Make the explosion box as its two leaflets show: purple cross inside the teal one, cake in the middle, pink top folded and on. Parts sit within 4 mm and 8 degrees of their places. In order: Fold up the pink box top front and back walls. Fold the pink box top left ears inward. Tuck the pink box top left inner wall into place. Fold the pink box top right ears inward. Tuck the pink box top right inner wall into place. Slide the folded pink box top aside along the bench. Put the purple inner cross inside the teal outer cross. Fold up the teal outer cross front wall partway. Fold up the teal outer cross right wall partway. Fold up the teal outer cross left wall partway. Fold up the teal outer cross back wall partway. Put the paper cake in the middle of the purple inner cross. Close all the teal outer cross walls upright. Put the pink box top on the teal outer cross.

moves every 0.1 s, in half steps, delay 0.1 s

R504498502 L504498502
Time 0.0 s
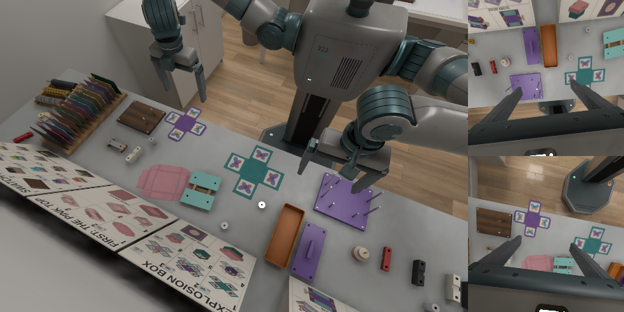C561 R456641389500600500592500460128e445569474 L558639308500600500408500540128e642584300

R502492501 L504494502
R502480501e500480496 L502480501e498484499
R502460501e500462496 L502462501e498466499
R504444502e500446496 L502444501e497450501
R504436502e502442496 L504436502e497446501
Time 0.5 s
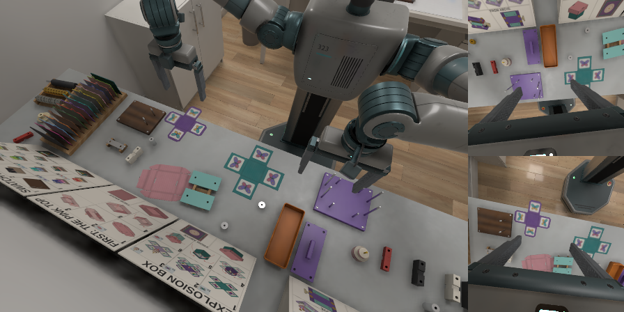C561 R456638389500600500592500460128e445567474 L558636308500600500408500540128e642581300

R504440502e502444496 L504440502e497448501
R504444502e500446496 L504444502e498450499
R504448502e498448495 L504450502e498452499
R504454502e496450494 L502456501e499454497
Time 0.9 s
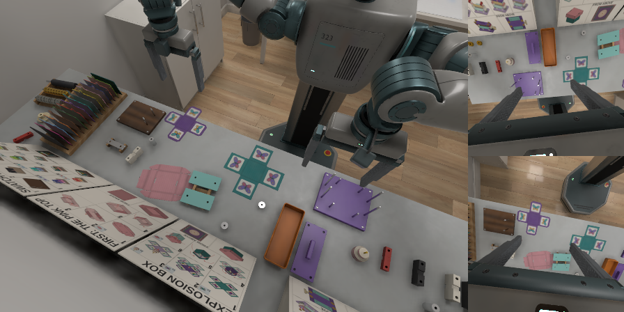C561 R456628389500600500592500460128e445557474 L558626308500600500408500540128e642572300

R504470502e496462494 L502472501e499468497
hold
hold
hold
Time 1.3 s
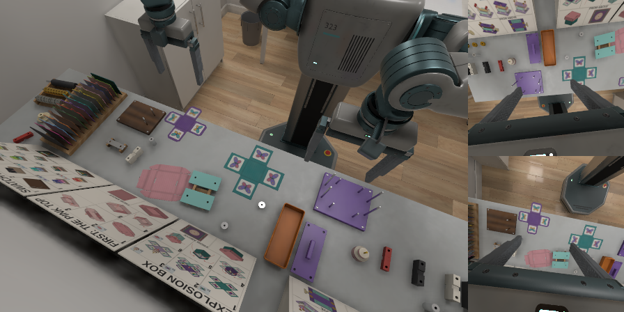C561 R456622390500600500592500460128e445551474 L558620308500600500408500540128e642565300

R502496501
L504496502
hold
B499498501
B497493504
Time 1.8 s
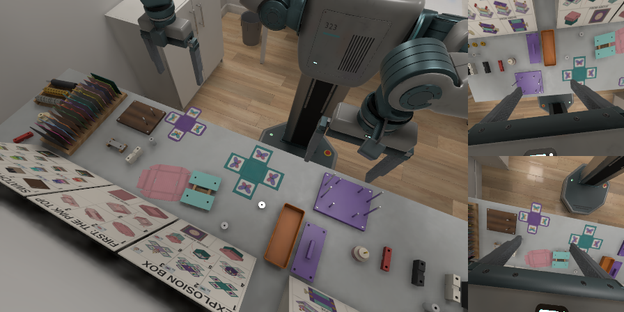C561 R456622389500600500592500460128e445551474 L558620308500600500408500540128e642565300

B495486508
B493478511
B490471514
B488465518
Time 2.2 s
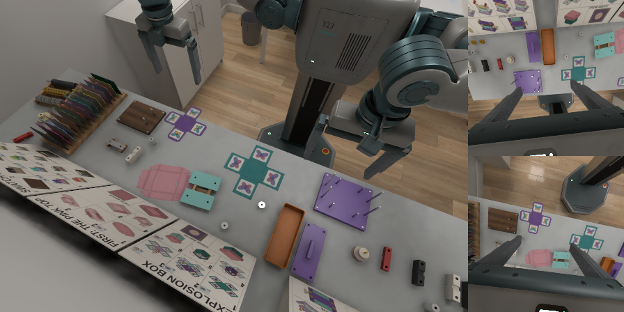C561 R453622390500600501593500462128e440551475 L557620311500600500407500538128e641565305

B486460521
B484454524
B483449527
B482444530
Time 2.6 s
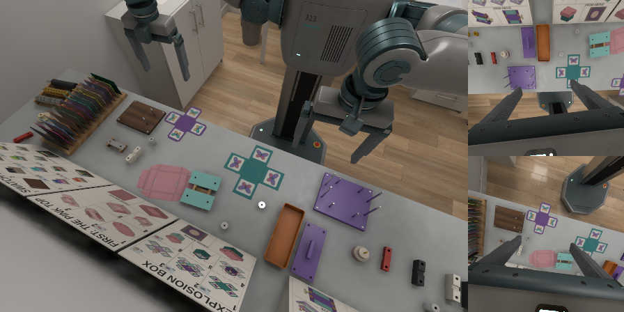C561 R443622393500600501595500468128e426551477 L552620321500600500405500532128e635565319

B480440531
B479436533
B478433535
B478431536
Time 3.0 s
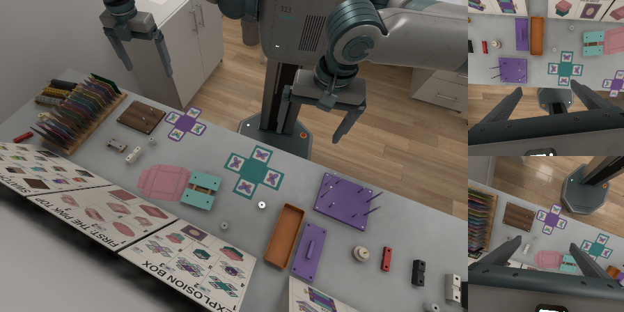C561 R428622397500600501597500476128e403551478 L543620334500600500403500524128e627565340

L502498501 B477430537
B477429537
B476428537
B477429537
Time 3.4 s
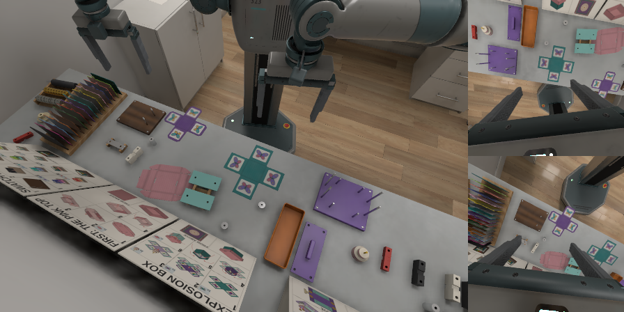C561 R410622399500600500599500487128e377551477 L531620349500600500401500513128e614565364

B477431537
B478433536
B479435534
B480438532
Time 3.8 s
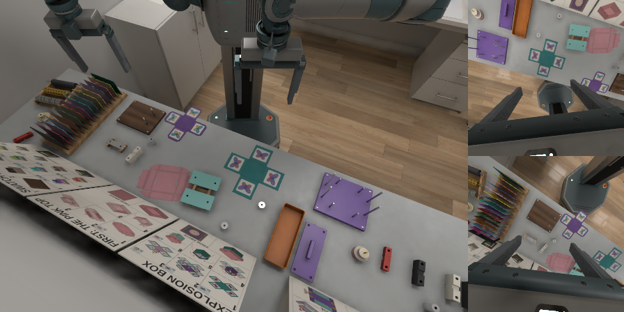C561 R392622399500600500600500498128e351550473 L518620362500600500400500502128e598565386

B481442530
B482447528
B484452525
B485457522
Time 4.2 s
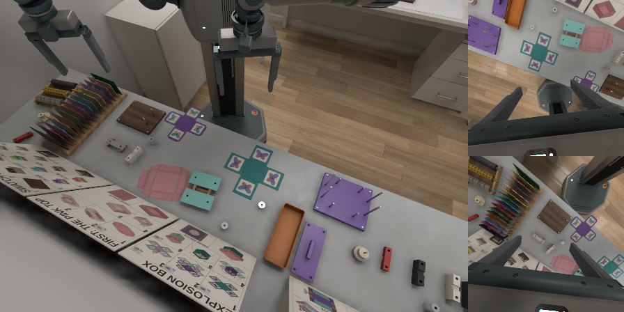C561 R377622398500600500600500507128e329550468 L505620372500600500400500493128e584565403

B487463519
B489470516
B492476513
B494483509
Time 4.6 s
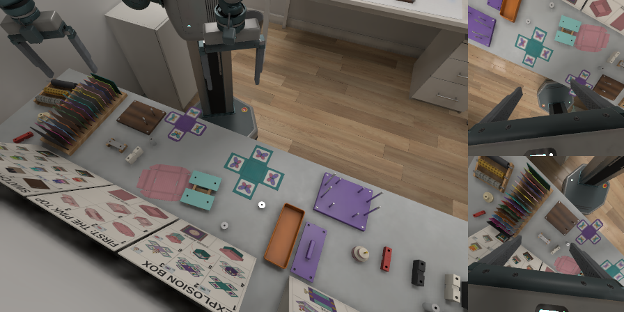C561 R367622396500600500599500512128e315550463 L497620378500600500401500488128e573565414

B497490506
hold
hold
hold
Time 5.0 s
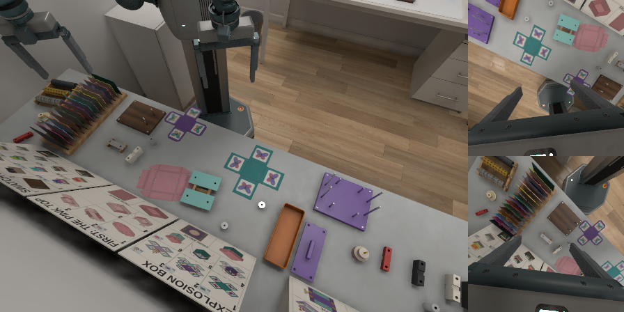C561 R364622395500600500599500514128e311550461 L494620380500600500401500486128e570565417

hold
hold
hold
hold
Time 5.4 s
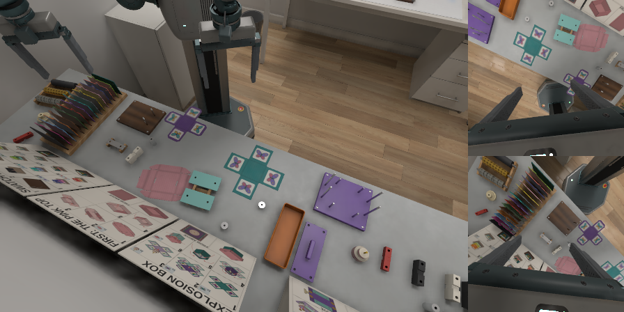C561 R365622395500600500599500514128e311551462 L495620380500600500401500486128e570565417

hold
hold
R501498503
R498498504500502500500
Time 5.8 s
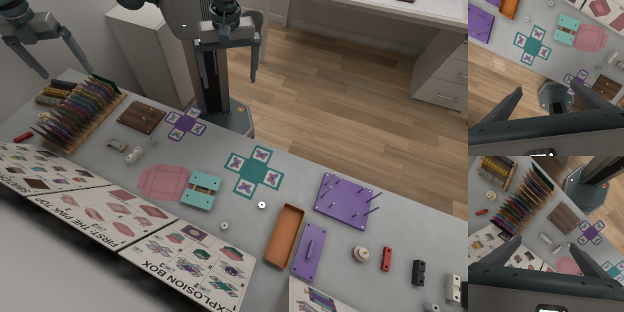C561 R365622395500600500599500514128e311551462 L494620380500600500401500486128e570565417

R495500502498506499500
R490500502499510497500 L501498503
R486502502499514497500
R481504502498518495500
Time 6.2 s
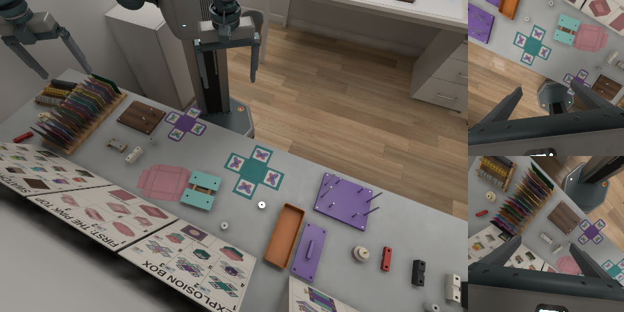C561 R364622395500600500599500512128e310552462 L494620380500600500401500486128e570565417

R477506502498522495500
R475508501499526493500e482526518
R472510502499528493500e482528518
R470514501500532491500e479534519
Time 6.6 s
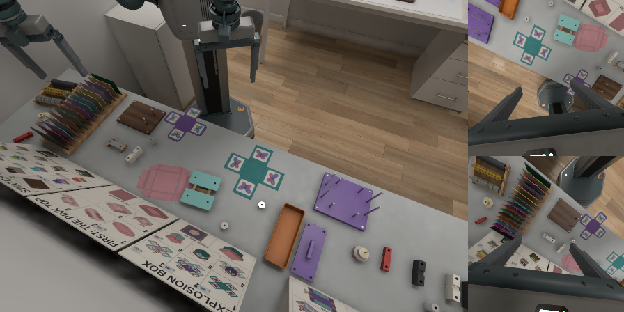C561 R360623395504600499600496499128e307557465 L494620380500600500401500486128e570565417

R469518500501534489500e477544519
R468524497501538489500
R470528498502540487500
R472532497502540487500
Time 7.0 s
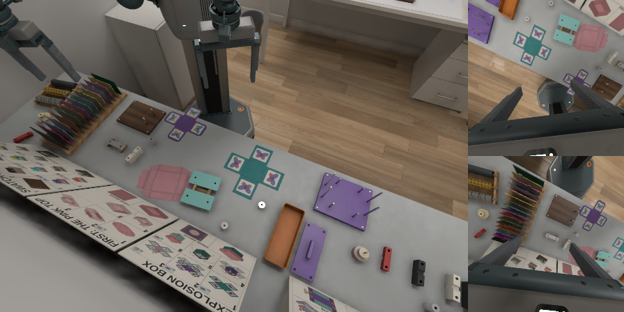C561 R354627395510599498597489479128e303564469 L494620380500600500401500486128e570565417

R476536494503542486500e478566509
R481540493505542485500e479574503
R487544491508542484500e482576495
R493550487511542483500e485580490
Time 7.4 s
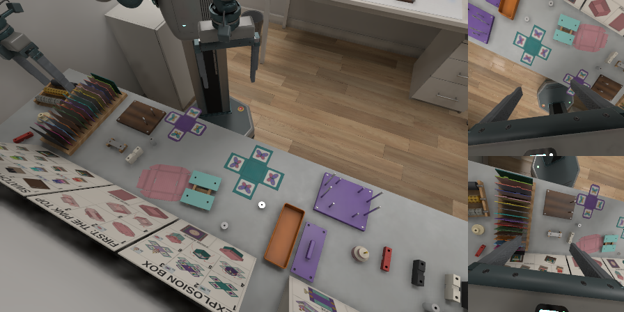C561 R349633393518598496587482455128e299576472 L494620380500600500401500486128e570565417

R502552483511542483500e489584483
R510554480513540484500e492586476
R521554477514538485500e496590464
R529556474516538486500e503590454
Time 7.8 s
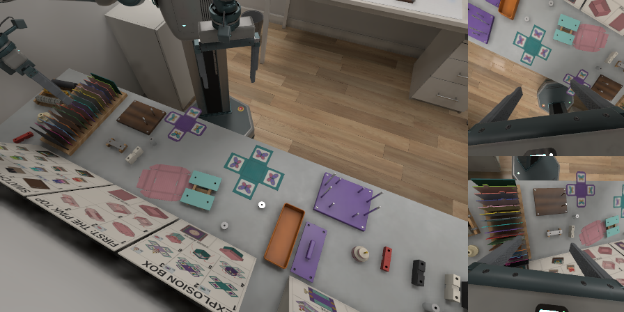C561 R349642390528596496571477433128e297589470 L494620380500600500401500486128e570565417

R539554468515536488500e508590448 Le496500498
R547552466517534489500e512584441
R554548460518532491500e519576431
R564544458520530492500e528566420
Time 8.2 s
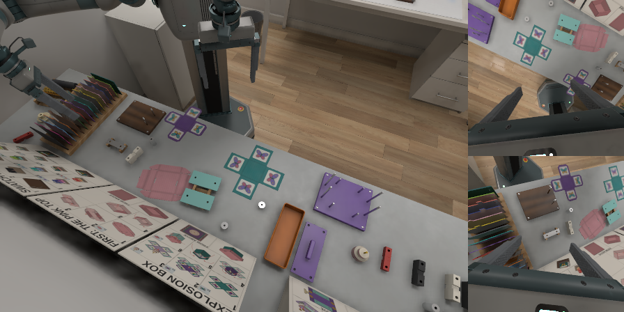C561 R354652385535594499552479417128e297603463 L494620380500600500401500486128e570565417

R567538456518526496500e532560420
R573532454517524497500e536546415
R576528456517524502500e539534414
R579522455516522504500e546528409
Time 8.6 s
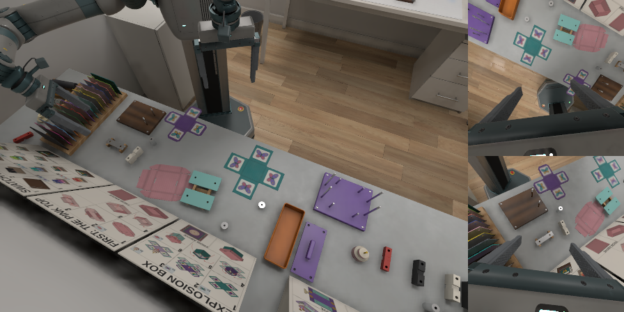C561 R365660376539592504537488408128e302614449 L494620380500600500401500486128e570565417

R579514455514522507500e547514412
R576508456513520509500e553506410
R575502458512520513500e554496413
R571496458509518513500e557490415
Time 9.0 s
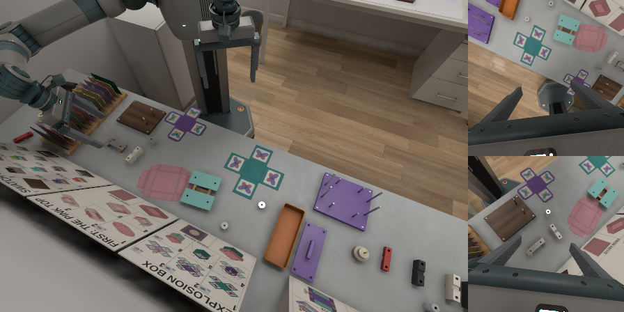C561 R378664368537593508524499403128e310617434 L494620380500600500401500486128e570565417

R567492460508518515500e557482419
R562488462505518516500e557470424
R558486465503518520500e557464428
R553480466501516521500e556460434
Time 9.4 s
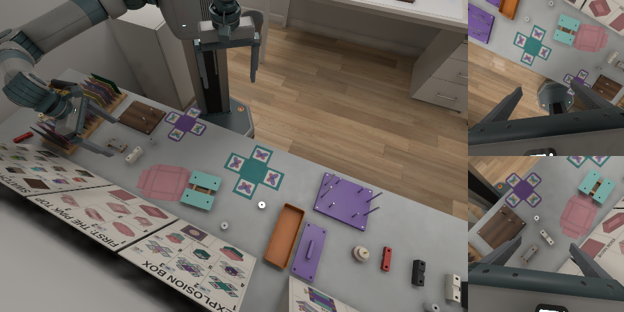C561 R390663360529595510513506401128e319614420 L494620380500600500401500486128e570565417

R548478468499516520500e555462441
R541476469497516519500e551458448
R535476471495516518500e549456453
R530476473495516518500e546456458 Le497506496
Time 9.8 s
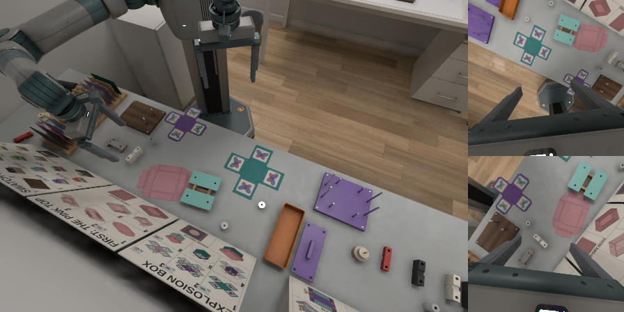C561 R399660354519598508502508400128e328607410 L494620380500600500401500486128e570565417

R526474475495514518500e546458463
R524474479495512515500e541458469
R521476481495512515500e535462475
R515478483494512512500e531466480
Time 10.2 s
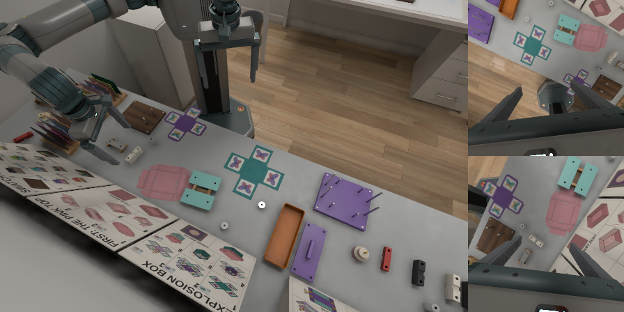C561 R403656349509600505492505400128e335599403 L494620380500600500401500486128e570565417

R511480488495510511500e531474480
R507484490495508509500e523482485
R508486493496504507500e520486488
R505490496497504505500e516488490
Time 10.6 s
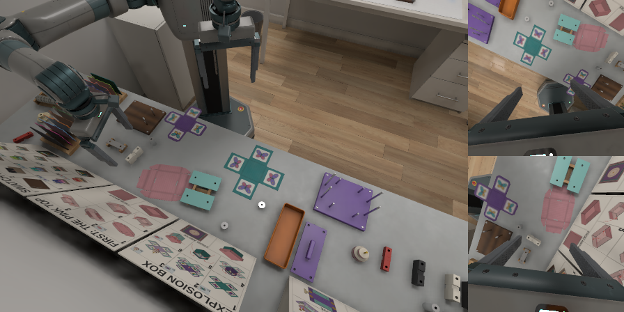C561 R405653346502600501486502401128e339594400 L494620380500600500401500486128e570565417

hold
hold
hold
hold
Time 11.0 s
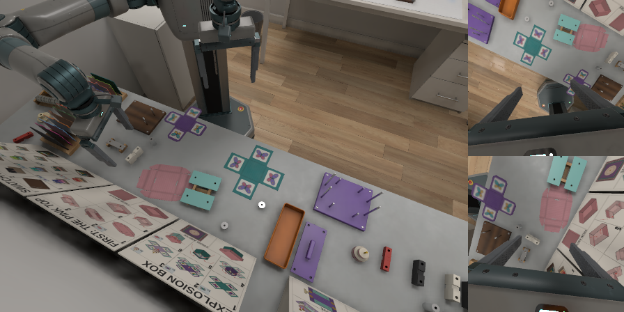C561 R406652345500600500484500401128e341592400 L494620380500600500401500486128e570565417

hold
hold
R503496504
R504496506
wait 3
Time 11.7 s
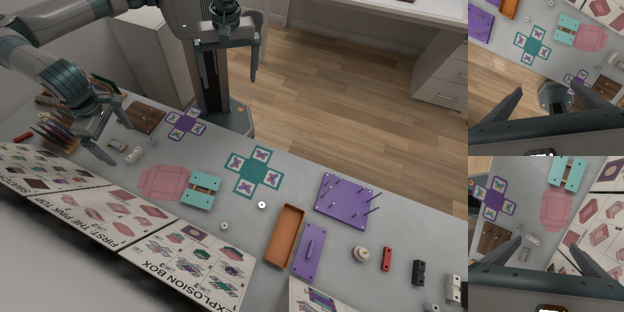C561 R406652346500600500484500401128e341592400 L494620380500600500401500486128e570565417

R499530493 L500530491500488500500
R497566485500500500471 L500562478500474500467
R495606475 L500600464500458500500
R495624470 L498616456500450500500
R495636470498500499500 L499626454500446500500e489560474
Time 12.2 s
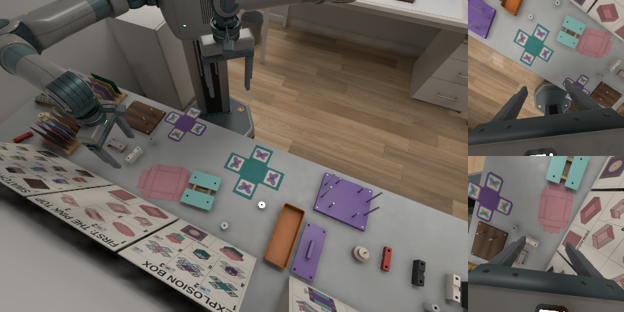C561 R405661343500600501484500401099e341596399 L494629377500600501404500473095e569570415

R495632475 L499628454497444501500
R496610482 L499628454497444501500
R497578492 L499628454497444501500
R501542498 L500628453497446501500
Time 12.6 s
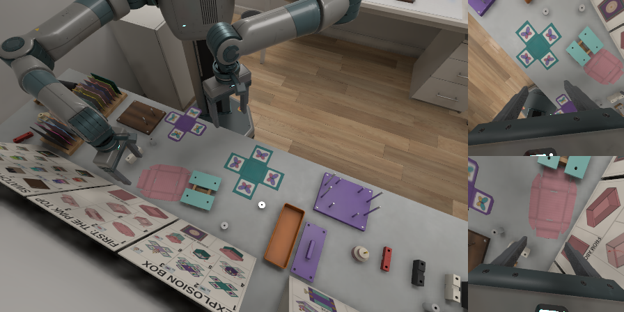C561 R404684338500600501484501401099e343607397 L494651368500600501418501443095e567580410

L500628453497446501500
L499628454497446501500
L500624460498448499500e469572482
Re507496495 L498604472498462499500
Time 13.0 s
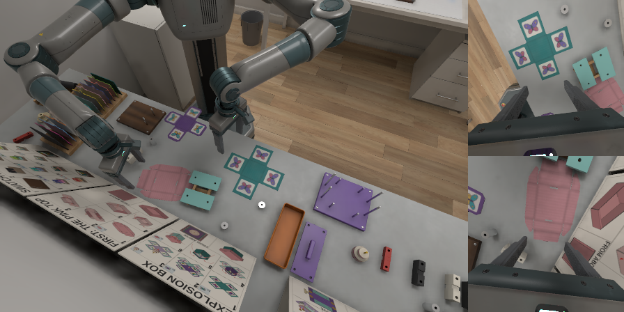C561 R404690338500600500484500401099e344610397 L493674359500600500441500419095e563594406

L500576487497478501500
L499538497
hold
L501502503500500500500
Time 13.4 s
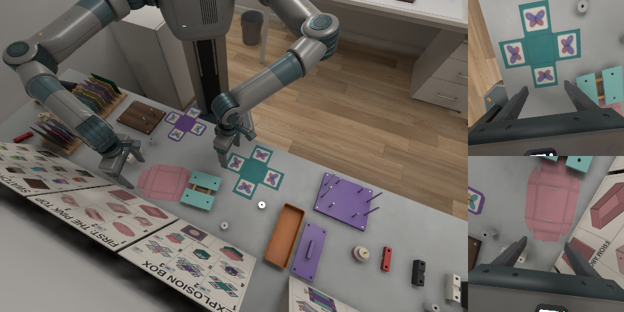C561 R404690338500600500484500401099e344609397 L493690356500600500456500410095e560602405

L502498501
hold
hold
hold
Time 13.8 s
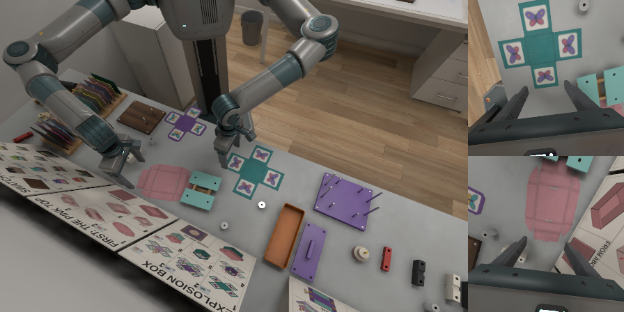C561 R404690338500600500484500401099e344609397 L493690356500600500456500410095e560602405

hold
L503496504
hold
L503496504
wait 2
R502516501500500500494 L500516504500500500495
R502536501 L500536504
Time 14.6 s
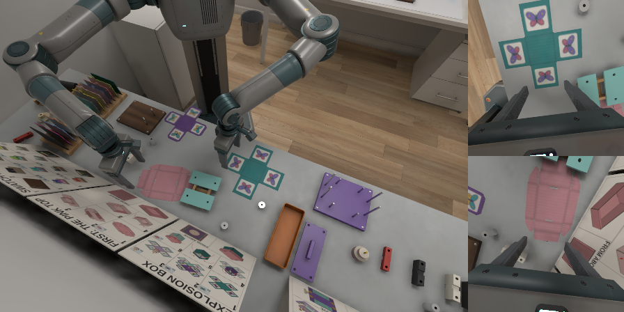C561 R404690338500600500484500401099e344609397 L493690356500600500456500410092e560601405

R501552503 L500552504
R501552503 L502554501
R499540502 L502542501
R501526503 L501526503
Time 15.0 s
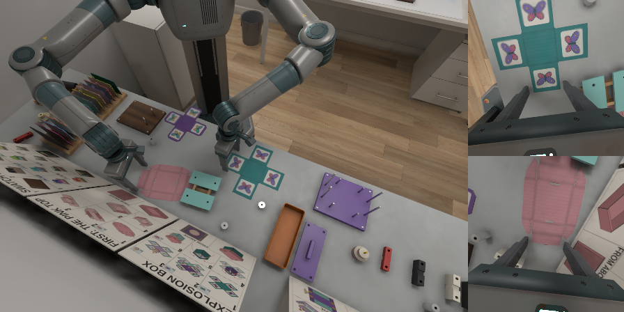C561 R404698338500600500484500401093e345613397 L493698356500600500456500410090e559606404

R501512503 L501512503
hold
hold
hold
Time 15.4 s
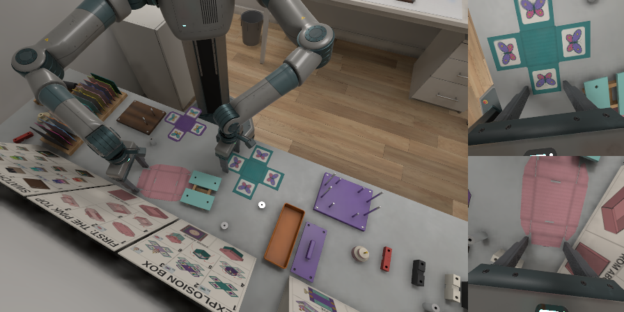C561 R404700338500600500484500401093e345615397 L493700356500600500456500410090e559608404

hold
R501504503500500500483 L501502503500500500482
hold
hold
hold
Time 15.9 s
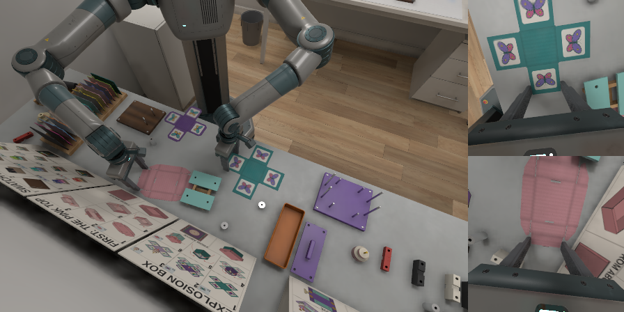C561 R404700338500600500484500401080e345615397 L493700356500600500456500410076e559608404

hold
R501504503500500500495 L501502503500500500495
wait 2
R497498505 L501490503
R494494508 L502474501
R486494515 L502456501
R477492522 L504444502500496500500
R473492527 L509438500500482500500
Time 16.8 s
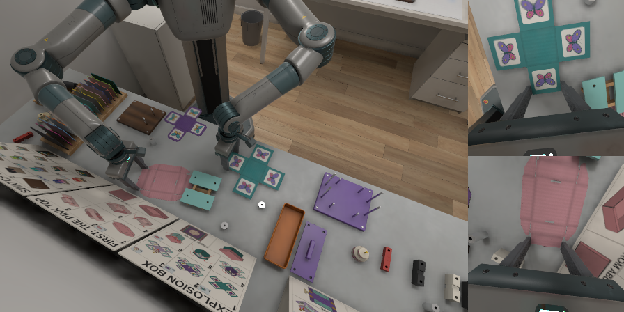C561 R403700339500600500484500401080e344615398 L493697356500600500456500410076e559606404

R474492525 L522438493500466500500
R483486520 L540460480500448500500
R494476517 L556488470500436500500
R504452518 L565514466500430500500
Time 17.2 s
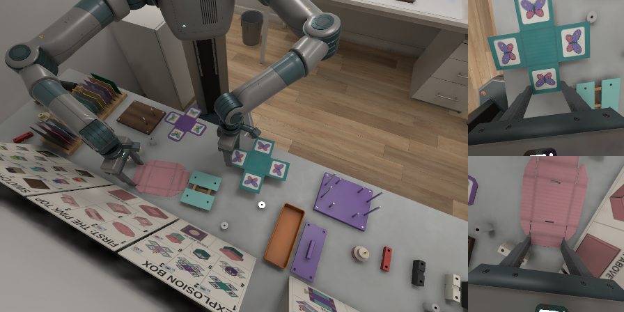C561 R398699343500600500484500401080e339614401 L496687354500600500472500404076e562601405

R512434524500498500500 L566530467500428500500
R530428547500486500500 L561540468497428501500
R544436572500474500500 L552544473497432501500
R565460587500462500500 L536544482498454499500
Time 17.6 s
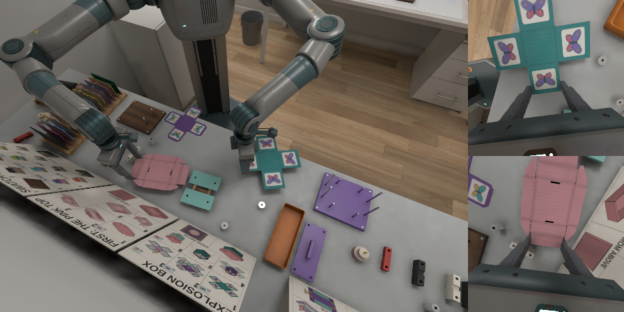C561 R400690346500600500486500401080e337610402 L507692348500600501515501401076e565604407

R581482588502456501500e523488482 L520536492
R599498571502456501500 L505528498498494499500
R613504551502460501500 L502520501
R622506533501474498500 L501512503
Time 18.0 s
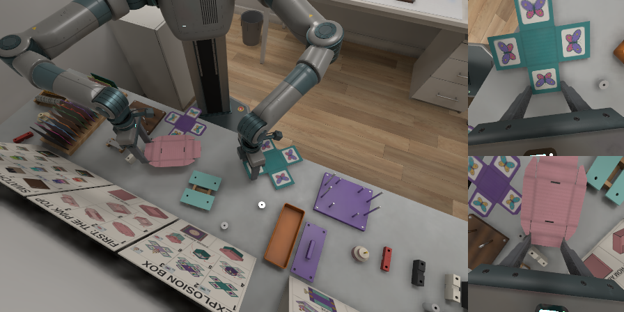C561 R413685360500600499510499401080e339607400 L511699345500600500535500406076e565608407

R627508524 L501504503500500500511
R626514517
R624520512
R615538507
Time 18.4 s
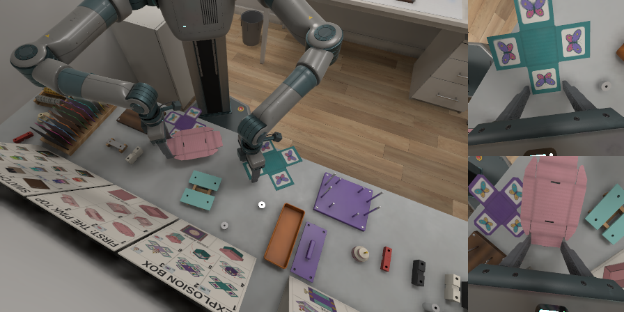C561 R434687365500600500522500402080e354609391 L511700345500600500535500406087e565609407

R605554502
R580558498
R554548496
R526532498
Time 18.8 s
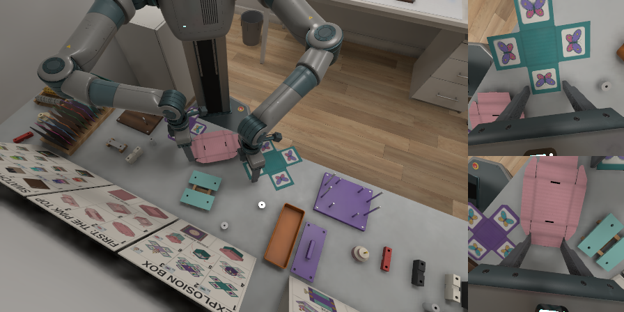C561 R453695365500600500522501402080e372615385 L511700345500600500535500406087e565609407

R509522500
hold
R499504502500500500515
hold
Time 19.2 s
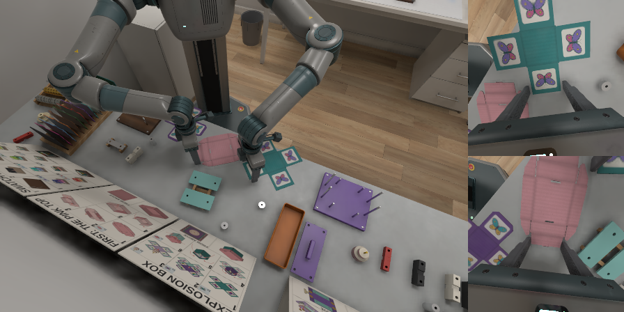C561 R456700364500600500521500402080e375619385 L511700345500600500535500406087e565609407

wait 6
R499498502 L499498502
hold
hold
R499484502e504486497 L499498502
R499468502 L499496502
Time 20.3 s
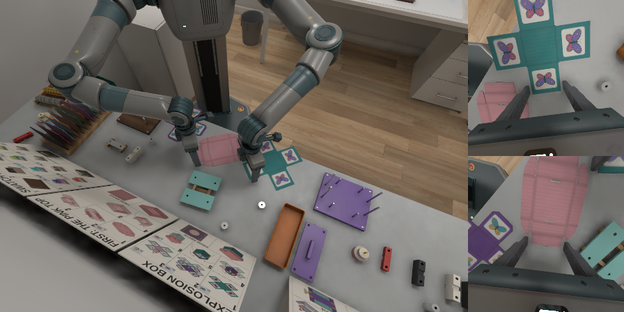C561 R456700364500600500522500402095e375619385 L511700345500600500535500406087e565609407

R500446500499500497500 L499484502
R505434503502500492534 L495474506498500504460
R529426506508500475500 L470470523496504516460
R554428508515500454500 L439474545493508530460
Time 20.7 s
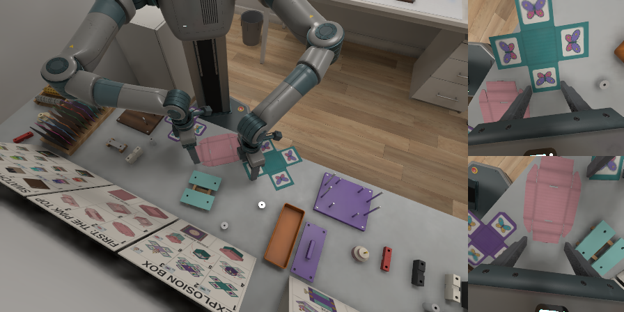C561 R457692364503600501522500402115e374614384 L510698346499600499535500406061e566608407

R581440508519502440500 L407478567488512546460e566520538
R595460508520502434500 L388476580485514555464e573532546
R594494510518502438500 L375474587482514562500
R579526509517502444500 L377474588482514562500
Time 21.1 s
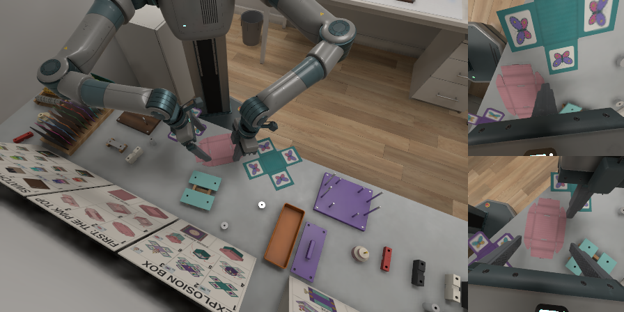C561 R472682365541591512521503402128e366621388 L492693359468595492527501404000e579612415

R549546505510502463500 L397476573484510553500
R523546503506502480500 L425482554489508539500
R508530502 L455490531
L480496517497502510500
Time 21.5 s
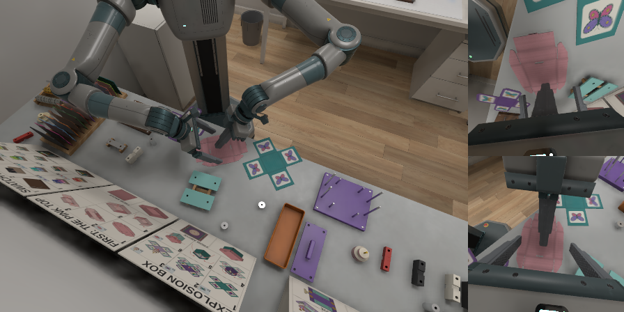C561 R479689366555582516521504402128e365630391 L478691368446583488522500402000e585619421

hold
L499498502
hold
R498500504 L499500502
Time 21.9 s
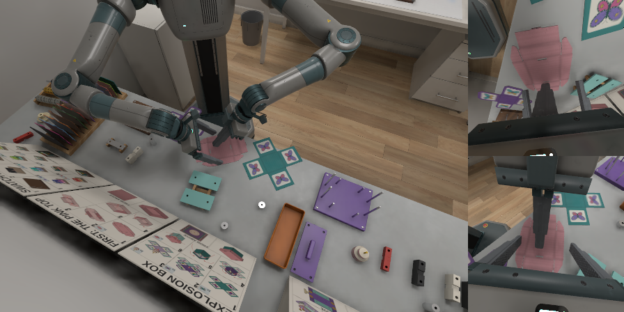C561 R479690366555582516521504402128e365632391 L477690369444582488522500402000e586620422

R498512504 L497512501
R498524504500498500500 L497526501
R500534504 L496536498
R500536504 L496536498
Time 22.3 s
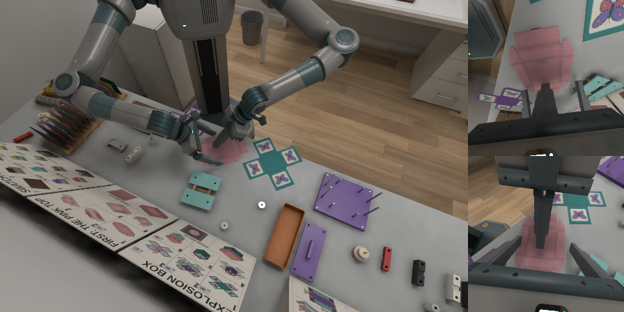C561 R479694366555582516522505402128e365634392 L476694369444582488522500402000e585623421

R500530504 L498532499
R500520504 L499528502
L499520502
R499502506 L498518504
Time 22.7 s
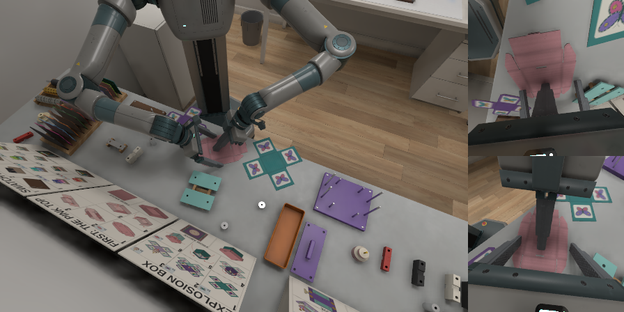C561 R479698366555582516522504403128e365636392 L476698368444582487522500402000e584626422

R497502510
R495500513
R495500515
R495500518
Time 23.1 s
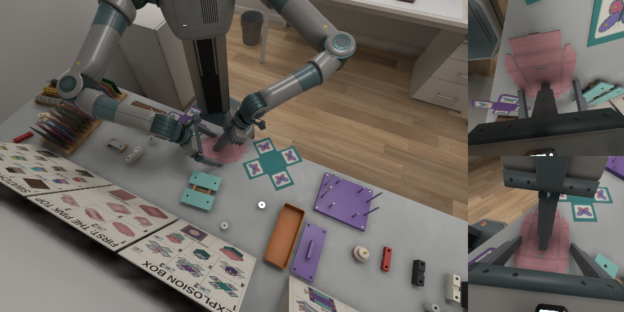C561 R479698367555582515522503402128e365636393 L476698368443581487522500402000e584626422

R495498518
R496494516 L499520502
R497492514
R498490513
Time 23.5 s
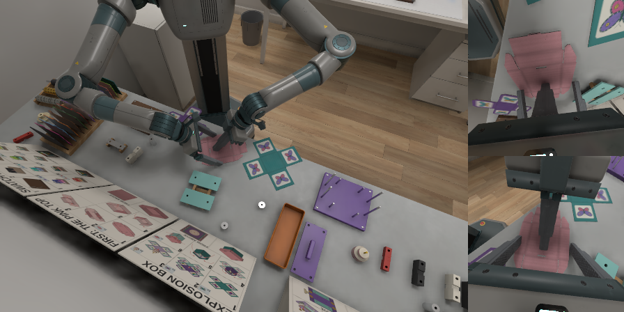C561 R478698368556582514521503402128e364636393 L476698369443581488521500402000e584626422

R497488514
R497484514
R497486514
R498490513
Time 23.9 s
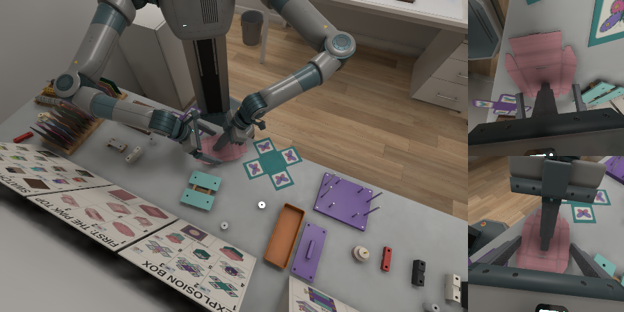C561 R478695369556582514521503402128e363635393 L476698369443581488521500402000e584626422

R501496498
R504504484
R505514482
R503522490
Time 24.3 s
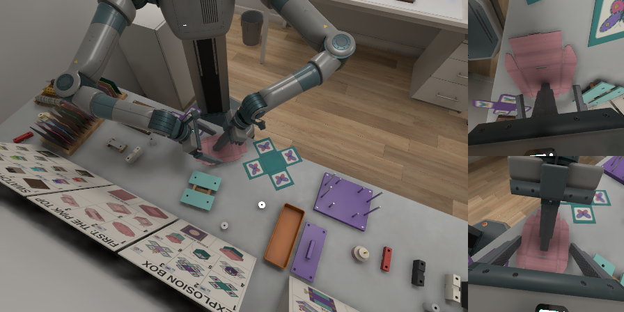C561 R479695367555582516522504402128e365635392 L476698369443581488521500402000e584626422

R499518506
R495510515
R495496515
R495488513
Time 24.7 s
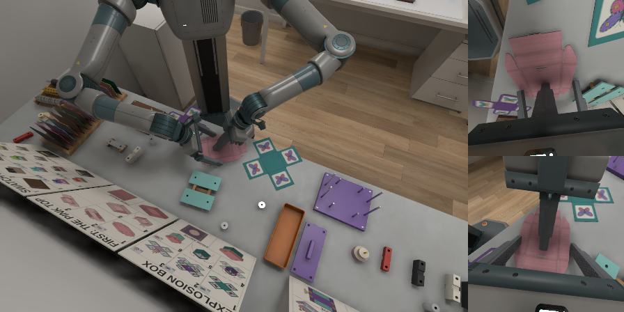C561 R479698368555582516522504402128e365636393 L476698369443581488521500402000e584626422

R495484518
R494482520
R493482523
R493486523e491488500
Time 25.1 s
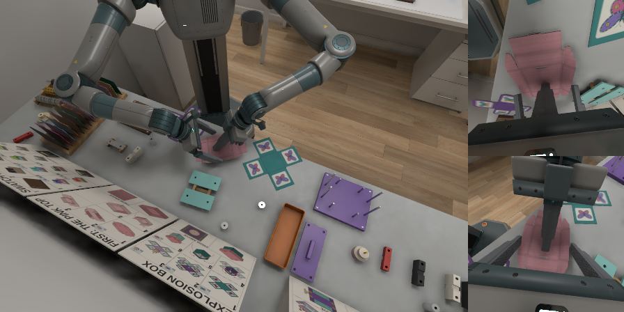C561 R478695370556582515522503402128e363635393 L476698369443581488521500402000e584626422

R493490523
R494494521
R495494522
R495496522
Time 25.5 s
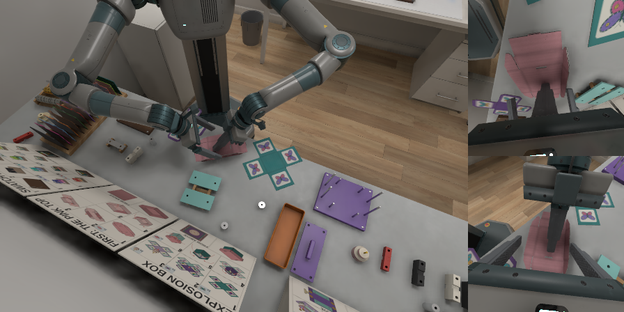C561 R477693373555582516522504402128e361633393 L476698369443581488521500402000e584626422

R494500521
R494502521
hold
hold
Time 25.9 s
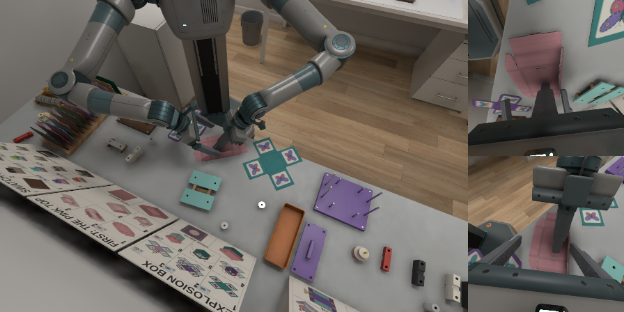C561 R476693377555582516522504402128e360633394 L476698369443581488521500402000e584626422

R501504494
R505506482498500499500
R505514478490500497500
R506516480484500496500
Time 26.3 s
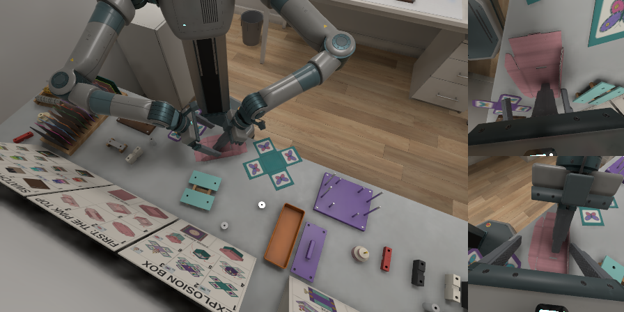C561 R477694376555582515522503402128e360634394 L476698369443581488521500402000e584626422

R501514489486500497500
R500506496492500498500
hold
hold
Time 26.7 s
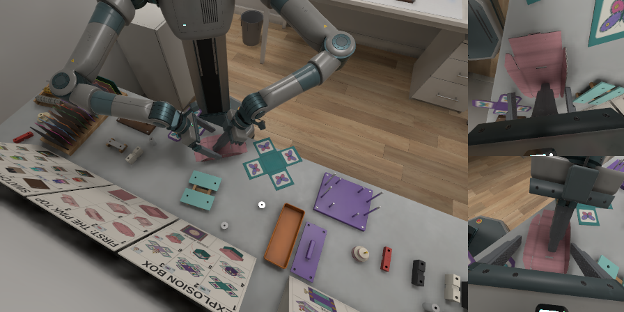C561 R477696374557582509522496403128e359635395 L476698369443581488521500402000e584626422

hold
hold
R501502498
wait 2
R498500499
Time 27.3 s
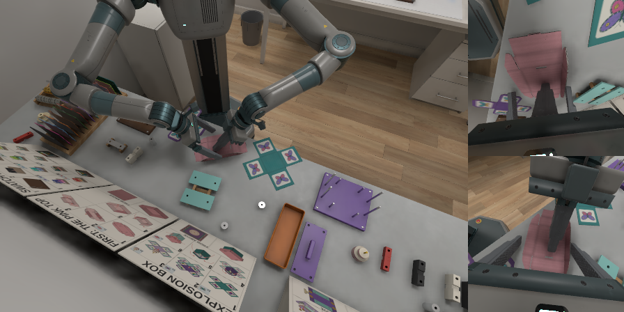C561 R477696373557582509522496403128e359635395 L476698369443581488521500402000e584626422

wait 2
R498504499500502500500
R499510497500504500500
R499514497
R499514497
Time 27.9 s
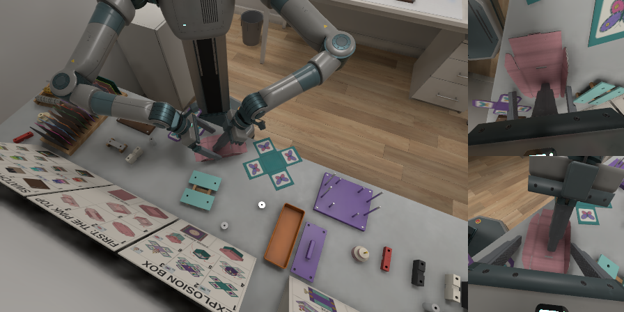C561 R477697373557582508521496402128e359636395 L476698369443581488521500402000e584626422

R501510498
R501506498
R502504492
R503504486
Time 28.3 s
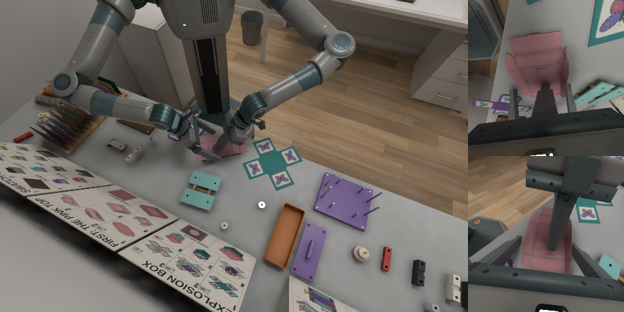C561 R477698373557582508520496402128e359636395 L476698369443582488521500402000e584626422

R503502481
R504502479
R503498486
R504496488
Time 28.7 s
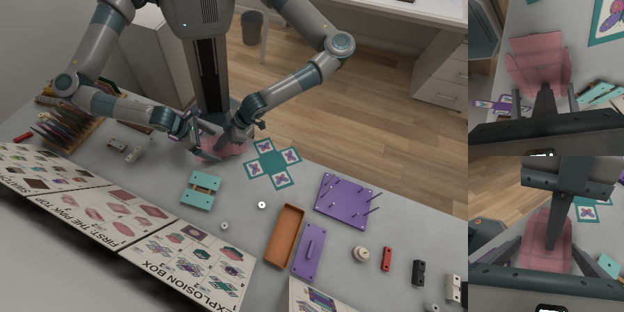C561 R477698371557582510521497402128e360637394 L476698369443582487521500402000e584626422

R503492490
R502488492
R503482490
R503480490
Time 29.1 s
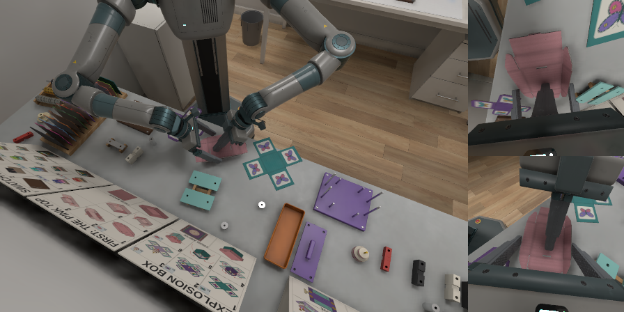C561 R477698371556582510521497402128e361636394 L476698368444582487522499402000e584626422

R503482490
R502486492
R499492506
R497500519
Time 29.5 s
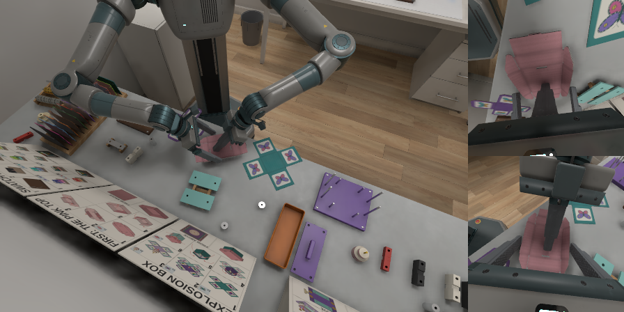C561 R478695370556582509521497402128e361635394 L476698368444581487522499402000e584626422

R496512521
R497524514
R499522497
R503510486
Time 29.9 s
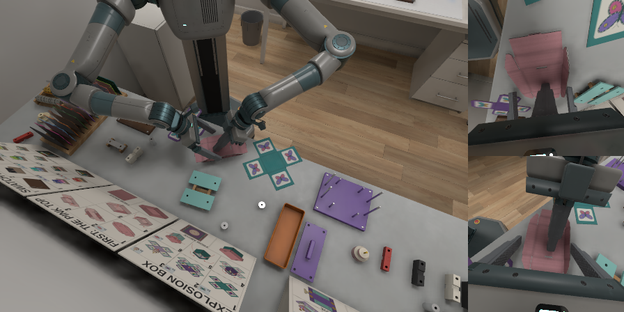C561 R477697372557582508520495402128e359636395 L476698368444581487522499402000e584626422

R503496481
R504488484
R502482487
R504478484
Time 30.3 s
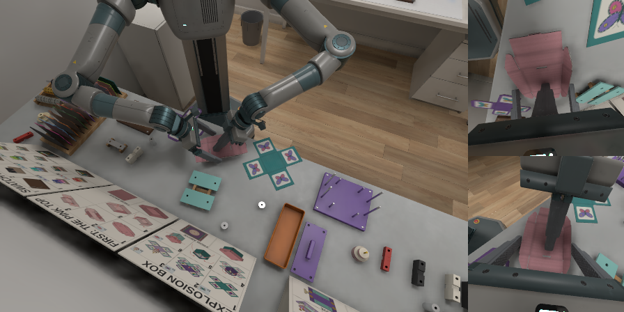C561 R478698370557582509521496402128e360636394 L476698368444581487522499402000e584626422

R504478479
R505480478
R504486475e509486491
R506490476
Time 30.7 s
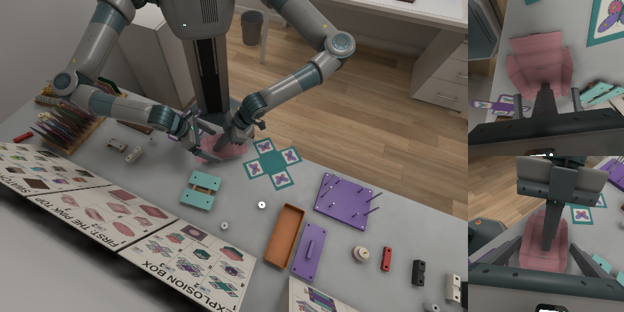C561 R478694368556582510521497402128e362634393 L476698368444581487522499402000e584626422

R503496481
hold
hold
hold
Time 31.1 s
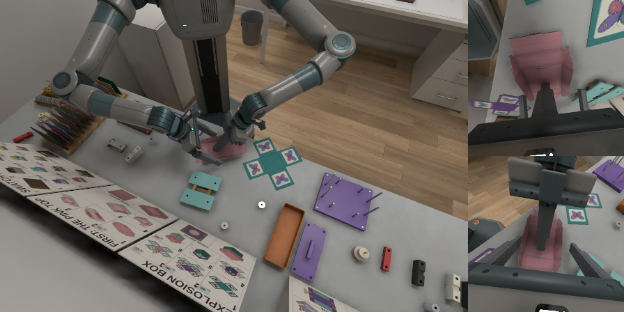C561 R479693366557582509520496402128e362633392 L476698368443581487522499402000e584626422

R501510494502500501500
R501520489504498500494
R502524492506498501500
R501520498504500500488
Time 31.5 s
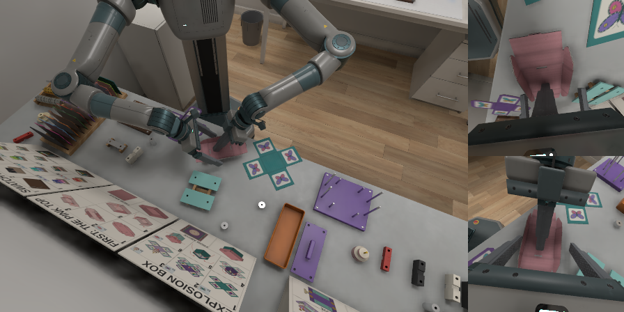C561 R479695365557582510521498402123e364634392 L476698368444581487522499402000e584626422

R499512506502500501500
R496504512500500500488 L497516505
R496498516 L497506505
R497494514497500501491 L499492506
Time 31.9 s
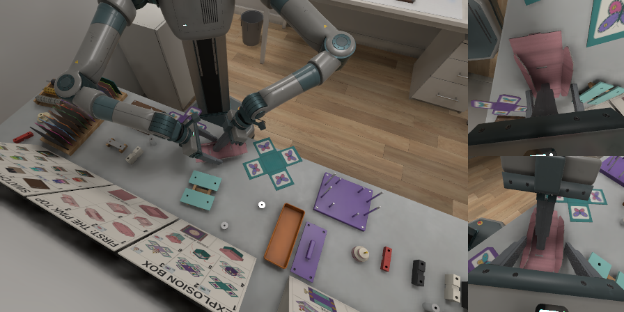C561 R479697366556582513521501402099e364635392 L476698368444581487522499402000e584626422

R496496516 L504474506e505478498
R496500516 L512456508501500498500
R497506514 L529450510503500486500
R497508510500500500500 L546458512507500470540
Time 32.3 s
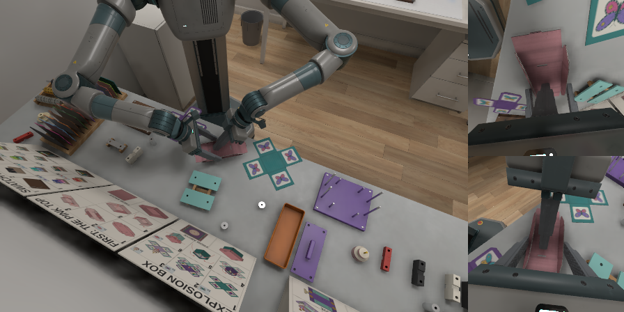C561 R478696368556582512521500402091e362634393 L477695369444582488522500402000e585623421

R500508504 L562464514510502454540
R499504502 L577468517513502444540
L587476520514500438540
L588484520514500438540
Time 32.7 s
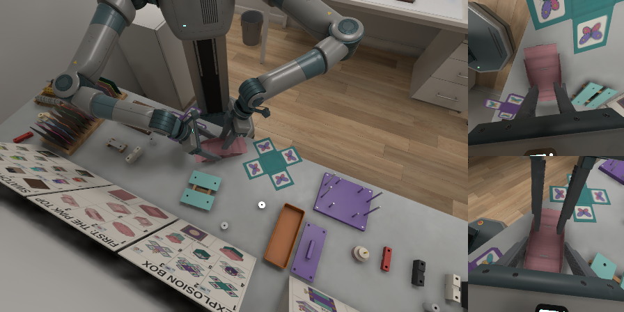C561 R478697369556582512521500402091e362635393 L487689371464593492521500402040e583610418

L574496518512500446540e448446465
L556504513509500460534e457464474
L531506509
L515506505503500490500
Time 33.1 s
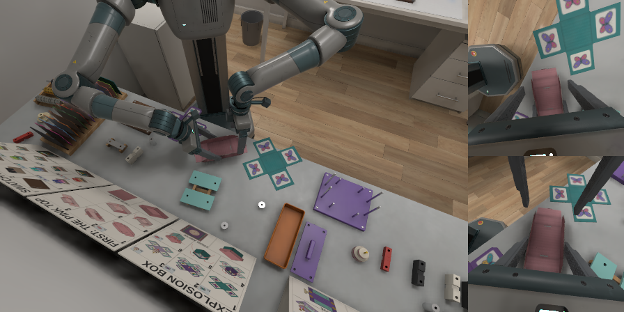C561 R478697369556582512521500402090e362635393 L500687373495600498521499402114e576600413

hold
hold
hold
hold
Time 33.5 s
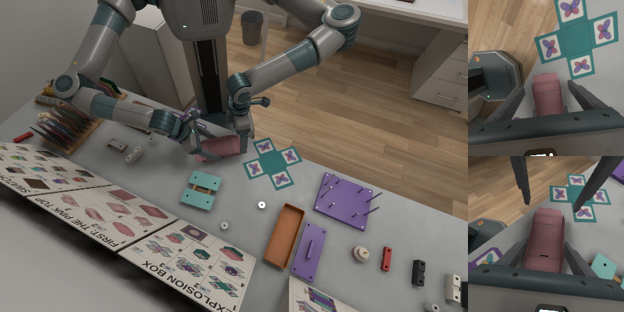C561 R478697369556582512521500402090e362636393 L502688374500600500521500402114e575599412

hold
hold
R501498503 L499500502
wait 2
L499512502
L499526502
L498542504
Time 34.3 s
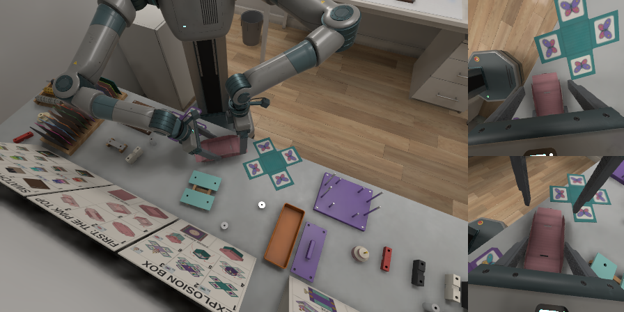C561 R478697369556582512521500402090e362636393 L501689374500600500521500402114e575599412

L499548502
L500544504
L501532503500500500460
L501516503500500500460
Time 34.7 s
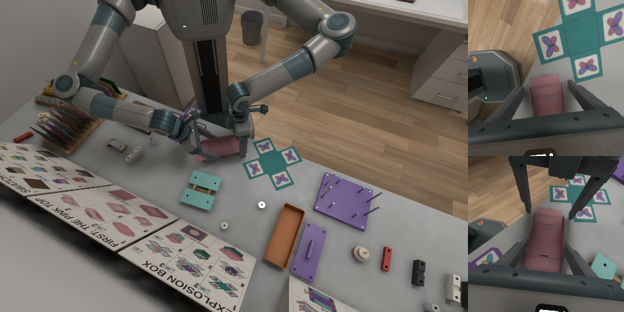C561 R478697369556582512521500402090e362636393 L501697374500600500521500402114e574604411

L499506502500500500460
hold
L499498502500500500490
L497498501500500500490
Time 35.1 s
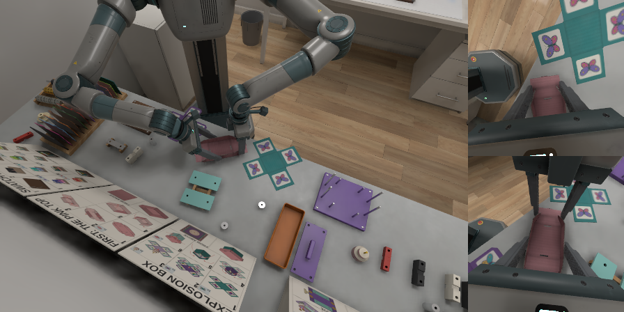C561 R478697369556582512521500402090e362636393 L501699374500600500521500402061e574606411

L497498501500500500490
L497498501500500500490
L496498503499500502492
R501498503 L488500501498500508500
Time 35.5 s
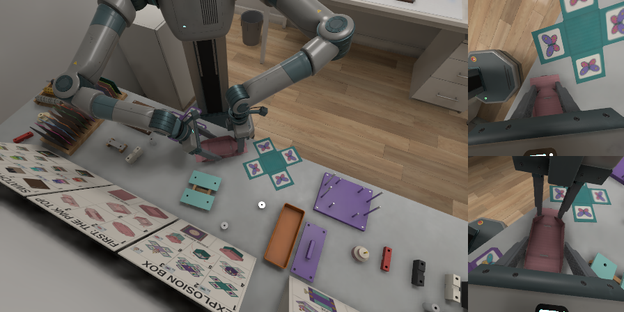C561 R478697369556582512521500402090e362636393 L501699374500600500521500402042e573606411

L481500497495500515500
L475498496494500520500
L473498495495500522500
L467498494494500526500
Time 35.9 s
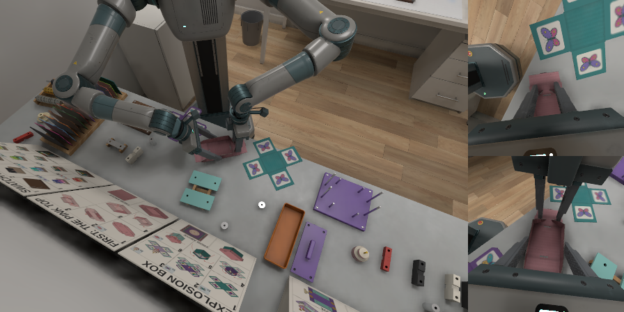C561 R478697369556582512521500402091e362636393 L498699373491600498521500402042e575607412

L463498493493500530500
L462498492492500534500
L462498494492500534516
L475498496494500524500
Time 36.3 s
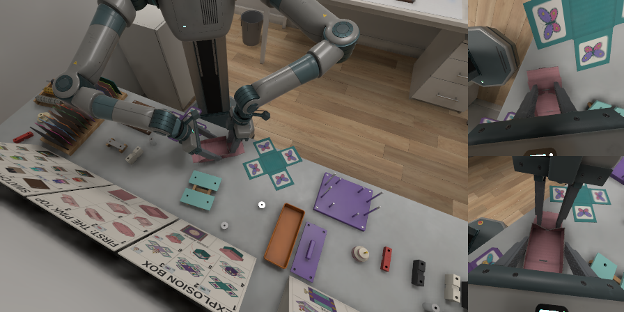C561 R478697369556582512521500402091e362636393 L491699372474596495521500402042e580612416

hold
hold
L497498501
hold
L499498502500498500488
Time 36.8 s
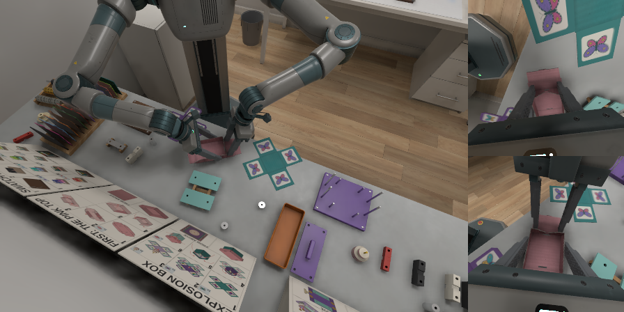C561 R478697369556582512521500402091e362636393 L489699371466594493521500402058e583616418

Le498496499
hold
hold
L501498503
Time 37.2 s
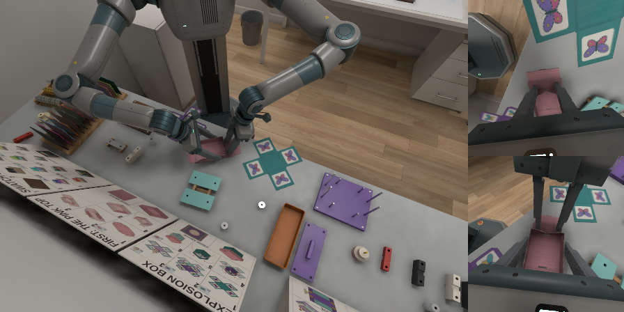C561 R478697369556582512521500402091e362635393 L489698371466594493522500402046e583615418

L503484504
L507468504
L509456505
L511454505
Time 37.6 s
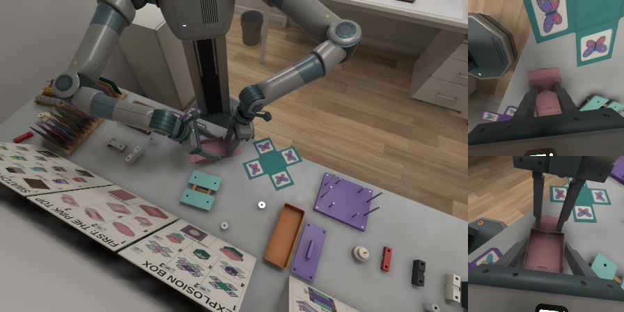C561 R478697369556582512521500402091e362635393 L490696371467594493522500402046e583614418

L512458506
L517466506501502498500
L531478509502502487500
L546492512506500474540
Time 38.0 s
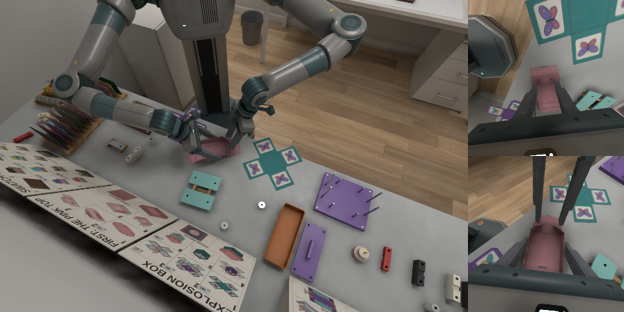C561 R478697369556582512521500402090e362635393 L492689372467594493522500402046e586610420

L561512518509500460540
R499498502500500500503 L565526518510500454539e458466467
L557530516508500457500
L542526510507500468500
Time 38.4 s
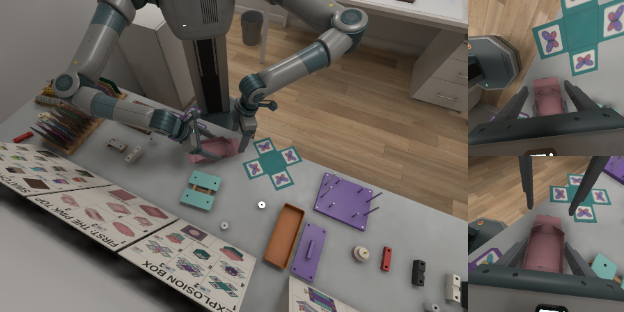C561 R478697369556582512521500402094e362635393 L501691374485599497521500402096e583604417

R499498502500500500497 L524514506505500482500
L510506503502500492500
hold
hold
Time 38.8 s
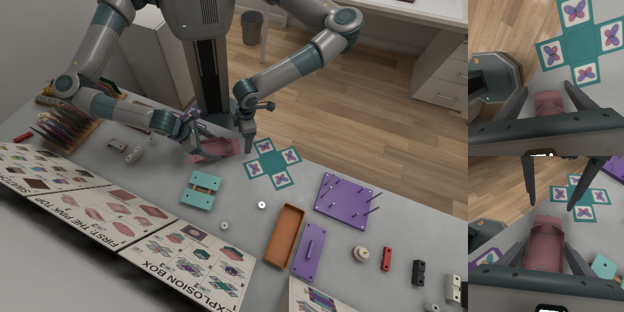C561 R478697369556582512521500402091e362635393 L507694375499600500521500402096e579602414

hold
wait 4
L501496503
hold
hold
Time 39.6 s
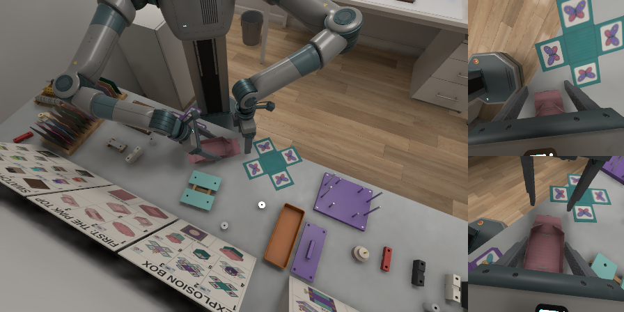C561 R478697369556582512521500402091e362635393 L507694375500600500521500402096e578602414

hold
L482506500495500513460
L464514495494500526460
R501498503 L452520493492500534462
L448520492492500534500
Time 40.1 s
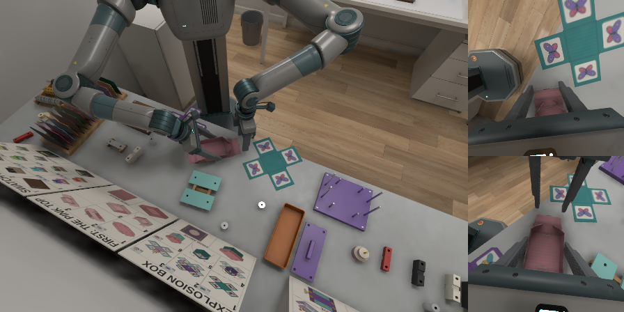C561 R478697369556582512521500402091e362635393 L504695375494600498521500402056e580604415

L451514491494500524500
L459510493
L465502493
L471500496
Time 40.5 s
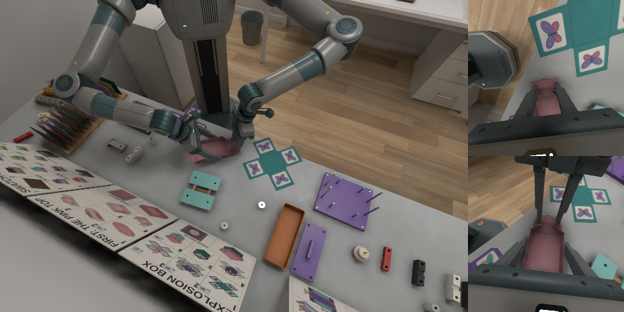C561 R478697369556582512521500402091e362635393 L496698373478598495521500402044e582611417

L473498495
L477498497500500500470
L483498498
hold
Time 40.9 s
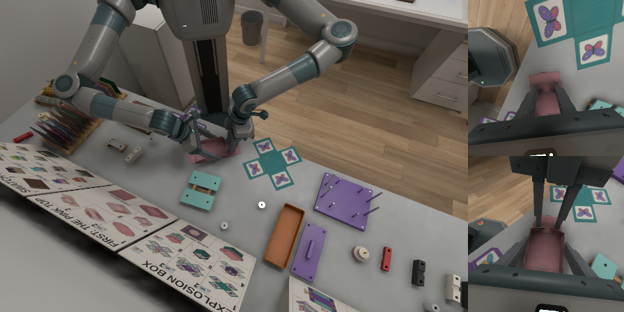C561 R478697369556582512521500402091e362635393 L491698372478597495521500402027e578611414

hold
hold
hold
L499498502499500502500
L489498499497500510500
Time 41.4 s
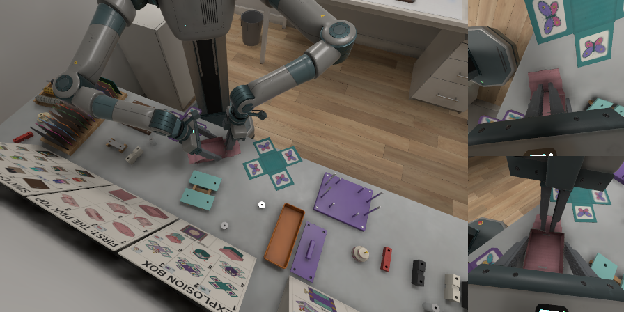C561 R478697369556582512521500402091e362635393 L490698372478597495521500402014e577612414

L479498496494500520500
L473498495494500526500
L471498496494500526522
L479498498495500518500
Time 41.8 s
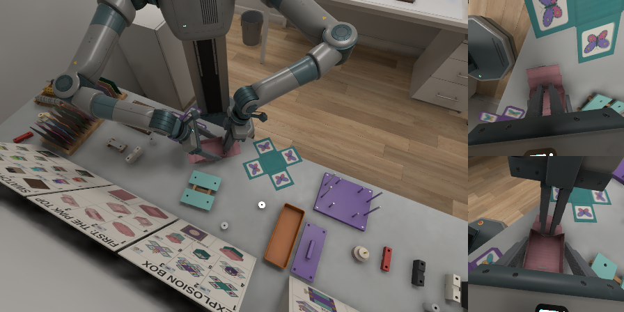C561 R478697369556582512521500402091e362635393 L486698371468594493521500402014e580614416

L485498499497500510537
hold
hold
hold
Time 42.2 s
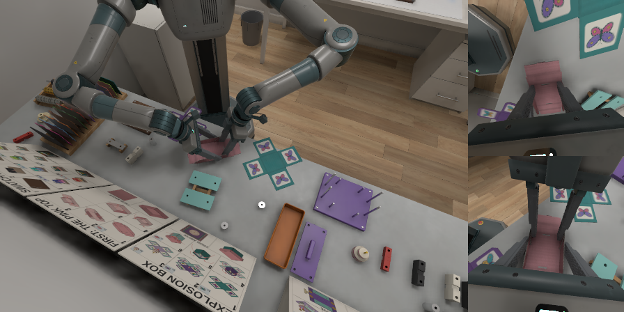C561 R478697369556582512521500402091e362635393 L484698370462592492521500402058e582617418

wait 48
L499498502500500500490
L499498502500500500490
L499498502500500500490
L499498502500500500497
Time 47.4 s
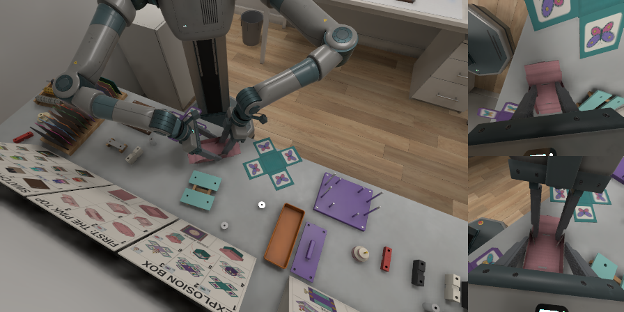C561 R478697369556582512521500402091e362635393 L484698370462592492521500402048e582617418

hold
hold
L501496503
L503484504e501486498
L505468503
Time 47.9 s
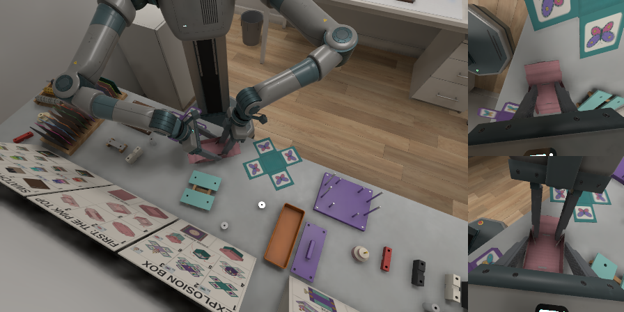C561 R478697369556582512521500402091e362635393 L484698370462592492521500402045e582617418

L507456504
L509452505
L512458506
L521466506
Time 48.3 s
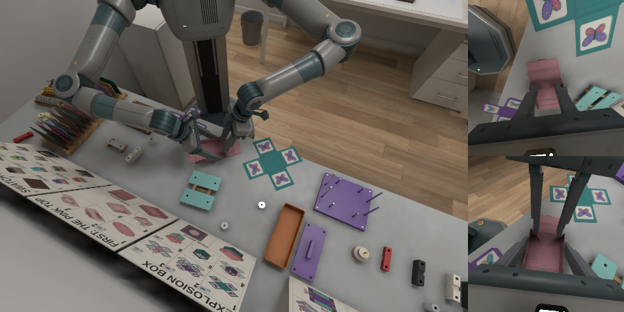C561 R478697369556582512521500402091e362635393 L485692371462592492521500402045e583613418

L536480509501500498500
L549492514502500492540
L561512518507500468540
L565528518513500444540
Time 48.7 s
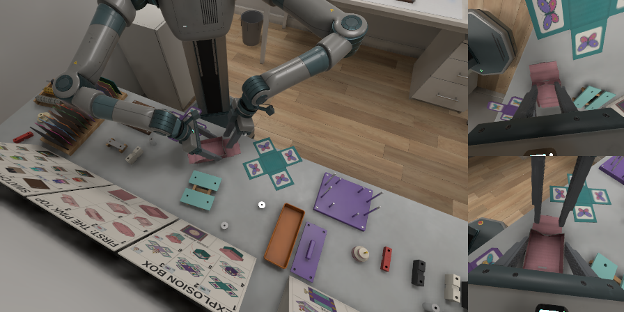C561 R478697369556582512521500402091e362635393 L491688372463593492521500402056e587610421

L554530512514500438500
L540524509511500447500e425468448
L524514506506500467500e450478466
hold
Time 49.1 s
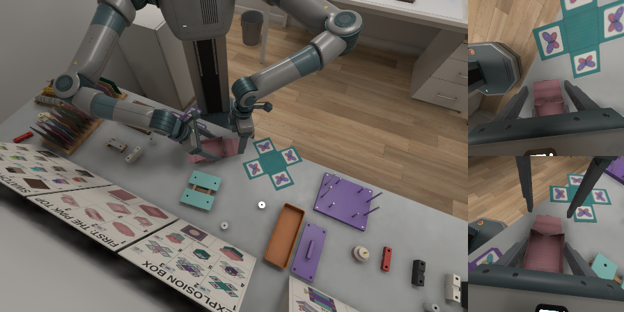C561 R478697369556582512521500402091e362635393 L500693374493600499521500402096e578604414

hold
hold
hold
L493510501500500500497
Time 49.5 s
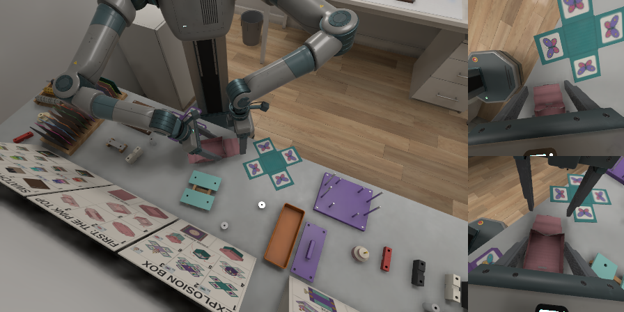C561 R478697369556582512521500402091e362635393 L502694374500600500521500402096e574602412

L488520501502498501497
L490530502
L493530501
L497526501
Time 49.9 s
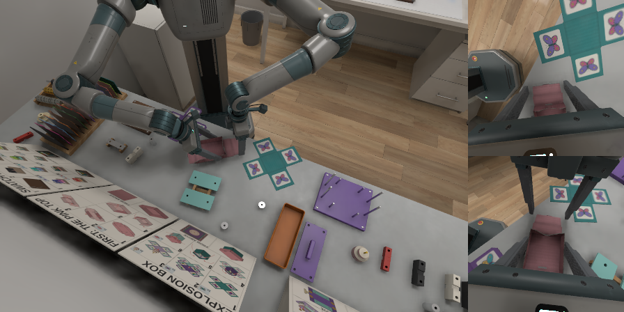C561 R478697369556582512521500402091e362635393 L500697374500600500522500402093e573604411

L499520502
hold
L499504502500500500482
hold
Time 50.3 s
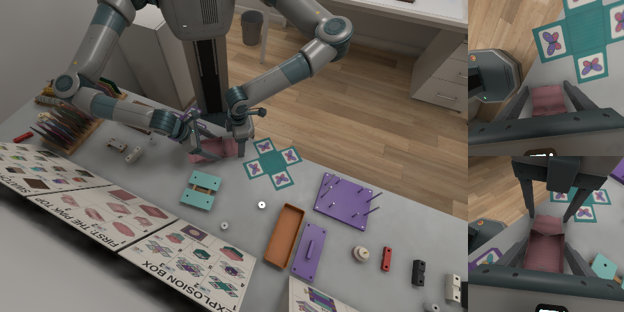C561 R478697369556582512521500402091e362635393 L500700374500600500522500402093e572607411

hold
hold
hold
hold
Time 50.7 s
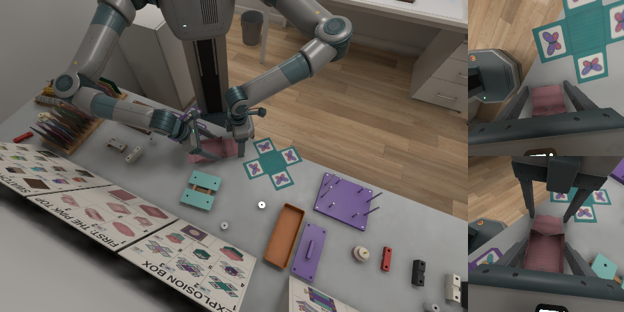C561 R478697369556582512521500402091e362635393 L500700374500600500522500402089e572607411

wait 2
L501502503500500500495
L506500505
L514498507
L525498508
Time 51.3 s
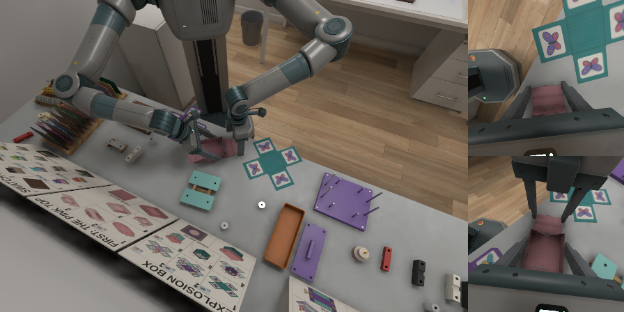C561 R478697369556582512521500402091e362635393 L500700374500600500522500402079e572607411

L533498510
L531498509
R499498502498500499494 L527498509
R499500502 L515498505
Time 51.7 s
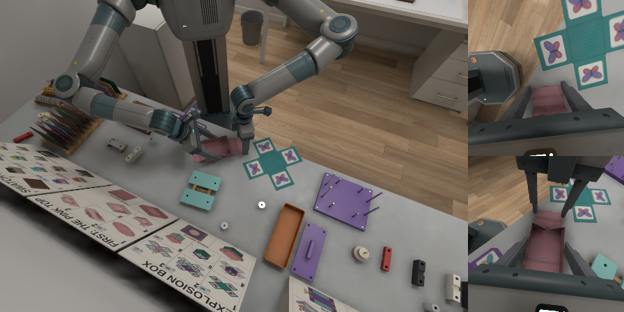C561 R478697369556582512521500402091e362635393 L505700375500600500522500402079e576607413

hold
L505496503502500501500
R496502500 L505494503
R496502500499500502497 L504486502500500504500
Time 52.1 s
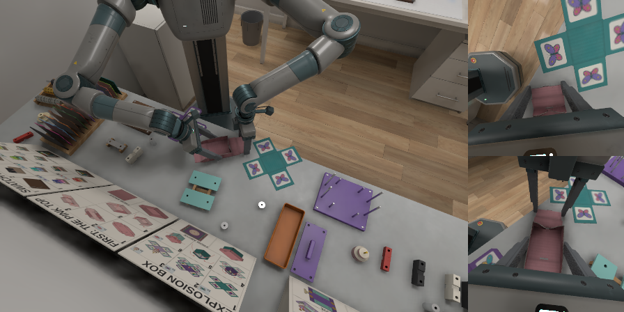C561 R479697369557581512521500402088e362636393 L506700375499600500522500402079e578607414

L499476502499500506500
L494468499498500508500
L487464498497500510500
L481466497496500512500
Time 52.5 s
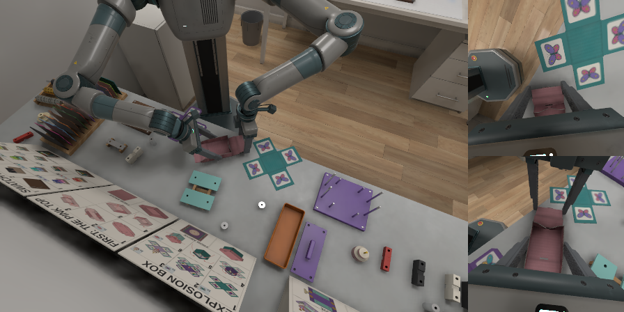C561 R478697369557581512521500402088e362636393 L506697375495600500522501402079e580606415

L475468496495500513500
L471474496495500513500
L469480495498500513500
L477486497498500508500
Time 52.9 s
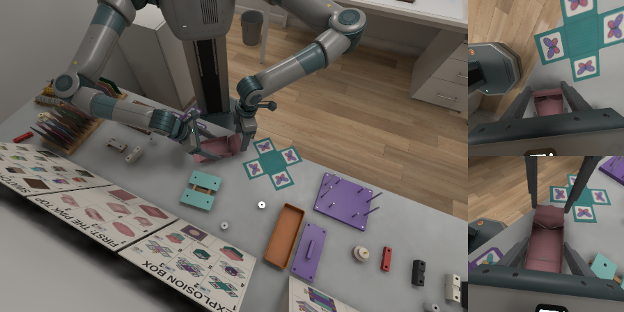C561 R478697369556582512521500402088e362636393 L502692374488599497522500402079e582604417

L487492498500500504513
hold
L499498502499500502500
hold
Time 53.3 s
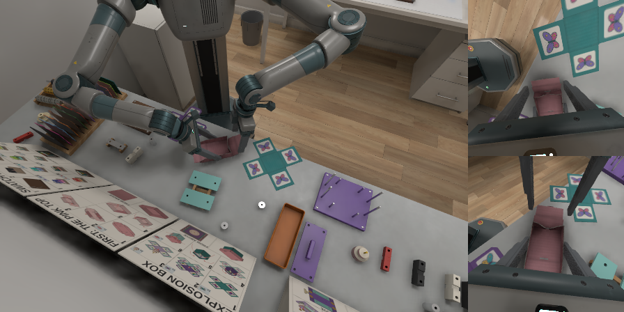C561 R478697369556582512521500402088e362635393 L500690374485599497522501402092e582605416

L503498504
L517490506e512490508
L529482508500504500500
L534482508499524497500
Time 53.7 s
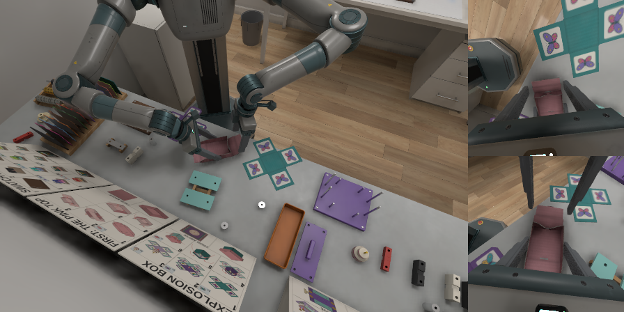C561 R478697369556582512521500402088e362635393 L501690374485599497522500402092e583604417

L527490509497550496500
L523496507495574493500
L524498506494590490460
L525500508494598490460
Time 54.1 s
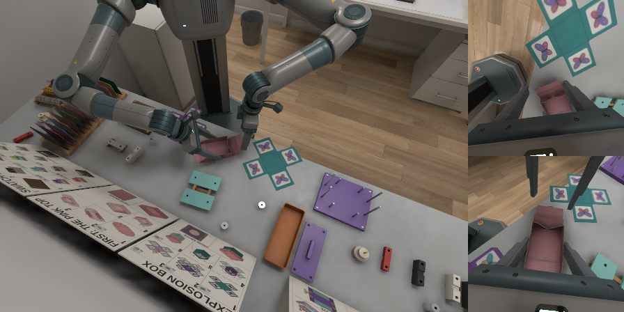C561 R478697369556582512521500402088e362635393 L507688375488599500484498401081e586602419

L523502507494600490460e494494495
L521508506496602491460e493496492
L520512506494602490460e490494493
L515518505494602490484
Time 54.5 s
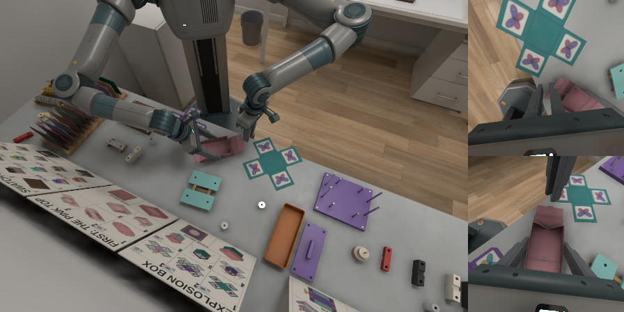C561 R478697369556582512521500402088e362635393 L510689376493600502436497424006e585601419

L513518505494598490500
L510514503495582493500
L507512504496560494500
L503506504497534496500
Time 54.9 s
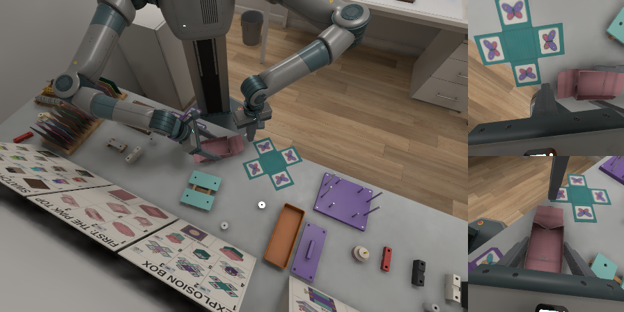C561 R478697369556582512521500402088e362635393 L512692376499600501405499469000e584602418

hold
hold
hold
L489514499500498500500
L479526496500496500500
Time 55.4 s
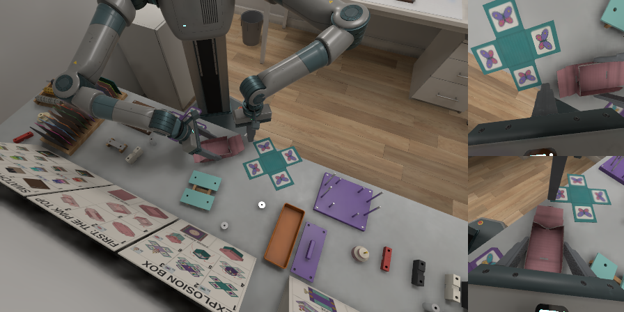C561 R478697369556582512521500402088e362635393 L513693377500600500402500479000e583602418

L473524495
L471506494
L473484495
L473470495
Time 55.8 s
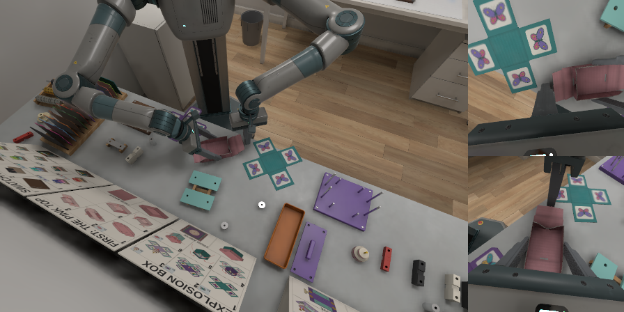C561 R478697369556582512521500402088e362635393 L509696376500600500403500477000e580604415

L471464494499500502500
L465466493500500504500
L462472492499500506500
L457476492499500506500e476490485
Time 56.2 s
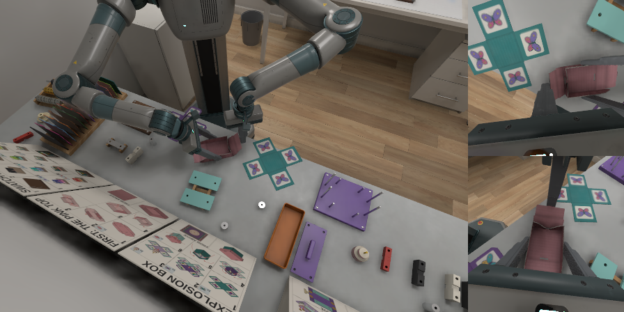C561 R478697369556582512521500402088e362635393 L504691375499600500403499477000e577602413

L455482491499500506500
L455488491497500505500
L460494491497500505500
L465500493497500505500
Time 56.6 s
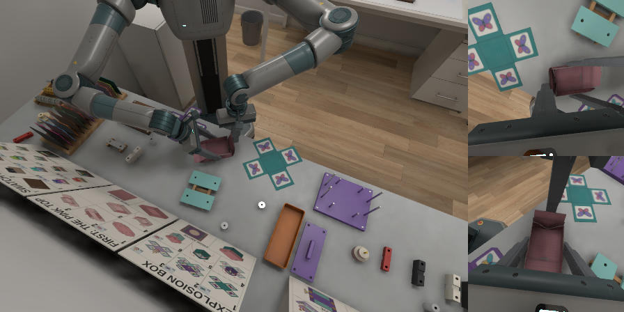C561 R478697369556582512521500402088e362635393 L496688373496600500403496477000e573600411

L473508495499500506500
L479514496500500504528
L486516497499500502500
L489512499
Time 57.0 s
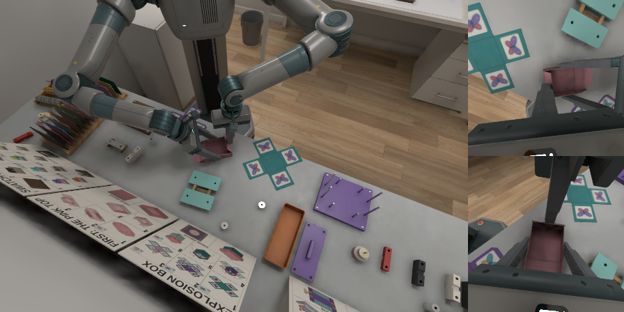C561 R478697369556582512521500402088e362635393 L491689372493600499403493477005e570602409

L495508502499500497500
L496508503502500496500
L498510504502500496500
L499512502502500496500
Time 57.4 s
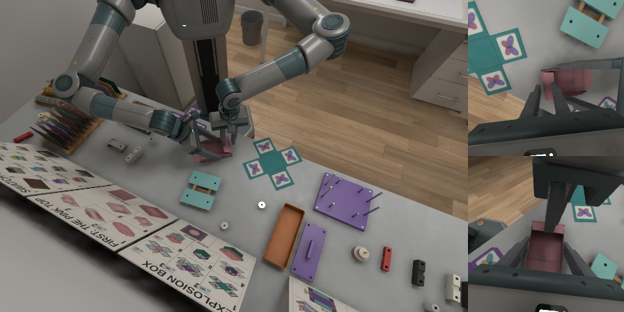C561 R478697369556582512521500402088e362635393 L490691371494600499403494477028e568603408

L499516502
L499520502
L499524502
L501526503
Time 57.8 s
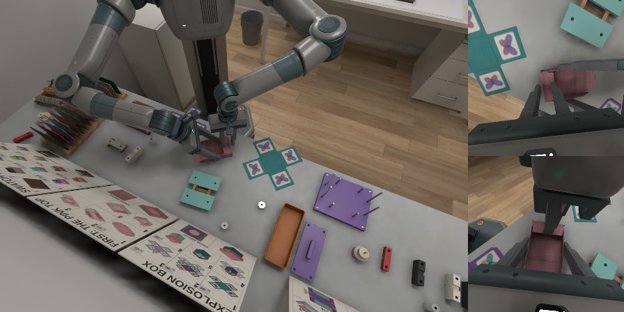C561 R478697369556582512521500402088e362635393 L490694371495600500403496477028e567605408

L501522503
L501518503500500500492
L501510503499500497500
L505504503500500496488
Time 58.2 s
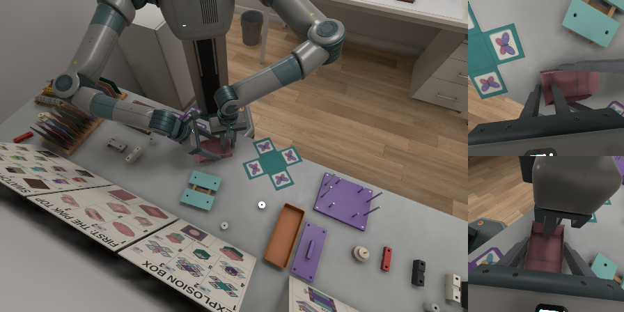C561 R478697369556582512521500402088e362635393 L489698371495600500403495477024e566607408

L507498504
L505496503502500496492
L507496504502500496500
L507498504503500495500
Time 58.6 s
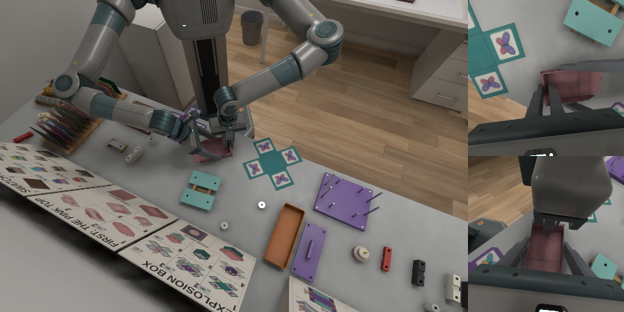C561 R478697369556582512521500402088e362635393 L490698371497600500403497477013e566607407

L504502502500500496496
L502506501
L502510501
L501514503
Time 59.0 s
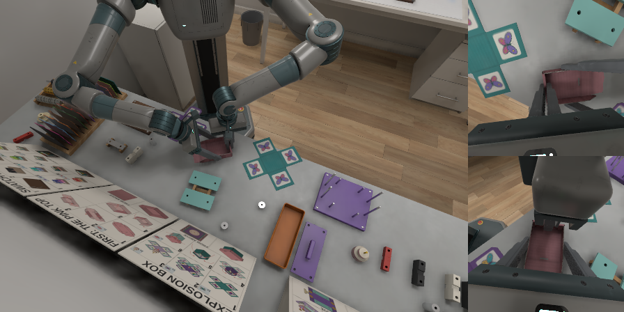C561 R478698369556582512521500402088e362635393 L491698372500600500403500478006e565606407

L501518503
L501520503
hold
hold
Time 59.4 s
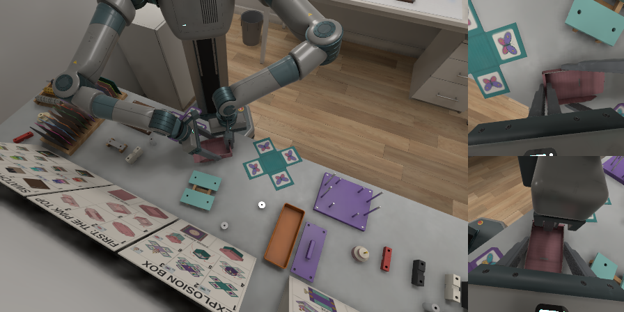C561 R478698369556582512521500402088e362635393 L491699372500600500403500478007e565607407

hold
hold
L502498501
hold
hold
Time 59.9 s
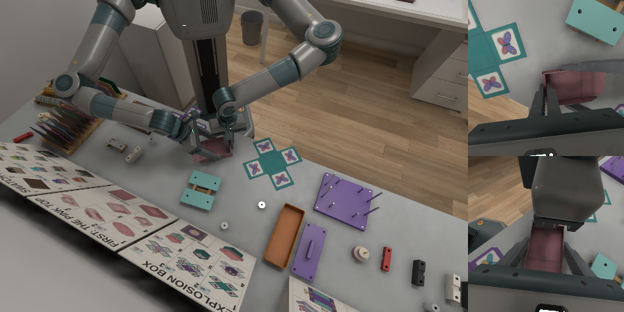C561 R478698369556582512521500402088e362635393 L491699372500600500403500478006e565607407

hold
R501500503500500500521 L499498502500500500518
hold
hold
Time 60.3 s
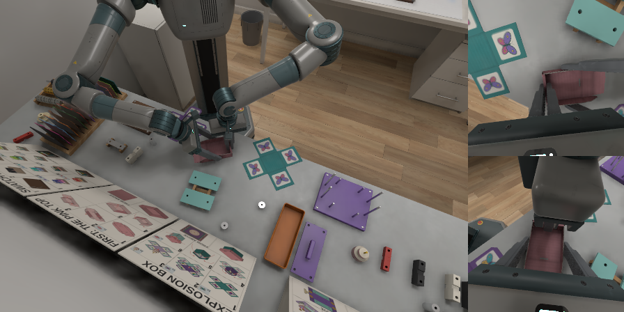C561 R478698369556582512521500402105e362635393 L491699371500600500403500478017e565607407

hold
R499496502 L501498503
R493484501 L501490503
R483470498 L501478503
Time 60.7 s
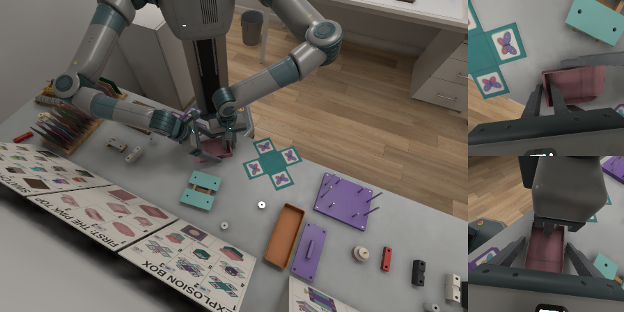C561 R478698369556582512521500402109e362635393 L491699372500600500403500478024e564607407

R476462494 L501460503
R473464495 L501446503502498501500
R479474496 L499452502505484507500
L499470502509464513540
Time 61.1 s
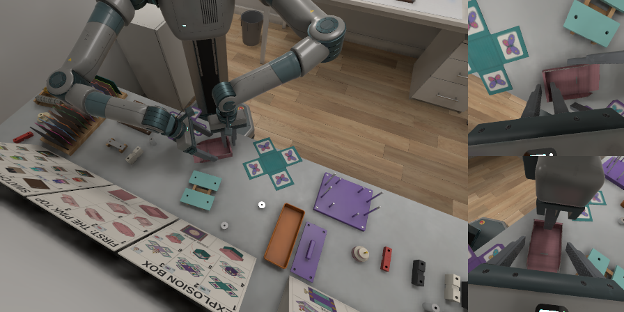C561 R474692368556582512521500402109e359633394 L491692372500600500403500477024e565604407

L499488502513444522540
L499494502516430526540
L500494500519422530540
R501498503499500502506 L497492501520418531540e554532534
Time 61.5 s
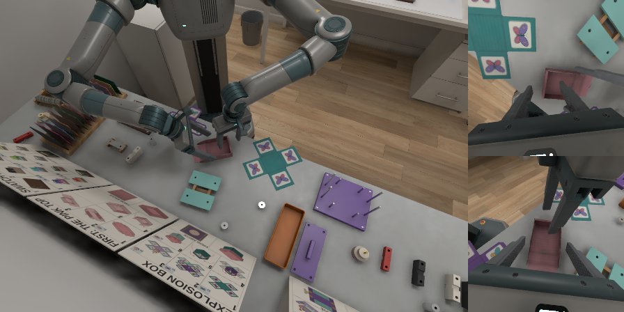C561 R473691368556582512521500402109e358632394 L491690371486599506416491446085e571605410

R488488501495500518500 L497494501519418532500e557530538
R474474498491498540500 L497492501518418531500
R454470490485498564500 L498494504518418531500
R436480485481498580500 L499492502518418531500
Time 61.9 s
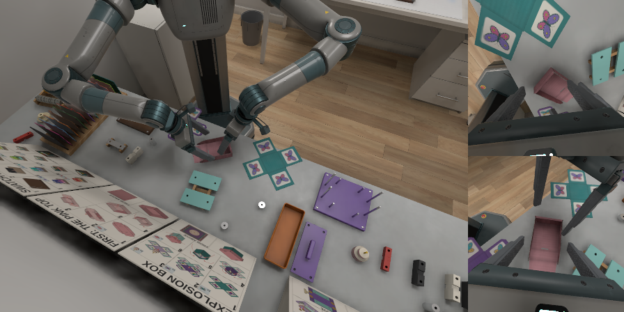C561 R470689367545589510522500402115e360628392 L490689371465594505455488412111e581610416

R436492485481498576500 L499494502519418532500
R446500486484500562500 L497494501519420532500
R466504492490500537500 L497494501516432526500e542520541
R481502497 L495494502512448520500
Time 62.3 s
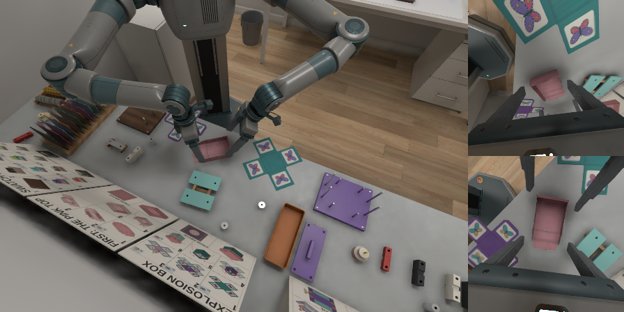C561 R461688365505600501522500403115e374613384 L490688371448585494504495400111e591615425

L496496503507470513500
L496498503504486506500
hold
hold
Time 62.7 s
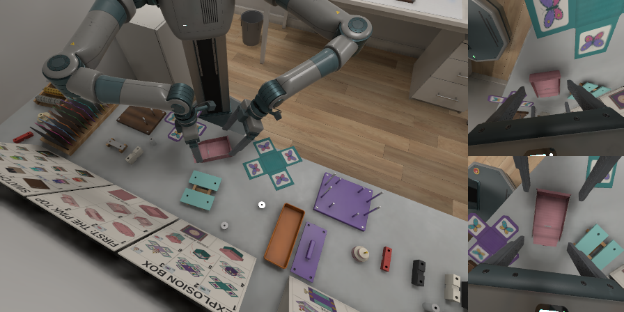C561 R459688364500600500522500403115e377612383 L490688371444582487523501403111e595617429

hold
L489508499
L480520499
L471536496498502499500
R499502502 L469542495
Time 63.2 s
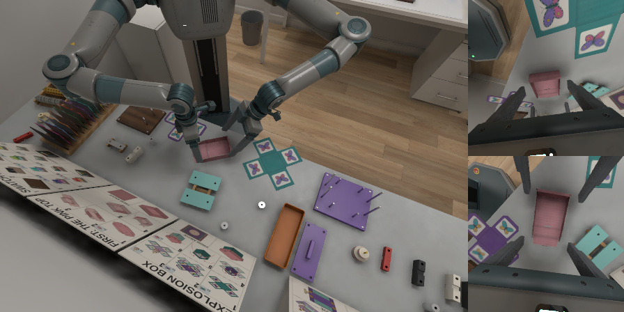C561 R459688364500600500522500403115e377612383 L489689371444582487523501403111e594618428

R501512503 L477538497
R501526503 L487528500498500499473
R503540504 L495516502
R501546503501502503500
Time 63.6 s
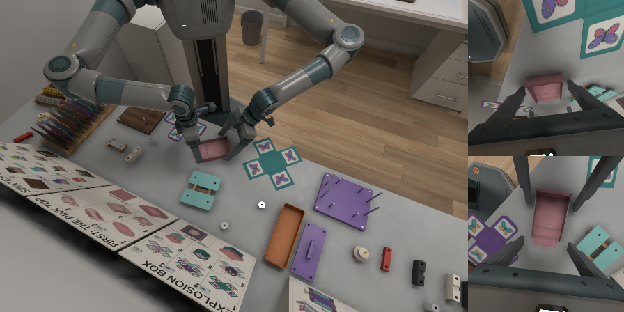C561 R459690364500600500522500403115e377613383 L484696370444582487522500402111e591622426

R501542503
R501532503500502500460
R501516503498500499460
R499506502500500500466
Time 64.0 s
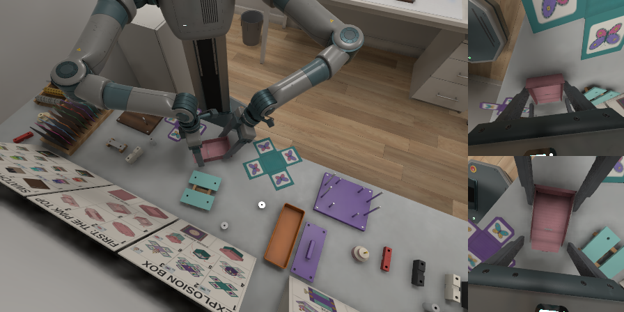C561 R460698365499600500522501402104e379617384 L484697370444582487522499402088e590622426

hold
R499498502500500500490
R501498503500500500490
R503498504500500500490
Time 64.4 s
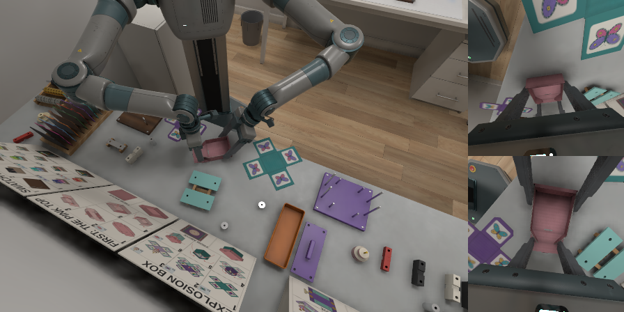C561 R460699365499600500522500402060e379618384 L484697370444582487522499402088e590623426

R504498502500500500490
R504498502499500497494
R510498503502500492500
R517498506504500484500
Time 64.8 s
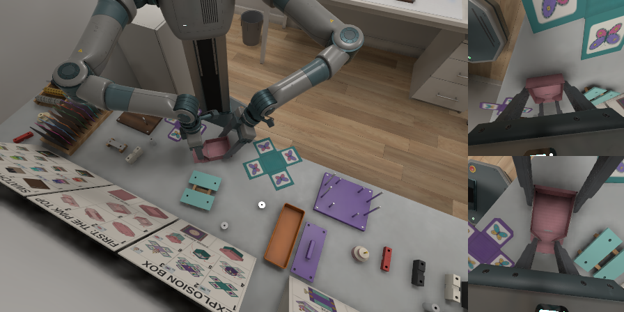C561 R460699365500600500522500402044e379618384 L484697370444582487522499402088e590623426

R525498508504500479500
R527498509506500476500
R529498508505500473500
R531498509507500470500
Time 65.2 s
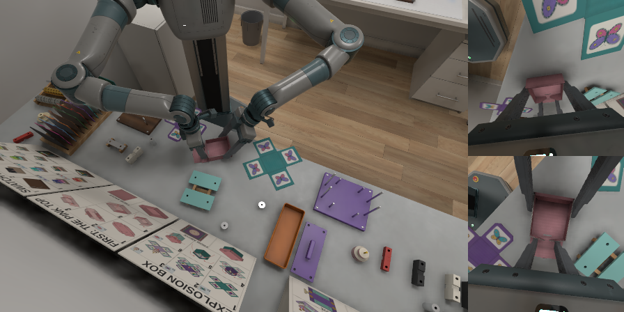C561 R464699366510599502522500402044e376620385 L484697370444582487522499402088e590623426

R536498509507500468500
R534498508507500468500e470526514
R523498507506500476500e481522511
R512494504e488508505
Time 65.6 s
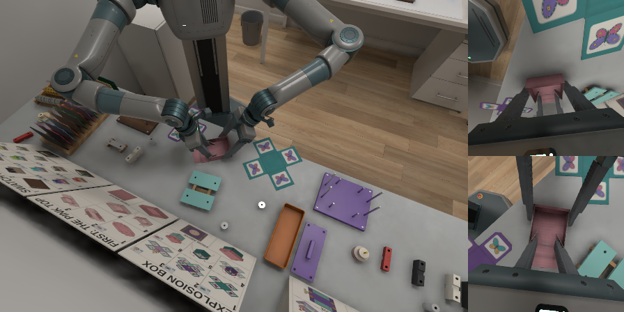C561 R470699367528596507522500402044e370625387 L484697370444582487522499402088e590623426

R501482503
R495468502
R493458501
R491454500
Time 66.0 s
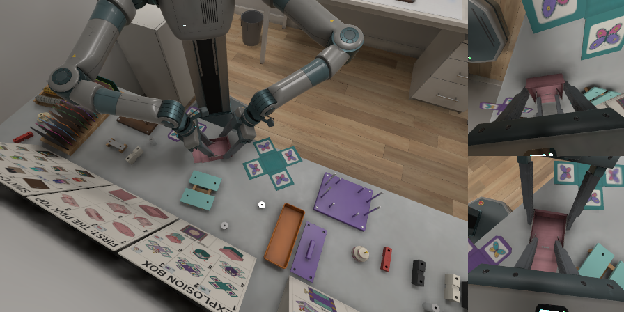C561 R471696367533594507522500402044e368625388 L484697370444582487522499402088e590623426

R489458499
R483466498499500502500
R469480495498500513500
R454492490494500526540
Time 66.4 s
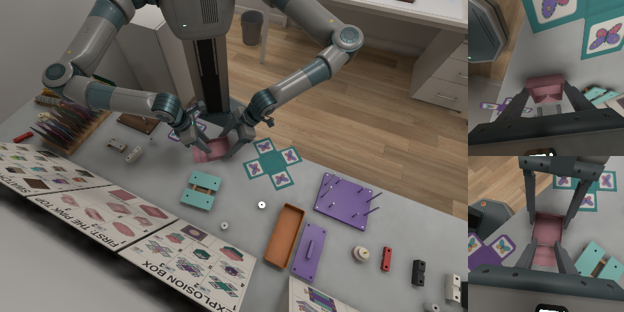C561 R469689367533594507522500402044e366621388 L484697370444582487522499402088e590623426

R439510487491500540540
R431526485490500546540 L499502502500500500510
R441530488490500542514 L499502502500500500505
R458526490493500532500
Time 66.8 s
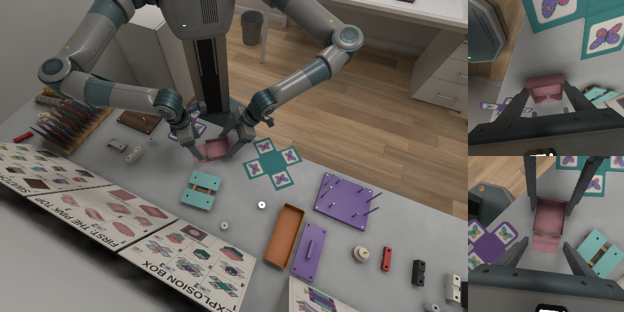C561 R460690365514599503522500402092e369616386 L484697370444582487522499402098e590623426

R478514495495500518500
R490506502 L498496504
hold
hold
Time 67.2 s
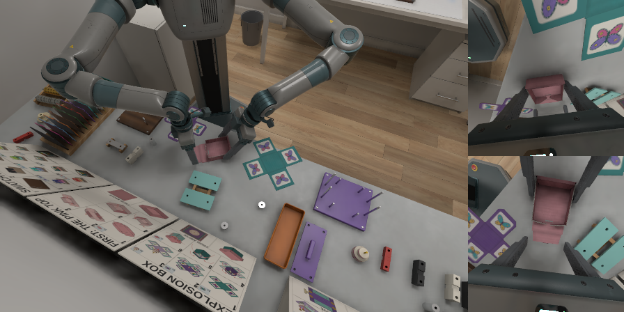C561 R454694363500600500522500402096e373614385 L484697370444582487522500402093e590623426

hold
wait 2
R500510500500500500497 L499500502500500500491
R498520499
R498530499
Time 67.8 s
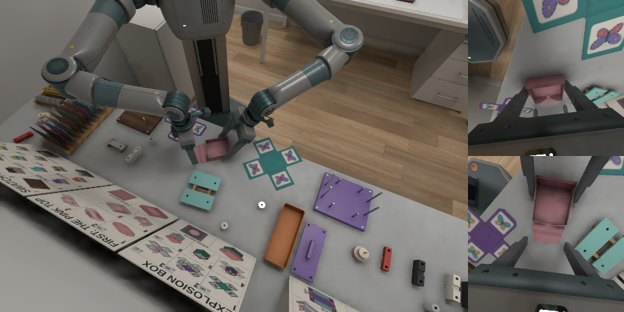C561 R454694364500600500522500402093e373615385 L484697370444582487522499402088e590623426

R497530501
R499524502
R499518502
R499510502
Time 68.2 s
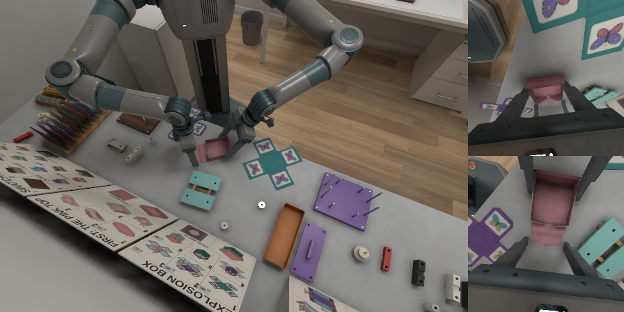C561 R454699363500600500522500402093e374618385 L484697370444582487522499402088e590623426

R499506502500500500482
hold
hold
hold
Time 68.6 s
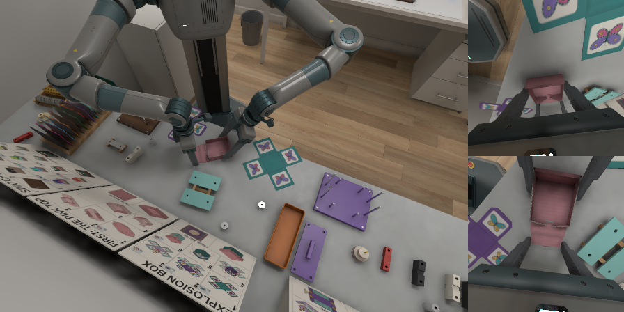C561 R454700363500600500522500402079e374618385 L484697370444582487522499402088e590623426

hold
R499502502500500500495
hold
R499498502
R501492503501500498500
R501484503500500496500
R504474505502500492500
R509468505503500490500
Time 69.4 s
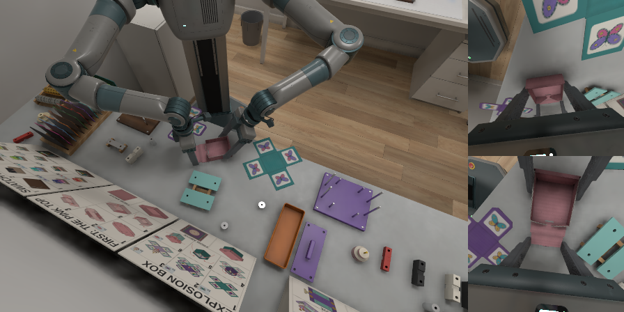C561 R454699363501600500522500402079e373618385 L484697370444582487522499402088e590623426

R515466505502500487500 L499502502
R521466506503500486500
R528468507504500484500
R531474509504500484500
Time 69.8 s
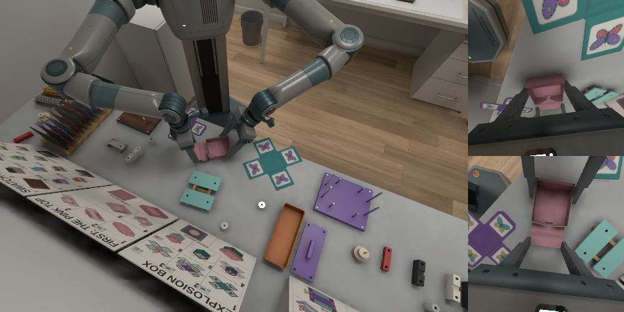C561 R456694364507600502521500402080e371617386 L484697370444582487522500402089e591623426

R531480509503500486500
R521488506
R512492504500500496512
R505496503
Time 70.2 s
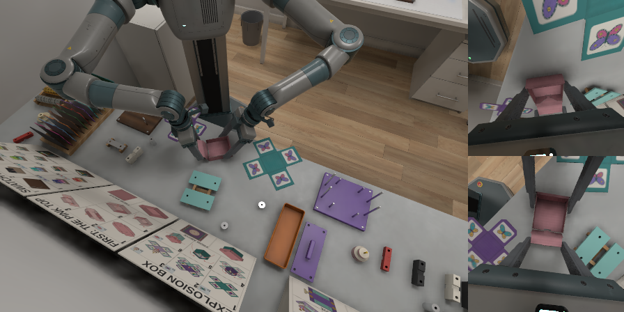C561 R461691365514599503521500402090e370617386 L484697370444582487522500402088e590623426

hold
hold
R495498502
R481488497
R467480494500496500500
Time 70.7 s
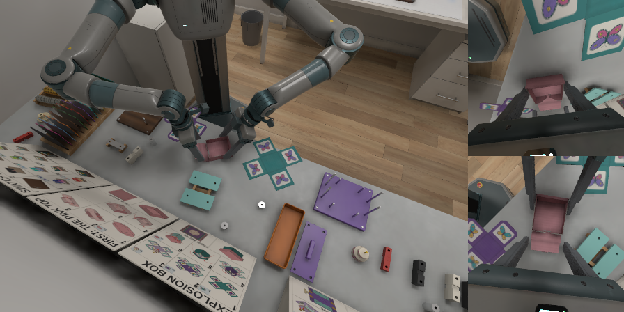C561 R461691365514599503521500402092e370617386 L484697370444582487522500402088e590623426

R465480493499476502500
R471488496496452503500e493486501
R476494494494426504500e501486498
R478496495491410504460e506486496
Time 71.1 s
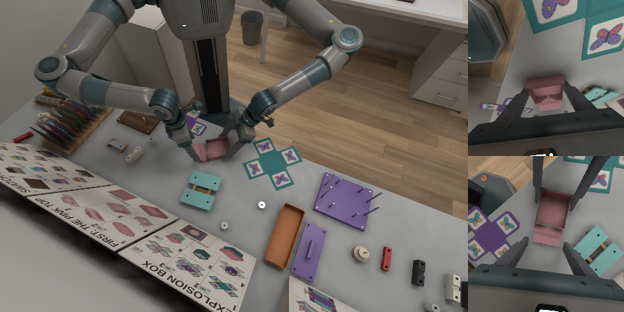C561 R456689364513599504533499406092e366615387 L484697370444582487522500402088e590623426

R475500496490402506460e506488496
R475502496490400506460
R477508497492398507460
R479510496492398507464
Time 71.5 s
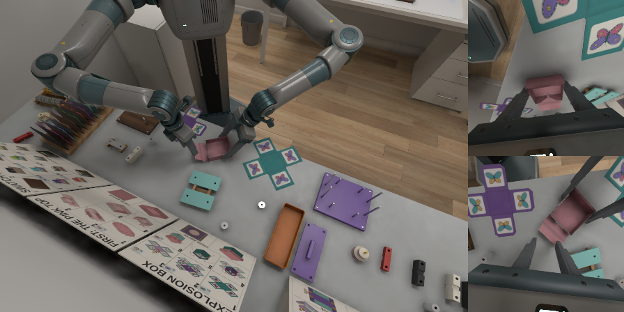C561 R452689363508600505578497438036e367612386 L484697370444582487522500402088e590623426

R483516498490398506500
R486518497490402506500
R491516500493418505500
R493512501494440504500
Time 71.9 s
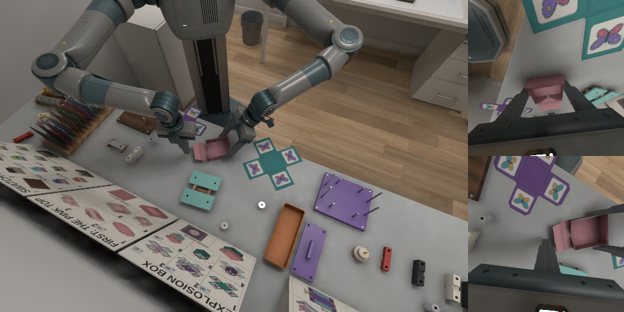C561 R449691362502600502600498494000e367612386 L484697370444582487522500402088e590623426

R496506503496466503500
hold
hold
hold
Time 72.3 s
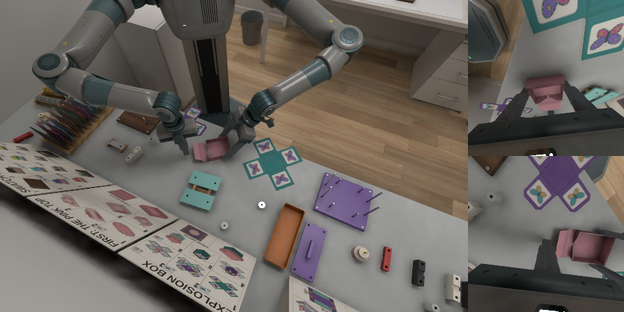C561 R448693362499600500598501522000e368612386 L484697370444582487522500402088e590623426

R502508501
R507516504501502498500
R517514506
R528500507
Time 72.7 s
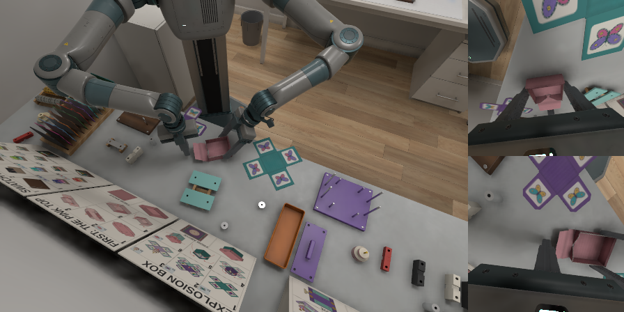C561 R449695362500600500598500521000e368613386 L484697370444582487522500402088e590623426

R532484507
R529474508
R529470508
R533472510e527482491
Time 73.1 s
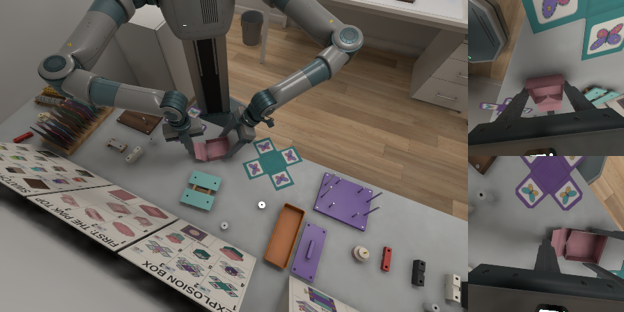C561 R453692363500600500598500521000e372613385 L484697370444582487522500402088e590623426

R537478512
R539484511
R539486511
R537490510
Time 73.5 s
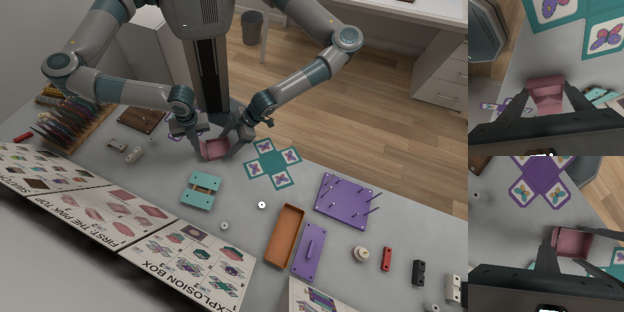C561 R460689365500600500598500521000e377610383 L484697370444582487522500402088e590623426

R536494509
R531500509
R528508507
R521514506500500500528
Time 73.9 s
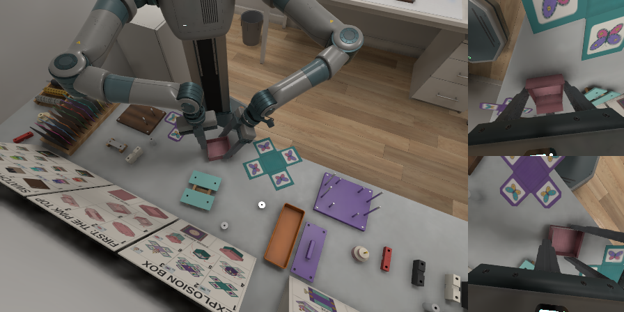C561 R466688366500600500598500521000e383610382 L484697370444582487522500402088e590623426

R513516505
R509514505
R505510503
R503508504
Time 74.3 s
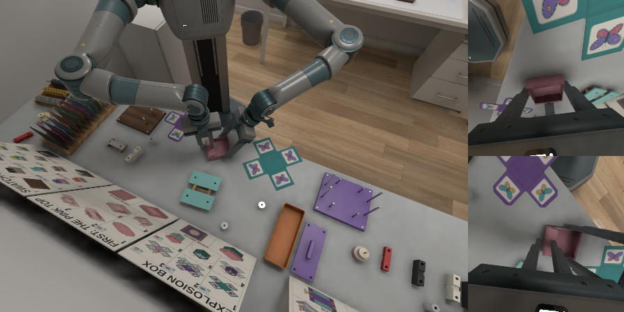C561 R469691366500600500598500521028e386611382 L484697370444582487522500402088e590623426

R501508503
R501510503
R501514503
R501520503
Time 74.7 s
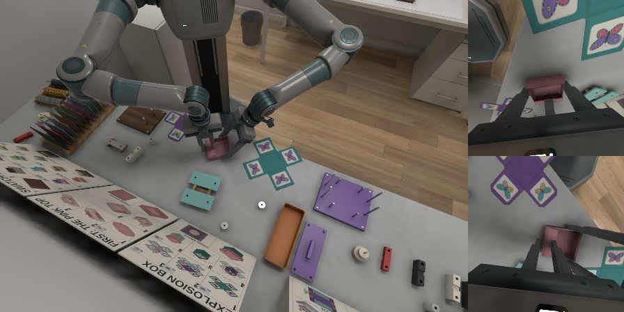C561 R469692366500600500598500521028e387612382 L484697370444582487522500402088e590623426

R499524502
R499526502
R499522502
R499518502500500500492
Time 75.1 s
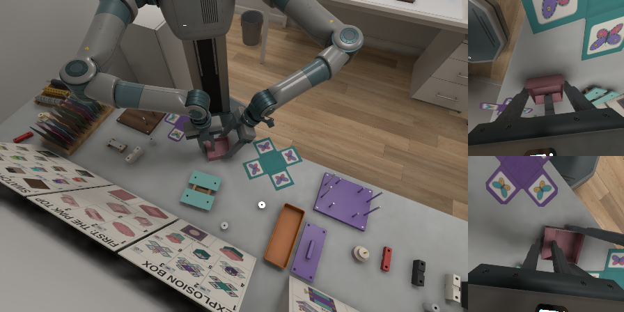C561 R469696367500600500598500521028e387615382 L484697370444582487522500402088e590623426

R497512501
R494504499500500500485
hold
R491498500500500500492
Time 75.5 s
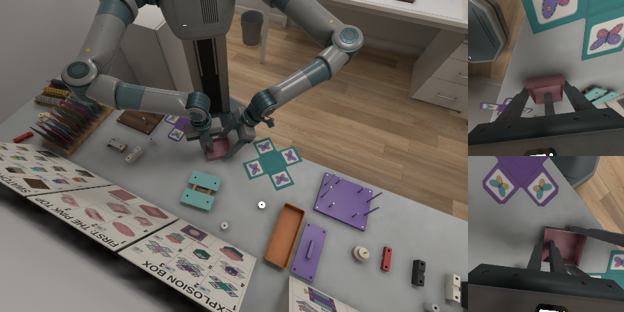C561 R469698367500600501598500521016e387616382 L484697370444582487522500402088e590623426

R491496500
R491498500
R496502500499500502497
R497506501
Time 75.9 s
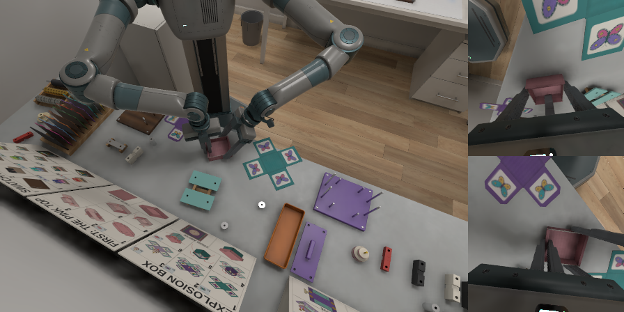C561 R468698366500600501598499521006e386616382 L484697370444582487522500402088e590623426

R497510501
R497514501
R497518501
R497518501
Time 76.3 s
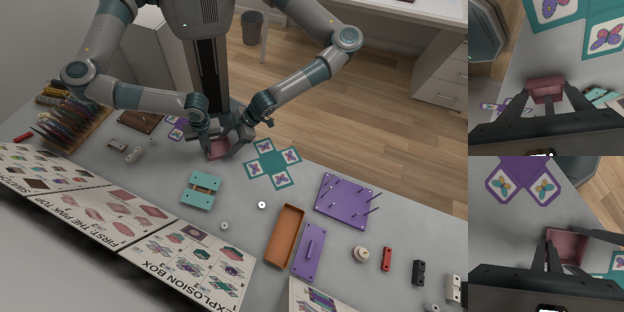C561 R468699366500600500598500521007e386616382 L484697370444582487522500402088e590623426

R497518501
hold
hold
hold
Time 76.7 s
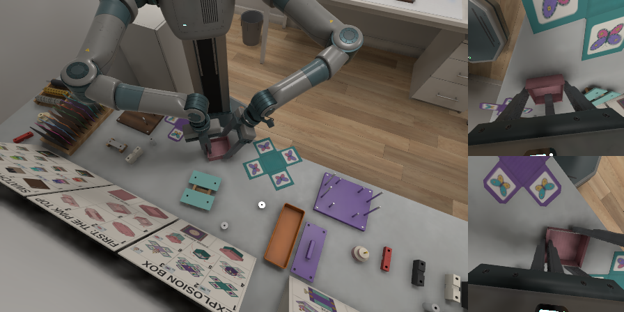C561 R468700366500600500598500521007e386617382 L484697370444582487522500402088e590623426

hold
L499500502501502498527
hold
hold
hold
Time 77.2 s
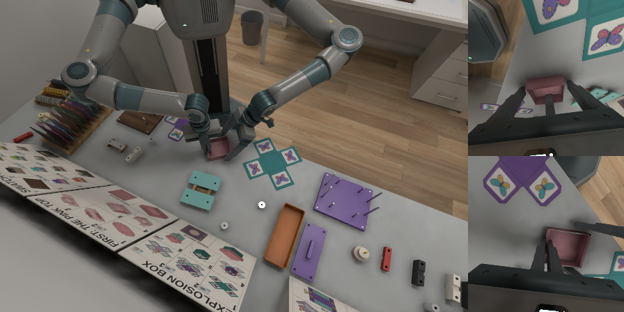C561 R468700366500600500598500521006e386617382 L484698370444582488521500402115e590623425

L500494500
L512484504
L528470507e523480516
L547454513e537468528
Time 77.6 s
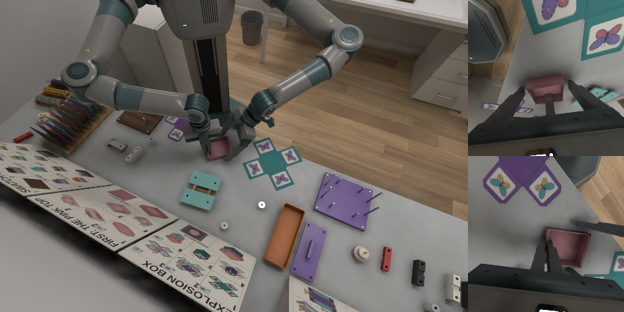C561 R468700366500600500598500521006e386617382 L486695371444582488521500402115e592622427

R497508501 L561438518498500504500e552466544
R497496501 L571420523497500519500e574478576
R497484501 L570404534493502535500
R499468502 L551388546490504555500
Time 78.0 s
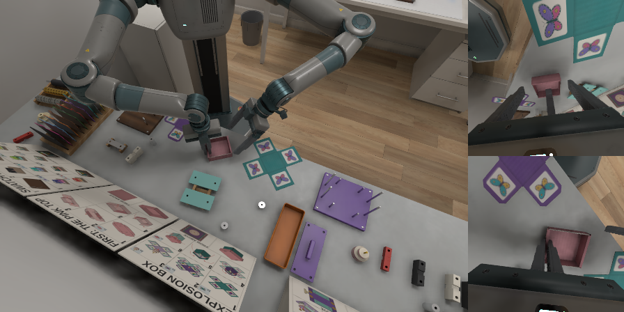C561 R468700366500600500598500521006e386617382 L496685373440579487521500402115e599617433

R500452504 L520376557488506568500
R500442504 L490372564486506576500
R499436506499500497500 L470372563485506578500
R500434509502500487500 L459374562485506578500
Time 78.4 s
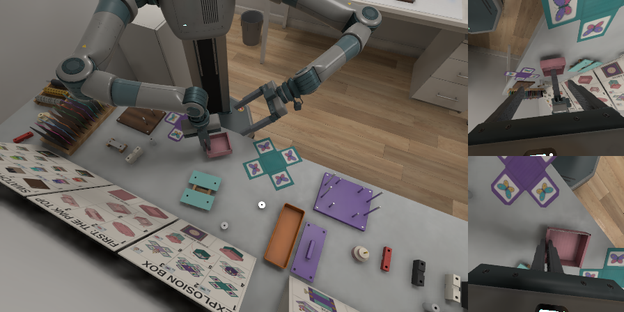C561 R468692366500600500598500521006e386613382 L500664383414549485518501402115e613622454

R503436517506500476500 L457378561486506576500
R506438528509502455500 L466398552488504563500
R508440533512502441500 L474424538491504549500
R508442538514504429500 L484456523494502529500
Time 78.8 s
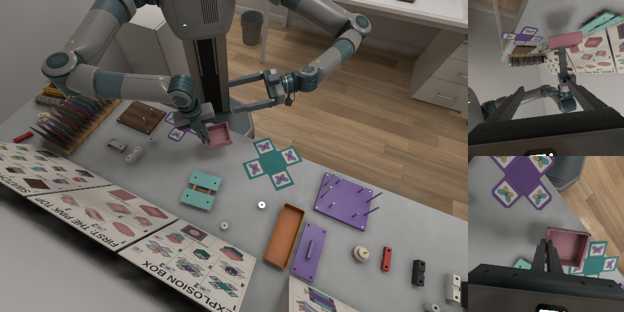C561 R469681369517599503596483520006e377610383 L494645393402510485515500401115e615637467

R510444541516502425500
R512446542517502423500e376572567
R513446545516502425500e389574572
R514446543514504424500e403580576
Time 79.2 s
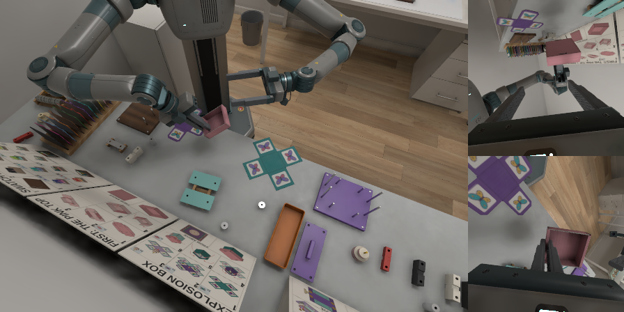C561 R471671376557582510580442516006e354620393 L493641394401501486514500401115e613642470

R513446545514504424500e416590581
R513448545515502422500e435602584
R513448545515502422500
R514448543514504424500
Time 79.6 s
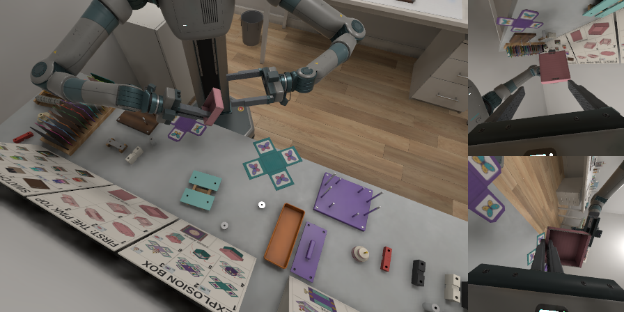C561 R474662384587548514547412509006e339634406 L492641394401501486514500401115e613643470

R515450541515504427500
R511458535513504439500e516636582 L499498502
R509470527510502454500e529622571
R505482516505502473500e526582547
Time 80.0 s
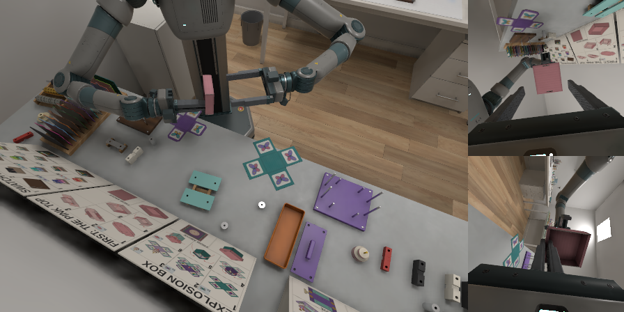C561 R476654390599509514509400501006e336655421 L492641394401501486514500401115e613643470

R503494511503500486500e521548524 Le500498496
R492504494501500503500e498486486 L488500494
hold
R499512506504498506500 L491498504
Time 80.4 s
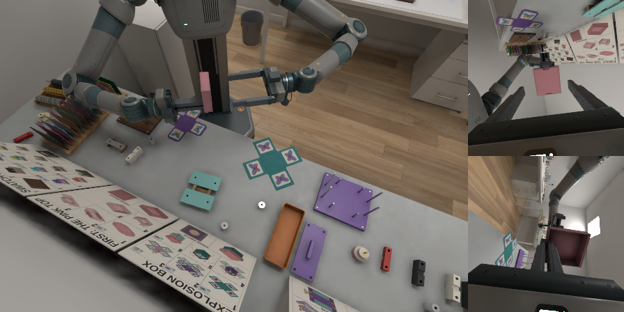C561 R476651389599503512503400503006e337661426 L494641394401500486514500401115e613642469

hold
R500508504503498504500
R493494501499500497500 B500500500
R490492502
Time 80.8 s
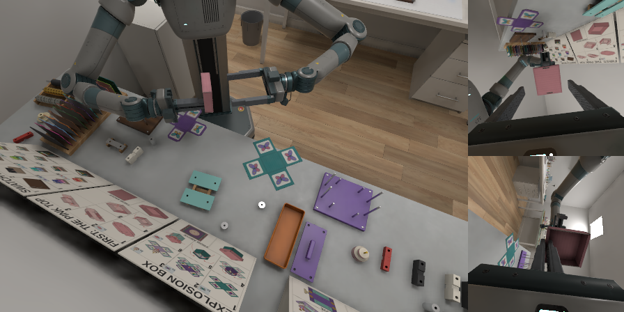C561 R476653390599506513505400501006e337660425 L493641395401500486514500401115e613642469

hold
R496502500500500500500 L493498501
Re502488487
hold
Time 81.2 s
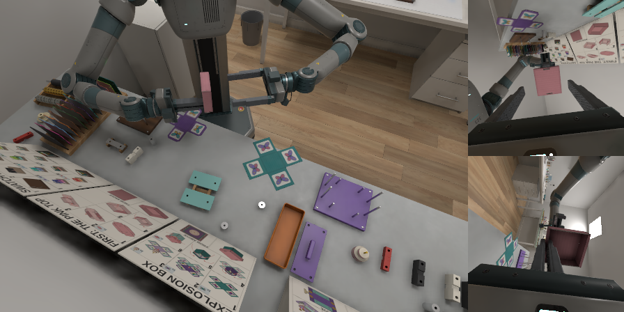C561 R476652389599505513505400502006e337661426 L493641394401500486514500401115e613642469

Re496480487
hold
hold
hold
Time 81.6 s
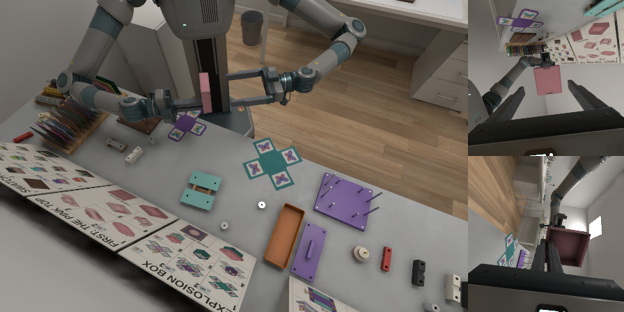C561 R475652389599505513504400502006e336658424 L492641394401501486514500401115e613642469

hold
B500500500
R499498502
hold
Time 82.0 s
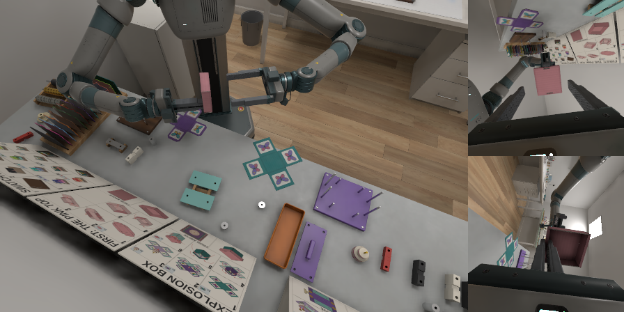C561 R475652389599505513505400502006e336658424 L492641394401500486514500401115e614642470

Re498494495
Re493478487
Re489466481
Re489458478
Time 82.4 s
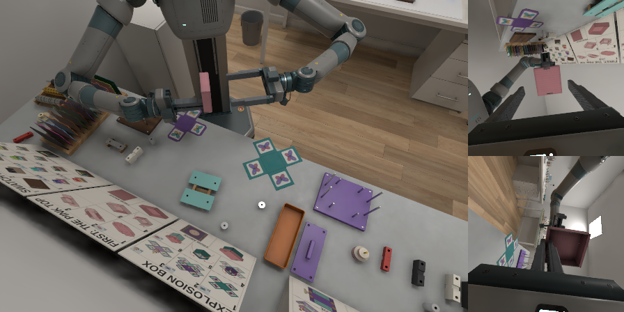C561 R475652389599505513504400502006e335656423 L492641394401500486514500401115e613642469

Re490460479
hold
R499500502
hold
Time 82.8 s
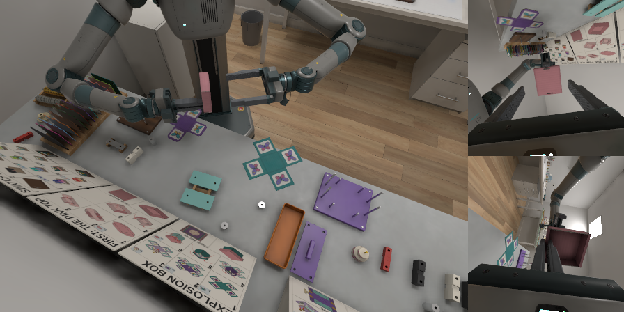C561 R475652389599505513504400502006e333649420 L492641394401500486514500401115e613642469

hold
B500501499
B500506495
B500514489
B499523482
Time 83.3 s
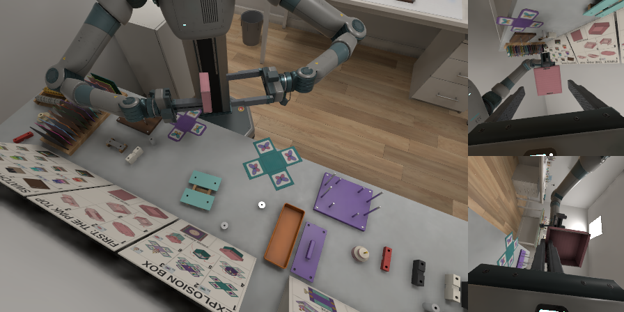C561 R475652389599505512504400502006e333649421 L492641394401501486514500401115e614642469

B499531476
B500539471
B500546465
B500552460
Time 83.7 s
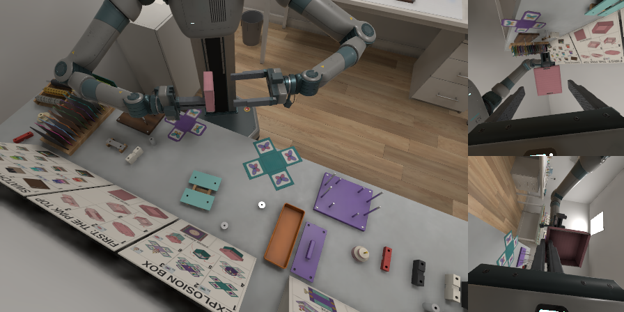C561 R480652391600505505504400502006e342649435 L497641394400501494506500400115e626642457

B501557455
B501562452
B501566449
B501569446
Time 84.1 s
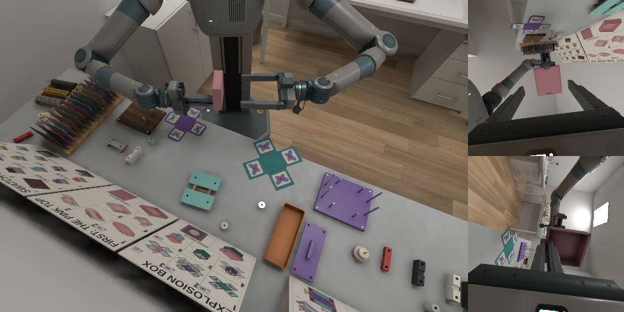C561 R486652391600505493505400501006e353649449 L504641393400501506494500400115e638642442

B502571444
B502573443
B502574442
B501574442
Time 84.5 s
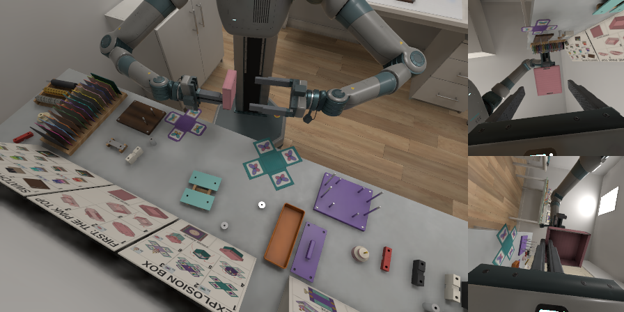C561 R496652391597505477505400501006e374649470 L514641390402501522478500402115e654642417

B501572444
B501570446
B501567448
B501563451
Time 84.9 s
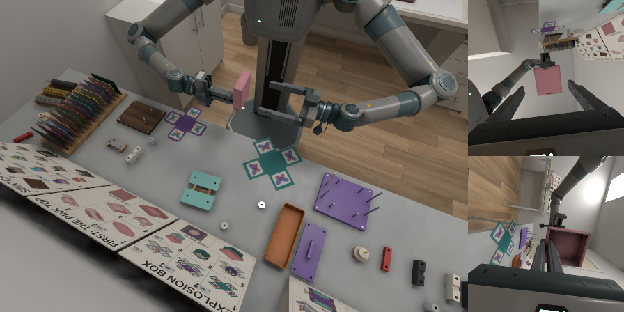C561 R507652389591505460505400500006e404649490 L525641384408500539461500408115e668642383

B501558455
B501552459
B500546464
B500539469
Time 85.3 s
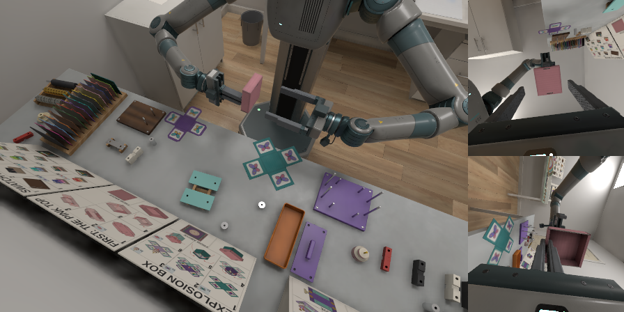C561 R514652386586505449505400499006e420649498 L531641380413500550450500413115e672642365

B500532475
B500524481
B499516487
B500508494
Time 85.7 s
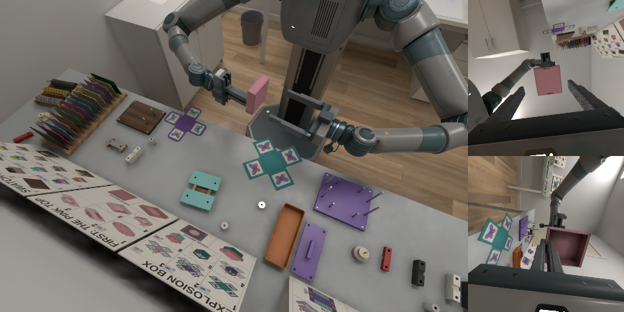C561 R518652384582505443505400499006e433649503 L534641377417500556444500417115e674642351

hold
hold
hold
hold
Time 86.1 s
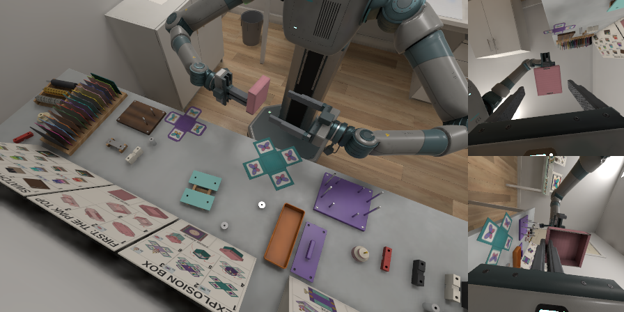C561 R518652384581505442505400499006e435649503 L534641376418501557443500418115e674642349

hold
L479496514501500503500
L451496529
L425494545502502505500
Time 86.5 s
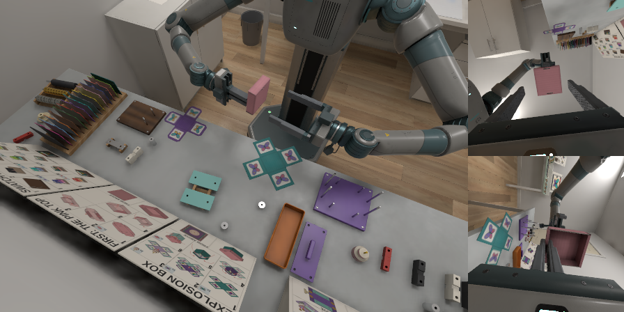C561 R518652384581505442505400499006e435649503 L534641376418500557443500418115e673642349

L415492548503502508500
L426494543
L445494533502500505500
L472496519
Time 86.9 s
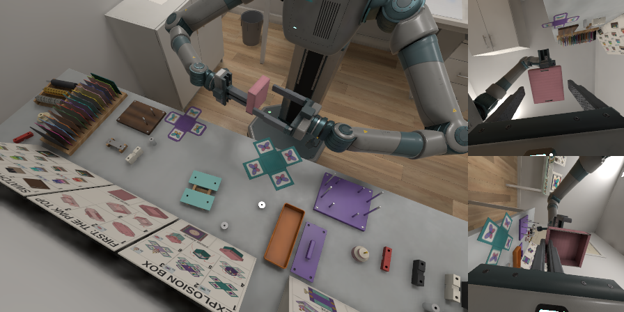C561 R518652384581505442505400499006e435649503 L520640384419496558442499418115e660649346

L488496510
L498498504500500500500
hold
hold
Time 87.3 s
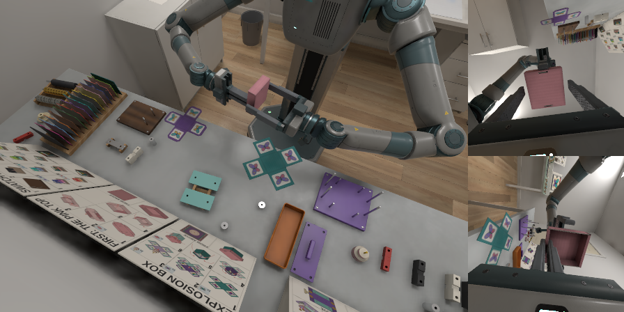C561 R518652384581505442505400499006e435649503 L516640386418495558442498418115e656650346

L504498502500500500470
hold
hold
hold
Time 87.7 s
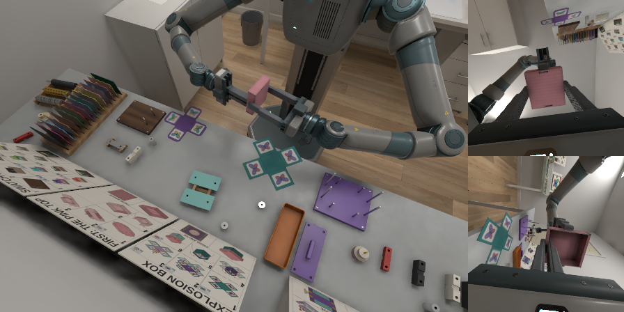C561 R518652384581505442505400499006e435649503 L516640386418495558442498418088e656650346

hold
hold
R501498503500500500518
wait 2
R502498501
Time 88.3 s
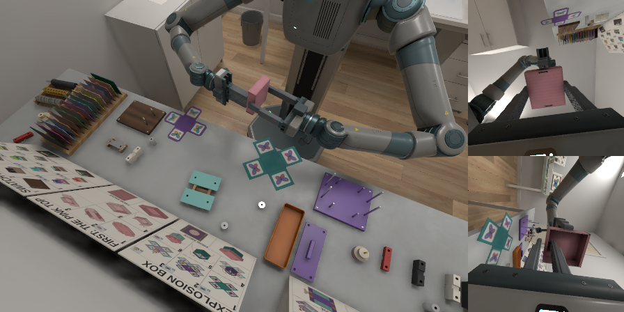C561 R518652384581505442505400499024e435649503 L516640386419495558442499418088e656650346

R499498502
R489498508e503510511
R474496520e508516529
R445496542e514526556
R424494556e516528573
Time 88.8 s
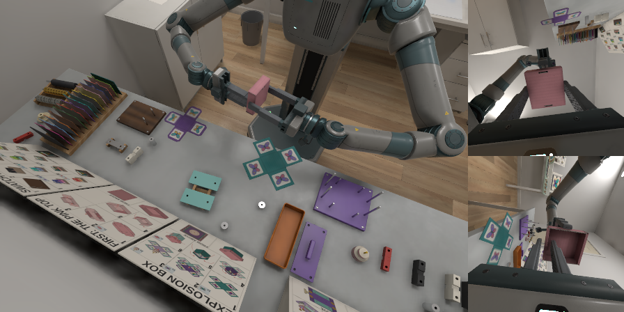C561 R515652386581505442505400498024e435650505 L516640386419495558442499418088e656650346

R436496546e515522559
R467496526
hold
hold
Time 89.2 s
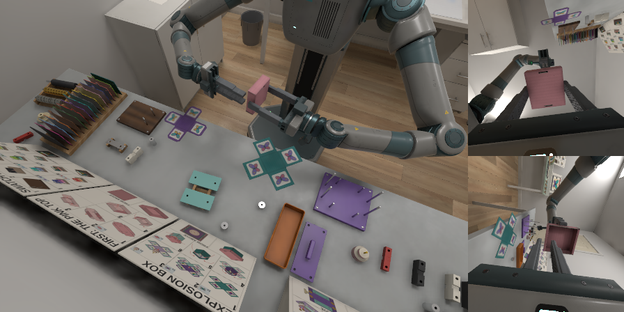C561 R506651393581505442505400498024e437654516 L516640387418495558442498418088e656650346

L502500501
R497500501501500503500 L505498498498500499500
R473512500508500515500e489484495 L530502481490500493500
R443526498518500531500e476458490 L562504458481502488500
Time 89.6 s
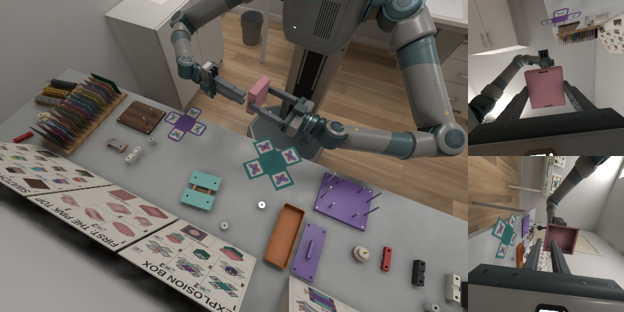C561 R505651393581506442506400498024e437654516 L517640386418496558442498418088e656650346

R411540495527498548500e464426479 L596508435472502481500e587404488
R389548493534498558540 L617508420467502476500
R378552492538498562540 L627510414464502473500
R374554492539498565540 L630512413463504472500
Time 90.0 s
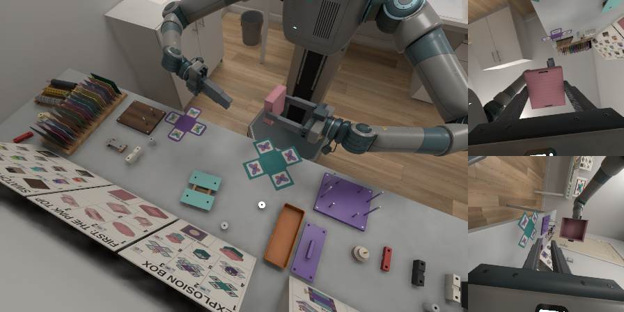C561 R490659392576536447532407483041e432643513 L533642375419514557441491419088e669636344

R374554492539498565527 L630512413463506472500
R373554494539498565500 L628512413463506472500
R374554492539498565500 L629512411463506472500
R375554494541496566500 L629512411463508472500e551442524
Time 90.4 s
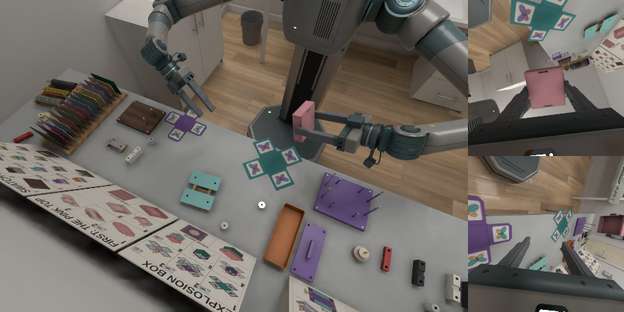C561 R468668391556573461563432464083e427630503 L555644359425539553437484424088e685621348

R376554493541496566500 L629512411463508472500e539446520
R376556493541494566500 L628512413464510470500
R378562492542494564500e515462395 L628510413464510470500
R388566495539494560500 L628512413466512469500
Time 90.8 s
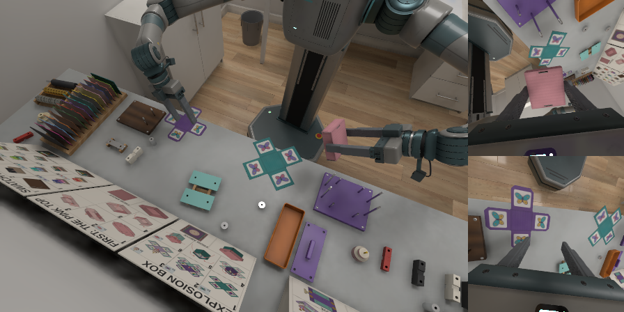C561 R445678390524595483583470454083e427622488 L577646343436562545431478431088e694611353

R421562496529496544500 L628512413466512469500
R458554499516498526500 L628512413466512469500
R486536502505498512500 L628512413467512468500
L628510413467514468500
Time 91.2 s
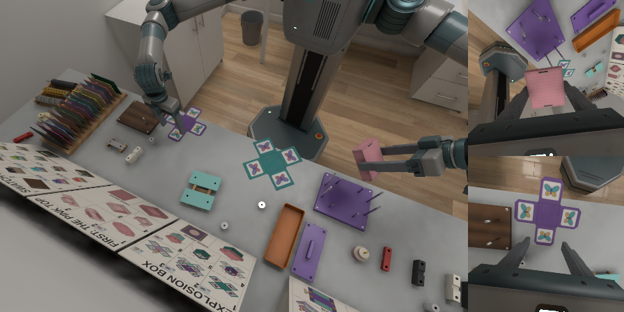C561 R432688389501600500588499453083e430619475 L599649327451580535423478441088e698607356

R501506503 L628510413468514466500
L626514412468516466500
R502500501500500500500 L625518413468516466500
L622526414469516464500
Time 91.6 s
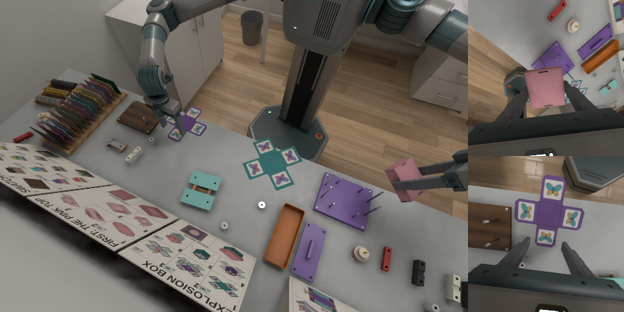C561 R432690389500600500588500453083e430620474 L622651311470593522414484451088e700605357

L611552424471516465500
L592582435471516465500
L563616456475514469500
L536638473480512474500e500516500
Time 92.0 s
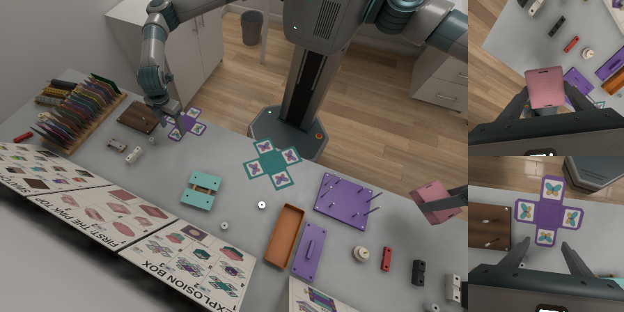C561 R432690389500600500588500453083e430620474 L640661298490599508408494461088e701605358

L514650489486508484500e495524497
L502648496
L498624504
L498590504
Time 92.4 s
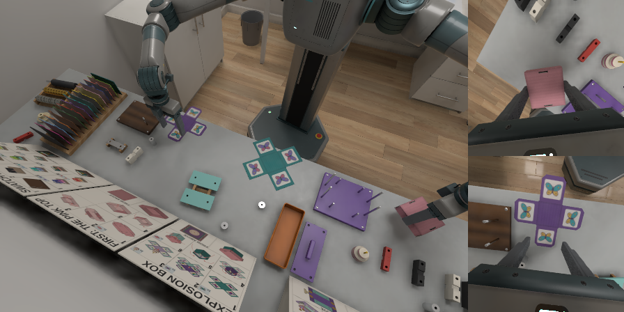C561 R432690389500600500588500453083e430620474 L643687295500600501406500465088e701609358

L498554504
L499528502
L499514502
L499506502
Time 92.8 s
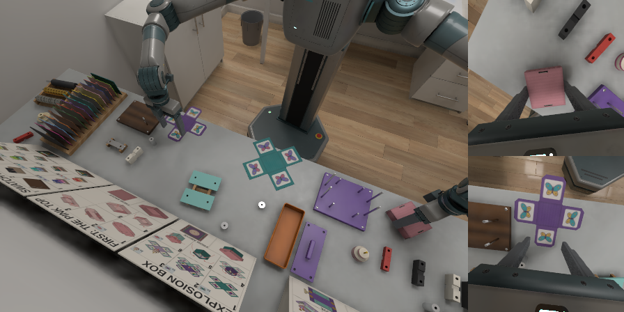C561 R432690389500600500588500453083e430620474 L643697295500600500406500465088e700612358

hold
L498502504500500500518
hold
hold
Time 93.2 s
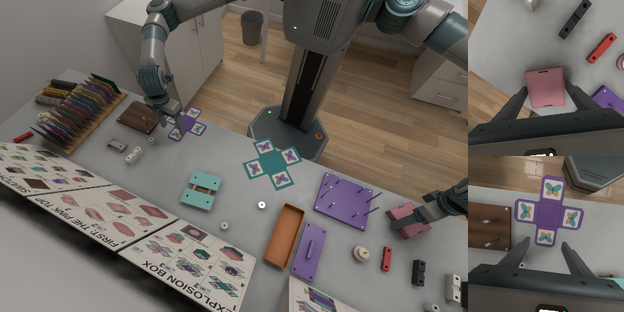C561 R432690389500600500588500453083e430620474 L643698295500600500406500465106e699613357

hold
hold
hold
hold
hold
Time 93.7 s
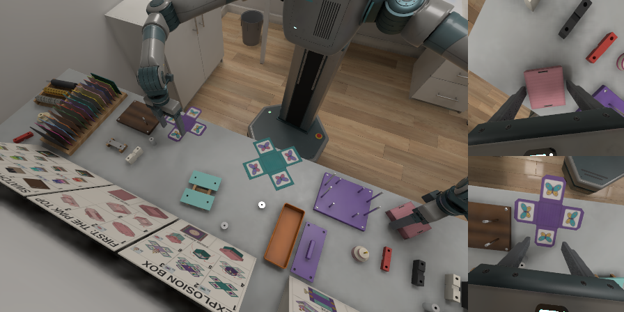C561 R432690389500600500588500453083e430620474 L643698295500600500406500465106e700613357

hold
R498498504 L499496502
hold
L498496504
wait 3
R498516504500500500497
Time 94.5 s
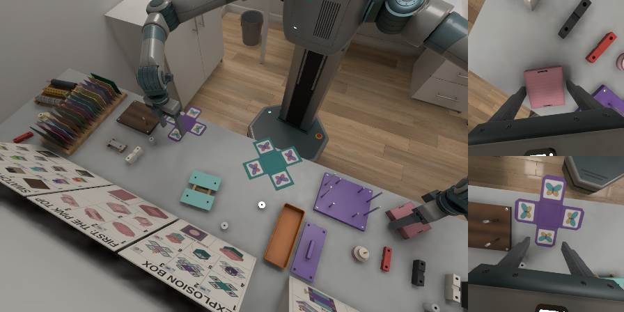C561 R432690389500600500588500453083e430620474 L643698296500600500406500465106e700613357

R498536504
R498550504
R498552504
R500540504
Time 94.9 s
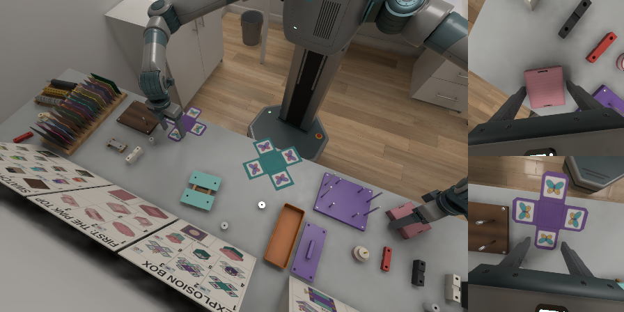C561 R432696389500600500588500453080e431622474 L643698296500600500406500465106e700613357

R501526503
R501514503
hold
hold
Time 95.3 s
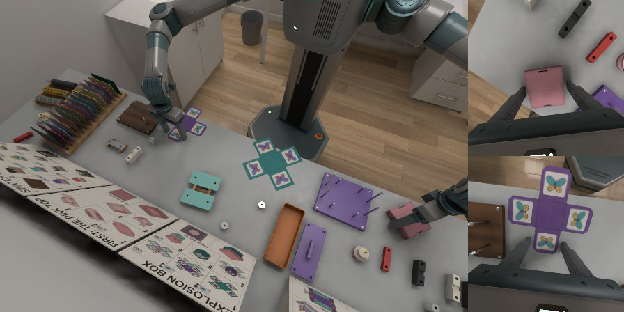C561 R432700389500600500588500453080e431625474 L643698296500600500406500465106e700613357

hold
R499502502500500500480
hold
hold
hold
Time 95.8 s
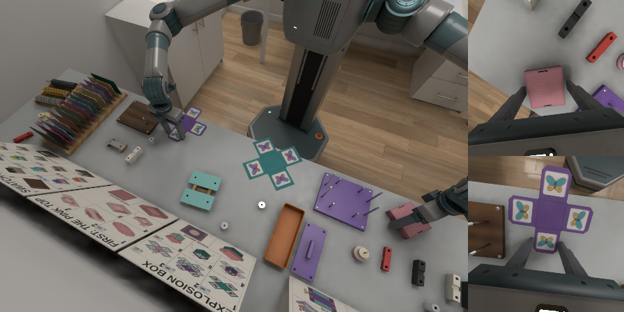C561 R432700389500600500588500453064e431625474 L643698296500600500406500465106e699613357

hold
R498502504500500500495
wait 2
R498488504 L499474502
R504476502500502500500 L499448502
R522460493500506500500 L499418502
R550458481500512500500 L499400502
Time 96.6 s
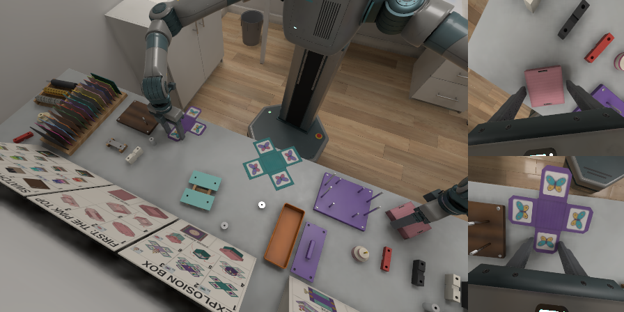C561 R432698389500600500588500453064e431624474 L643693295500600500406500465106e700611358

R584464462500520500500 L497378505
R611476449500526500500 L492364512
R627486441498530499500 L471370535
R631490441498532499500 L446390562500502500486
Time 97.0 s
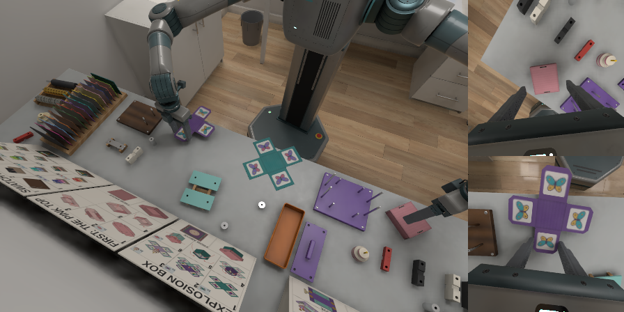C561 R444693383500600500583500444064e433623467 L642675296500600500406500465106e701608358

R631492441499532497500 L421428588500506500500
R632492439499532497500 L406460605500508500500e482492482
R632492439501530498500 L399488615503508499500
R632492439500530500500 L395498617503508499500
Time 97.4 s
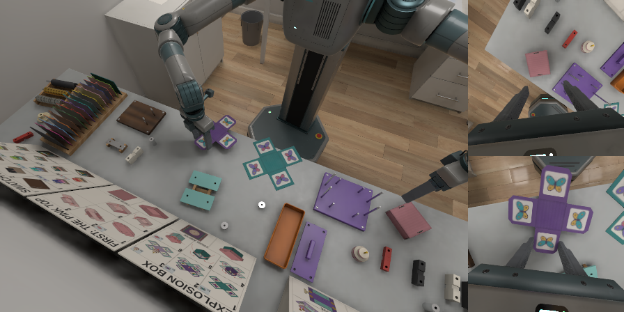C561 R467692372500600500571500429064e440625453 L631660309500600499405499468092e700605357

R632490439498530499500 L393504616502508501500
R631492441498532499500 L390508614502508501500
R631492441498532499500 L387514611502508501500
R631494441498532499500 L385520607502510501500
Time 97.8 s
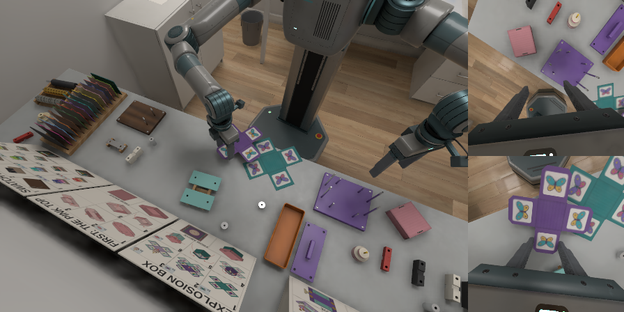C561 R490691361500600500556500417064e452626437 L613661328500600499404500472092e694606352

R627506441498532499500 L381526601502510501500
R618522446498530499500 L378532597504510502500
R582538463500520500500 L378534595504508502500e367532443
R542546483 L381532592502508501500
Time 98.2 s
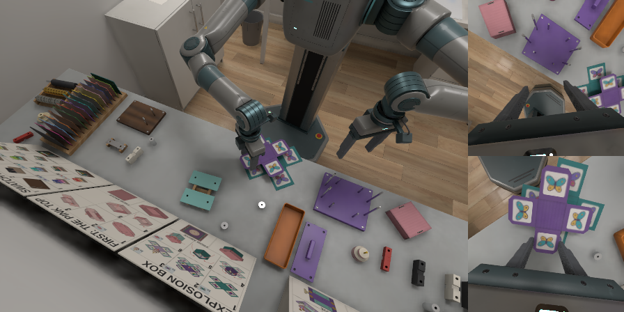C561 R514693349500600500537500407064e472628421 L591666347500600499402500478092e671613339

R510534498 L403526576
L428518558499506502500
L461508532
L486502515
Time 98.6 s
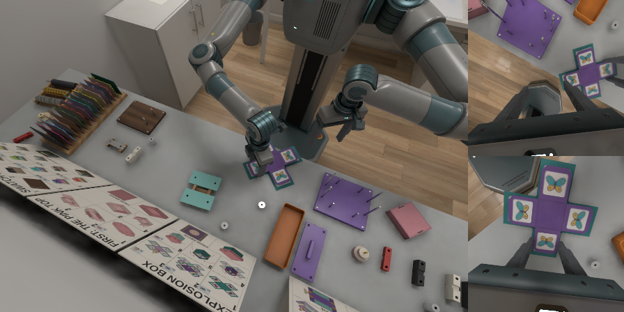C561 R517698347500600500535500406064e473631420 L576670359501600500402501481092e655616335

L497500505502500501500
hold
hold
hold
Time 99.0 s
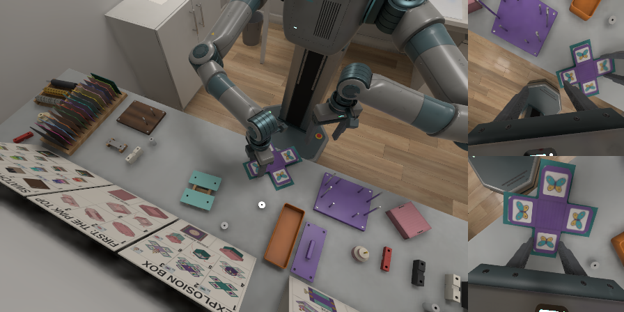C561 R517698347500600500535500406064e473631420 L574671360500600500402500482092e653617334

hold
R500500504500502500500
R500502504e504510500
R499502506e504512502
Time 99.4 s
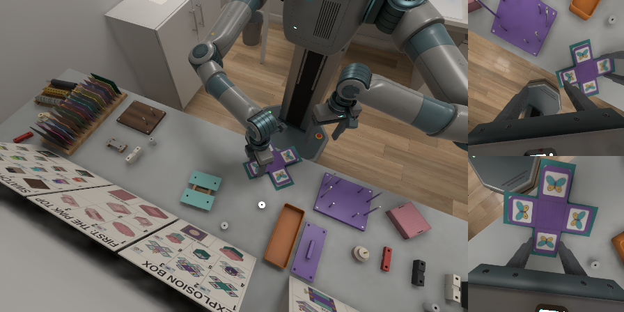C561 R517698347500600500535500406064e473631420 L574671360500600500402500482092e653617334

R497502505500502500500
R498504504
R500508504
hold
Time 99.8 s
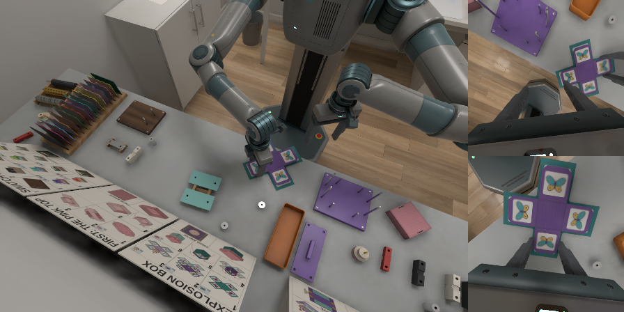C561 R517699348500600500534500406064e473632421 L574671360500600500402500482092e653617334

R501502503500500500515
hold
R499498502
hold
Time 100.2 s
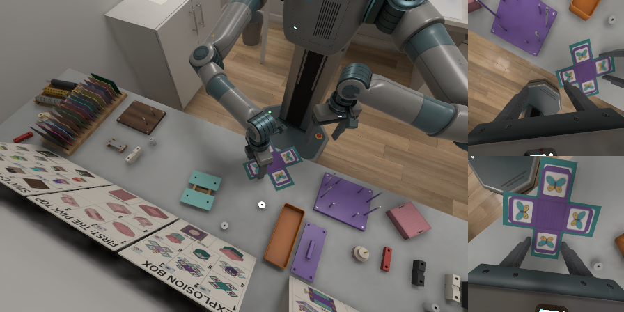C561 R517700348500600501534501406079e474633421 L574671360500600500402500482092e653617334

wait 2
R499484502
R500472504498496499513
R503470517498480499500
R505478534500460500500
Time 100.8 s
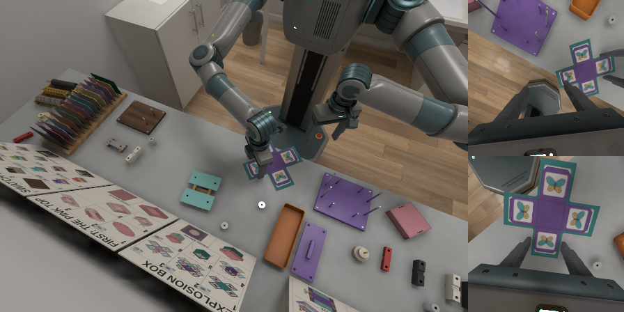C561 R517698348500600500534500406080e473632421 L574671360500600500402500482092e653617334

R509484549500438500500
R510486559500424500500 L495498502501502503460
R513484563500418500500 L473508495503512511460
R512486565500416500500 L445518490508526524460
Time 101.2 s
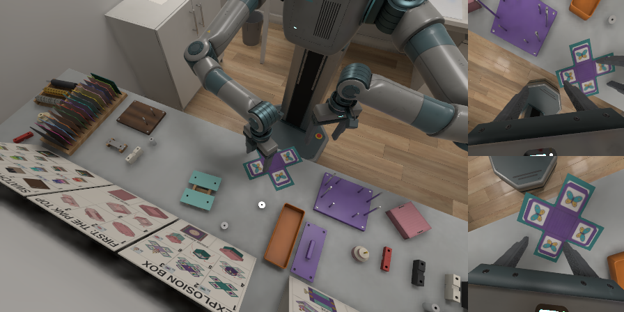C561 R518695354500600500562500421092e468630423 L574671360500600500402500482091e653617334

R512484565500416500500 L417530482510540537460
R512484565502416501500 L399536478512548547460
R514484565502416501500 L389540475508550554478
R514486565502414501500 L387544476507550557500
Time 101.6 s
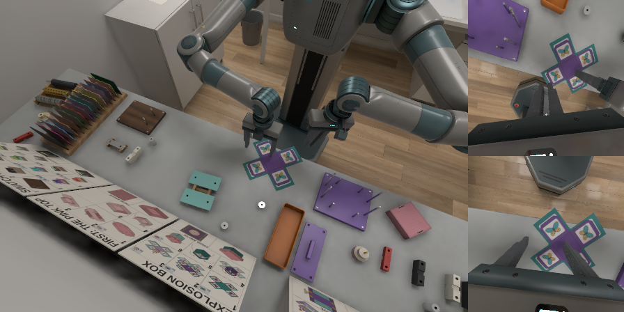C561 R520693365500600499592500462092e462627427 L561675358483598509402482502011e655623336

R512486565500414500500e477492518 L388548477501548559500
R511486562500418500500 L396554479498546557500
R509488552501434498500 L427554485496532543500e503552517
R508490538503452499500 L459548493498518526500
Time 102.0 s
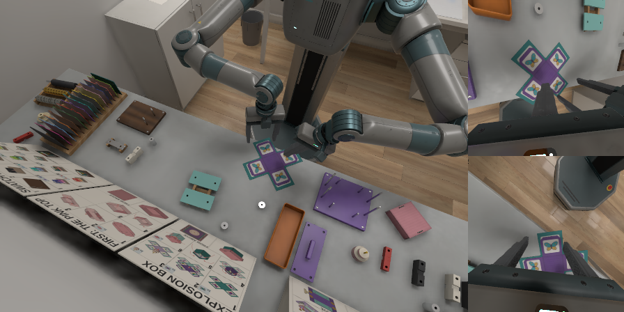C561 R523690376500600499599500512092e458625431 L542684354456587521417451528000e657633339

R504494522502472501500 L485530499
hold
L499502502
hold
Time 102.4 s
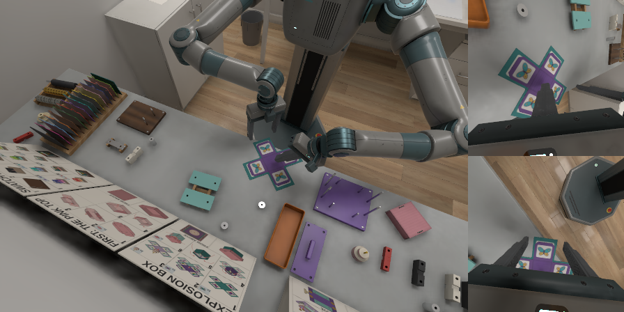C561 R524689381500600500594500534092e457623432 L537690352448582525426443535000e657638341

hold
R499516502 L500512504
R499536502 L500526504
R499554502501500498500 L498536504
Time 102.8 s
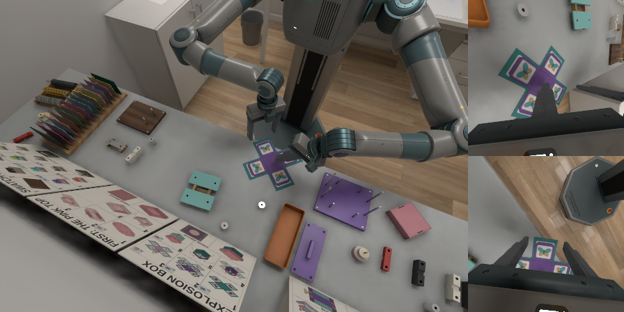C561 R524691381499600500594501534092e457624432 L537692352448582525426443535000e657638341

R499554502 L498538504
R499542502 L498530504
R501528503 L501522503
L501510503
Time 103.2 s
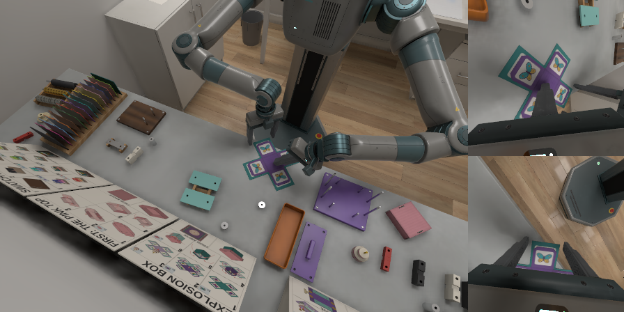C561 R524700381500600501594499534092e457629433 L537698353448582525426442535000e657641342

R499504502498500499481
hold
hold
hold
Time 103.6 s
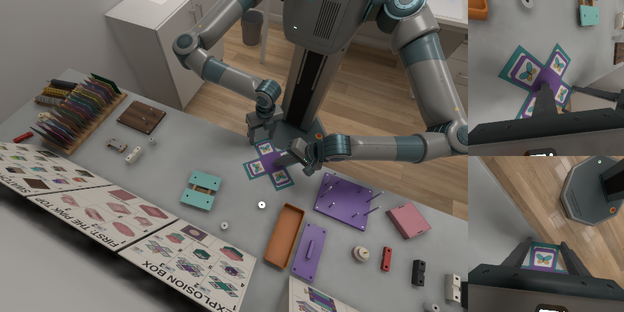C561 R524700381500600500594500534076e457630433 L537698353448581525426442535000e657642342

hold
R501500503500500500496
hold
R501496503
R501490503
R500480500
R501472498 L501504503498498499500
R503464495
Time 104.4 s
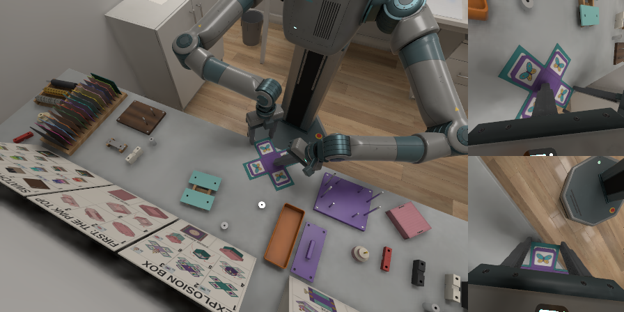C561 R524699380500600500594500534076e458629433 L537698353448581525426442535000e657642342

R505458491
R507454481
R511452474
R515454463495500497500
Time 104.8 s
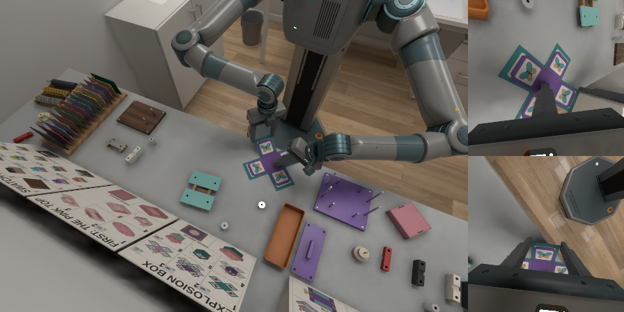C561 R525692378500600501594500534077e458625431 L537698353447582524426442535000e657642342

R517462453488500494500 L501504503501500498500
R521472446478500491500
R521484441471500490500
R522498439468500488500
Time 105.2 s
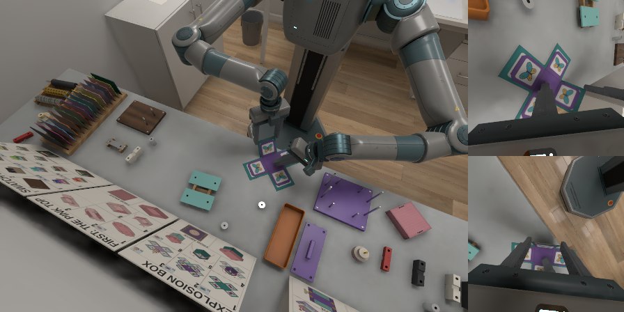C561 R528685371503600494594499534077e460621428 L537698353447582524426442534000e657642342

R521508441466500487500
R521518446468500488500
R516524455472500488500
R514526464481500493500
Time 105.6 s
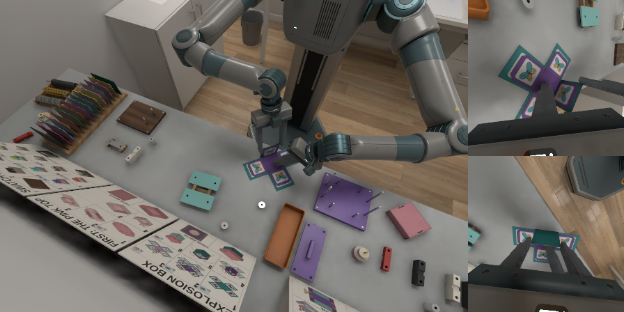C561 R531685360509596475594500534077e459624430 L537698353447582524426442534000e657642342

R508524475488500496500
R505518487
R500512500
R492500521508498502500
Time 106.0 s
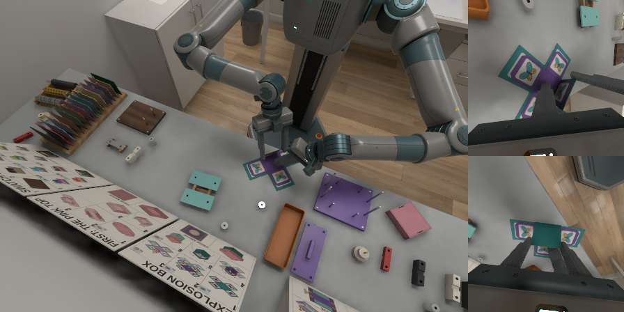C561 R533687355511594468594500534077e460628430 L537698353447581524426442534000e657642342

R484490539516498504500
R477488558529500510500
R474488563532502512513
R480490548526502511500
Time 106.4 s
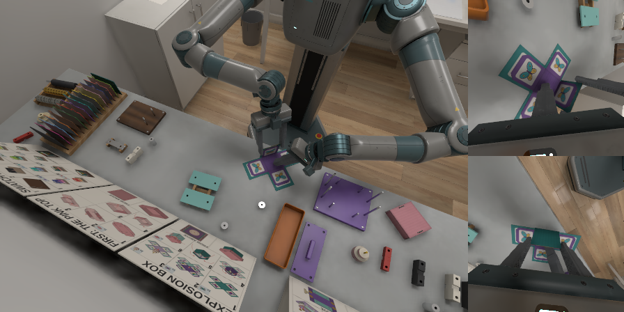C561 R531686362509597477594500535077e459625430 L537698353447581524426442534000e657642342

hold
hold
R500498504
hold
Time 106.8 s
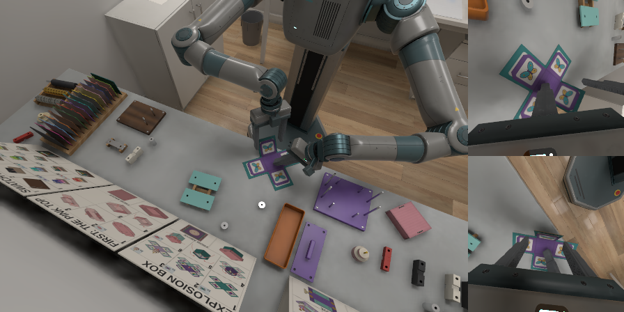C561 R529685366505599486594500534090e459622429 L537698353447581524426442534000e657642342

R499494502
R499476502e501496498
R497456501501504498503
R488460489503524499500
R472476475505550498500
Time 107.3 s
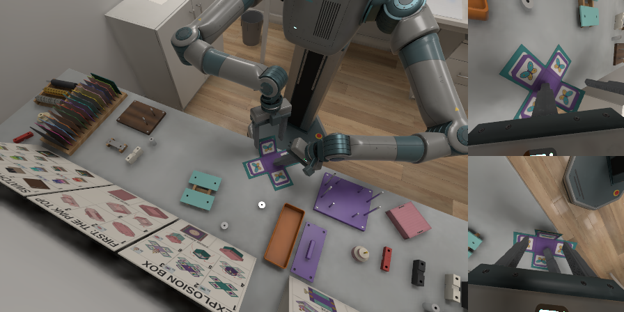C561 R529682366505599486594500534093e459621428 L537698353447581524426442534000e657642342

R460494459506574496500
R449498449509590496500
R444500447509598496500
R445504445509600496500
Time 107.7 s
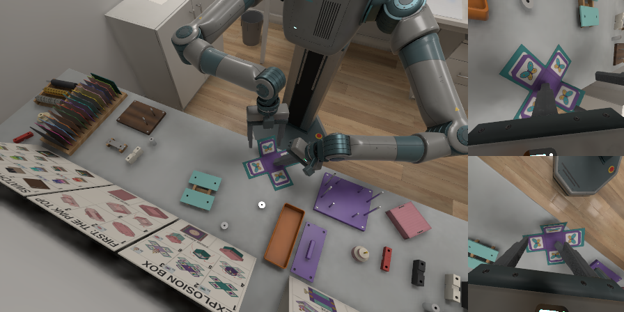C561 R523679360502599488600497497093e461619427 L537698353447581524426442534000e657642342

R446512448509600496500
R448520449509602496500
R452534453509602496500
R458544459508598497500
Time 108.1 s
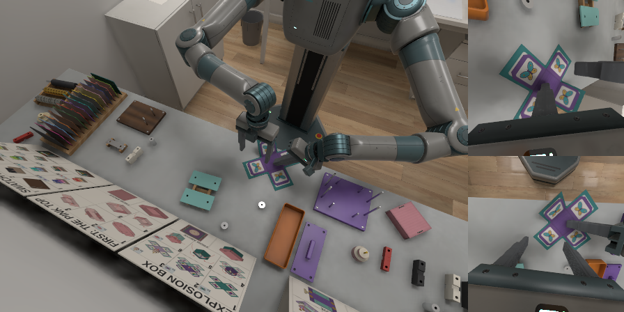C561 R513681351500600495580497440093e465620424 L537698353447581524426442534000e657642342

R468544470508580497500
R479532480505558498500
R488518492503532499500
hold
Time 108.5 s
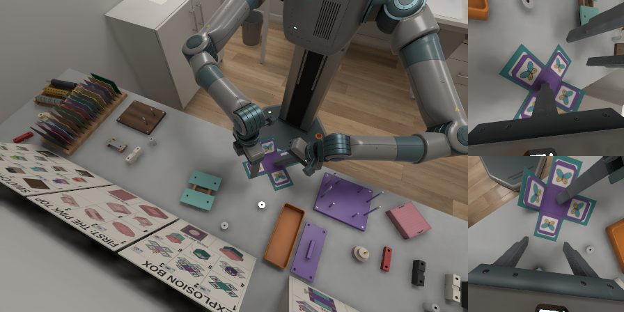C561 R507688344501600500540500408093e470624421 L537698353447581524426442534000e657642342

hold
hold
R499516506497502501500e503522504
R497536510497504501500e501532507
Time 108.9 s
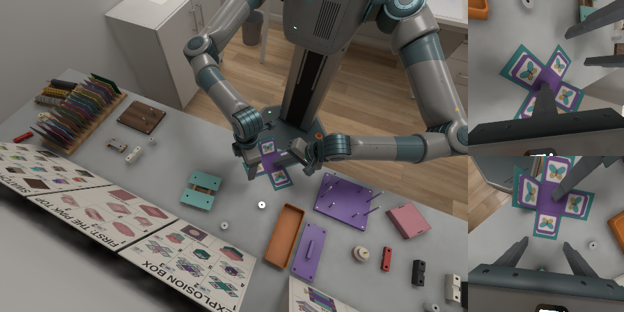C561 R507689344501600501534500406093e470625421 L537698353447581524426442534000e657642342

R497554510497506501500
R496554507
R498542504499504502500
R499528502
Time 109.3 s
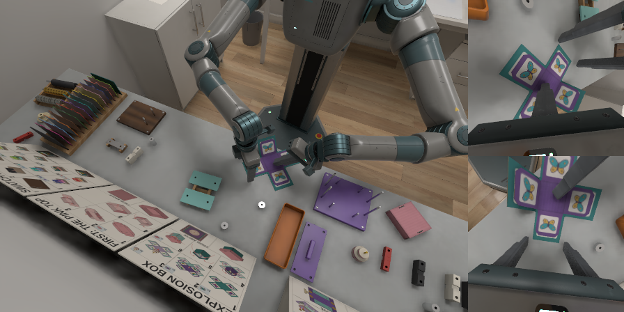C561 R506697345500600499532499405093e470630422 L537698353447581524426442534000e657642342

hold
R501504503500500500480
hold
hold
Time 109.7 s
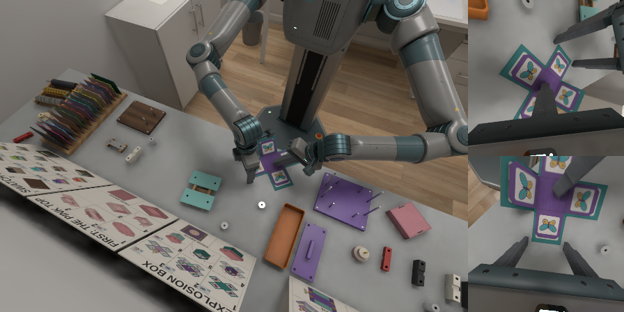C561 R506701345499600500531500405076e471631422 L537698353447581524426442534000e657642342

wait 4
R501496503
R501490503
R501480503
R503470504
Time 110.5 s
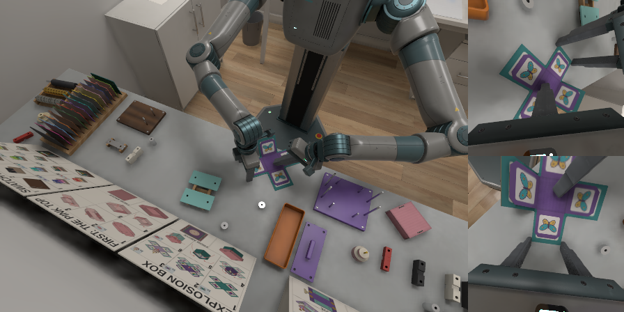C561 R506700345499600500531500405076e471631422 L537698353447581524426442534000e657642342

R509464505
R512458506
R521454511
R529452513
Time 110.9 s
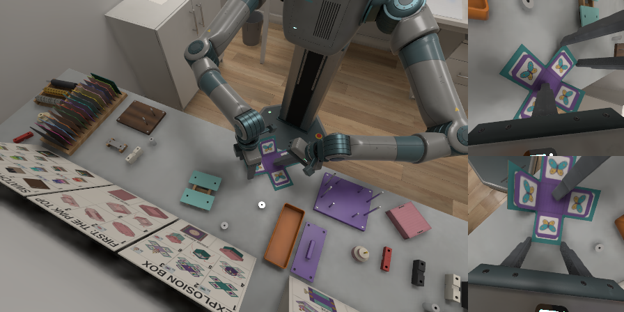C561 R508694346499600499531500405077e470629422 L537698353447581524426442534000e657642342

R539456516501500494500
R549462518504500488500
R557472520506500479500
R562484523510500471500
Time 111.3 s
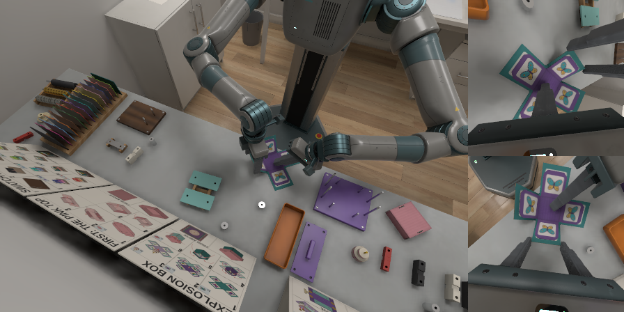C561 R514686348502600500531499405077e470625421 L537698353447582524426442534000e657642342

R564498524513500466500
R562508523513500466500
R556518522510500467500
R547524517509500473500
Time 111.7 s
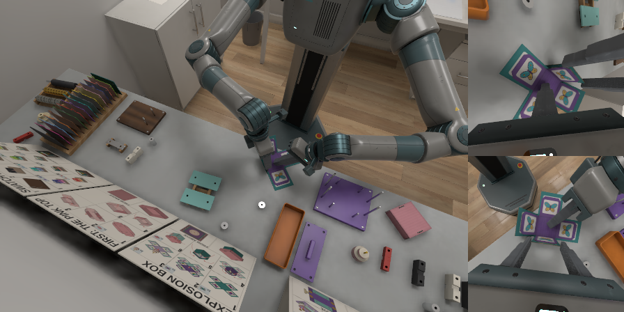C561 R525684351521598506531500405077e471628421 L537698353447582524426442534000e657642342

R537526515506502480500
R528524512504502488500
R516518508
R503510504501500498500
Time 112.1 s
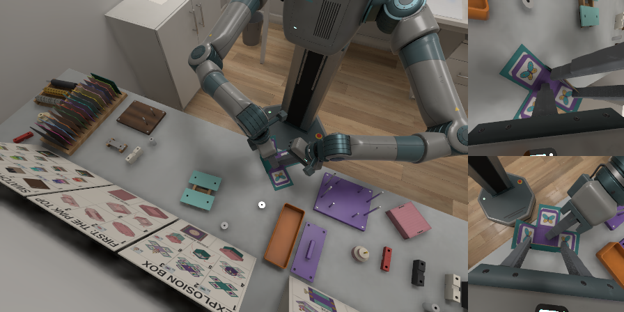C561 R531688353532594509531499405077e472634422 L537698353447581524426442534000e657642342

R481498497499500506500
R460488491495500515500
R441482483491500527500
R435482482488500532514
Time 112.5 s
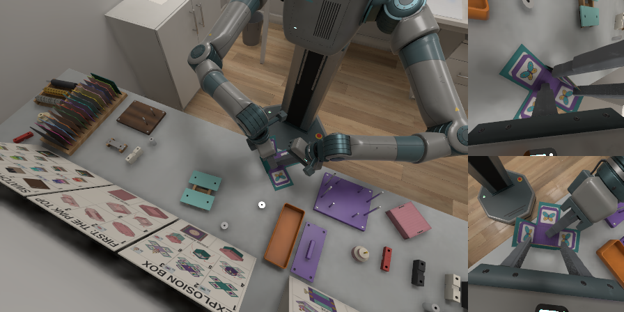C561 R528687352527596508530500405077e472633422 L537698353447581524426442534000e657642342

R452486489491500527500 L502506501
hold
R492498498
hold
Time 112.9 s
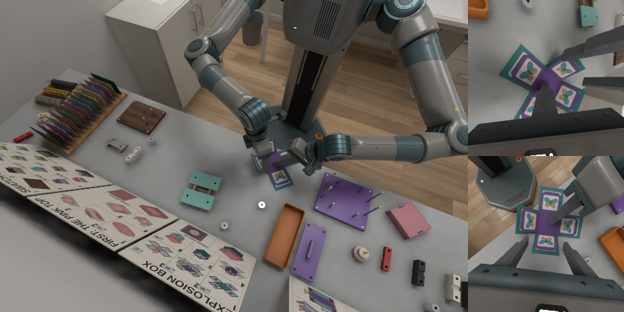C561 R521685350514599504530500405091e470627421 L537698353447581524426442534000e657642342

hold
R501496503
R500476504
R499456506498496499460
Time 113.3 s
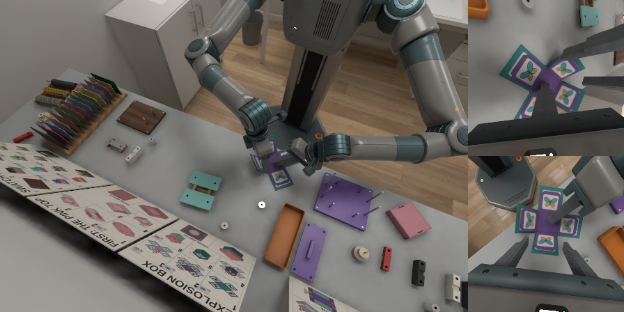C561 R521685350514599504530500405091e471627421 L537698353447581524426442534000e657642342

R498456517489486495460e475498519
R501472530479474489460e451518543
R500490545468460484460
R503498551462450478460
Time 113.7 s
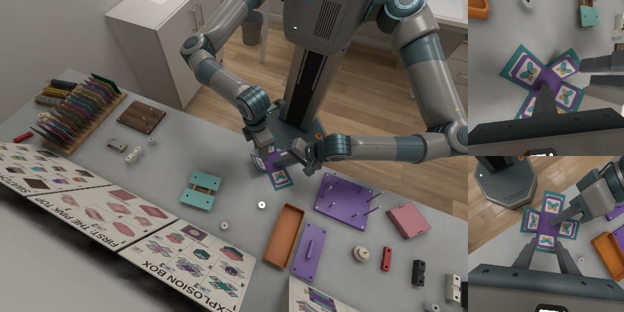C561 R521679353517598498539491409051e467626424 L537698353447581524426442534000e657642342

R510512541458446476460
R520528526458444476460
R528542507457444478485
R529546497457446478500
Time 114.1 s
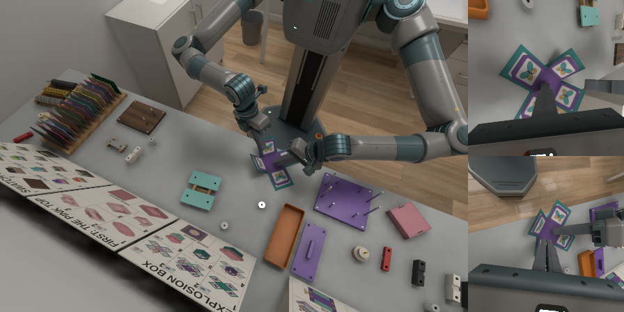C561 R523681359533593482563464431000e455635438 L537698353447582524426442534000e657642342

R527548491463454481500
R525550490471464483500
R523550489481476488500
R521550490
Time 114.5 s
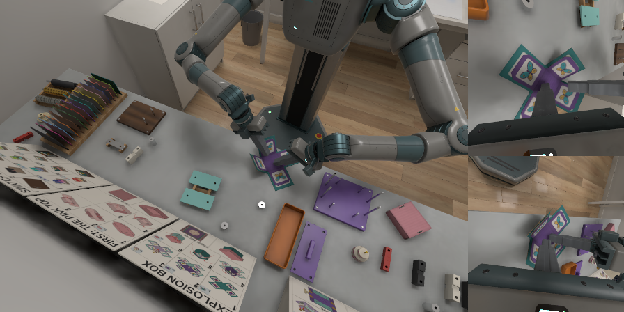C561 R528690357549583474573444460000e453647447 L537698353447582524426442534000e657642342

R517542493
R512530495
R507522499
R503516499 L502502501
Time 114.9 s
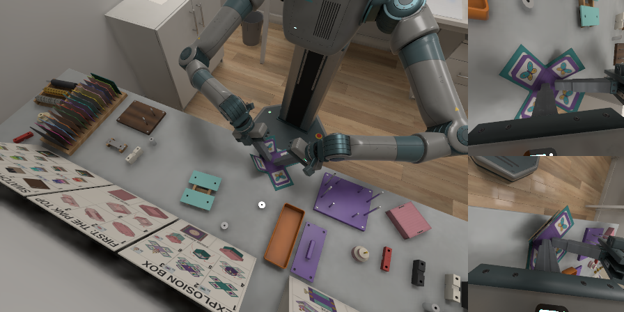C561 R531697356551582474573442463000e456652448 L537698353447581524426442534000e657642342

L504486500
R499504502 L512470499497502496500
L522466505491516491500
L535472515481532484540
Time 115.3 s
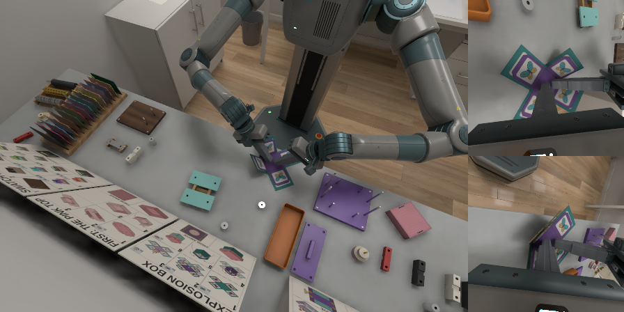C561 R531699355551582474573442463000e457653448 L538696352448582524426443535000e658641342

L547482526472548475540
L556484531466556469540
L561484531464562466540
L565484531464564466540
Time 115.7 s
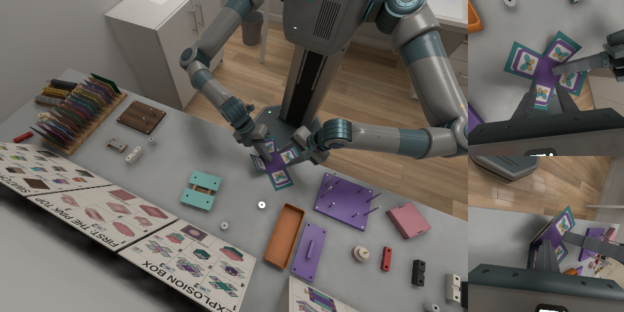C561 R531699355551581473573442464000e457653448 L546693356467592521433461563062e654635339

L565484531462564465515
L563484530464562466500
L552486526470552471500
L537490519478538477500
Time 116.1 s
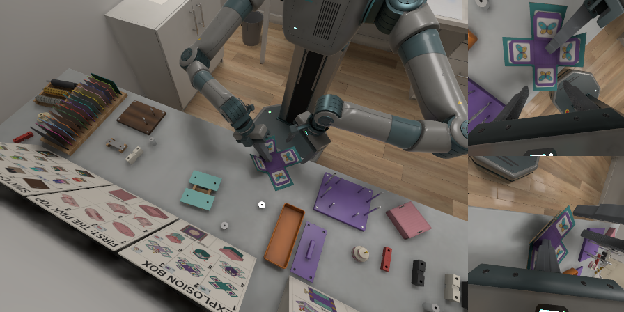C561 R531699355551581473573442464000e457653448 L558690361492599507457490590092e646629335

L521494511488522487500
hold
hold
hold
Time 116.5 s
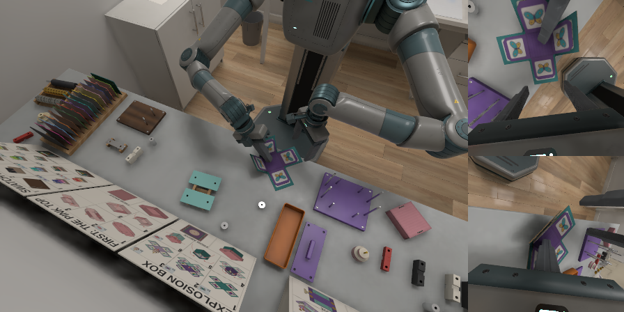C561 R531699355552581473573442464000e457653448 L561689363500600500469500595092e641626334

hold
hold
hold
L500500504
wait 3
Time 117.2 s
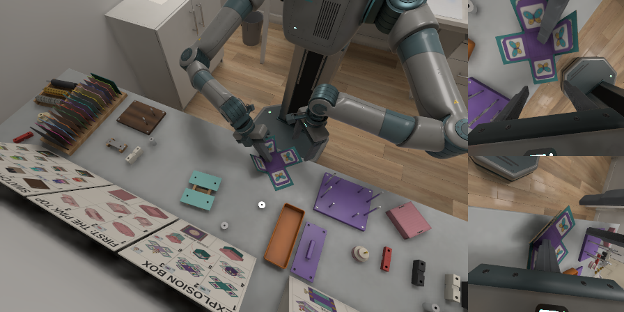C561 R531699355552581473573442464000e457653448 L561689363500600500469500595092e641626334

L499518502
L500536500498498499500
L500552500
L500552500498496499500
L499542502
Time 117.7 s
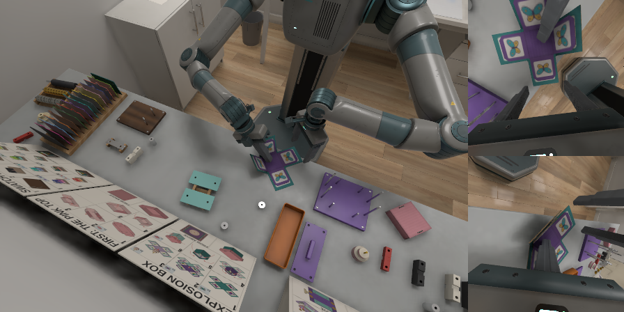C561 R531699355552581473573442464000e457653448 L561694363500600500469500595092e641629335

L499528502
hold
L501504503499500502481
hold
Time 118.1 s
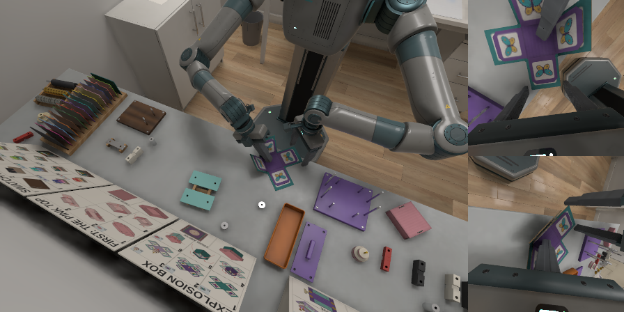C561 R531699355551581473573442464000e457653448 L561700363501600500467501595092e641632336

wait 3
L500502504502502501496
L500500504
L500496504
L500490504
L498482504
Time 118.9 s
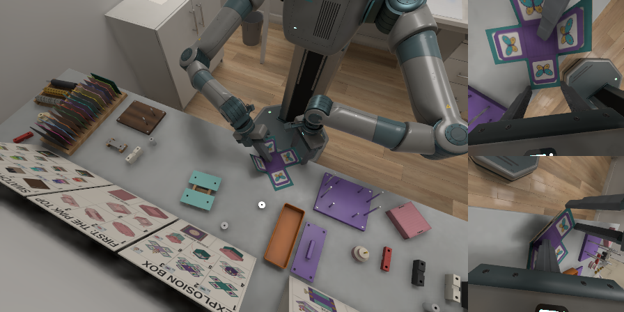C561 R531699355551581473573442464000e457653448 L561700362500600499467501594076e641632336

L496472503
L493462501500500500500e490478493
L487456500e482472491
L479452496
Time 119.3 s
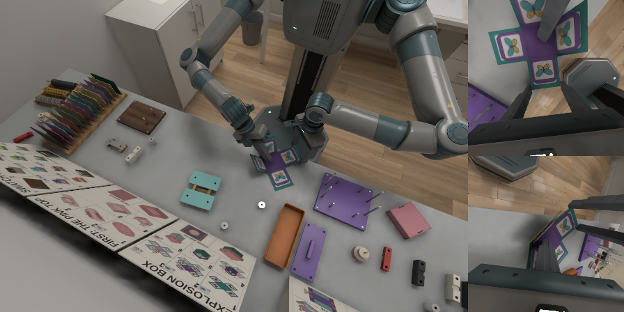C561 R531699355552581473573442464000e457653448 L561697362500600499468501595077e641630335

L470452493
L459454488499500506500
L452460484496500512500
L444470483494500521500
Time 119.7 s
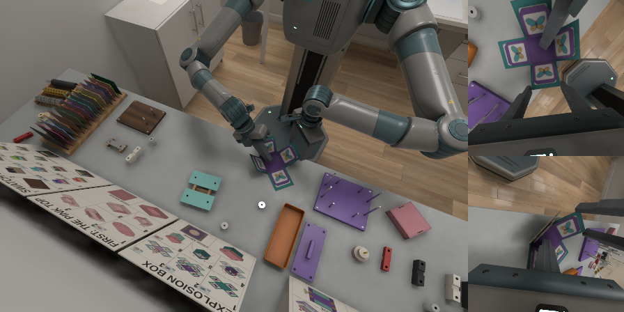C561 R531699355551582473573442464000e457653448 L557689361500600499468501595077e636625333

L440482481490500529500
L438496480488500532500
L438506480489498535500
L444516483491498531500
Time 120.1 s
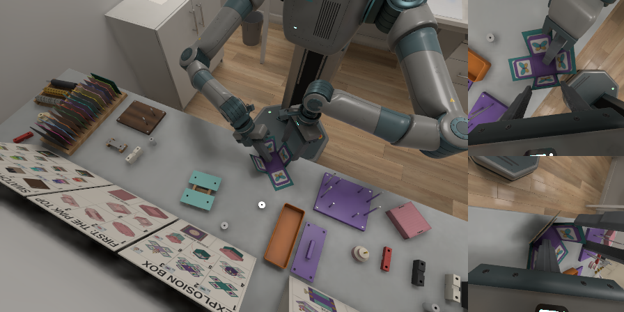C561 R531699355551582473573442464000e457653448 L547684358486599494469501595077e636624333

L452522484493498528500
L463526490494500520506
L474524494495500513500
L486518497
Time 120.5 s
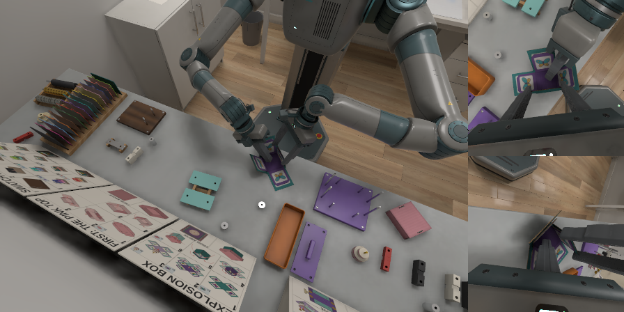C561 R531699355551581473573442464000e457653448 L538686355470595489468500595077e638629334

L497510501500500500500
L518498509502498492500
L537488516506498483500
L558484523509500473500
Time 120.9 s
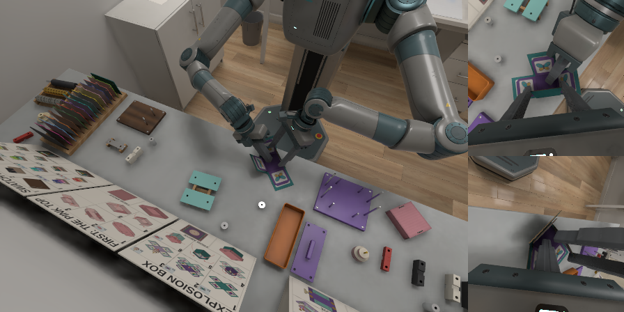C561 R531699355551581473573442464000e457653448 L536687354468594489468501595076e638630335

L563486526512502468513
L548490520509502473500
hold
hold
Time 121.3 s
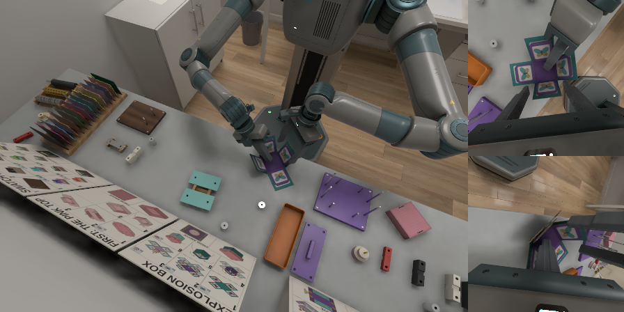C561 R531699355551581473573442463000e457653448 L547685358484599494468500595090e636625333

L502498501
hold
L500494500
L499476502
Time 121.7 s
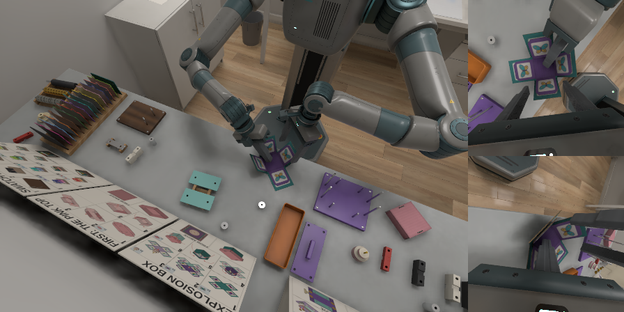C561 R531699355551581473573442463000e457653448 L547685358486599495468500595090e636625333

L500456500500496500503
L497458483503476499500
L496476464505452498500
L493492443506426496500
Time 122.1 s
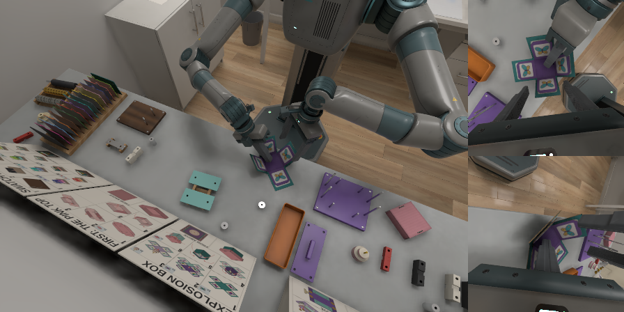C561 R531699355551581473573442463000e457653448 L547680357486599495464500593093e636622333

L493498431509410496500
L493500425509402496500
L493504422509398496500
L492510424509398496500
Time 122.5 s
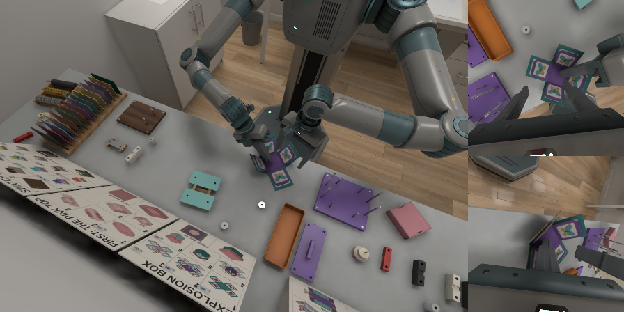C561 R531699355551581473573442463000e457653448 L546679346491599494424497565093e634622333

L492520428509398496500
L492534436508400497500
L495544444506402496500
L497542458505420496500
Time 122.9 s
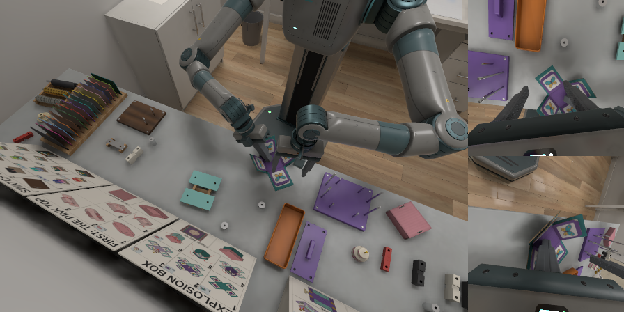C561 R531699355551581473573442463000e457653448 L544682333497600497400498509093e630625333

L497532471504442497500
L498518486503468499500
hold
hold
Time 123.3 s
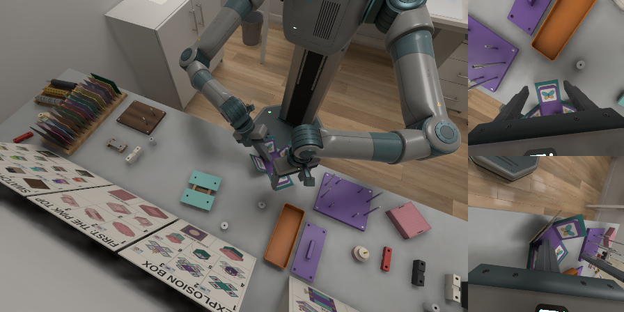C561 R531699355551581473573442463000e457653448 L543689327500600500405500469093e628628334

hold
L501518503
L502538501
L502554501
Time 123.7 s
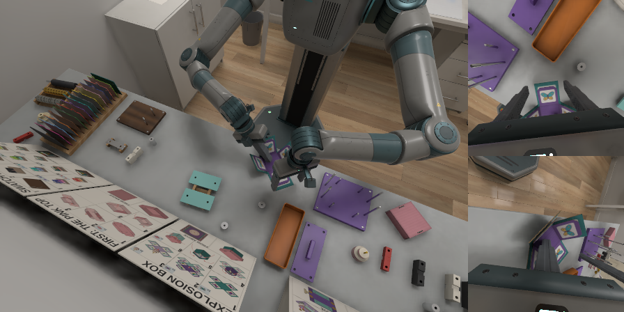C561 R531699355551581473573442464000e457653448 L543690327500600500405500468093e628629334

L500556500
L499544502
L499528502
L501512503
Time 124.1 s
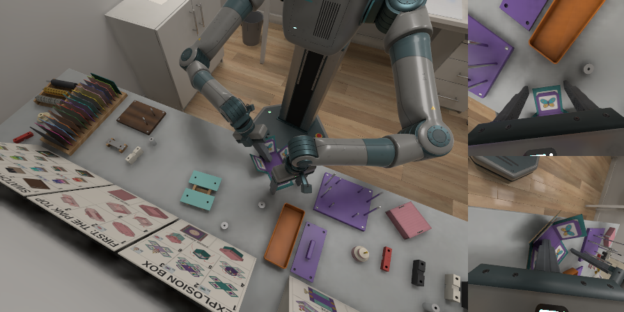C561 R531699355551581473573442463000e457653448 L543700326500600500405500468093e628633335

hold
hold
L499502502500500500481
hold
hold
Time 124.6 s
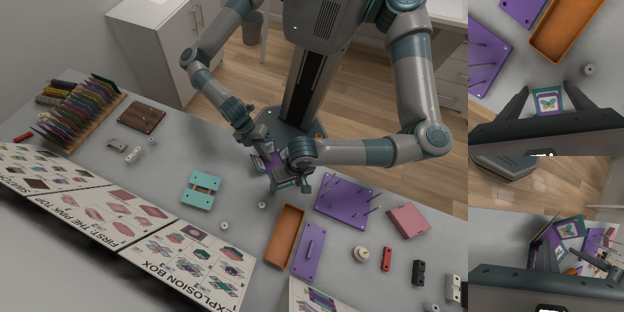C561 R531699355551581473573442464000e457653448 L543700326500600500405500468092e628634335

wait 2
L501502503498500499496
L501498503
L501494503
L500486504500500500500
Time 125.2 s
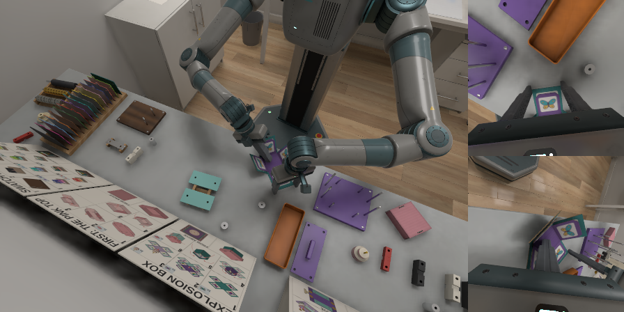C561 R531699355552581473573442464000e457653448 L543700326500600499405500468076e628634335

L500476504
L498466508
L496460512
L494456520
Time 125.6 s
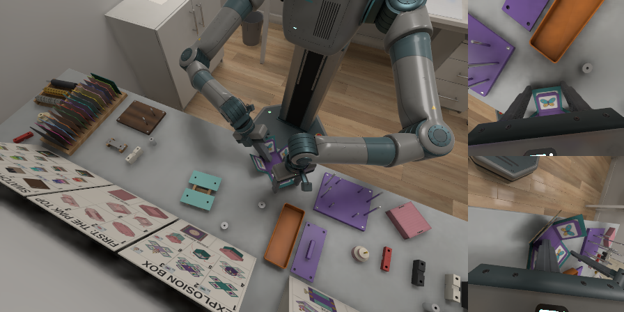C561 R531699355552581473573442464000e457653448 L543697327501600499405500468076e628632335

L491452527
L487452538504500502500
L484458545509500505500
L481466555517500506500
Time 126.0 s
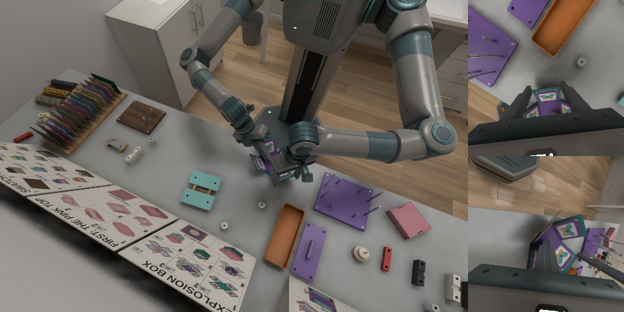C561 R531699355551582473573442463000e457653448 L542689331500600500405500468077e627629334

L478478561525500508500
L478490565530500511500
L478504565534500513500
L478514561532500512500
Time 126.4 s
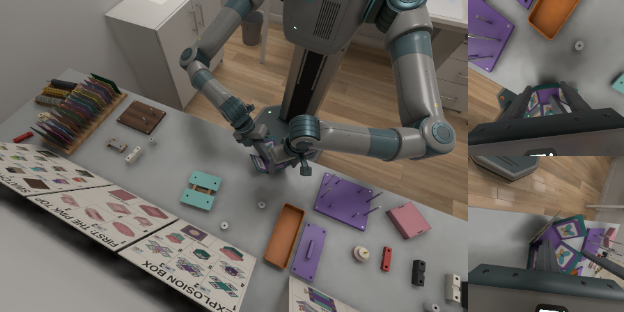C561 R531699356551582473573442463000e457653448 L539684340495599513405500468077e626629334

L482524554530500511500
L484526544523500507500
L489526535516500504500
L492520525508498502500
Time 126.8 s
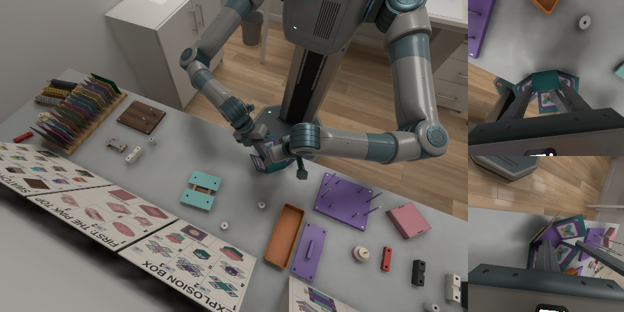C561 R531699355551581473573442464000e457653448 L535687350490595530405500469077e626635336

L497516514504498502500
L502504496497498501500
L511492474488500496500
L517484453479500494500
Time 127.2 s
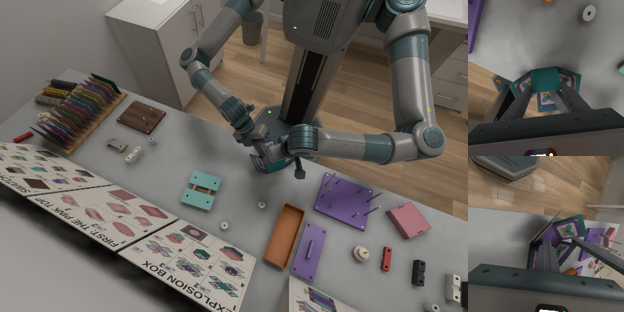C561 R531699355551581473573442464000e457653448 L535688351489594531405500468076e626636336

L523482438468500488500
L521484446470500489513
L514488464
hold
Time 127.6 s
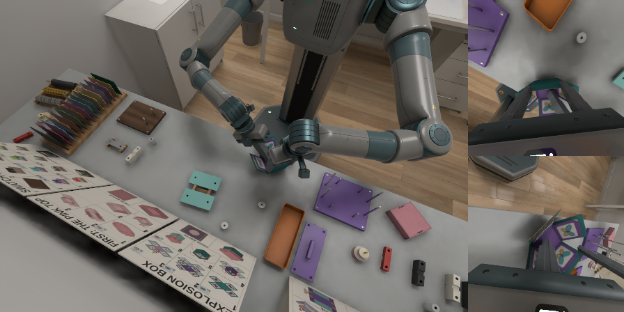C561 R531699355552581473573442464000e457653448 L538685342495599516405500467090e626631335

hold
hold
hold
L501488503
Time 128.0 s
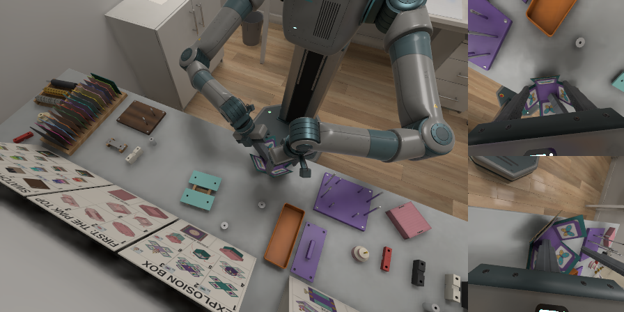C561 R531699355551581473573442463000e457653448 L539685340495599514405500468090e626630334

L501466503
L501456503
L501466503
hold
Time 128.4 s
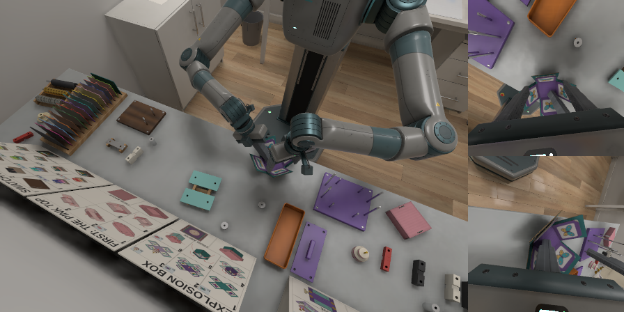C561 R531699355551581473573442464000e457653448 L539680341495599514405500468090e626628334

hold
hold
R495488504 L506468483
R492470507 L516440461498500499462
R486434511 L536424429
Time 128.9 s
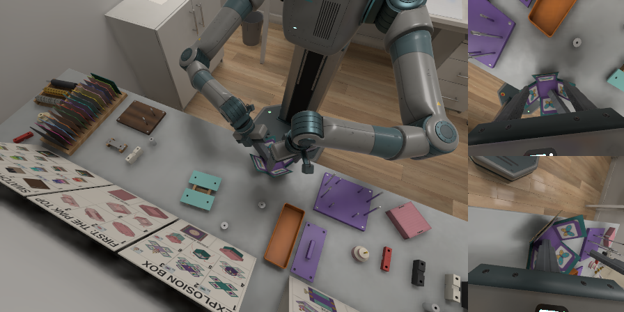C561 R531699355551582473573442463000e457653448 L539678340495599514405500468090e626627334

R482404513 L558432408496500498500e541438490
R477384515 L580454392495498497500e558438492
R477384515 L590472384492498498500e561450495
R485412512 L596488383492496498500e558474500
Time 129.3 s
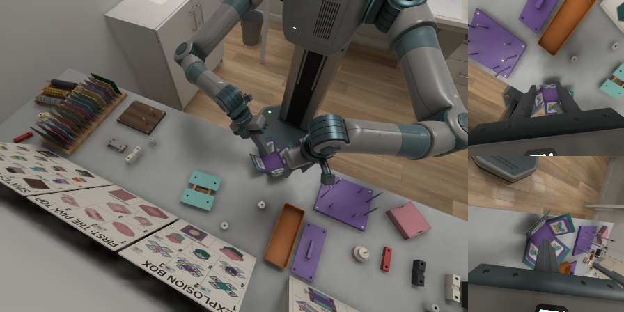C561 R528685357551582473573442463000e452646448 L547667325496599513405500467052e632617332

R493444510501504498500 L596494383490496497500e555480503
R500480513505524494500 L598498384491496495500e545488505
R499500520512548486500e490528533 L597498385491498495500e537486503
R500514527516566481500 L595498385490498497500
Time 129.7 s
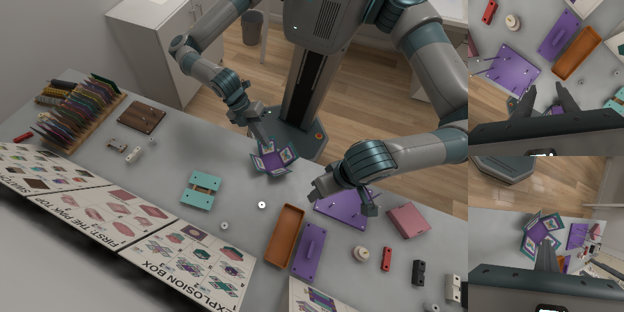C561 R526673359551582472571442460000e449640448 L564666304497600508406500465052e643612332

R499520529516574477540 L595500385488498496500
R499520529515574474540 L596510387488496496500
R500522527515572470540 L597528394491496495500
R500522527515570467540 L592560412493498496500
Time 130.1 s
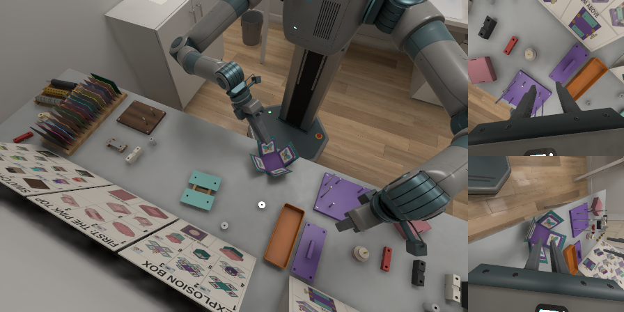C561 R526676363546579459540440431036e447647456 L580666284498600503407500464052e649610333

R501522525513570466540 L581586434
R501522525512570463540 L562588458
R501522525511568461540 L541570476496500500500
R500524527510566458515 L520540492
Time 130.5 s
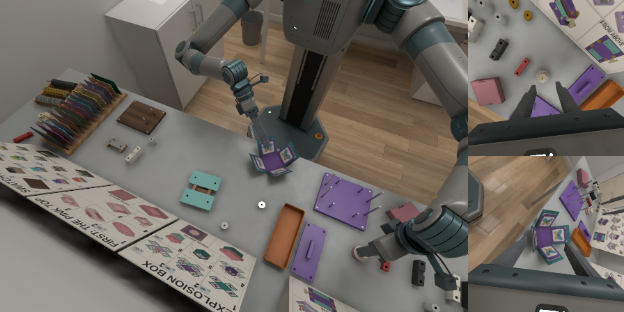C561 R526680367541574446496443418114e449658466 L595678270500600501407500463052e651614334

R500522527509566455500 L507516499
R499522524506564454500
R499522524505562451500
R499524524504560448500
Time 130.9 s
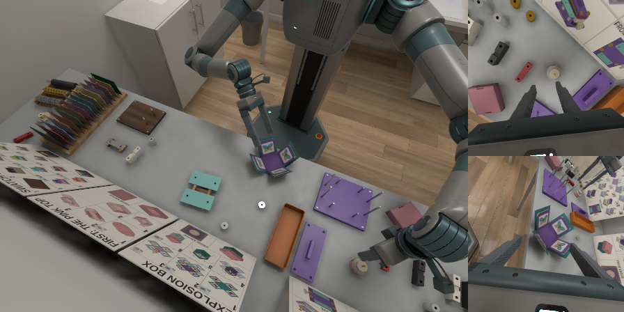C561 R526684371536567435450455426128e456673478 L597684268500600500407500463052e653616334

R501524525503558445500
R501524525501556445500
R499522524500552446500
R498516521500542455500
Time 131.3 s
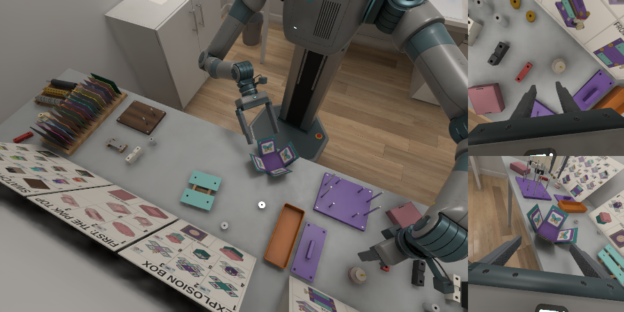C561 R526689375531558424416478450128e468688492 L597684268500600500407500463052e653616334

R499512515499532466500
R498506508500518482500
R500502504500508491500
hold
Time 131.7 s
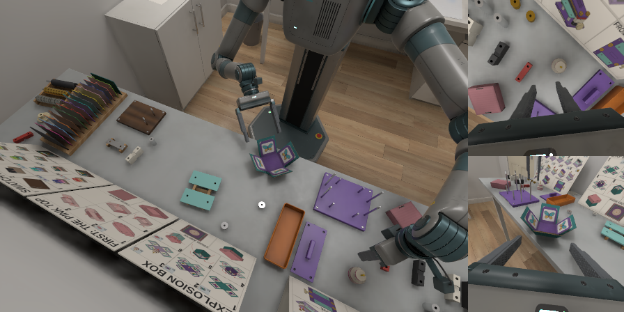C561 R526691378526551418405499469128e481697503 L597684268500600499407499463052e653616334

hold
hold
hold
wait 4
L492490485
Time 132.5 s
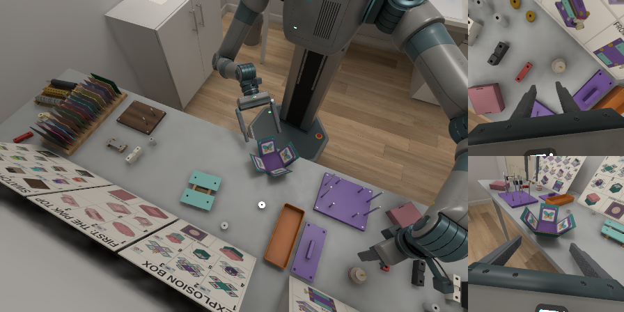C561 R526691378526551418405500470128e481697503 L597684268500600499407500463052e653616334

L482488464
L470490440
L467498432
L470504440
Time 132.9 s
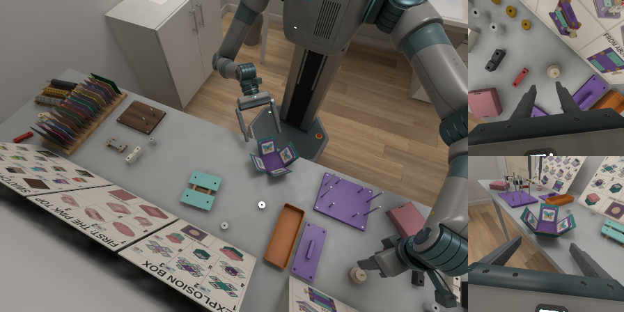C561 R526691378526551418405500470128e481697503 L594683261499600500407499463052e645615333

L480504456
L489502477
L497498492
hold
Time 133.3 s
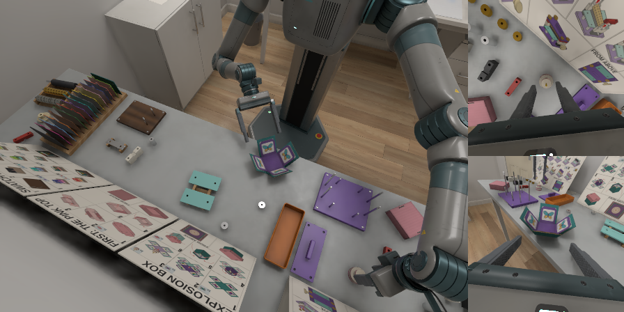C561 R526691378526551418405500470128e481697503 L591684254499600500407500463052e627613331

hold
hold
hold
L500502504
L500506504
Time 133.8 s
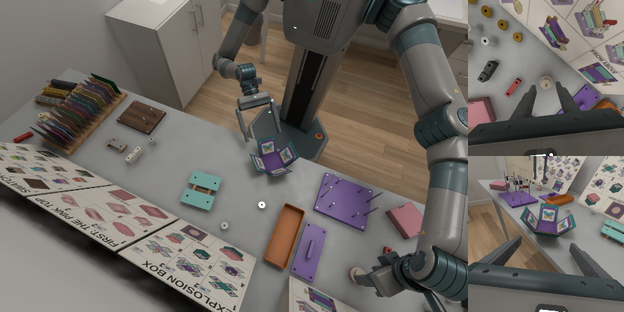C561 R526691378526551418405500470128e481697503 L591684253500600500407500463052e627613331

L500510504
L500512504
L500512504
L500510504
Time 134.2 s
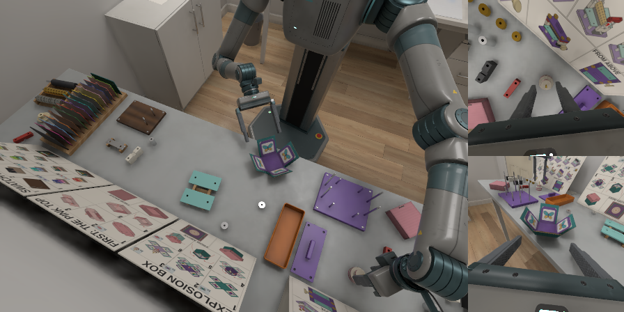C561 R526691378526551418405500470128e481697503 L591686253500600500407500463052e627614331

L500510504
L500510504
L500512504
L500512504
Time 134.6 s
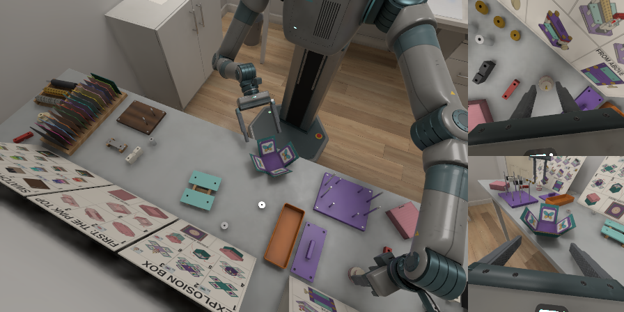C561 R526691378526551418405500470128e481697503 L591689253500600500407500463052e626615332

L500512504
L500510504
L500510504
L500510504
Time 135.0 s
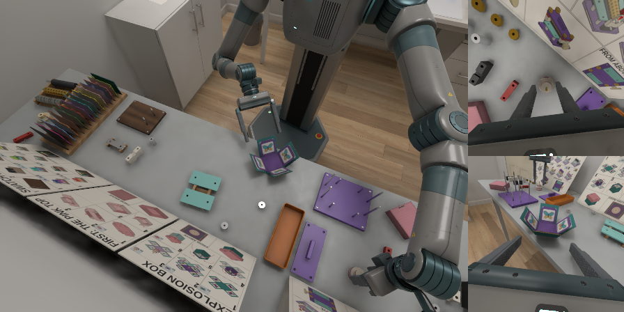C561 R526691378526551418405500470128e481697503 L591691253500600500407500463052e626617332

L500510504
L498510504
L498510504
hold
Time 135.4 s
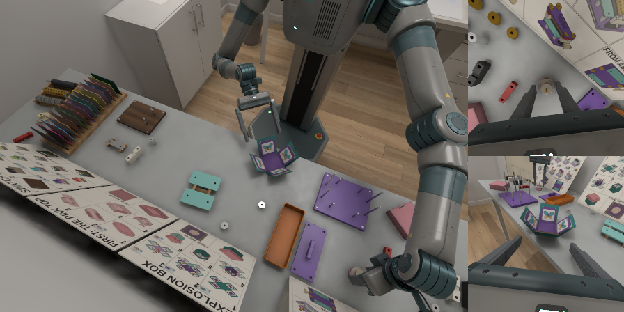C561 R526691378526551418405500470128e481697503 L591694253500600500407500463052e625618332

L500502504
hold
L502498505500500500475
hold
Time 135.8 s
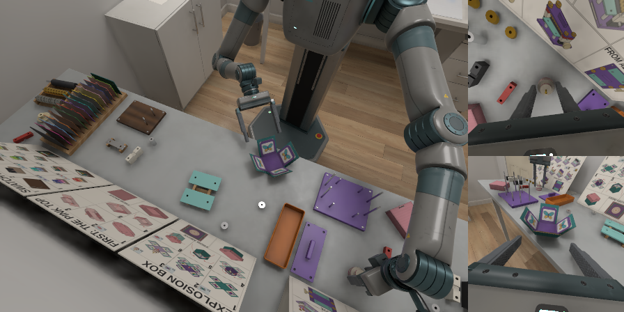C561 R526691378526551418405500470128e481697503 L590695253500600500407500463052e624618332

hold
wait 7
L499496506
hold
hold
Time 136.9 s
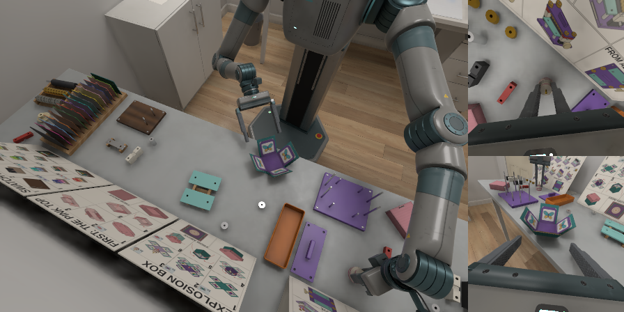C561 R526691378526551418405500470128e481697503 L590695254500600500407500463029e624618332

hold
L500478504
L499456506
L493428514
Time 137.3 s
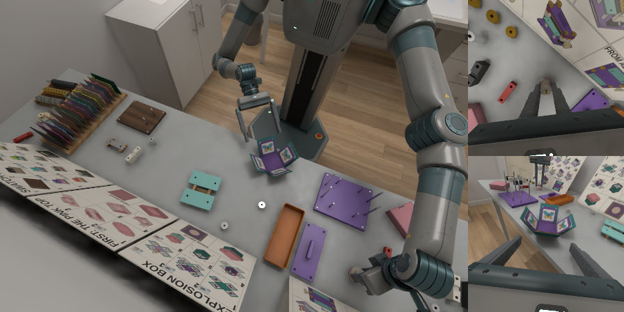C561 R526691378526551418405500470128e481697503 L591693254500600500407500463029e625618332

L484412528500498500500
L468404549500494500500
L451404569500488500500
L432424589500470500500
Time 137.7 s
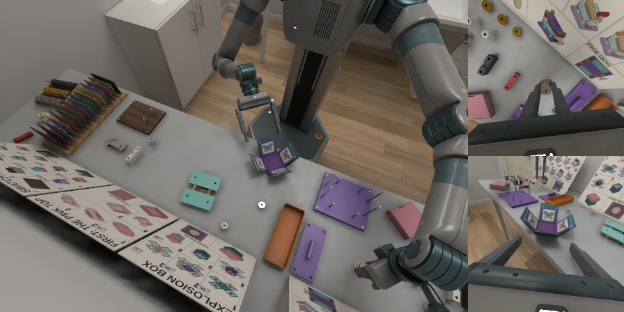C561 R526691378526551418405500470128e481697503 L587679258500600499408500462029e632613331

L419448602502450501500
L408472610502436501500
L405486615502430501500
L402494616502430501500
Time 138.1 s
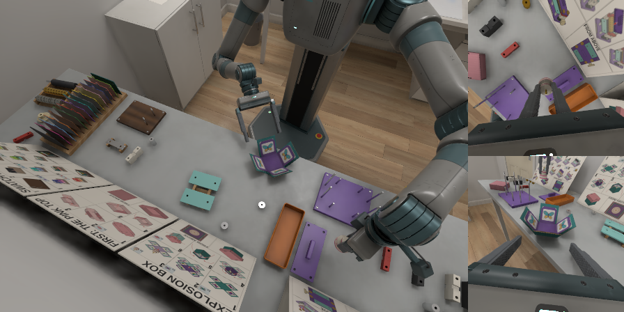C561 R526691378526551418405500470128e481697503 L573670275500600499422499437029e638611331

L402496616502428501500
L404496617504428502500
L406496618504430502500
L415496623502430501500
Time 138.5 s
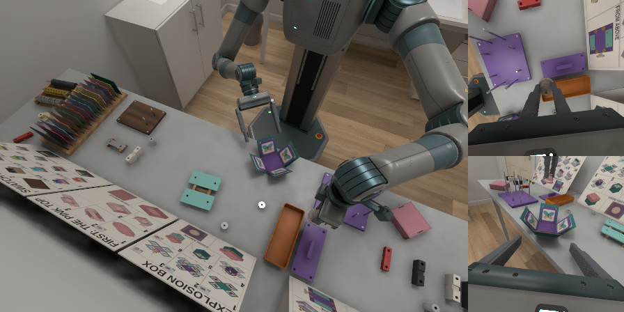C561 R526691378526551418405500470128e481697503 L557670295500600499456499410029e634614331

L424498627502430501500
L434500633502428501500
L444502635502430501500e462502501
L452502637502432501500e462496501
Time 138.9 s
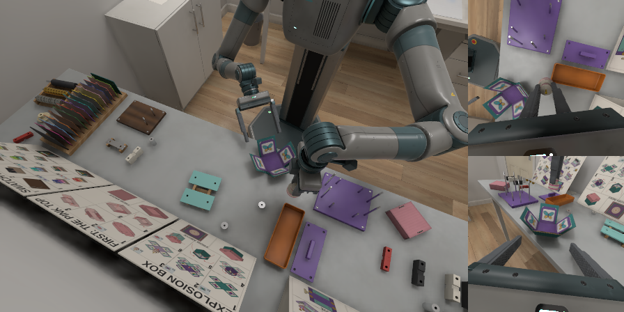C561 R526691378526551418405500470128e481697503 L544670317500600499497499400029e627617332

L458504640502438501500
L461508642502458501500e456496502
L467516636503478499500e453496503
L474522608
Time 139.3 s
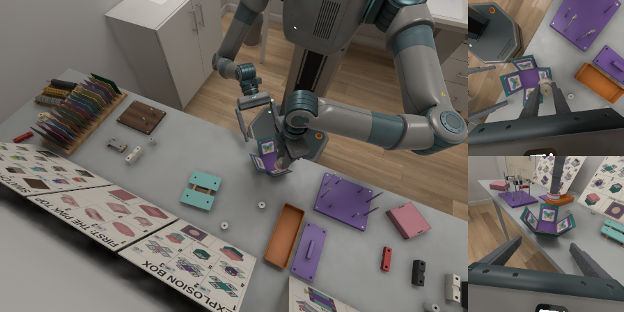C561 R526691378526551418405500470128e481697503 L537671341500600499529499404029e621617332

L484528575
L492522538
hold
hold
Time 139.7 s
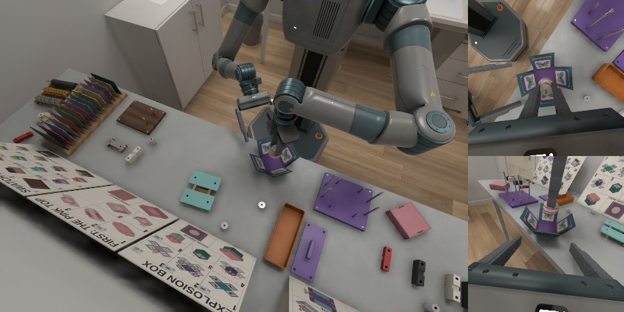C561 R526691378526551418405500470128e481697503 L534675353501600500530500405029e615618333

L501498503
L501498503
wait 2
L502500501
L503500499
hold
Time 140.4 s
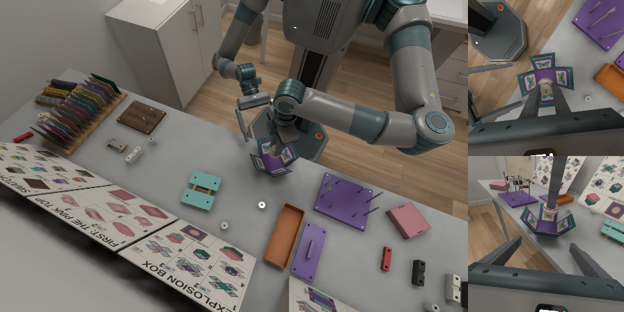C561 R526691378526551418405500470128e481697503 L534676354501600501530500405029e615618333

hold
hold
L501520503
R503500499 L503544504497500501500
R506506488 L504570505
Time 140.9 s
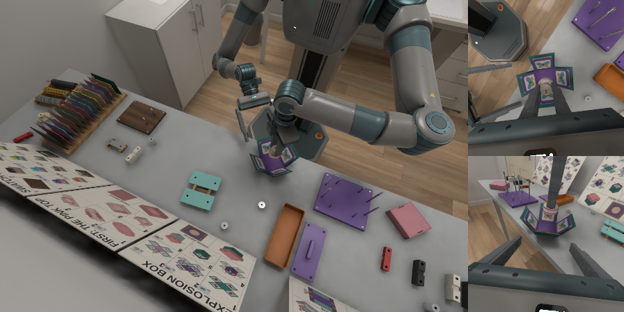C561 R526691378526551418405500470128e481697503 L534676353500600501530500405029e615619333

R511514474 L504578502
R515522458 L502570501
R517526448 L502552501
R521522441 L501532503
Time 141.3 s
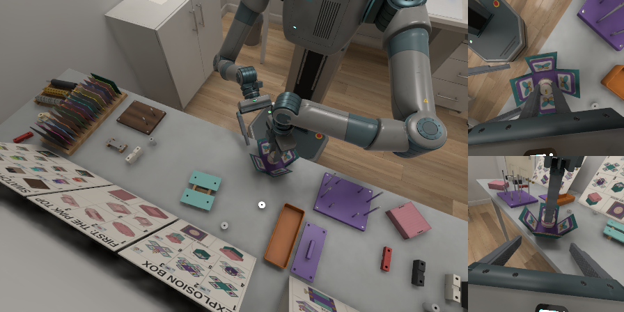C561 R527694374526551418405500470128e483698500 L534689354501600500530499405029e617626334

R521516441 L501520503
R518508451
R514502464
R507498481
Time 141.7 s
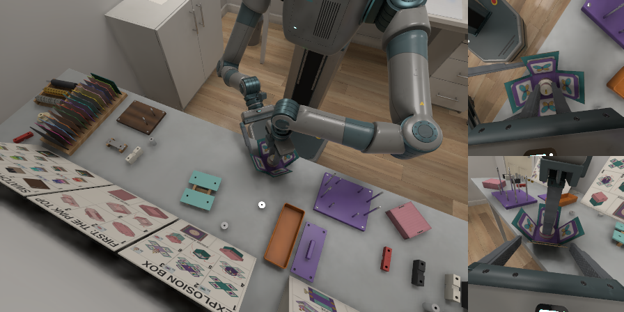C561 R530697364526551418405500470128e488699492 L534694354500600500530499405029e617628335

R504498493500500500486
R500498500
R500496500498500499485
R500496500496500500500
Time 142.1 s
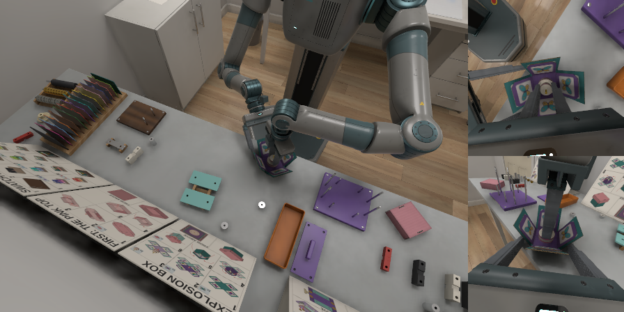C561 R531697361526551418405500470114e489699489 L534694354500600499530499405029e617628335

R502496501494500499490
R501494503494500499500
R501494503495500497490
R499496502496500498490
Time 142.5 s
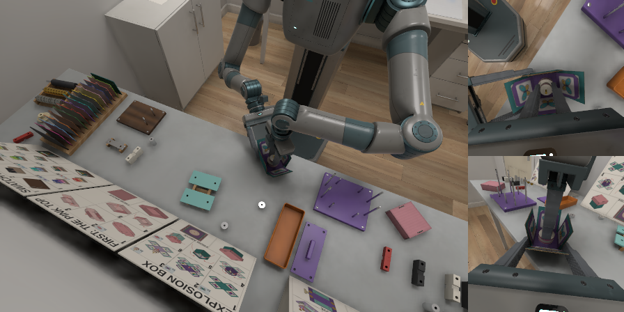C561 R531697361526549417405500470091e489699490 L535694354500600500530499405029e617628335

L502500501499500502527
hold
hold
L499498502
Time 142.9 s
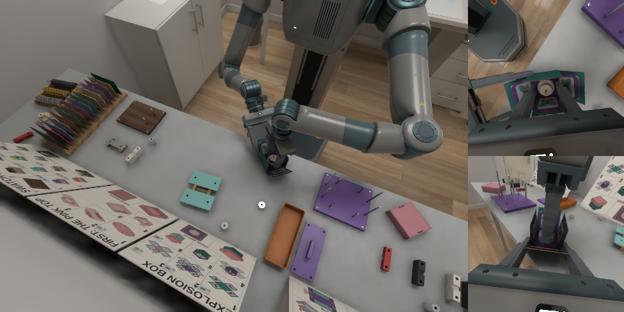C561 R531697361527547416405500470081e489699491 L535694354500600499530499405056e617629335

hold
hold
L499492502
L500464500
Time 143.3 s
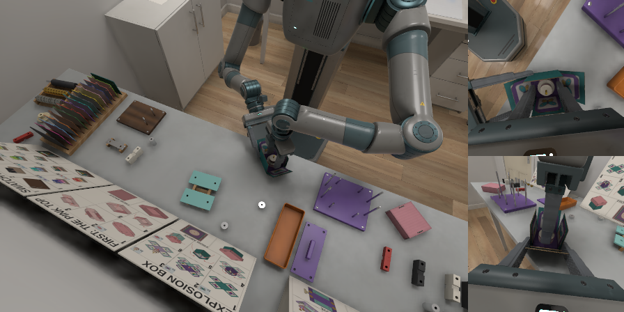C561 R531697361527547416405500470081e489699491 L534694354499600499530499405056e617629335

L500432500504500500500
L503410490518500505500
L506410483533500510540
L507436481530500511540
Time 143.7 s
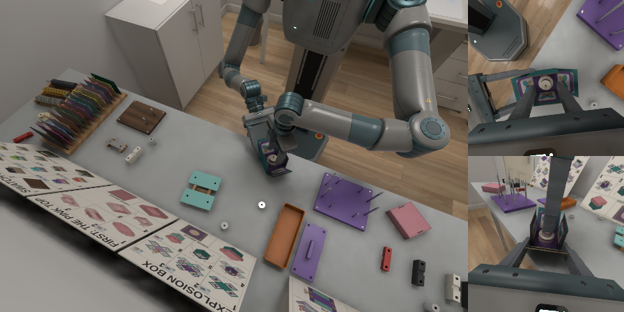C561 R531697361527547416405500470081e489699491 L534683353498600505530505405056e618624334

R502498501 L505466491519500507540
L500490500506500501532
L498498504
hold
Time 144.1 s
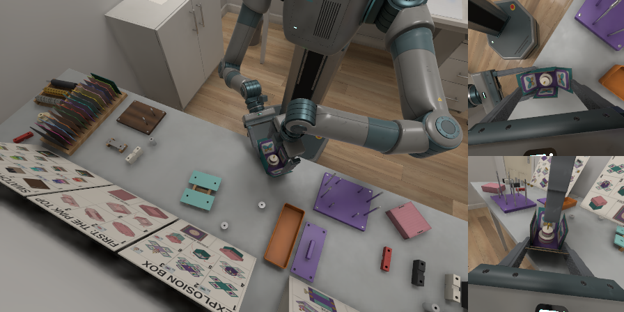C561 R531697361527547416405500470081e489699491 L535677351494599516530517406128e623622333

L502500501
L506502488
L510508476
L509518478
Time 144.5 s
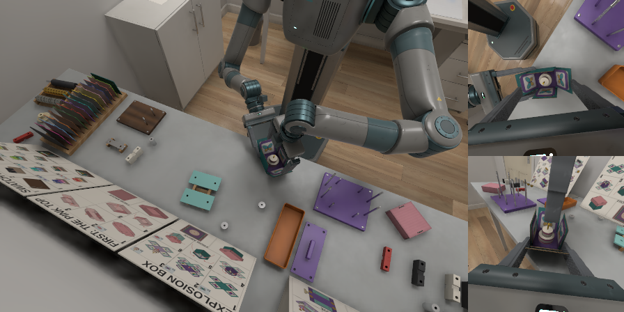C561 R531697361527547416405500470081e489699491 L535678349495599516530517406128e623622333

L505528487
L501536498
L500536504
L494526520
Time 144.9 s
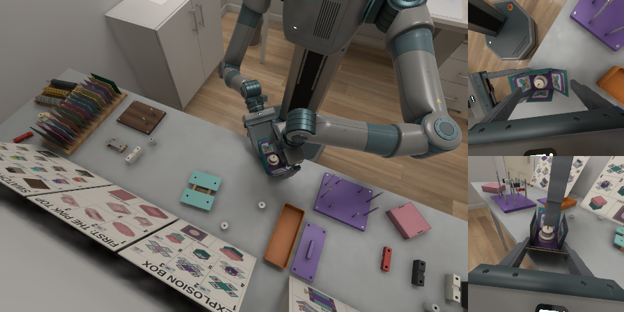C561 R531697361527547416405500470081e489699491 L536683347495599516530517406128e624624333

L489512535
L485502546
L483498552
L484498553
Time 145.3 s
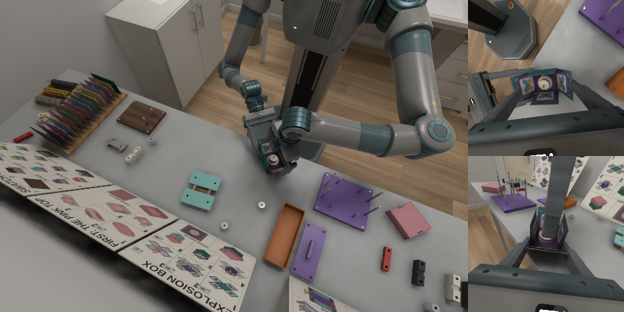C561 R531697361527547416405500470081e489699491 L534686352495599516530517406128e623626334

L485498551
L491498536
L494500520497500501500
L499510506482500495500
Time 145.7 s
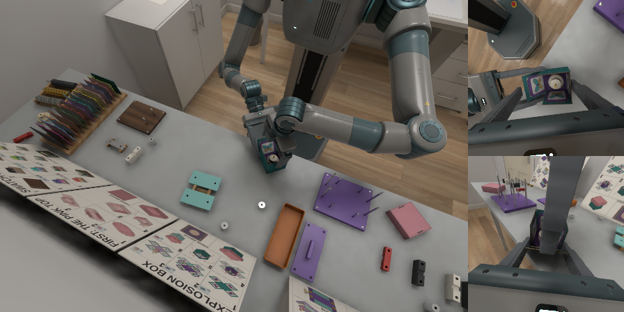C561 R531697361527547416405500470081e489699491 L532686360495599516530516406128e619628334

L500518500467500490500
L503516490470500489500
L506508479
L513502466
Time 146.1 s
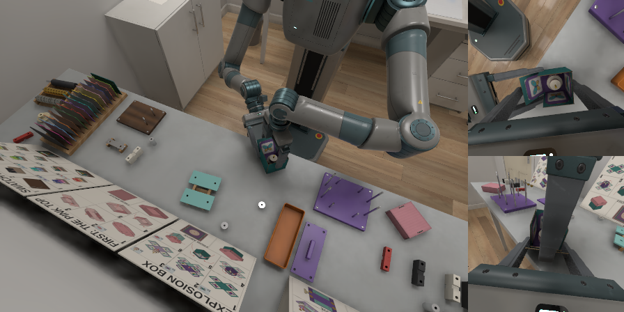C561 R531697361527547416405500470081e489699491 L532688359500600500531501405128e614627335

L515500465500500500484e521490495
L511498474
L505498489
hold
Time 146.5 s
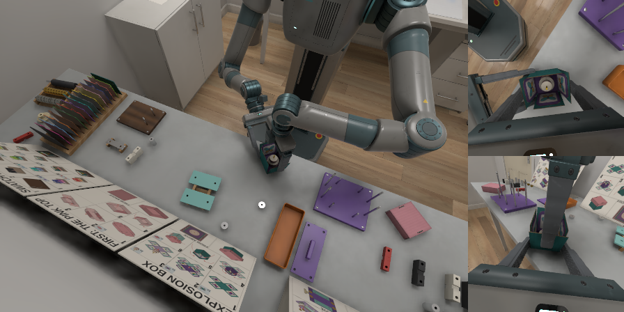C561 R531697361527547416405500470081e489700491 L534689354500600500531500405112e616625334

L499498502498500499490
L499498502498500499490
L499498502500500500493
hold
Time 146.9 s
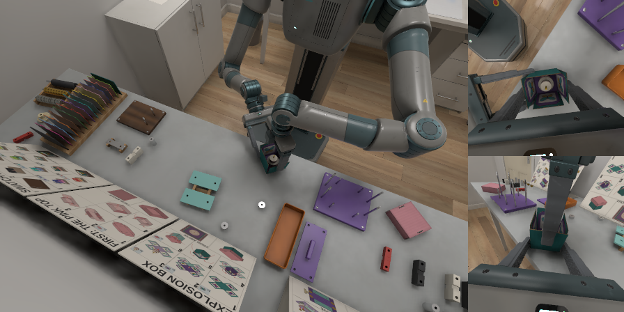C561 R531697361527547416405500470081e489700491 L534689354500600500530499405102e616625334

hold
hold
L501498503499500502490
hold
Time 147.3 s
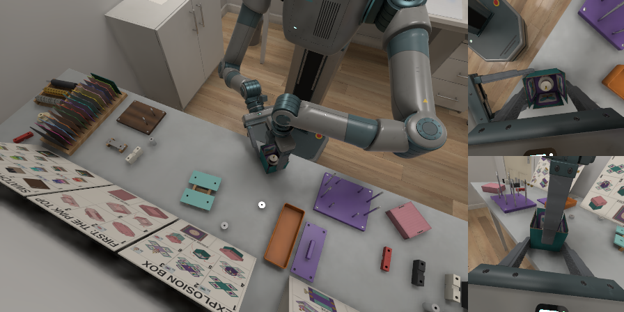C561 R531697361527547416405500470081e489700491 L534689354500600500531500405086e616625334

L502500501498500499497
L502500501
L502500501500500500493
L501500503
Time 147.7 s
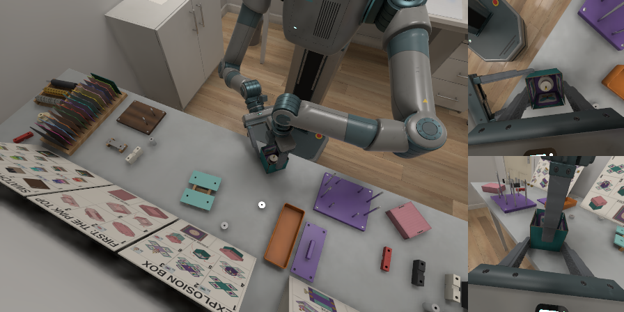C561 R531697361527547416405500470081e489700491 L534689353500600499531499405076e616625334

L501502503
L501504503
R501498503500500500490 L499506502
R501498503500500500490
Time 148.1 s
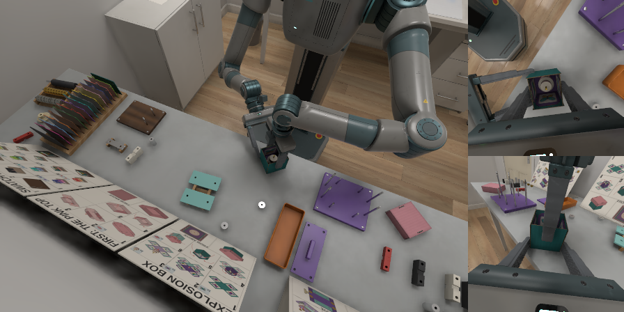C561 R531697361527547416405500470081e489700491 L534689354499600500531500405076e617625334

hold
L502500501
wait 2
L502500501498500499532
hold
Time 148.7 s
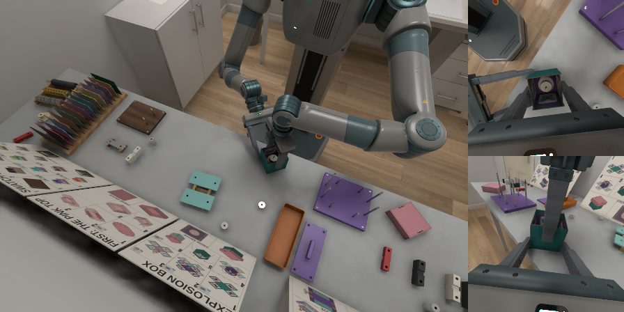C561 R531697361527547416405500470080e489700491 L534690354499600500530500405076e617626334

hold
L499498502500500500500
R500498500 L499492502
L501470503
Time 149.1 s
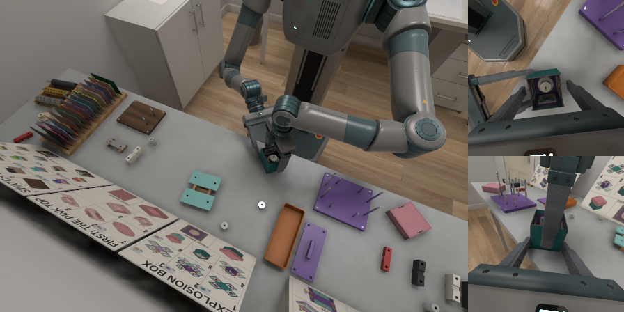C561 R531697361527547416405500470080e489700491 L534690353500600499530499405108e617626334

L501444503
L501422503
L501420503
L501442503
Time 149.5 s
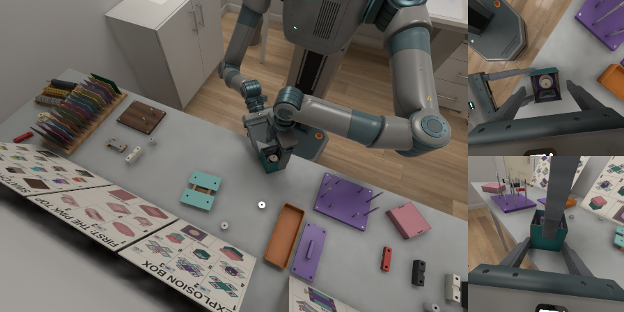C561 R531697361527547416405500470080e489700491 L534679353500600499531499405108e616620333

L501470503
hold
hold
hold
L528472489
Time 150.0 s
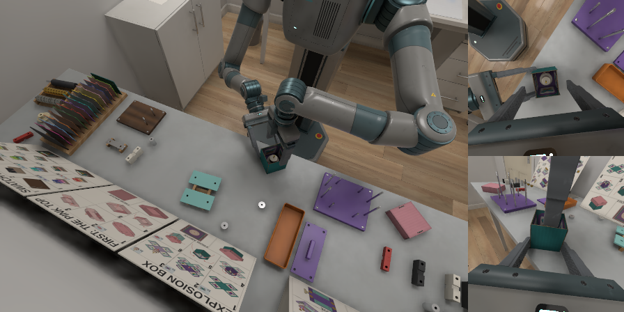C561 R531697361527547416405500470080e489700491 L534676354500600499531500405108e616618333

L558446474500502500500
R501498503 L595424454500518500500
L619424442500536500500
L637442433500556500500
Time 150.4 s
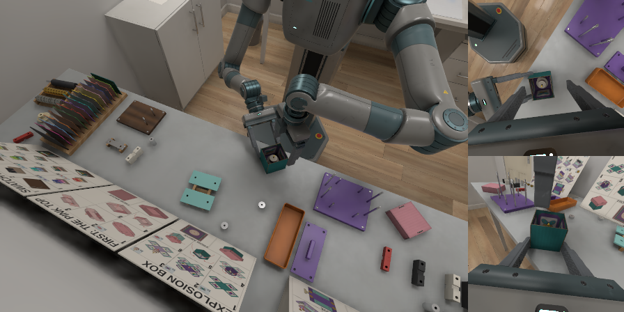C561 R531697361527547416405500469080e489699491 L542669350500600499528499404108e624614331

L645462428501568498500
L649482423501574498500
L650492422499576497500
L650496422499576497500e641486541
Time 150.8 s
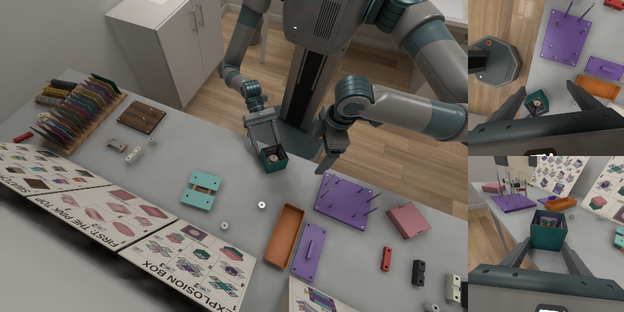C561 R531697361527547416405500470080e489699491 L566661337499600500491500400108e650609333

L650498422499578497500
L650496422501578498500
L649498423500578500500
L650498422498578499500
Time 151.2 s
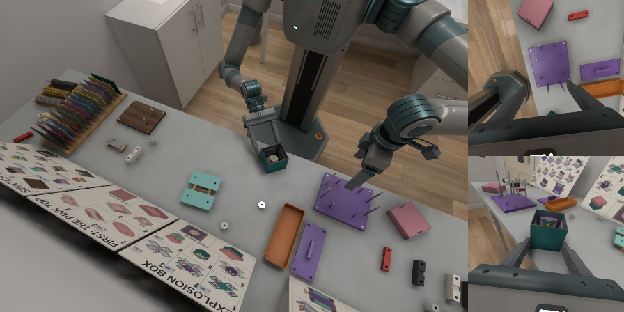C561 R531697361527547416405500470080e489699491 L593661322500600500447500415108e674607341

L650498422498576499500
L650500422499574497500
L646510424499568497500
L635538430498546499500
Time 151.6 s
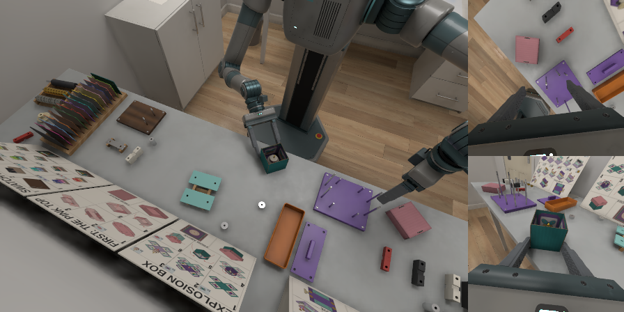C561 R531697361527547416405500470080e489699491 L619661308499600501415500447108e691606350

L619572439498524499500
L587612457
L553636475
L523626489
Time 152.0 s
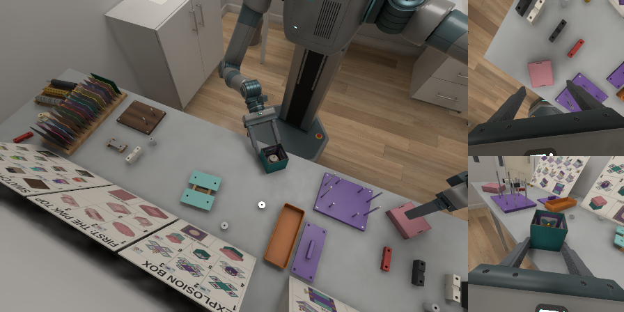C561 R531697361527547416405500470080e489699491 L640671296499600501406500466108e700607357

L505596498
L499552502e494506495
L498522504
hold
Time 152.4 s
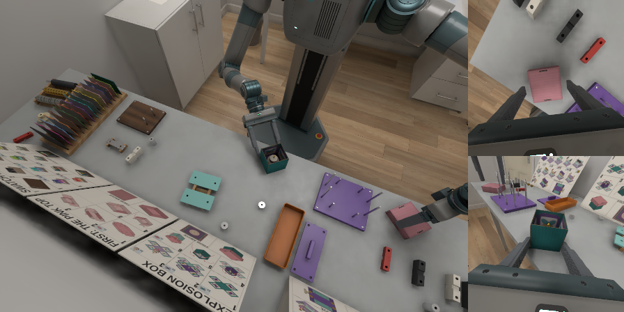C561 R531697361527547416405500470080e489699491 L643690295500600501406500466108e699610357

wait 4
L498496504
hold
L496496503
hold
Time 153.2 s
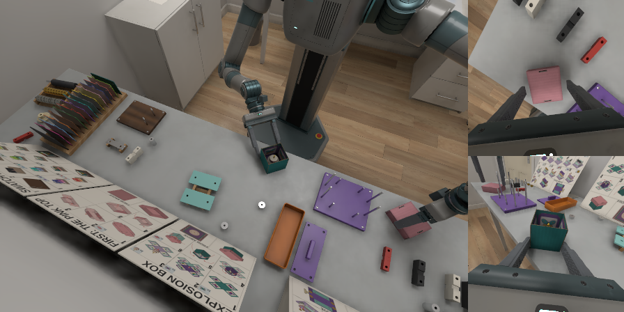C561 R531697361527547416405500470080e489699491 L643691295500600500406500466108e700610357

hold
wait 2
L503500504
L504506505
L504510506
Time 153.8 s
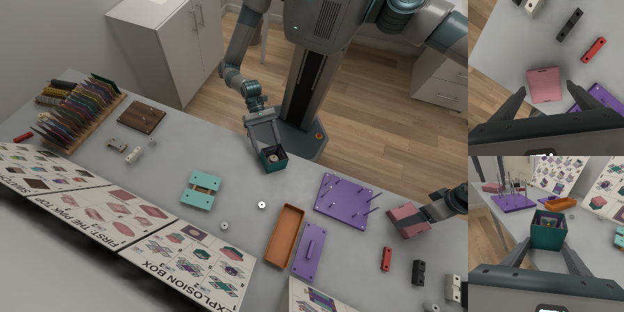C561 R531697361527547416405500470080e489699491 L643691295500600500406500466108e699610357

L504510506
L503510504
L501510503
L499512502
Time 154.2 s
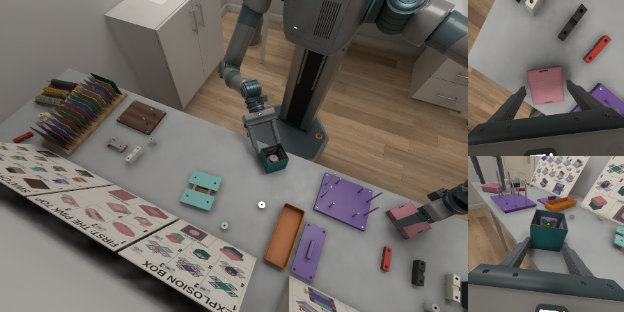C561 R531697361527547416405500470080e489699491 L644693295500600500406500466108e700610357

L499512502
L499512502
L501510503
L498510504
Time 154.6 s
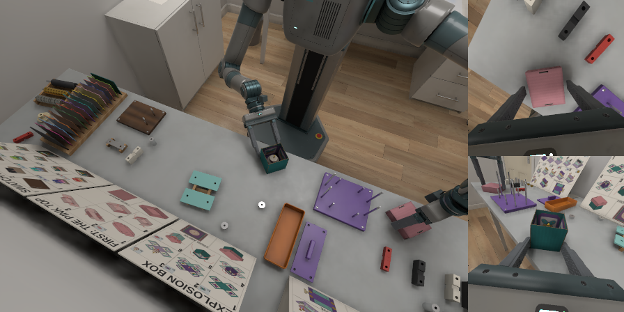C561 R531697361527547416405500470080e489699491 L644696295500600500406500466108e699611357

hold
L499502502
hold
L501498503500500500477
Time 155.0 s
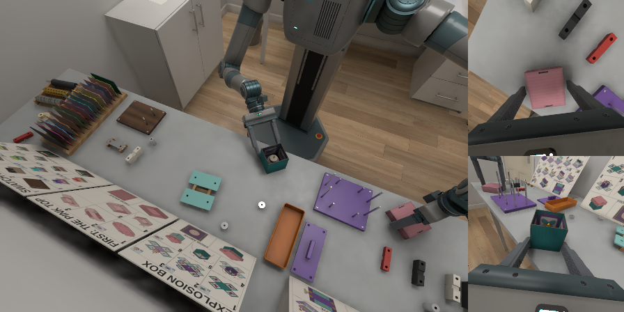C561 R531697361527547416405500470080e489699491 L643697295500600500406500466108e699611357

hold
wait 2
L499496502
L499496502498500499496
hold
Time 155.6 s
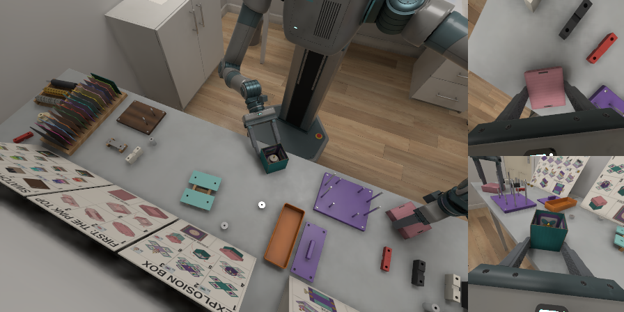C561 R531697361527547416405500470080e489699491 L644698295500600501406500466088e699611357

hold
hold
L499478502
L499456502
L499422502
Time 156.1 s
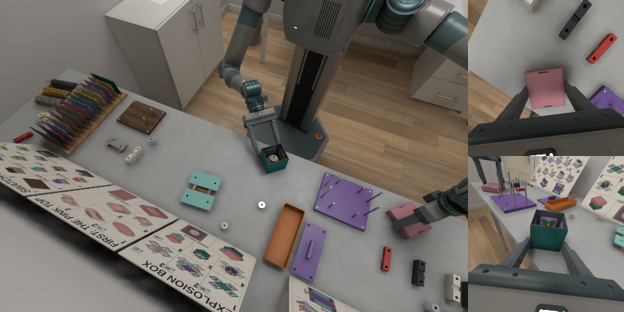C561 R531697361527547416405500470080e489699491 L644697295500600500406500466088e699611357

L500398504
L497368505
L488350510
L461352523502494501500
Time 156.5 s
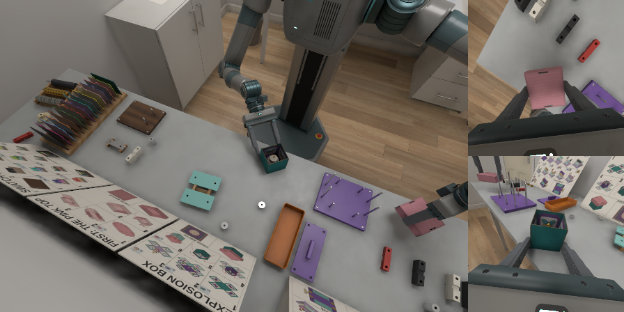C561 R531697361527547416405500470080e489699491 L643681295500600499406500466088e701608358

L430372541502484501500
L393416560502464501500
L369454572501446498500e445494454
L354484578501434498500
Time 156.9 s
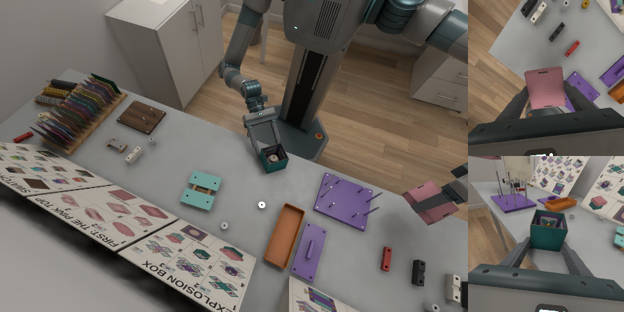C561 R531697361527547416405500470080e489699491 L633659301499600500410499457088e698604355

L351494581502430501500
L351498581501428503500
L353498582501428503500
L351500581502428501500
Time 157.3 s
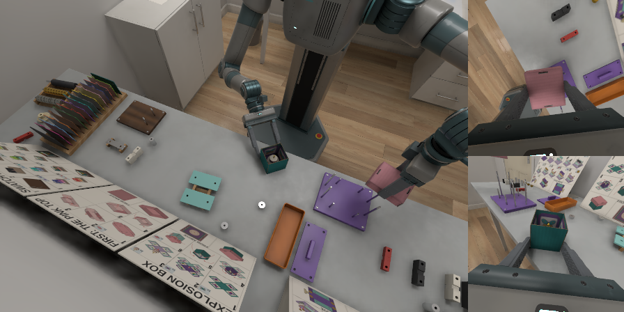C561 R531697361527547416405500470080e489700491 L608657314501600500434500425088e685605346

L350500583502428501500
L351500581500426500500e369506449
L351498581499426502500e365504456
L353498582499426502500e357500463
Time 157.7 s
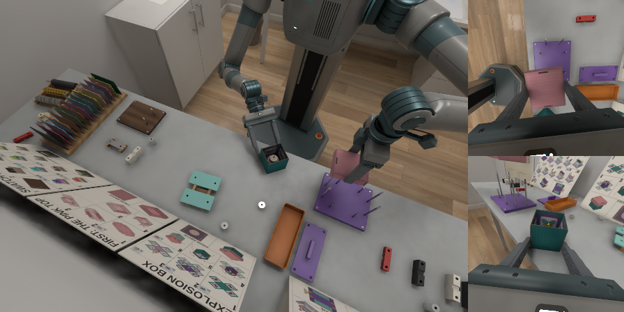C561 R531697361527547416405500470080e489700491 L582657328501600500472500404088e664607337

L353500582499428502500e351506471
L354508580499434502500e346506480
L354522578499444502500e348516490
L367552571501462503500e360530501
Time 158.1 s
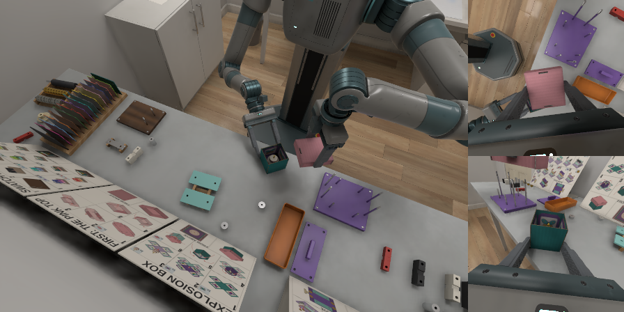C561 R531697361527547416405500470080e489699491 L554658344501600500519499402088e632608331

L385580563
L423588541
L459576524
L487546507499500502500
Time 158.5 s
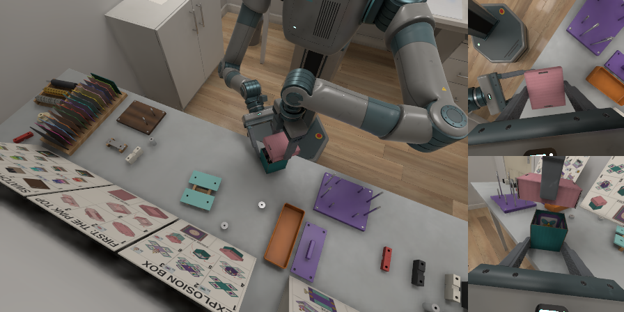C561 R531697361527547416405500470080e489699491 L536669353501600500531500405088e617613332

hold
L502504501
hold
hold
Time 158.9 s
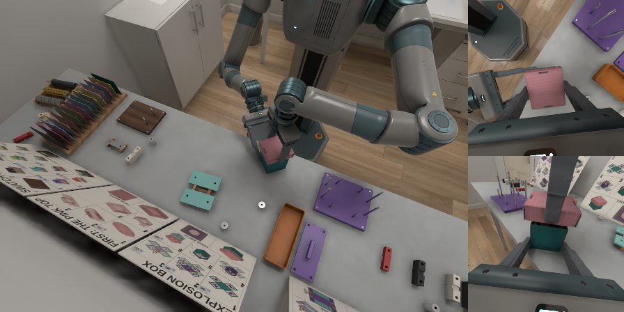C561 R531697361527547416405500470080e489699491 L534675354500600500531500405088e616617333

hold
hold
L502498501
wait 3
L501506503
L500512504
L500516504
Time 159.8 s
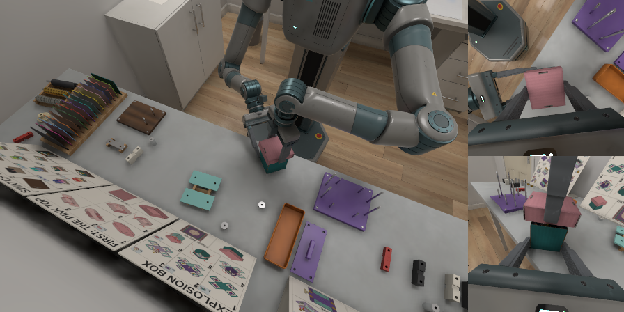C561 R531697361527547416405500470080e489699491 L534676354500600500531500405088e616617333

L500514504
L499514502
L499516502
L500520500
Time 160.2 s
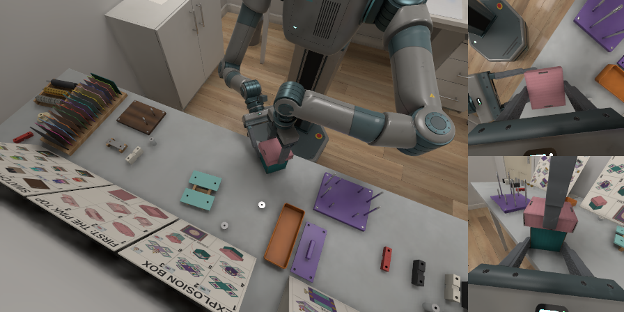C561 R531697361527547416405500470080e489699491 L534679354500600500531500405088e616619333

L501524503
L501526503
L501524503
L502518501
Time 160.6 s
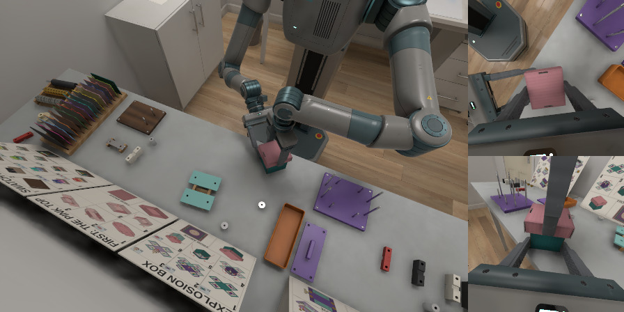C561 R531697361527547416405500470080e489699491 L534683354500600500531500405088e616621333

L502514501
hold
hold
hold
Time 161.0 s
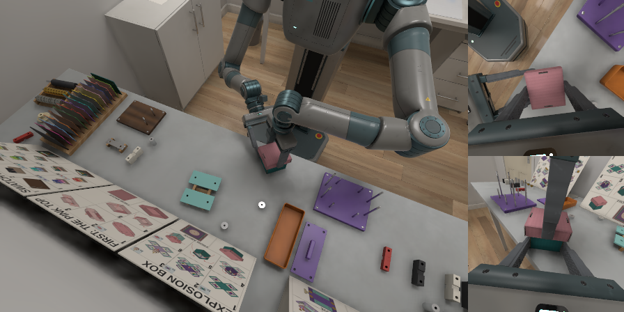C561 R531697361527547416405500470080e489699491 L534686354500600500531500405088e617623334

R501498503500500500524
hold
hold
hold
L499502502500500500522
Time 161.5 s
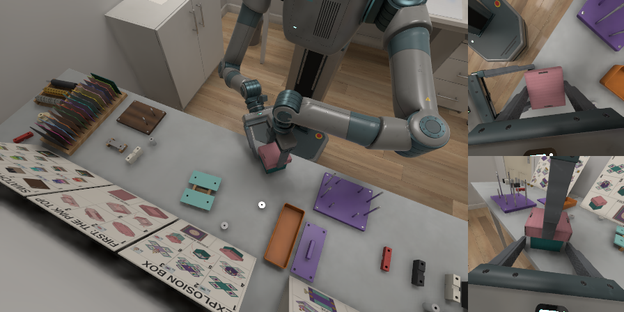C561 R531697361527547416405500470104e489699491 L534686354500600500531500405088e617623334

hold
hold
hold
R495494515 L501480503
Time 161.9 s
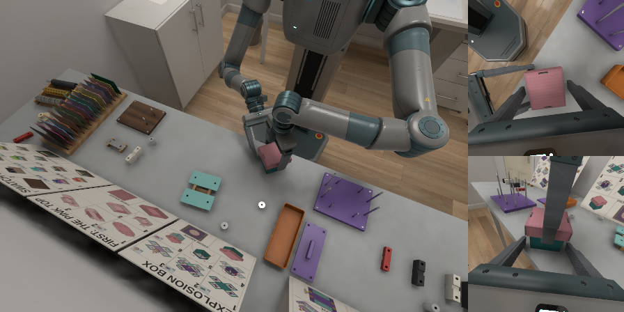C561 R531697361527547416405500470104e489699491 L534686354500600500531500405110e616623334

R487492538 L501452503
R478480565 L503420499
R475462584 L504396493
R475440584 L506382483
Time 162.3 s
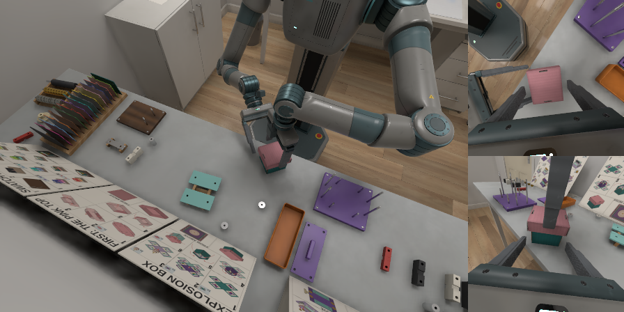C561 R529695368527547416405500470104e487699496 L534678354500600500531500405110e616620333

R479420572 L510378471e505412491
R483418554 L513394466e511406492
R488428537 L513418471
R494454524e473486491 L509448482
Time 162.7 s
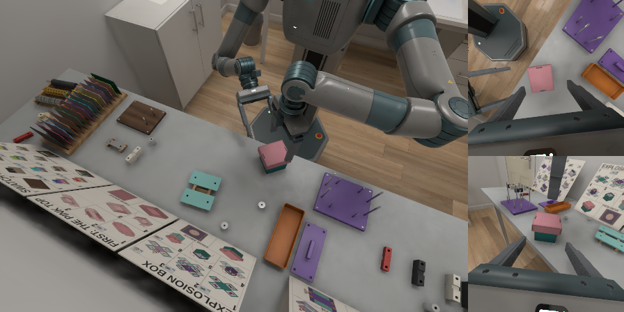C561 R525682380527547416405500470104e481696502 L536658349500600500531500405110e617606331

hold
R500490504
L502498501
hold
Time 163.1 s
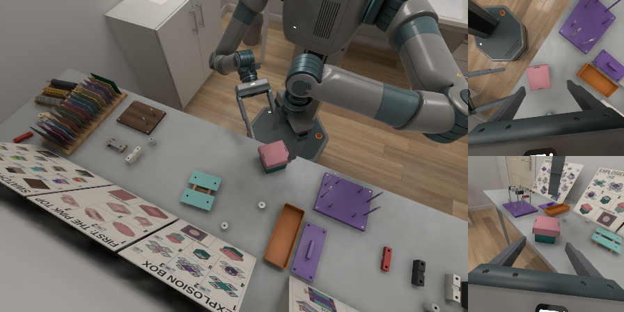C561 R525678382527547416405500470104e478695501 L536654347500600500531500405110e619600331

hold
hold
hold
hold
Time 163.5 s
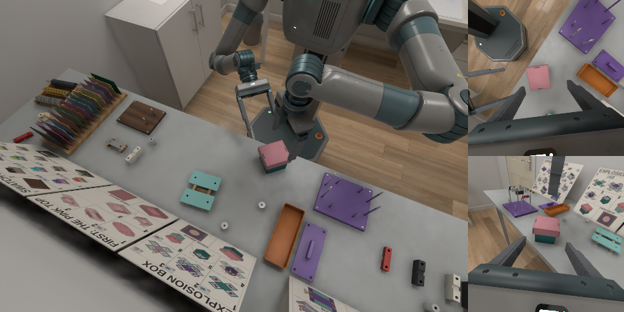C561 R525678382527547416405500470104e477695501 L537654347500600500531500405110e619600331

hold
hold
hold
hold
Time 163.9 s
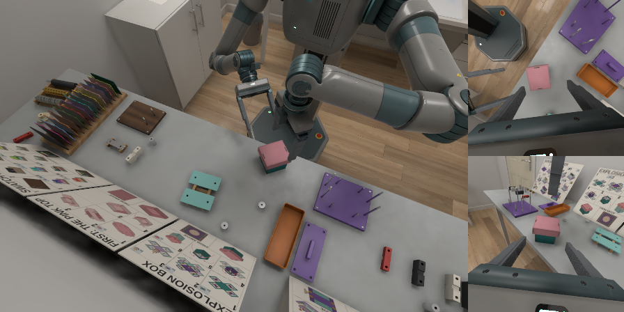C561 R525678382527547416405500470104e477695501 L537654347500600500531500405110e619600331

done
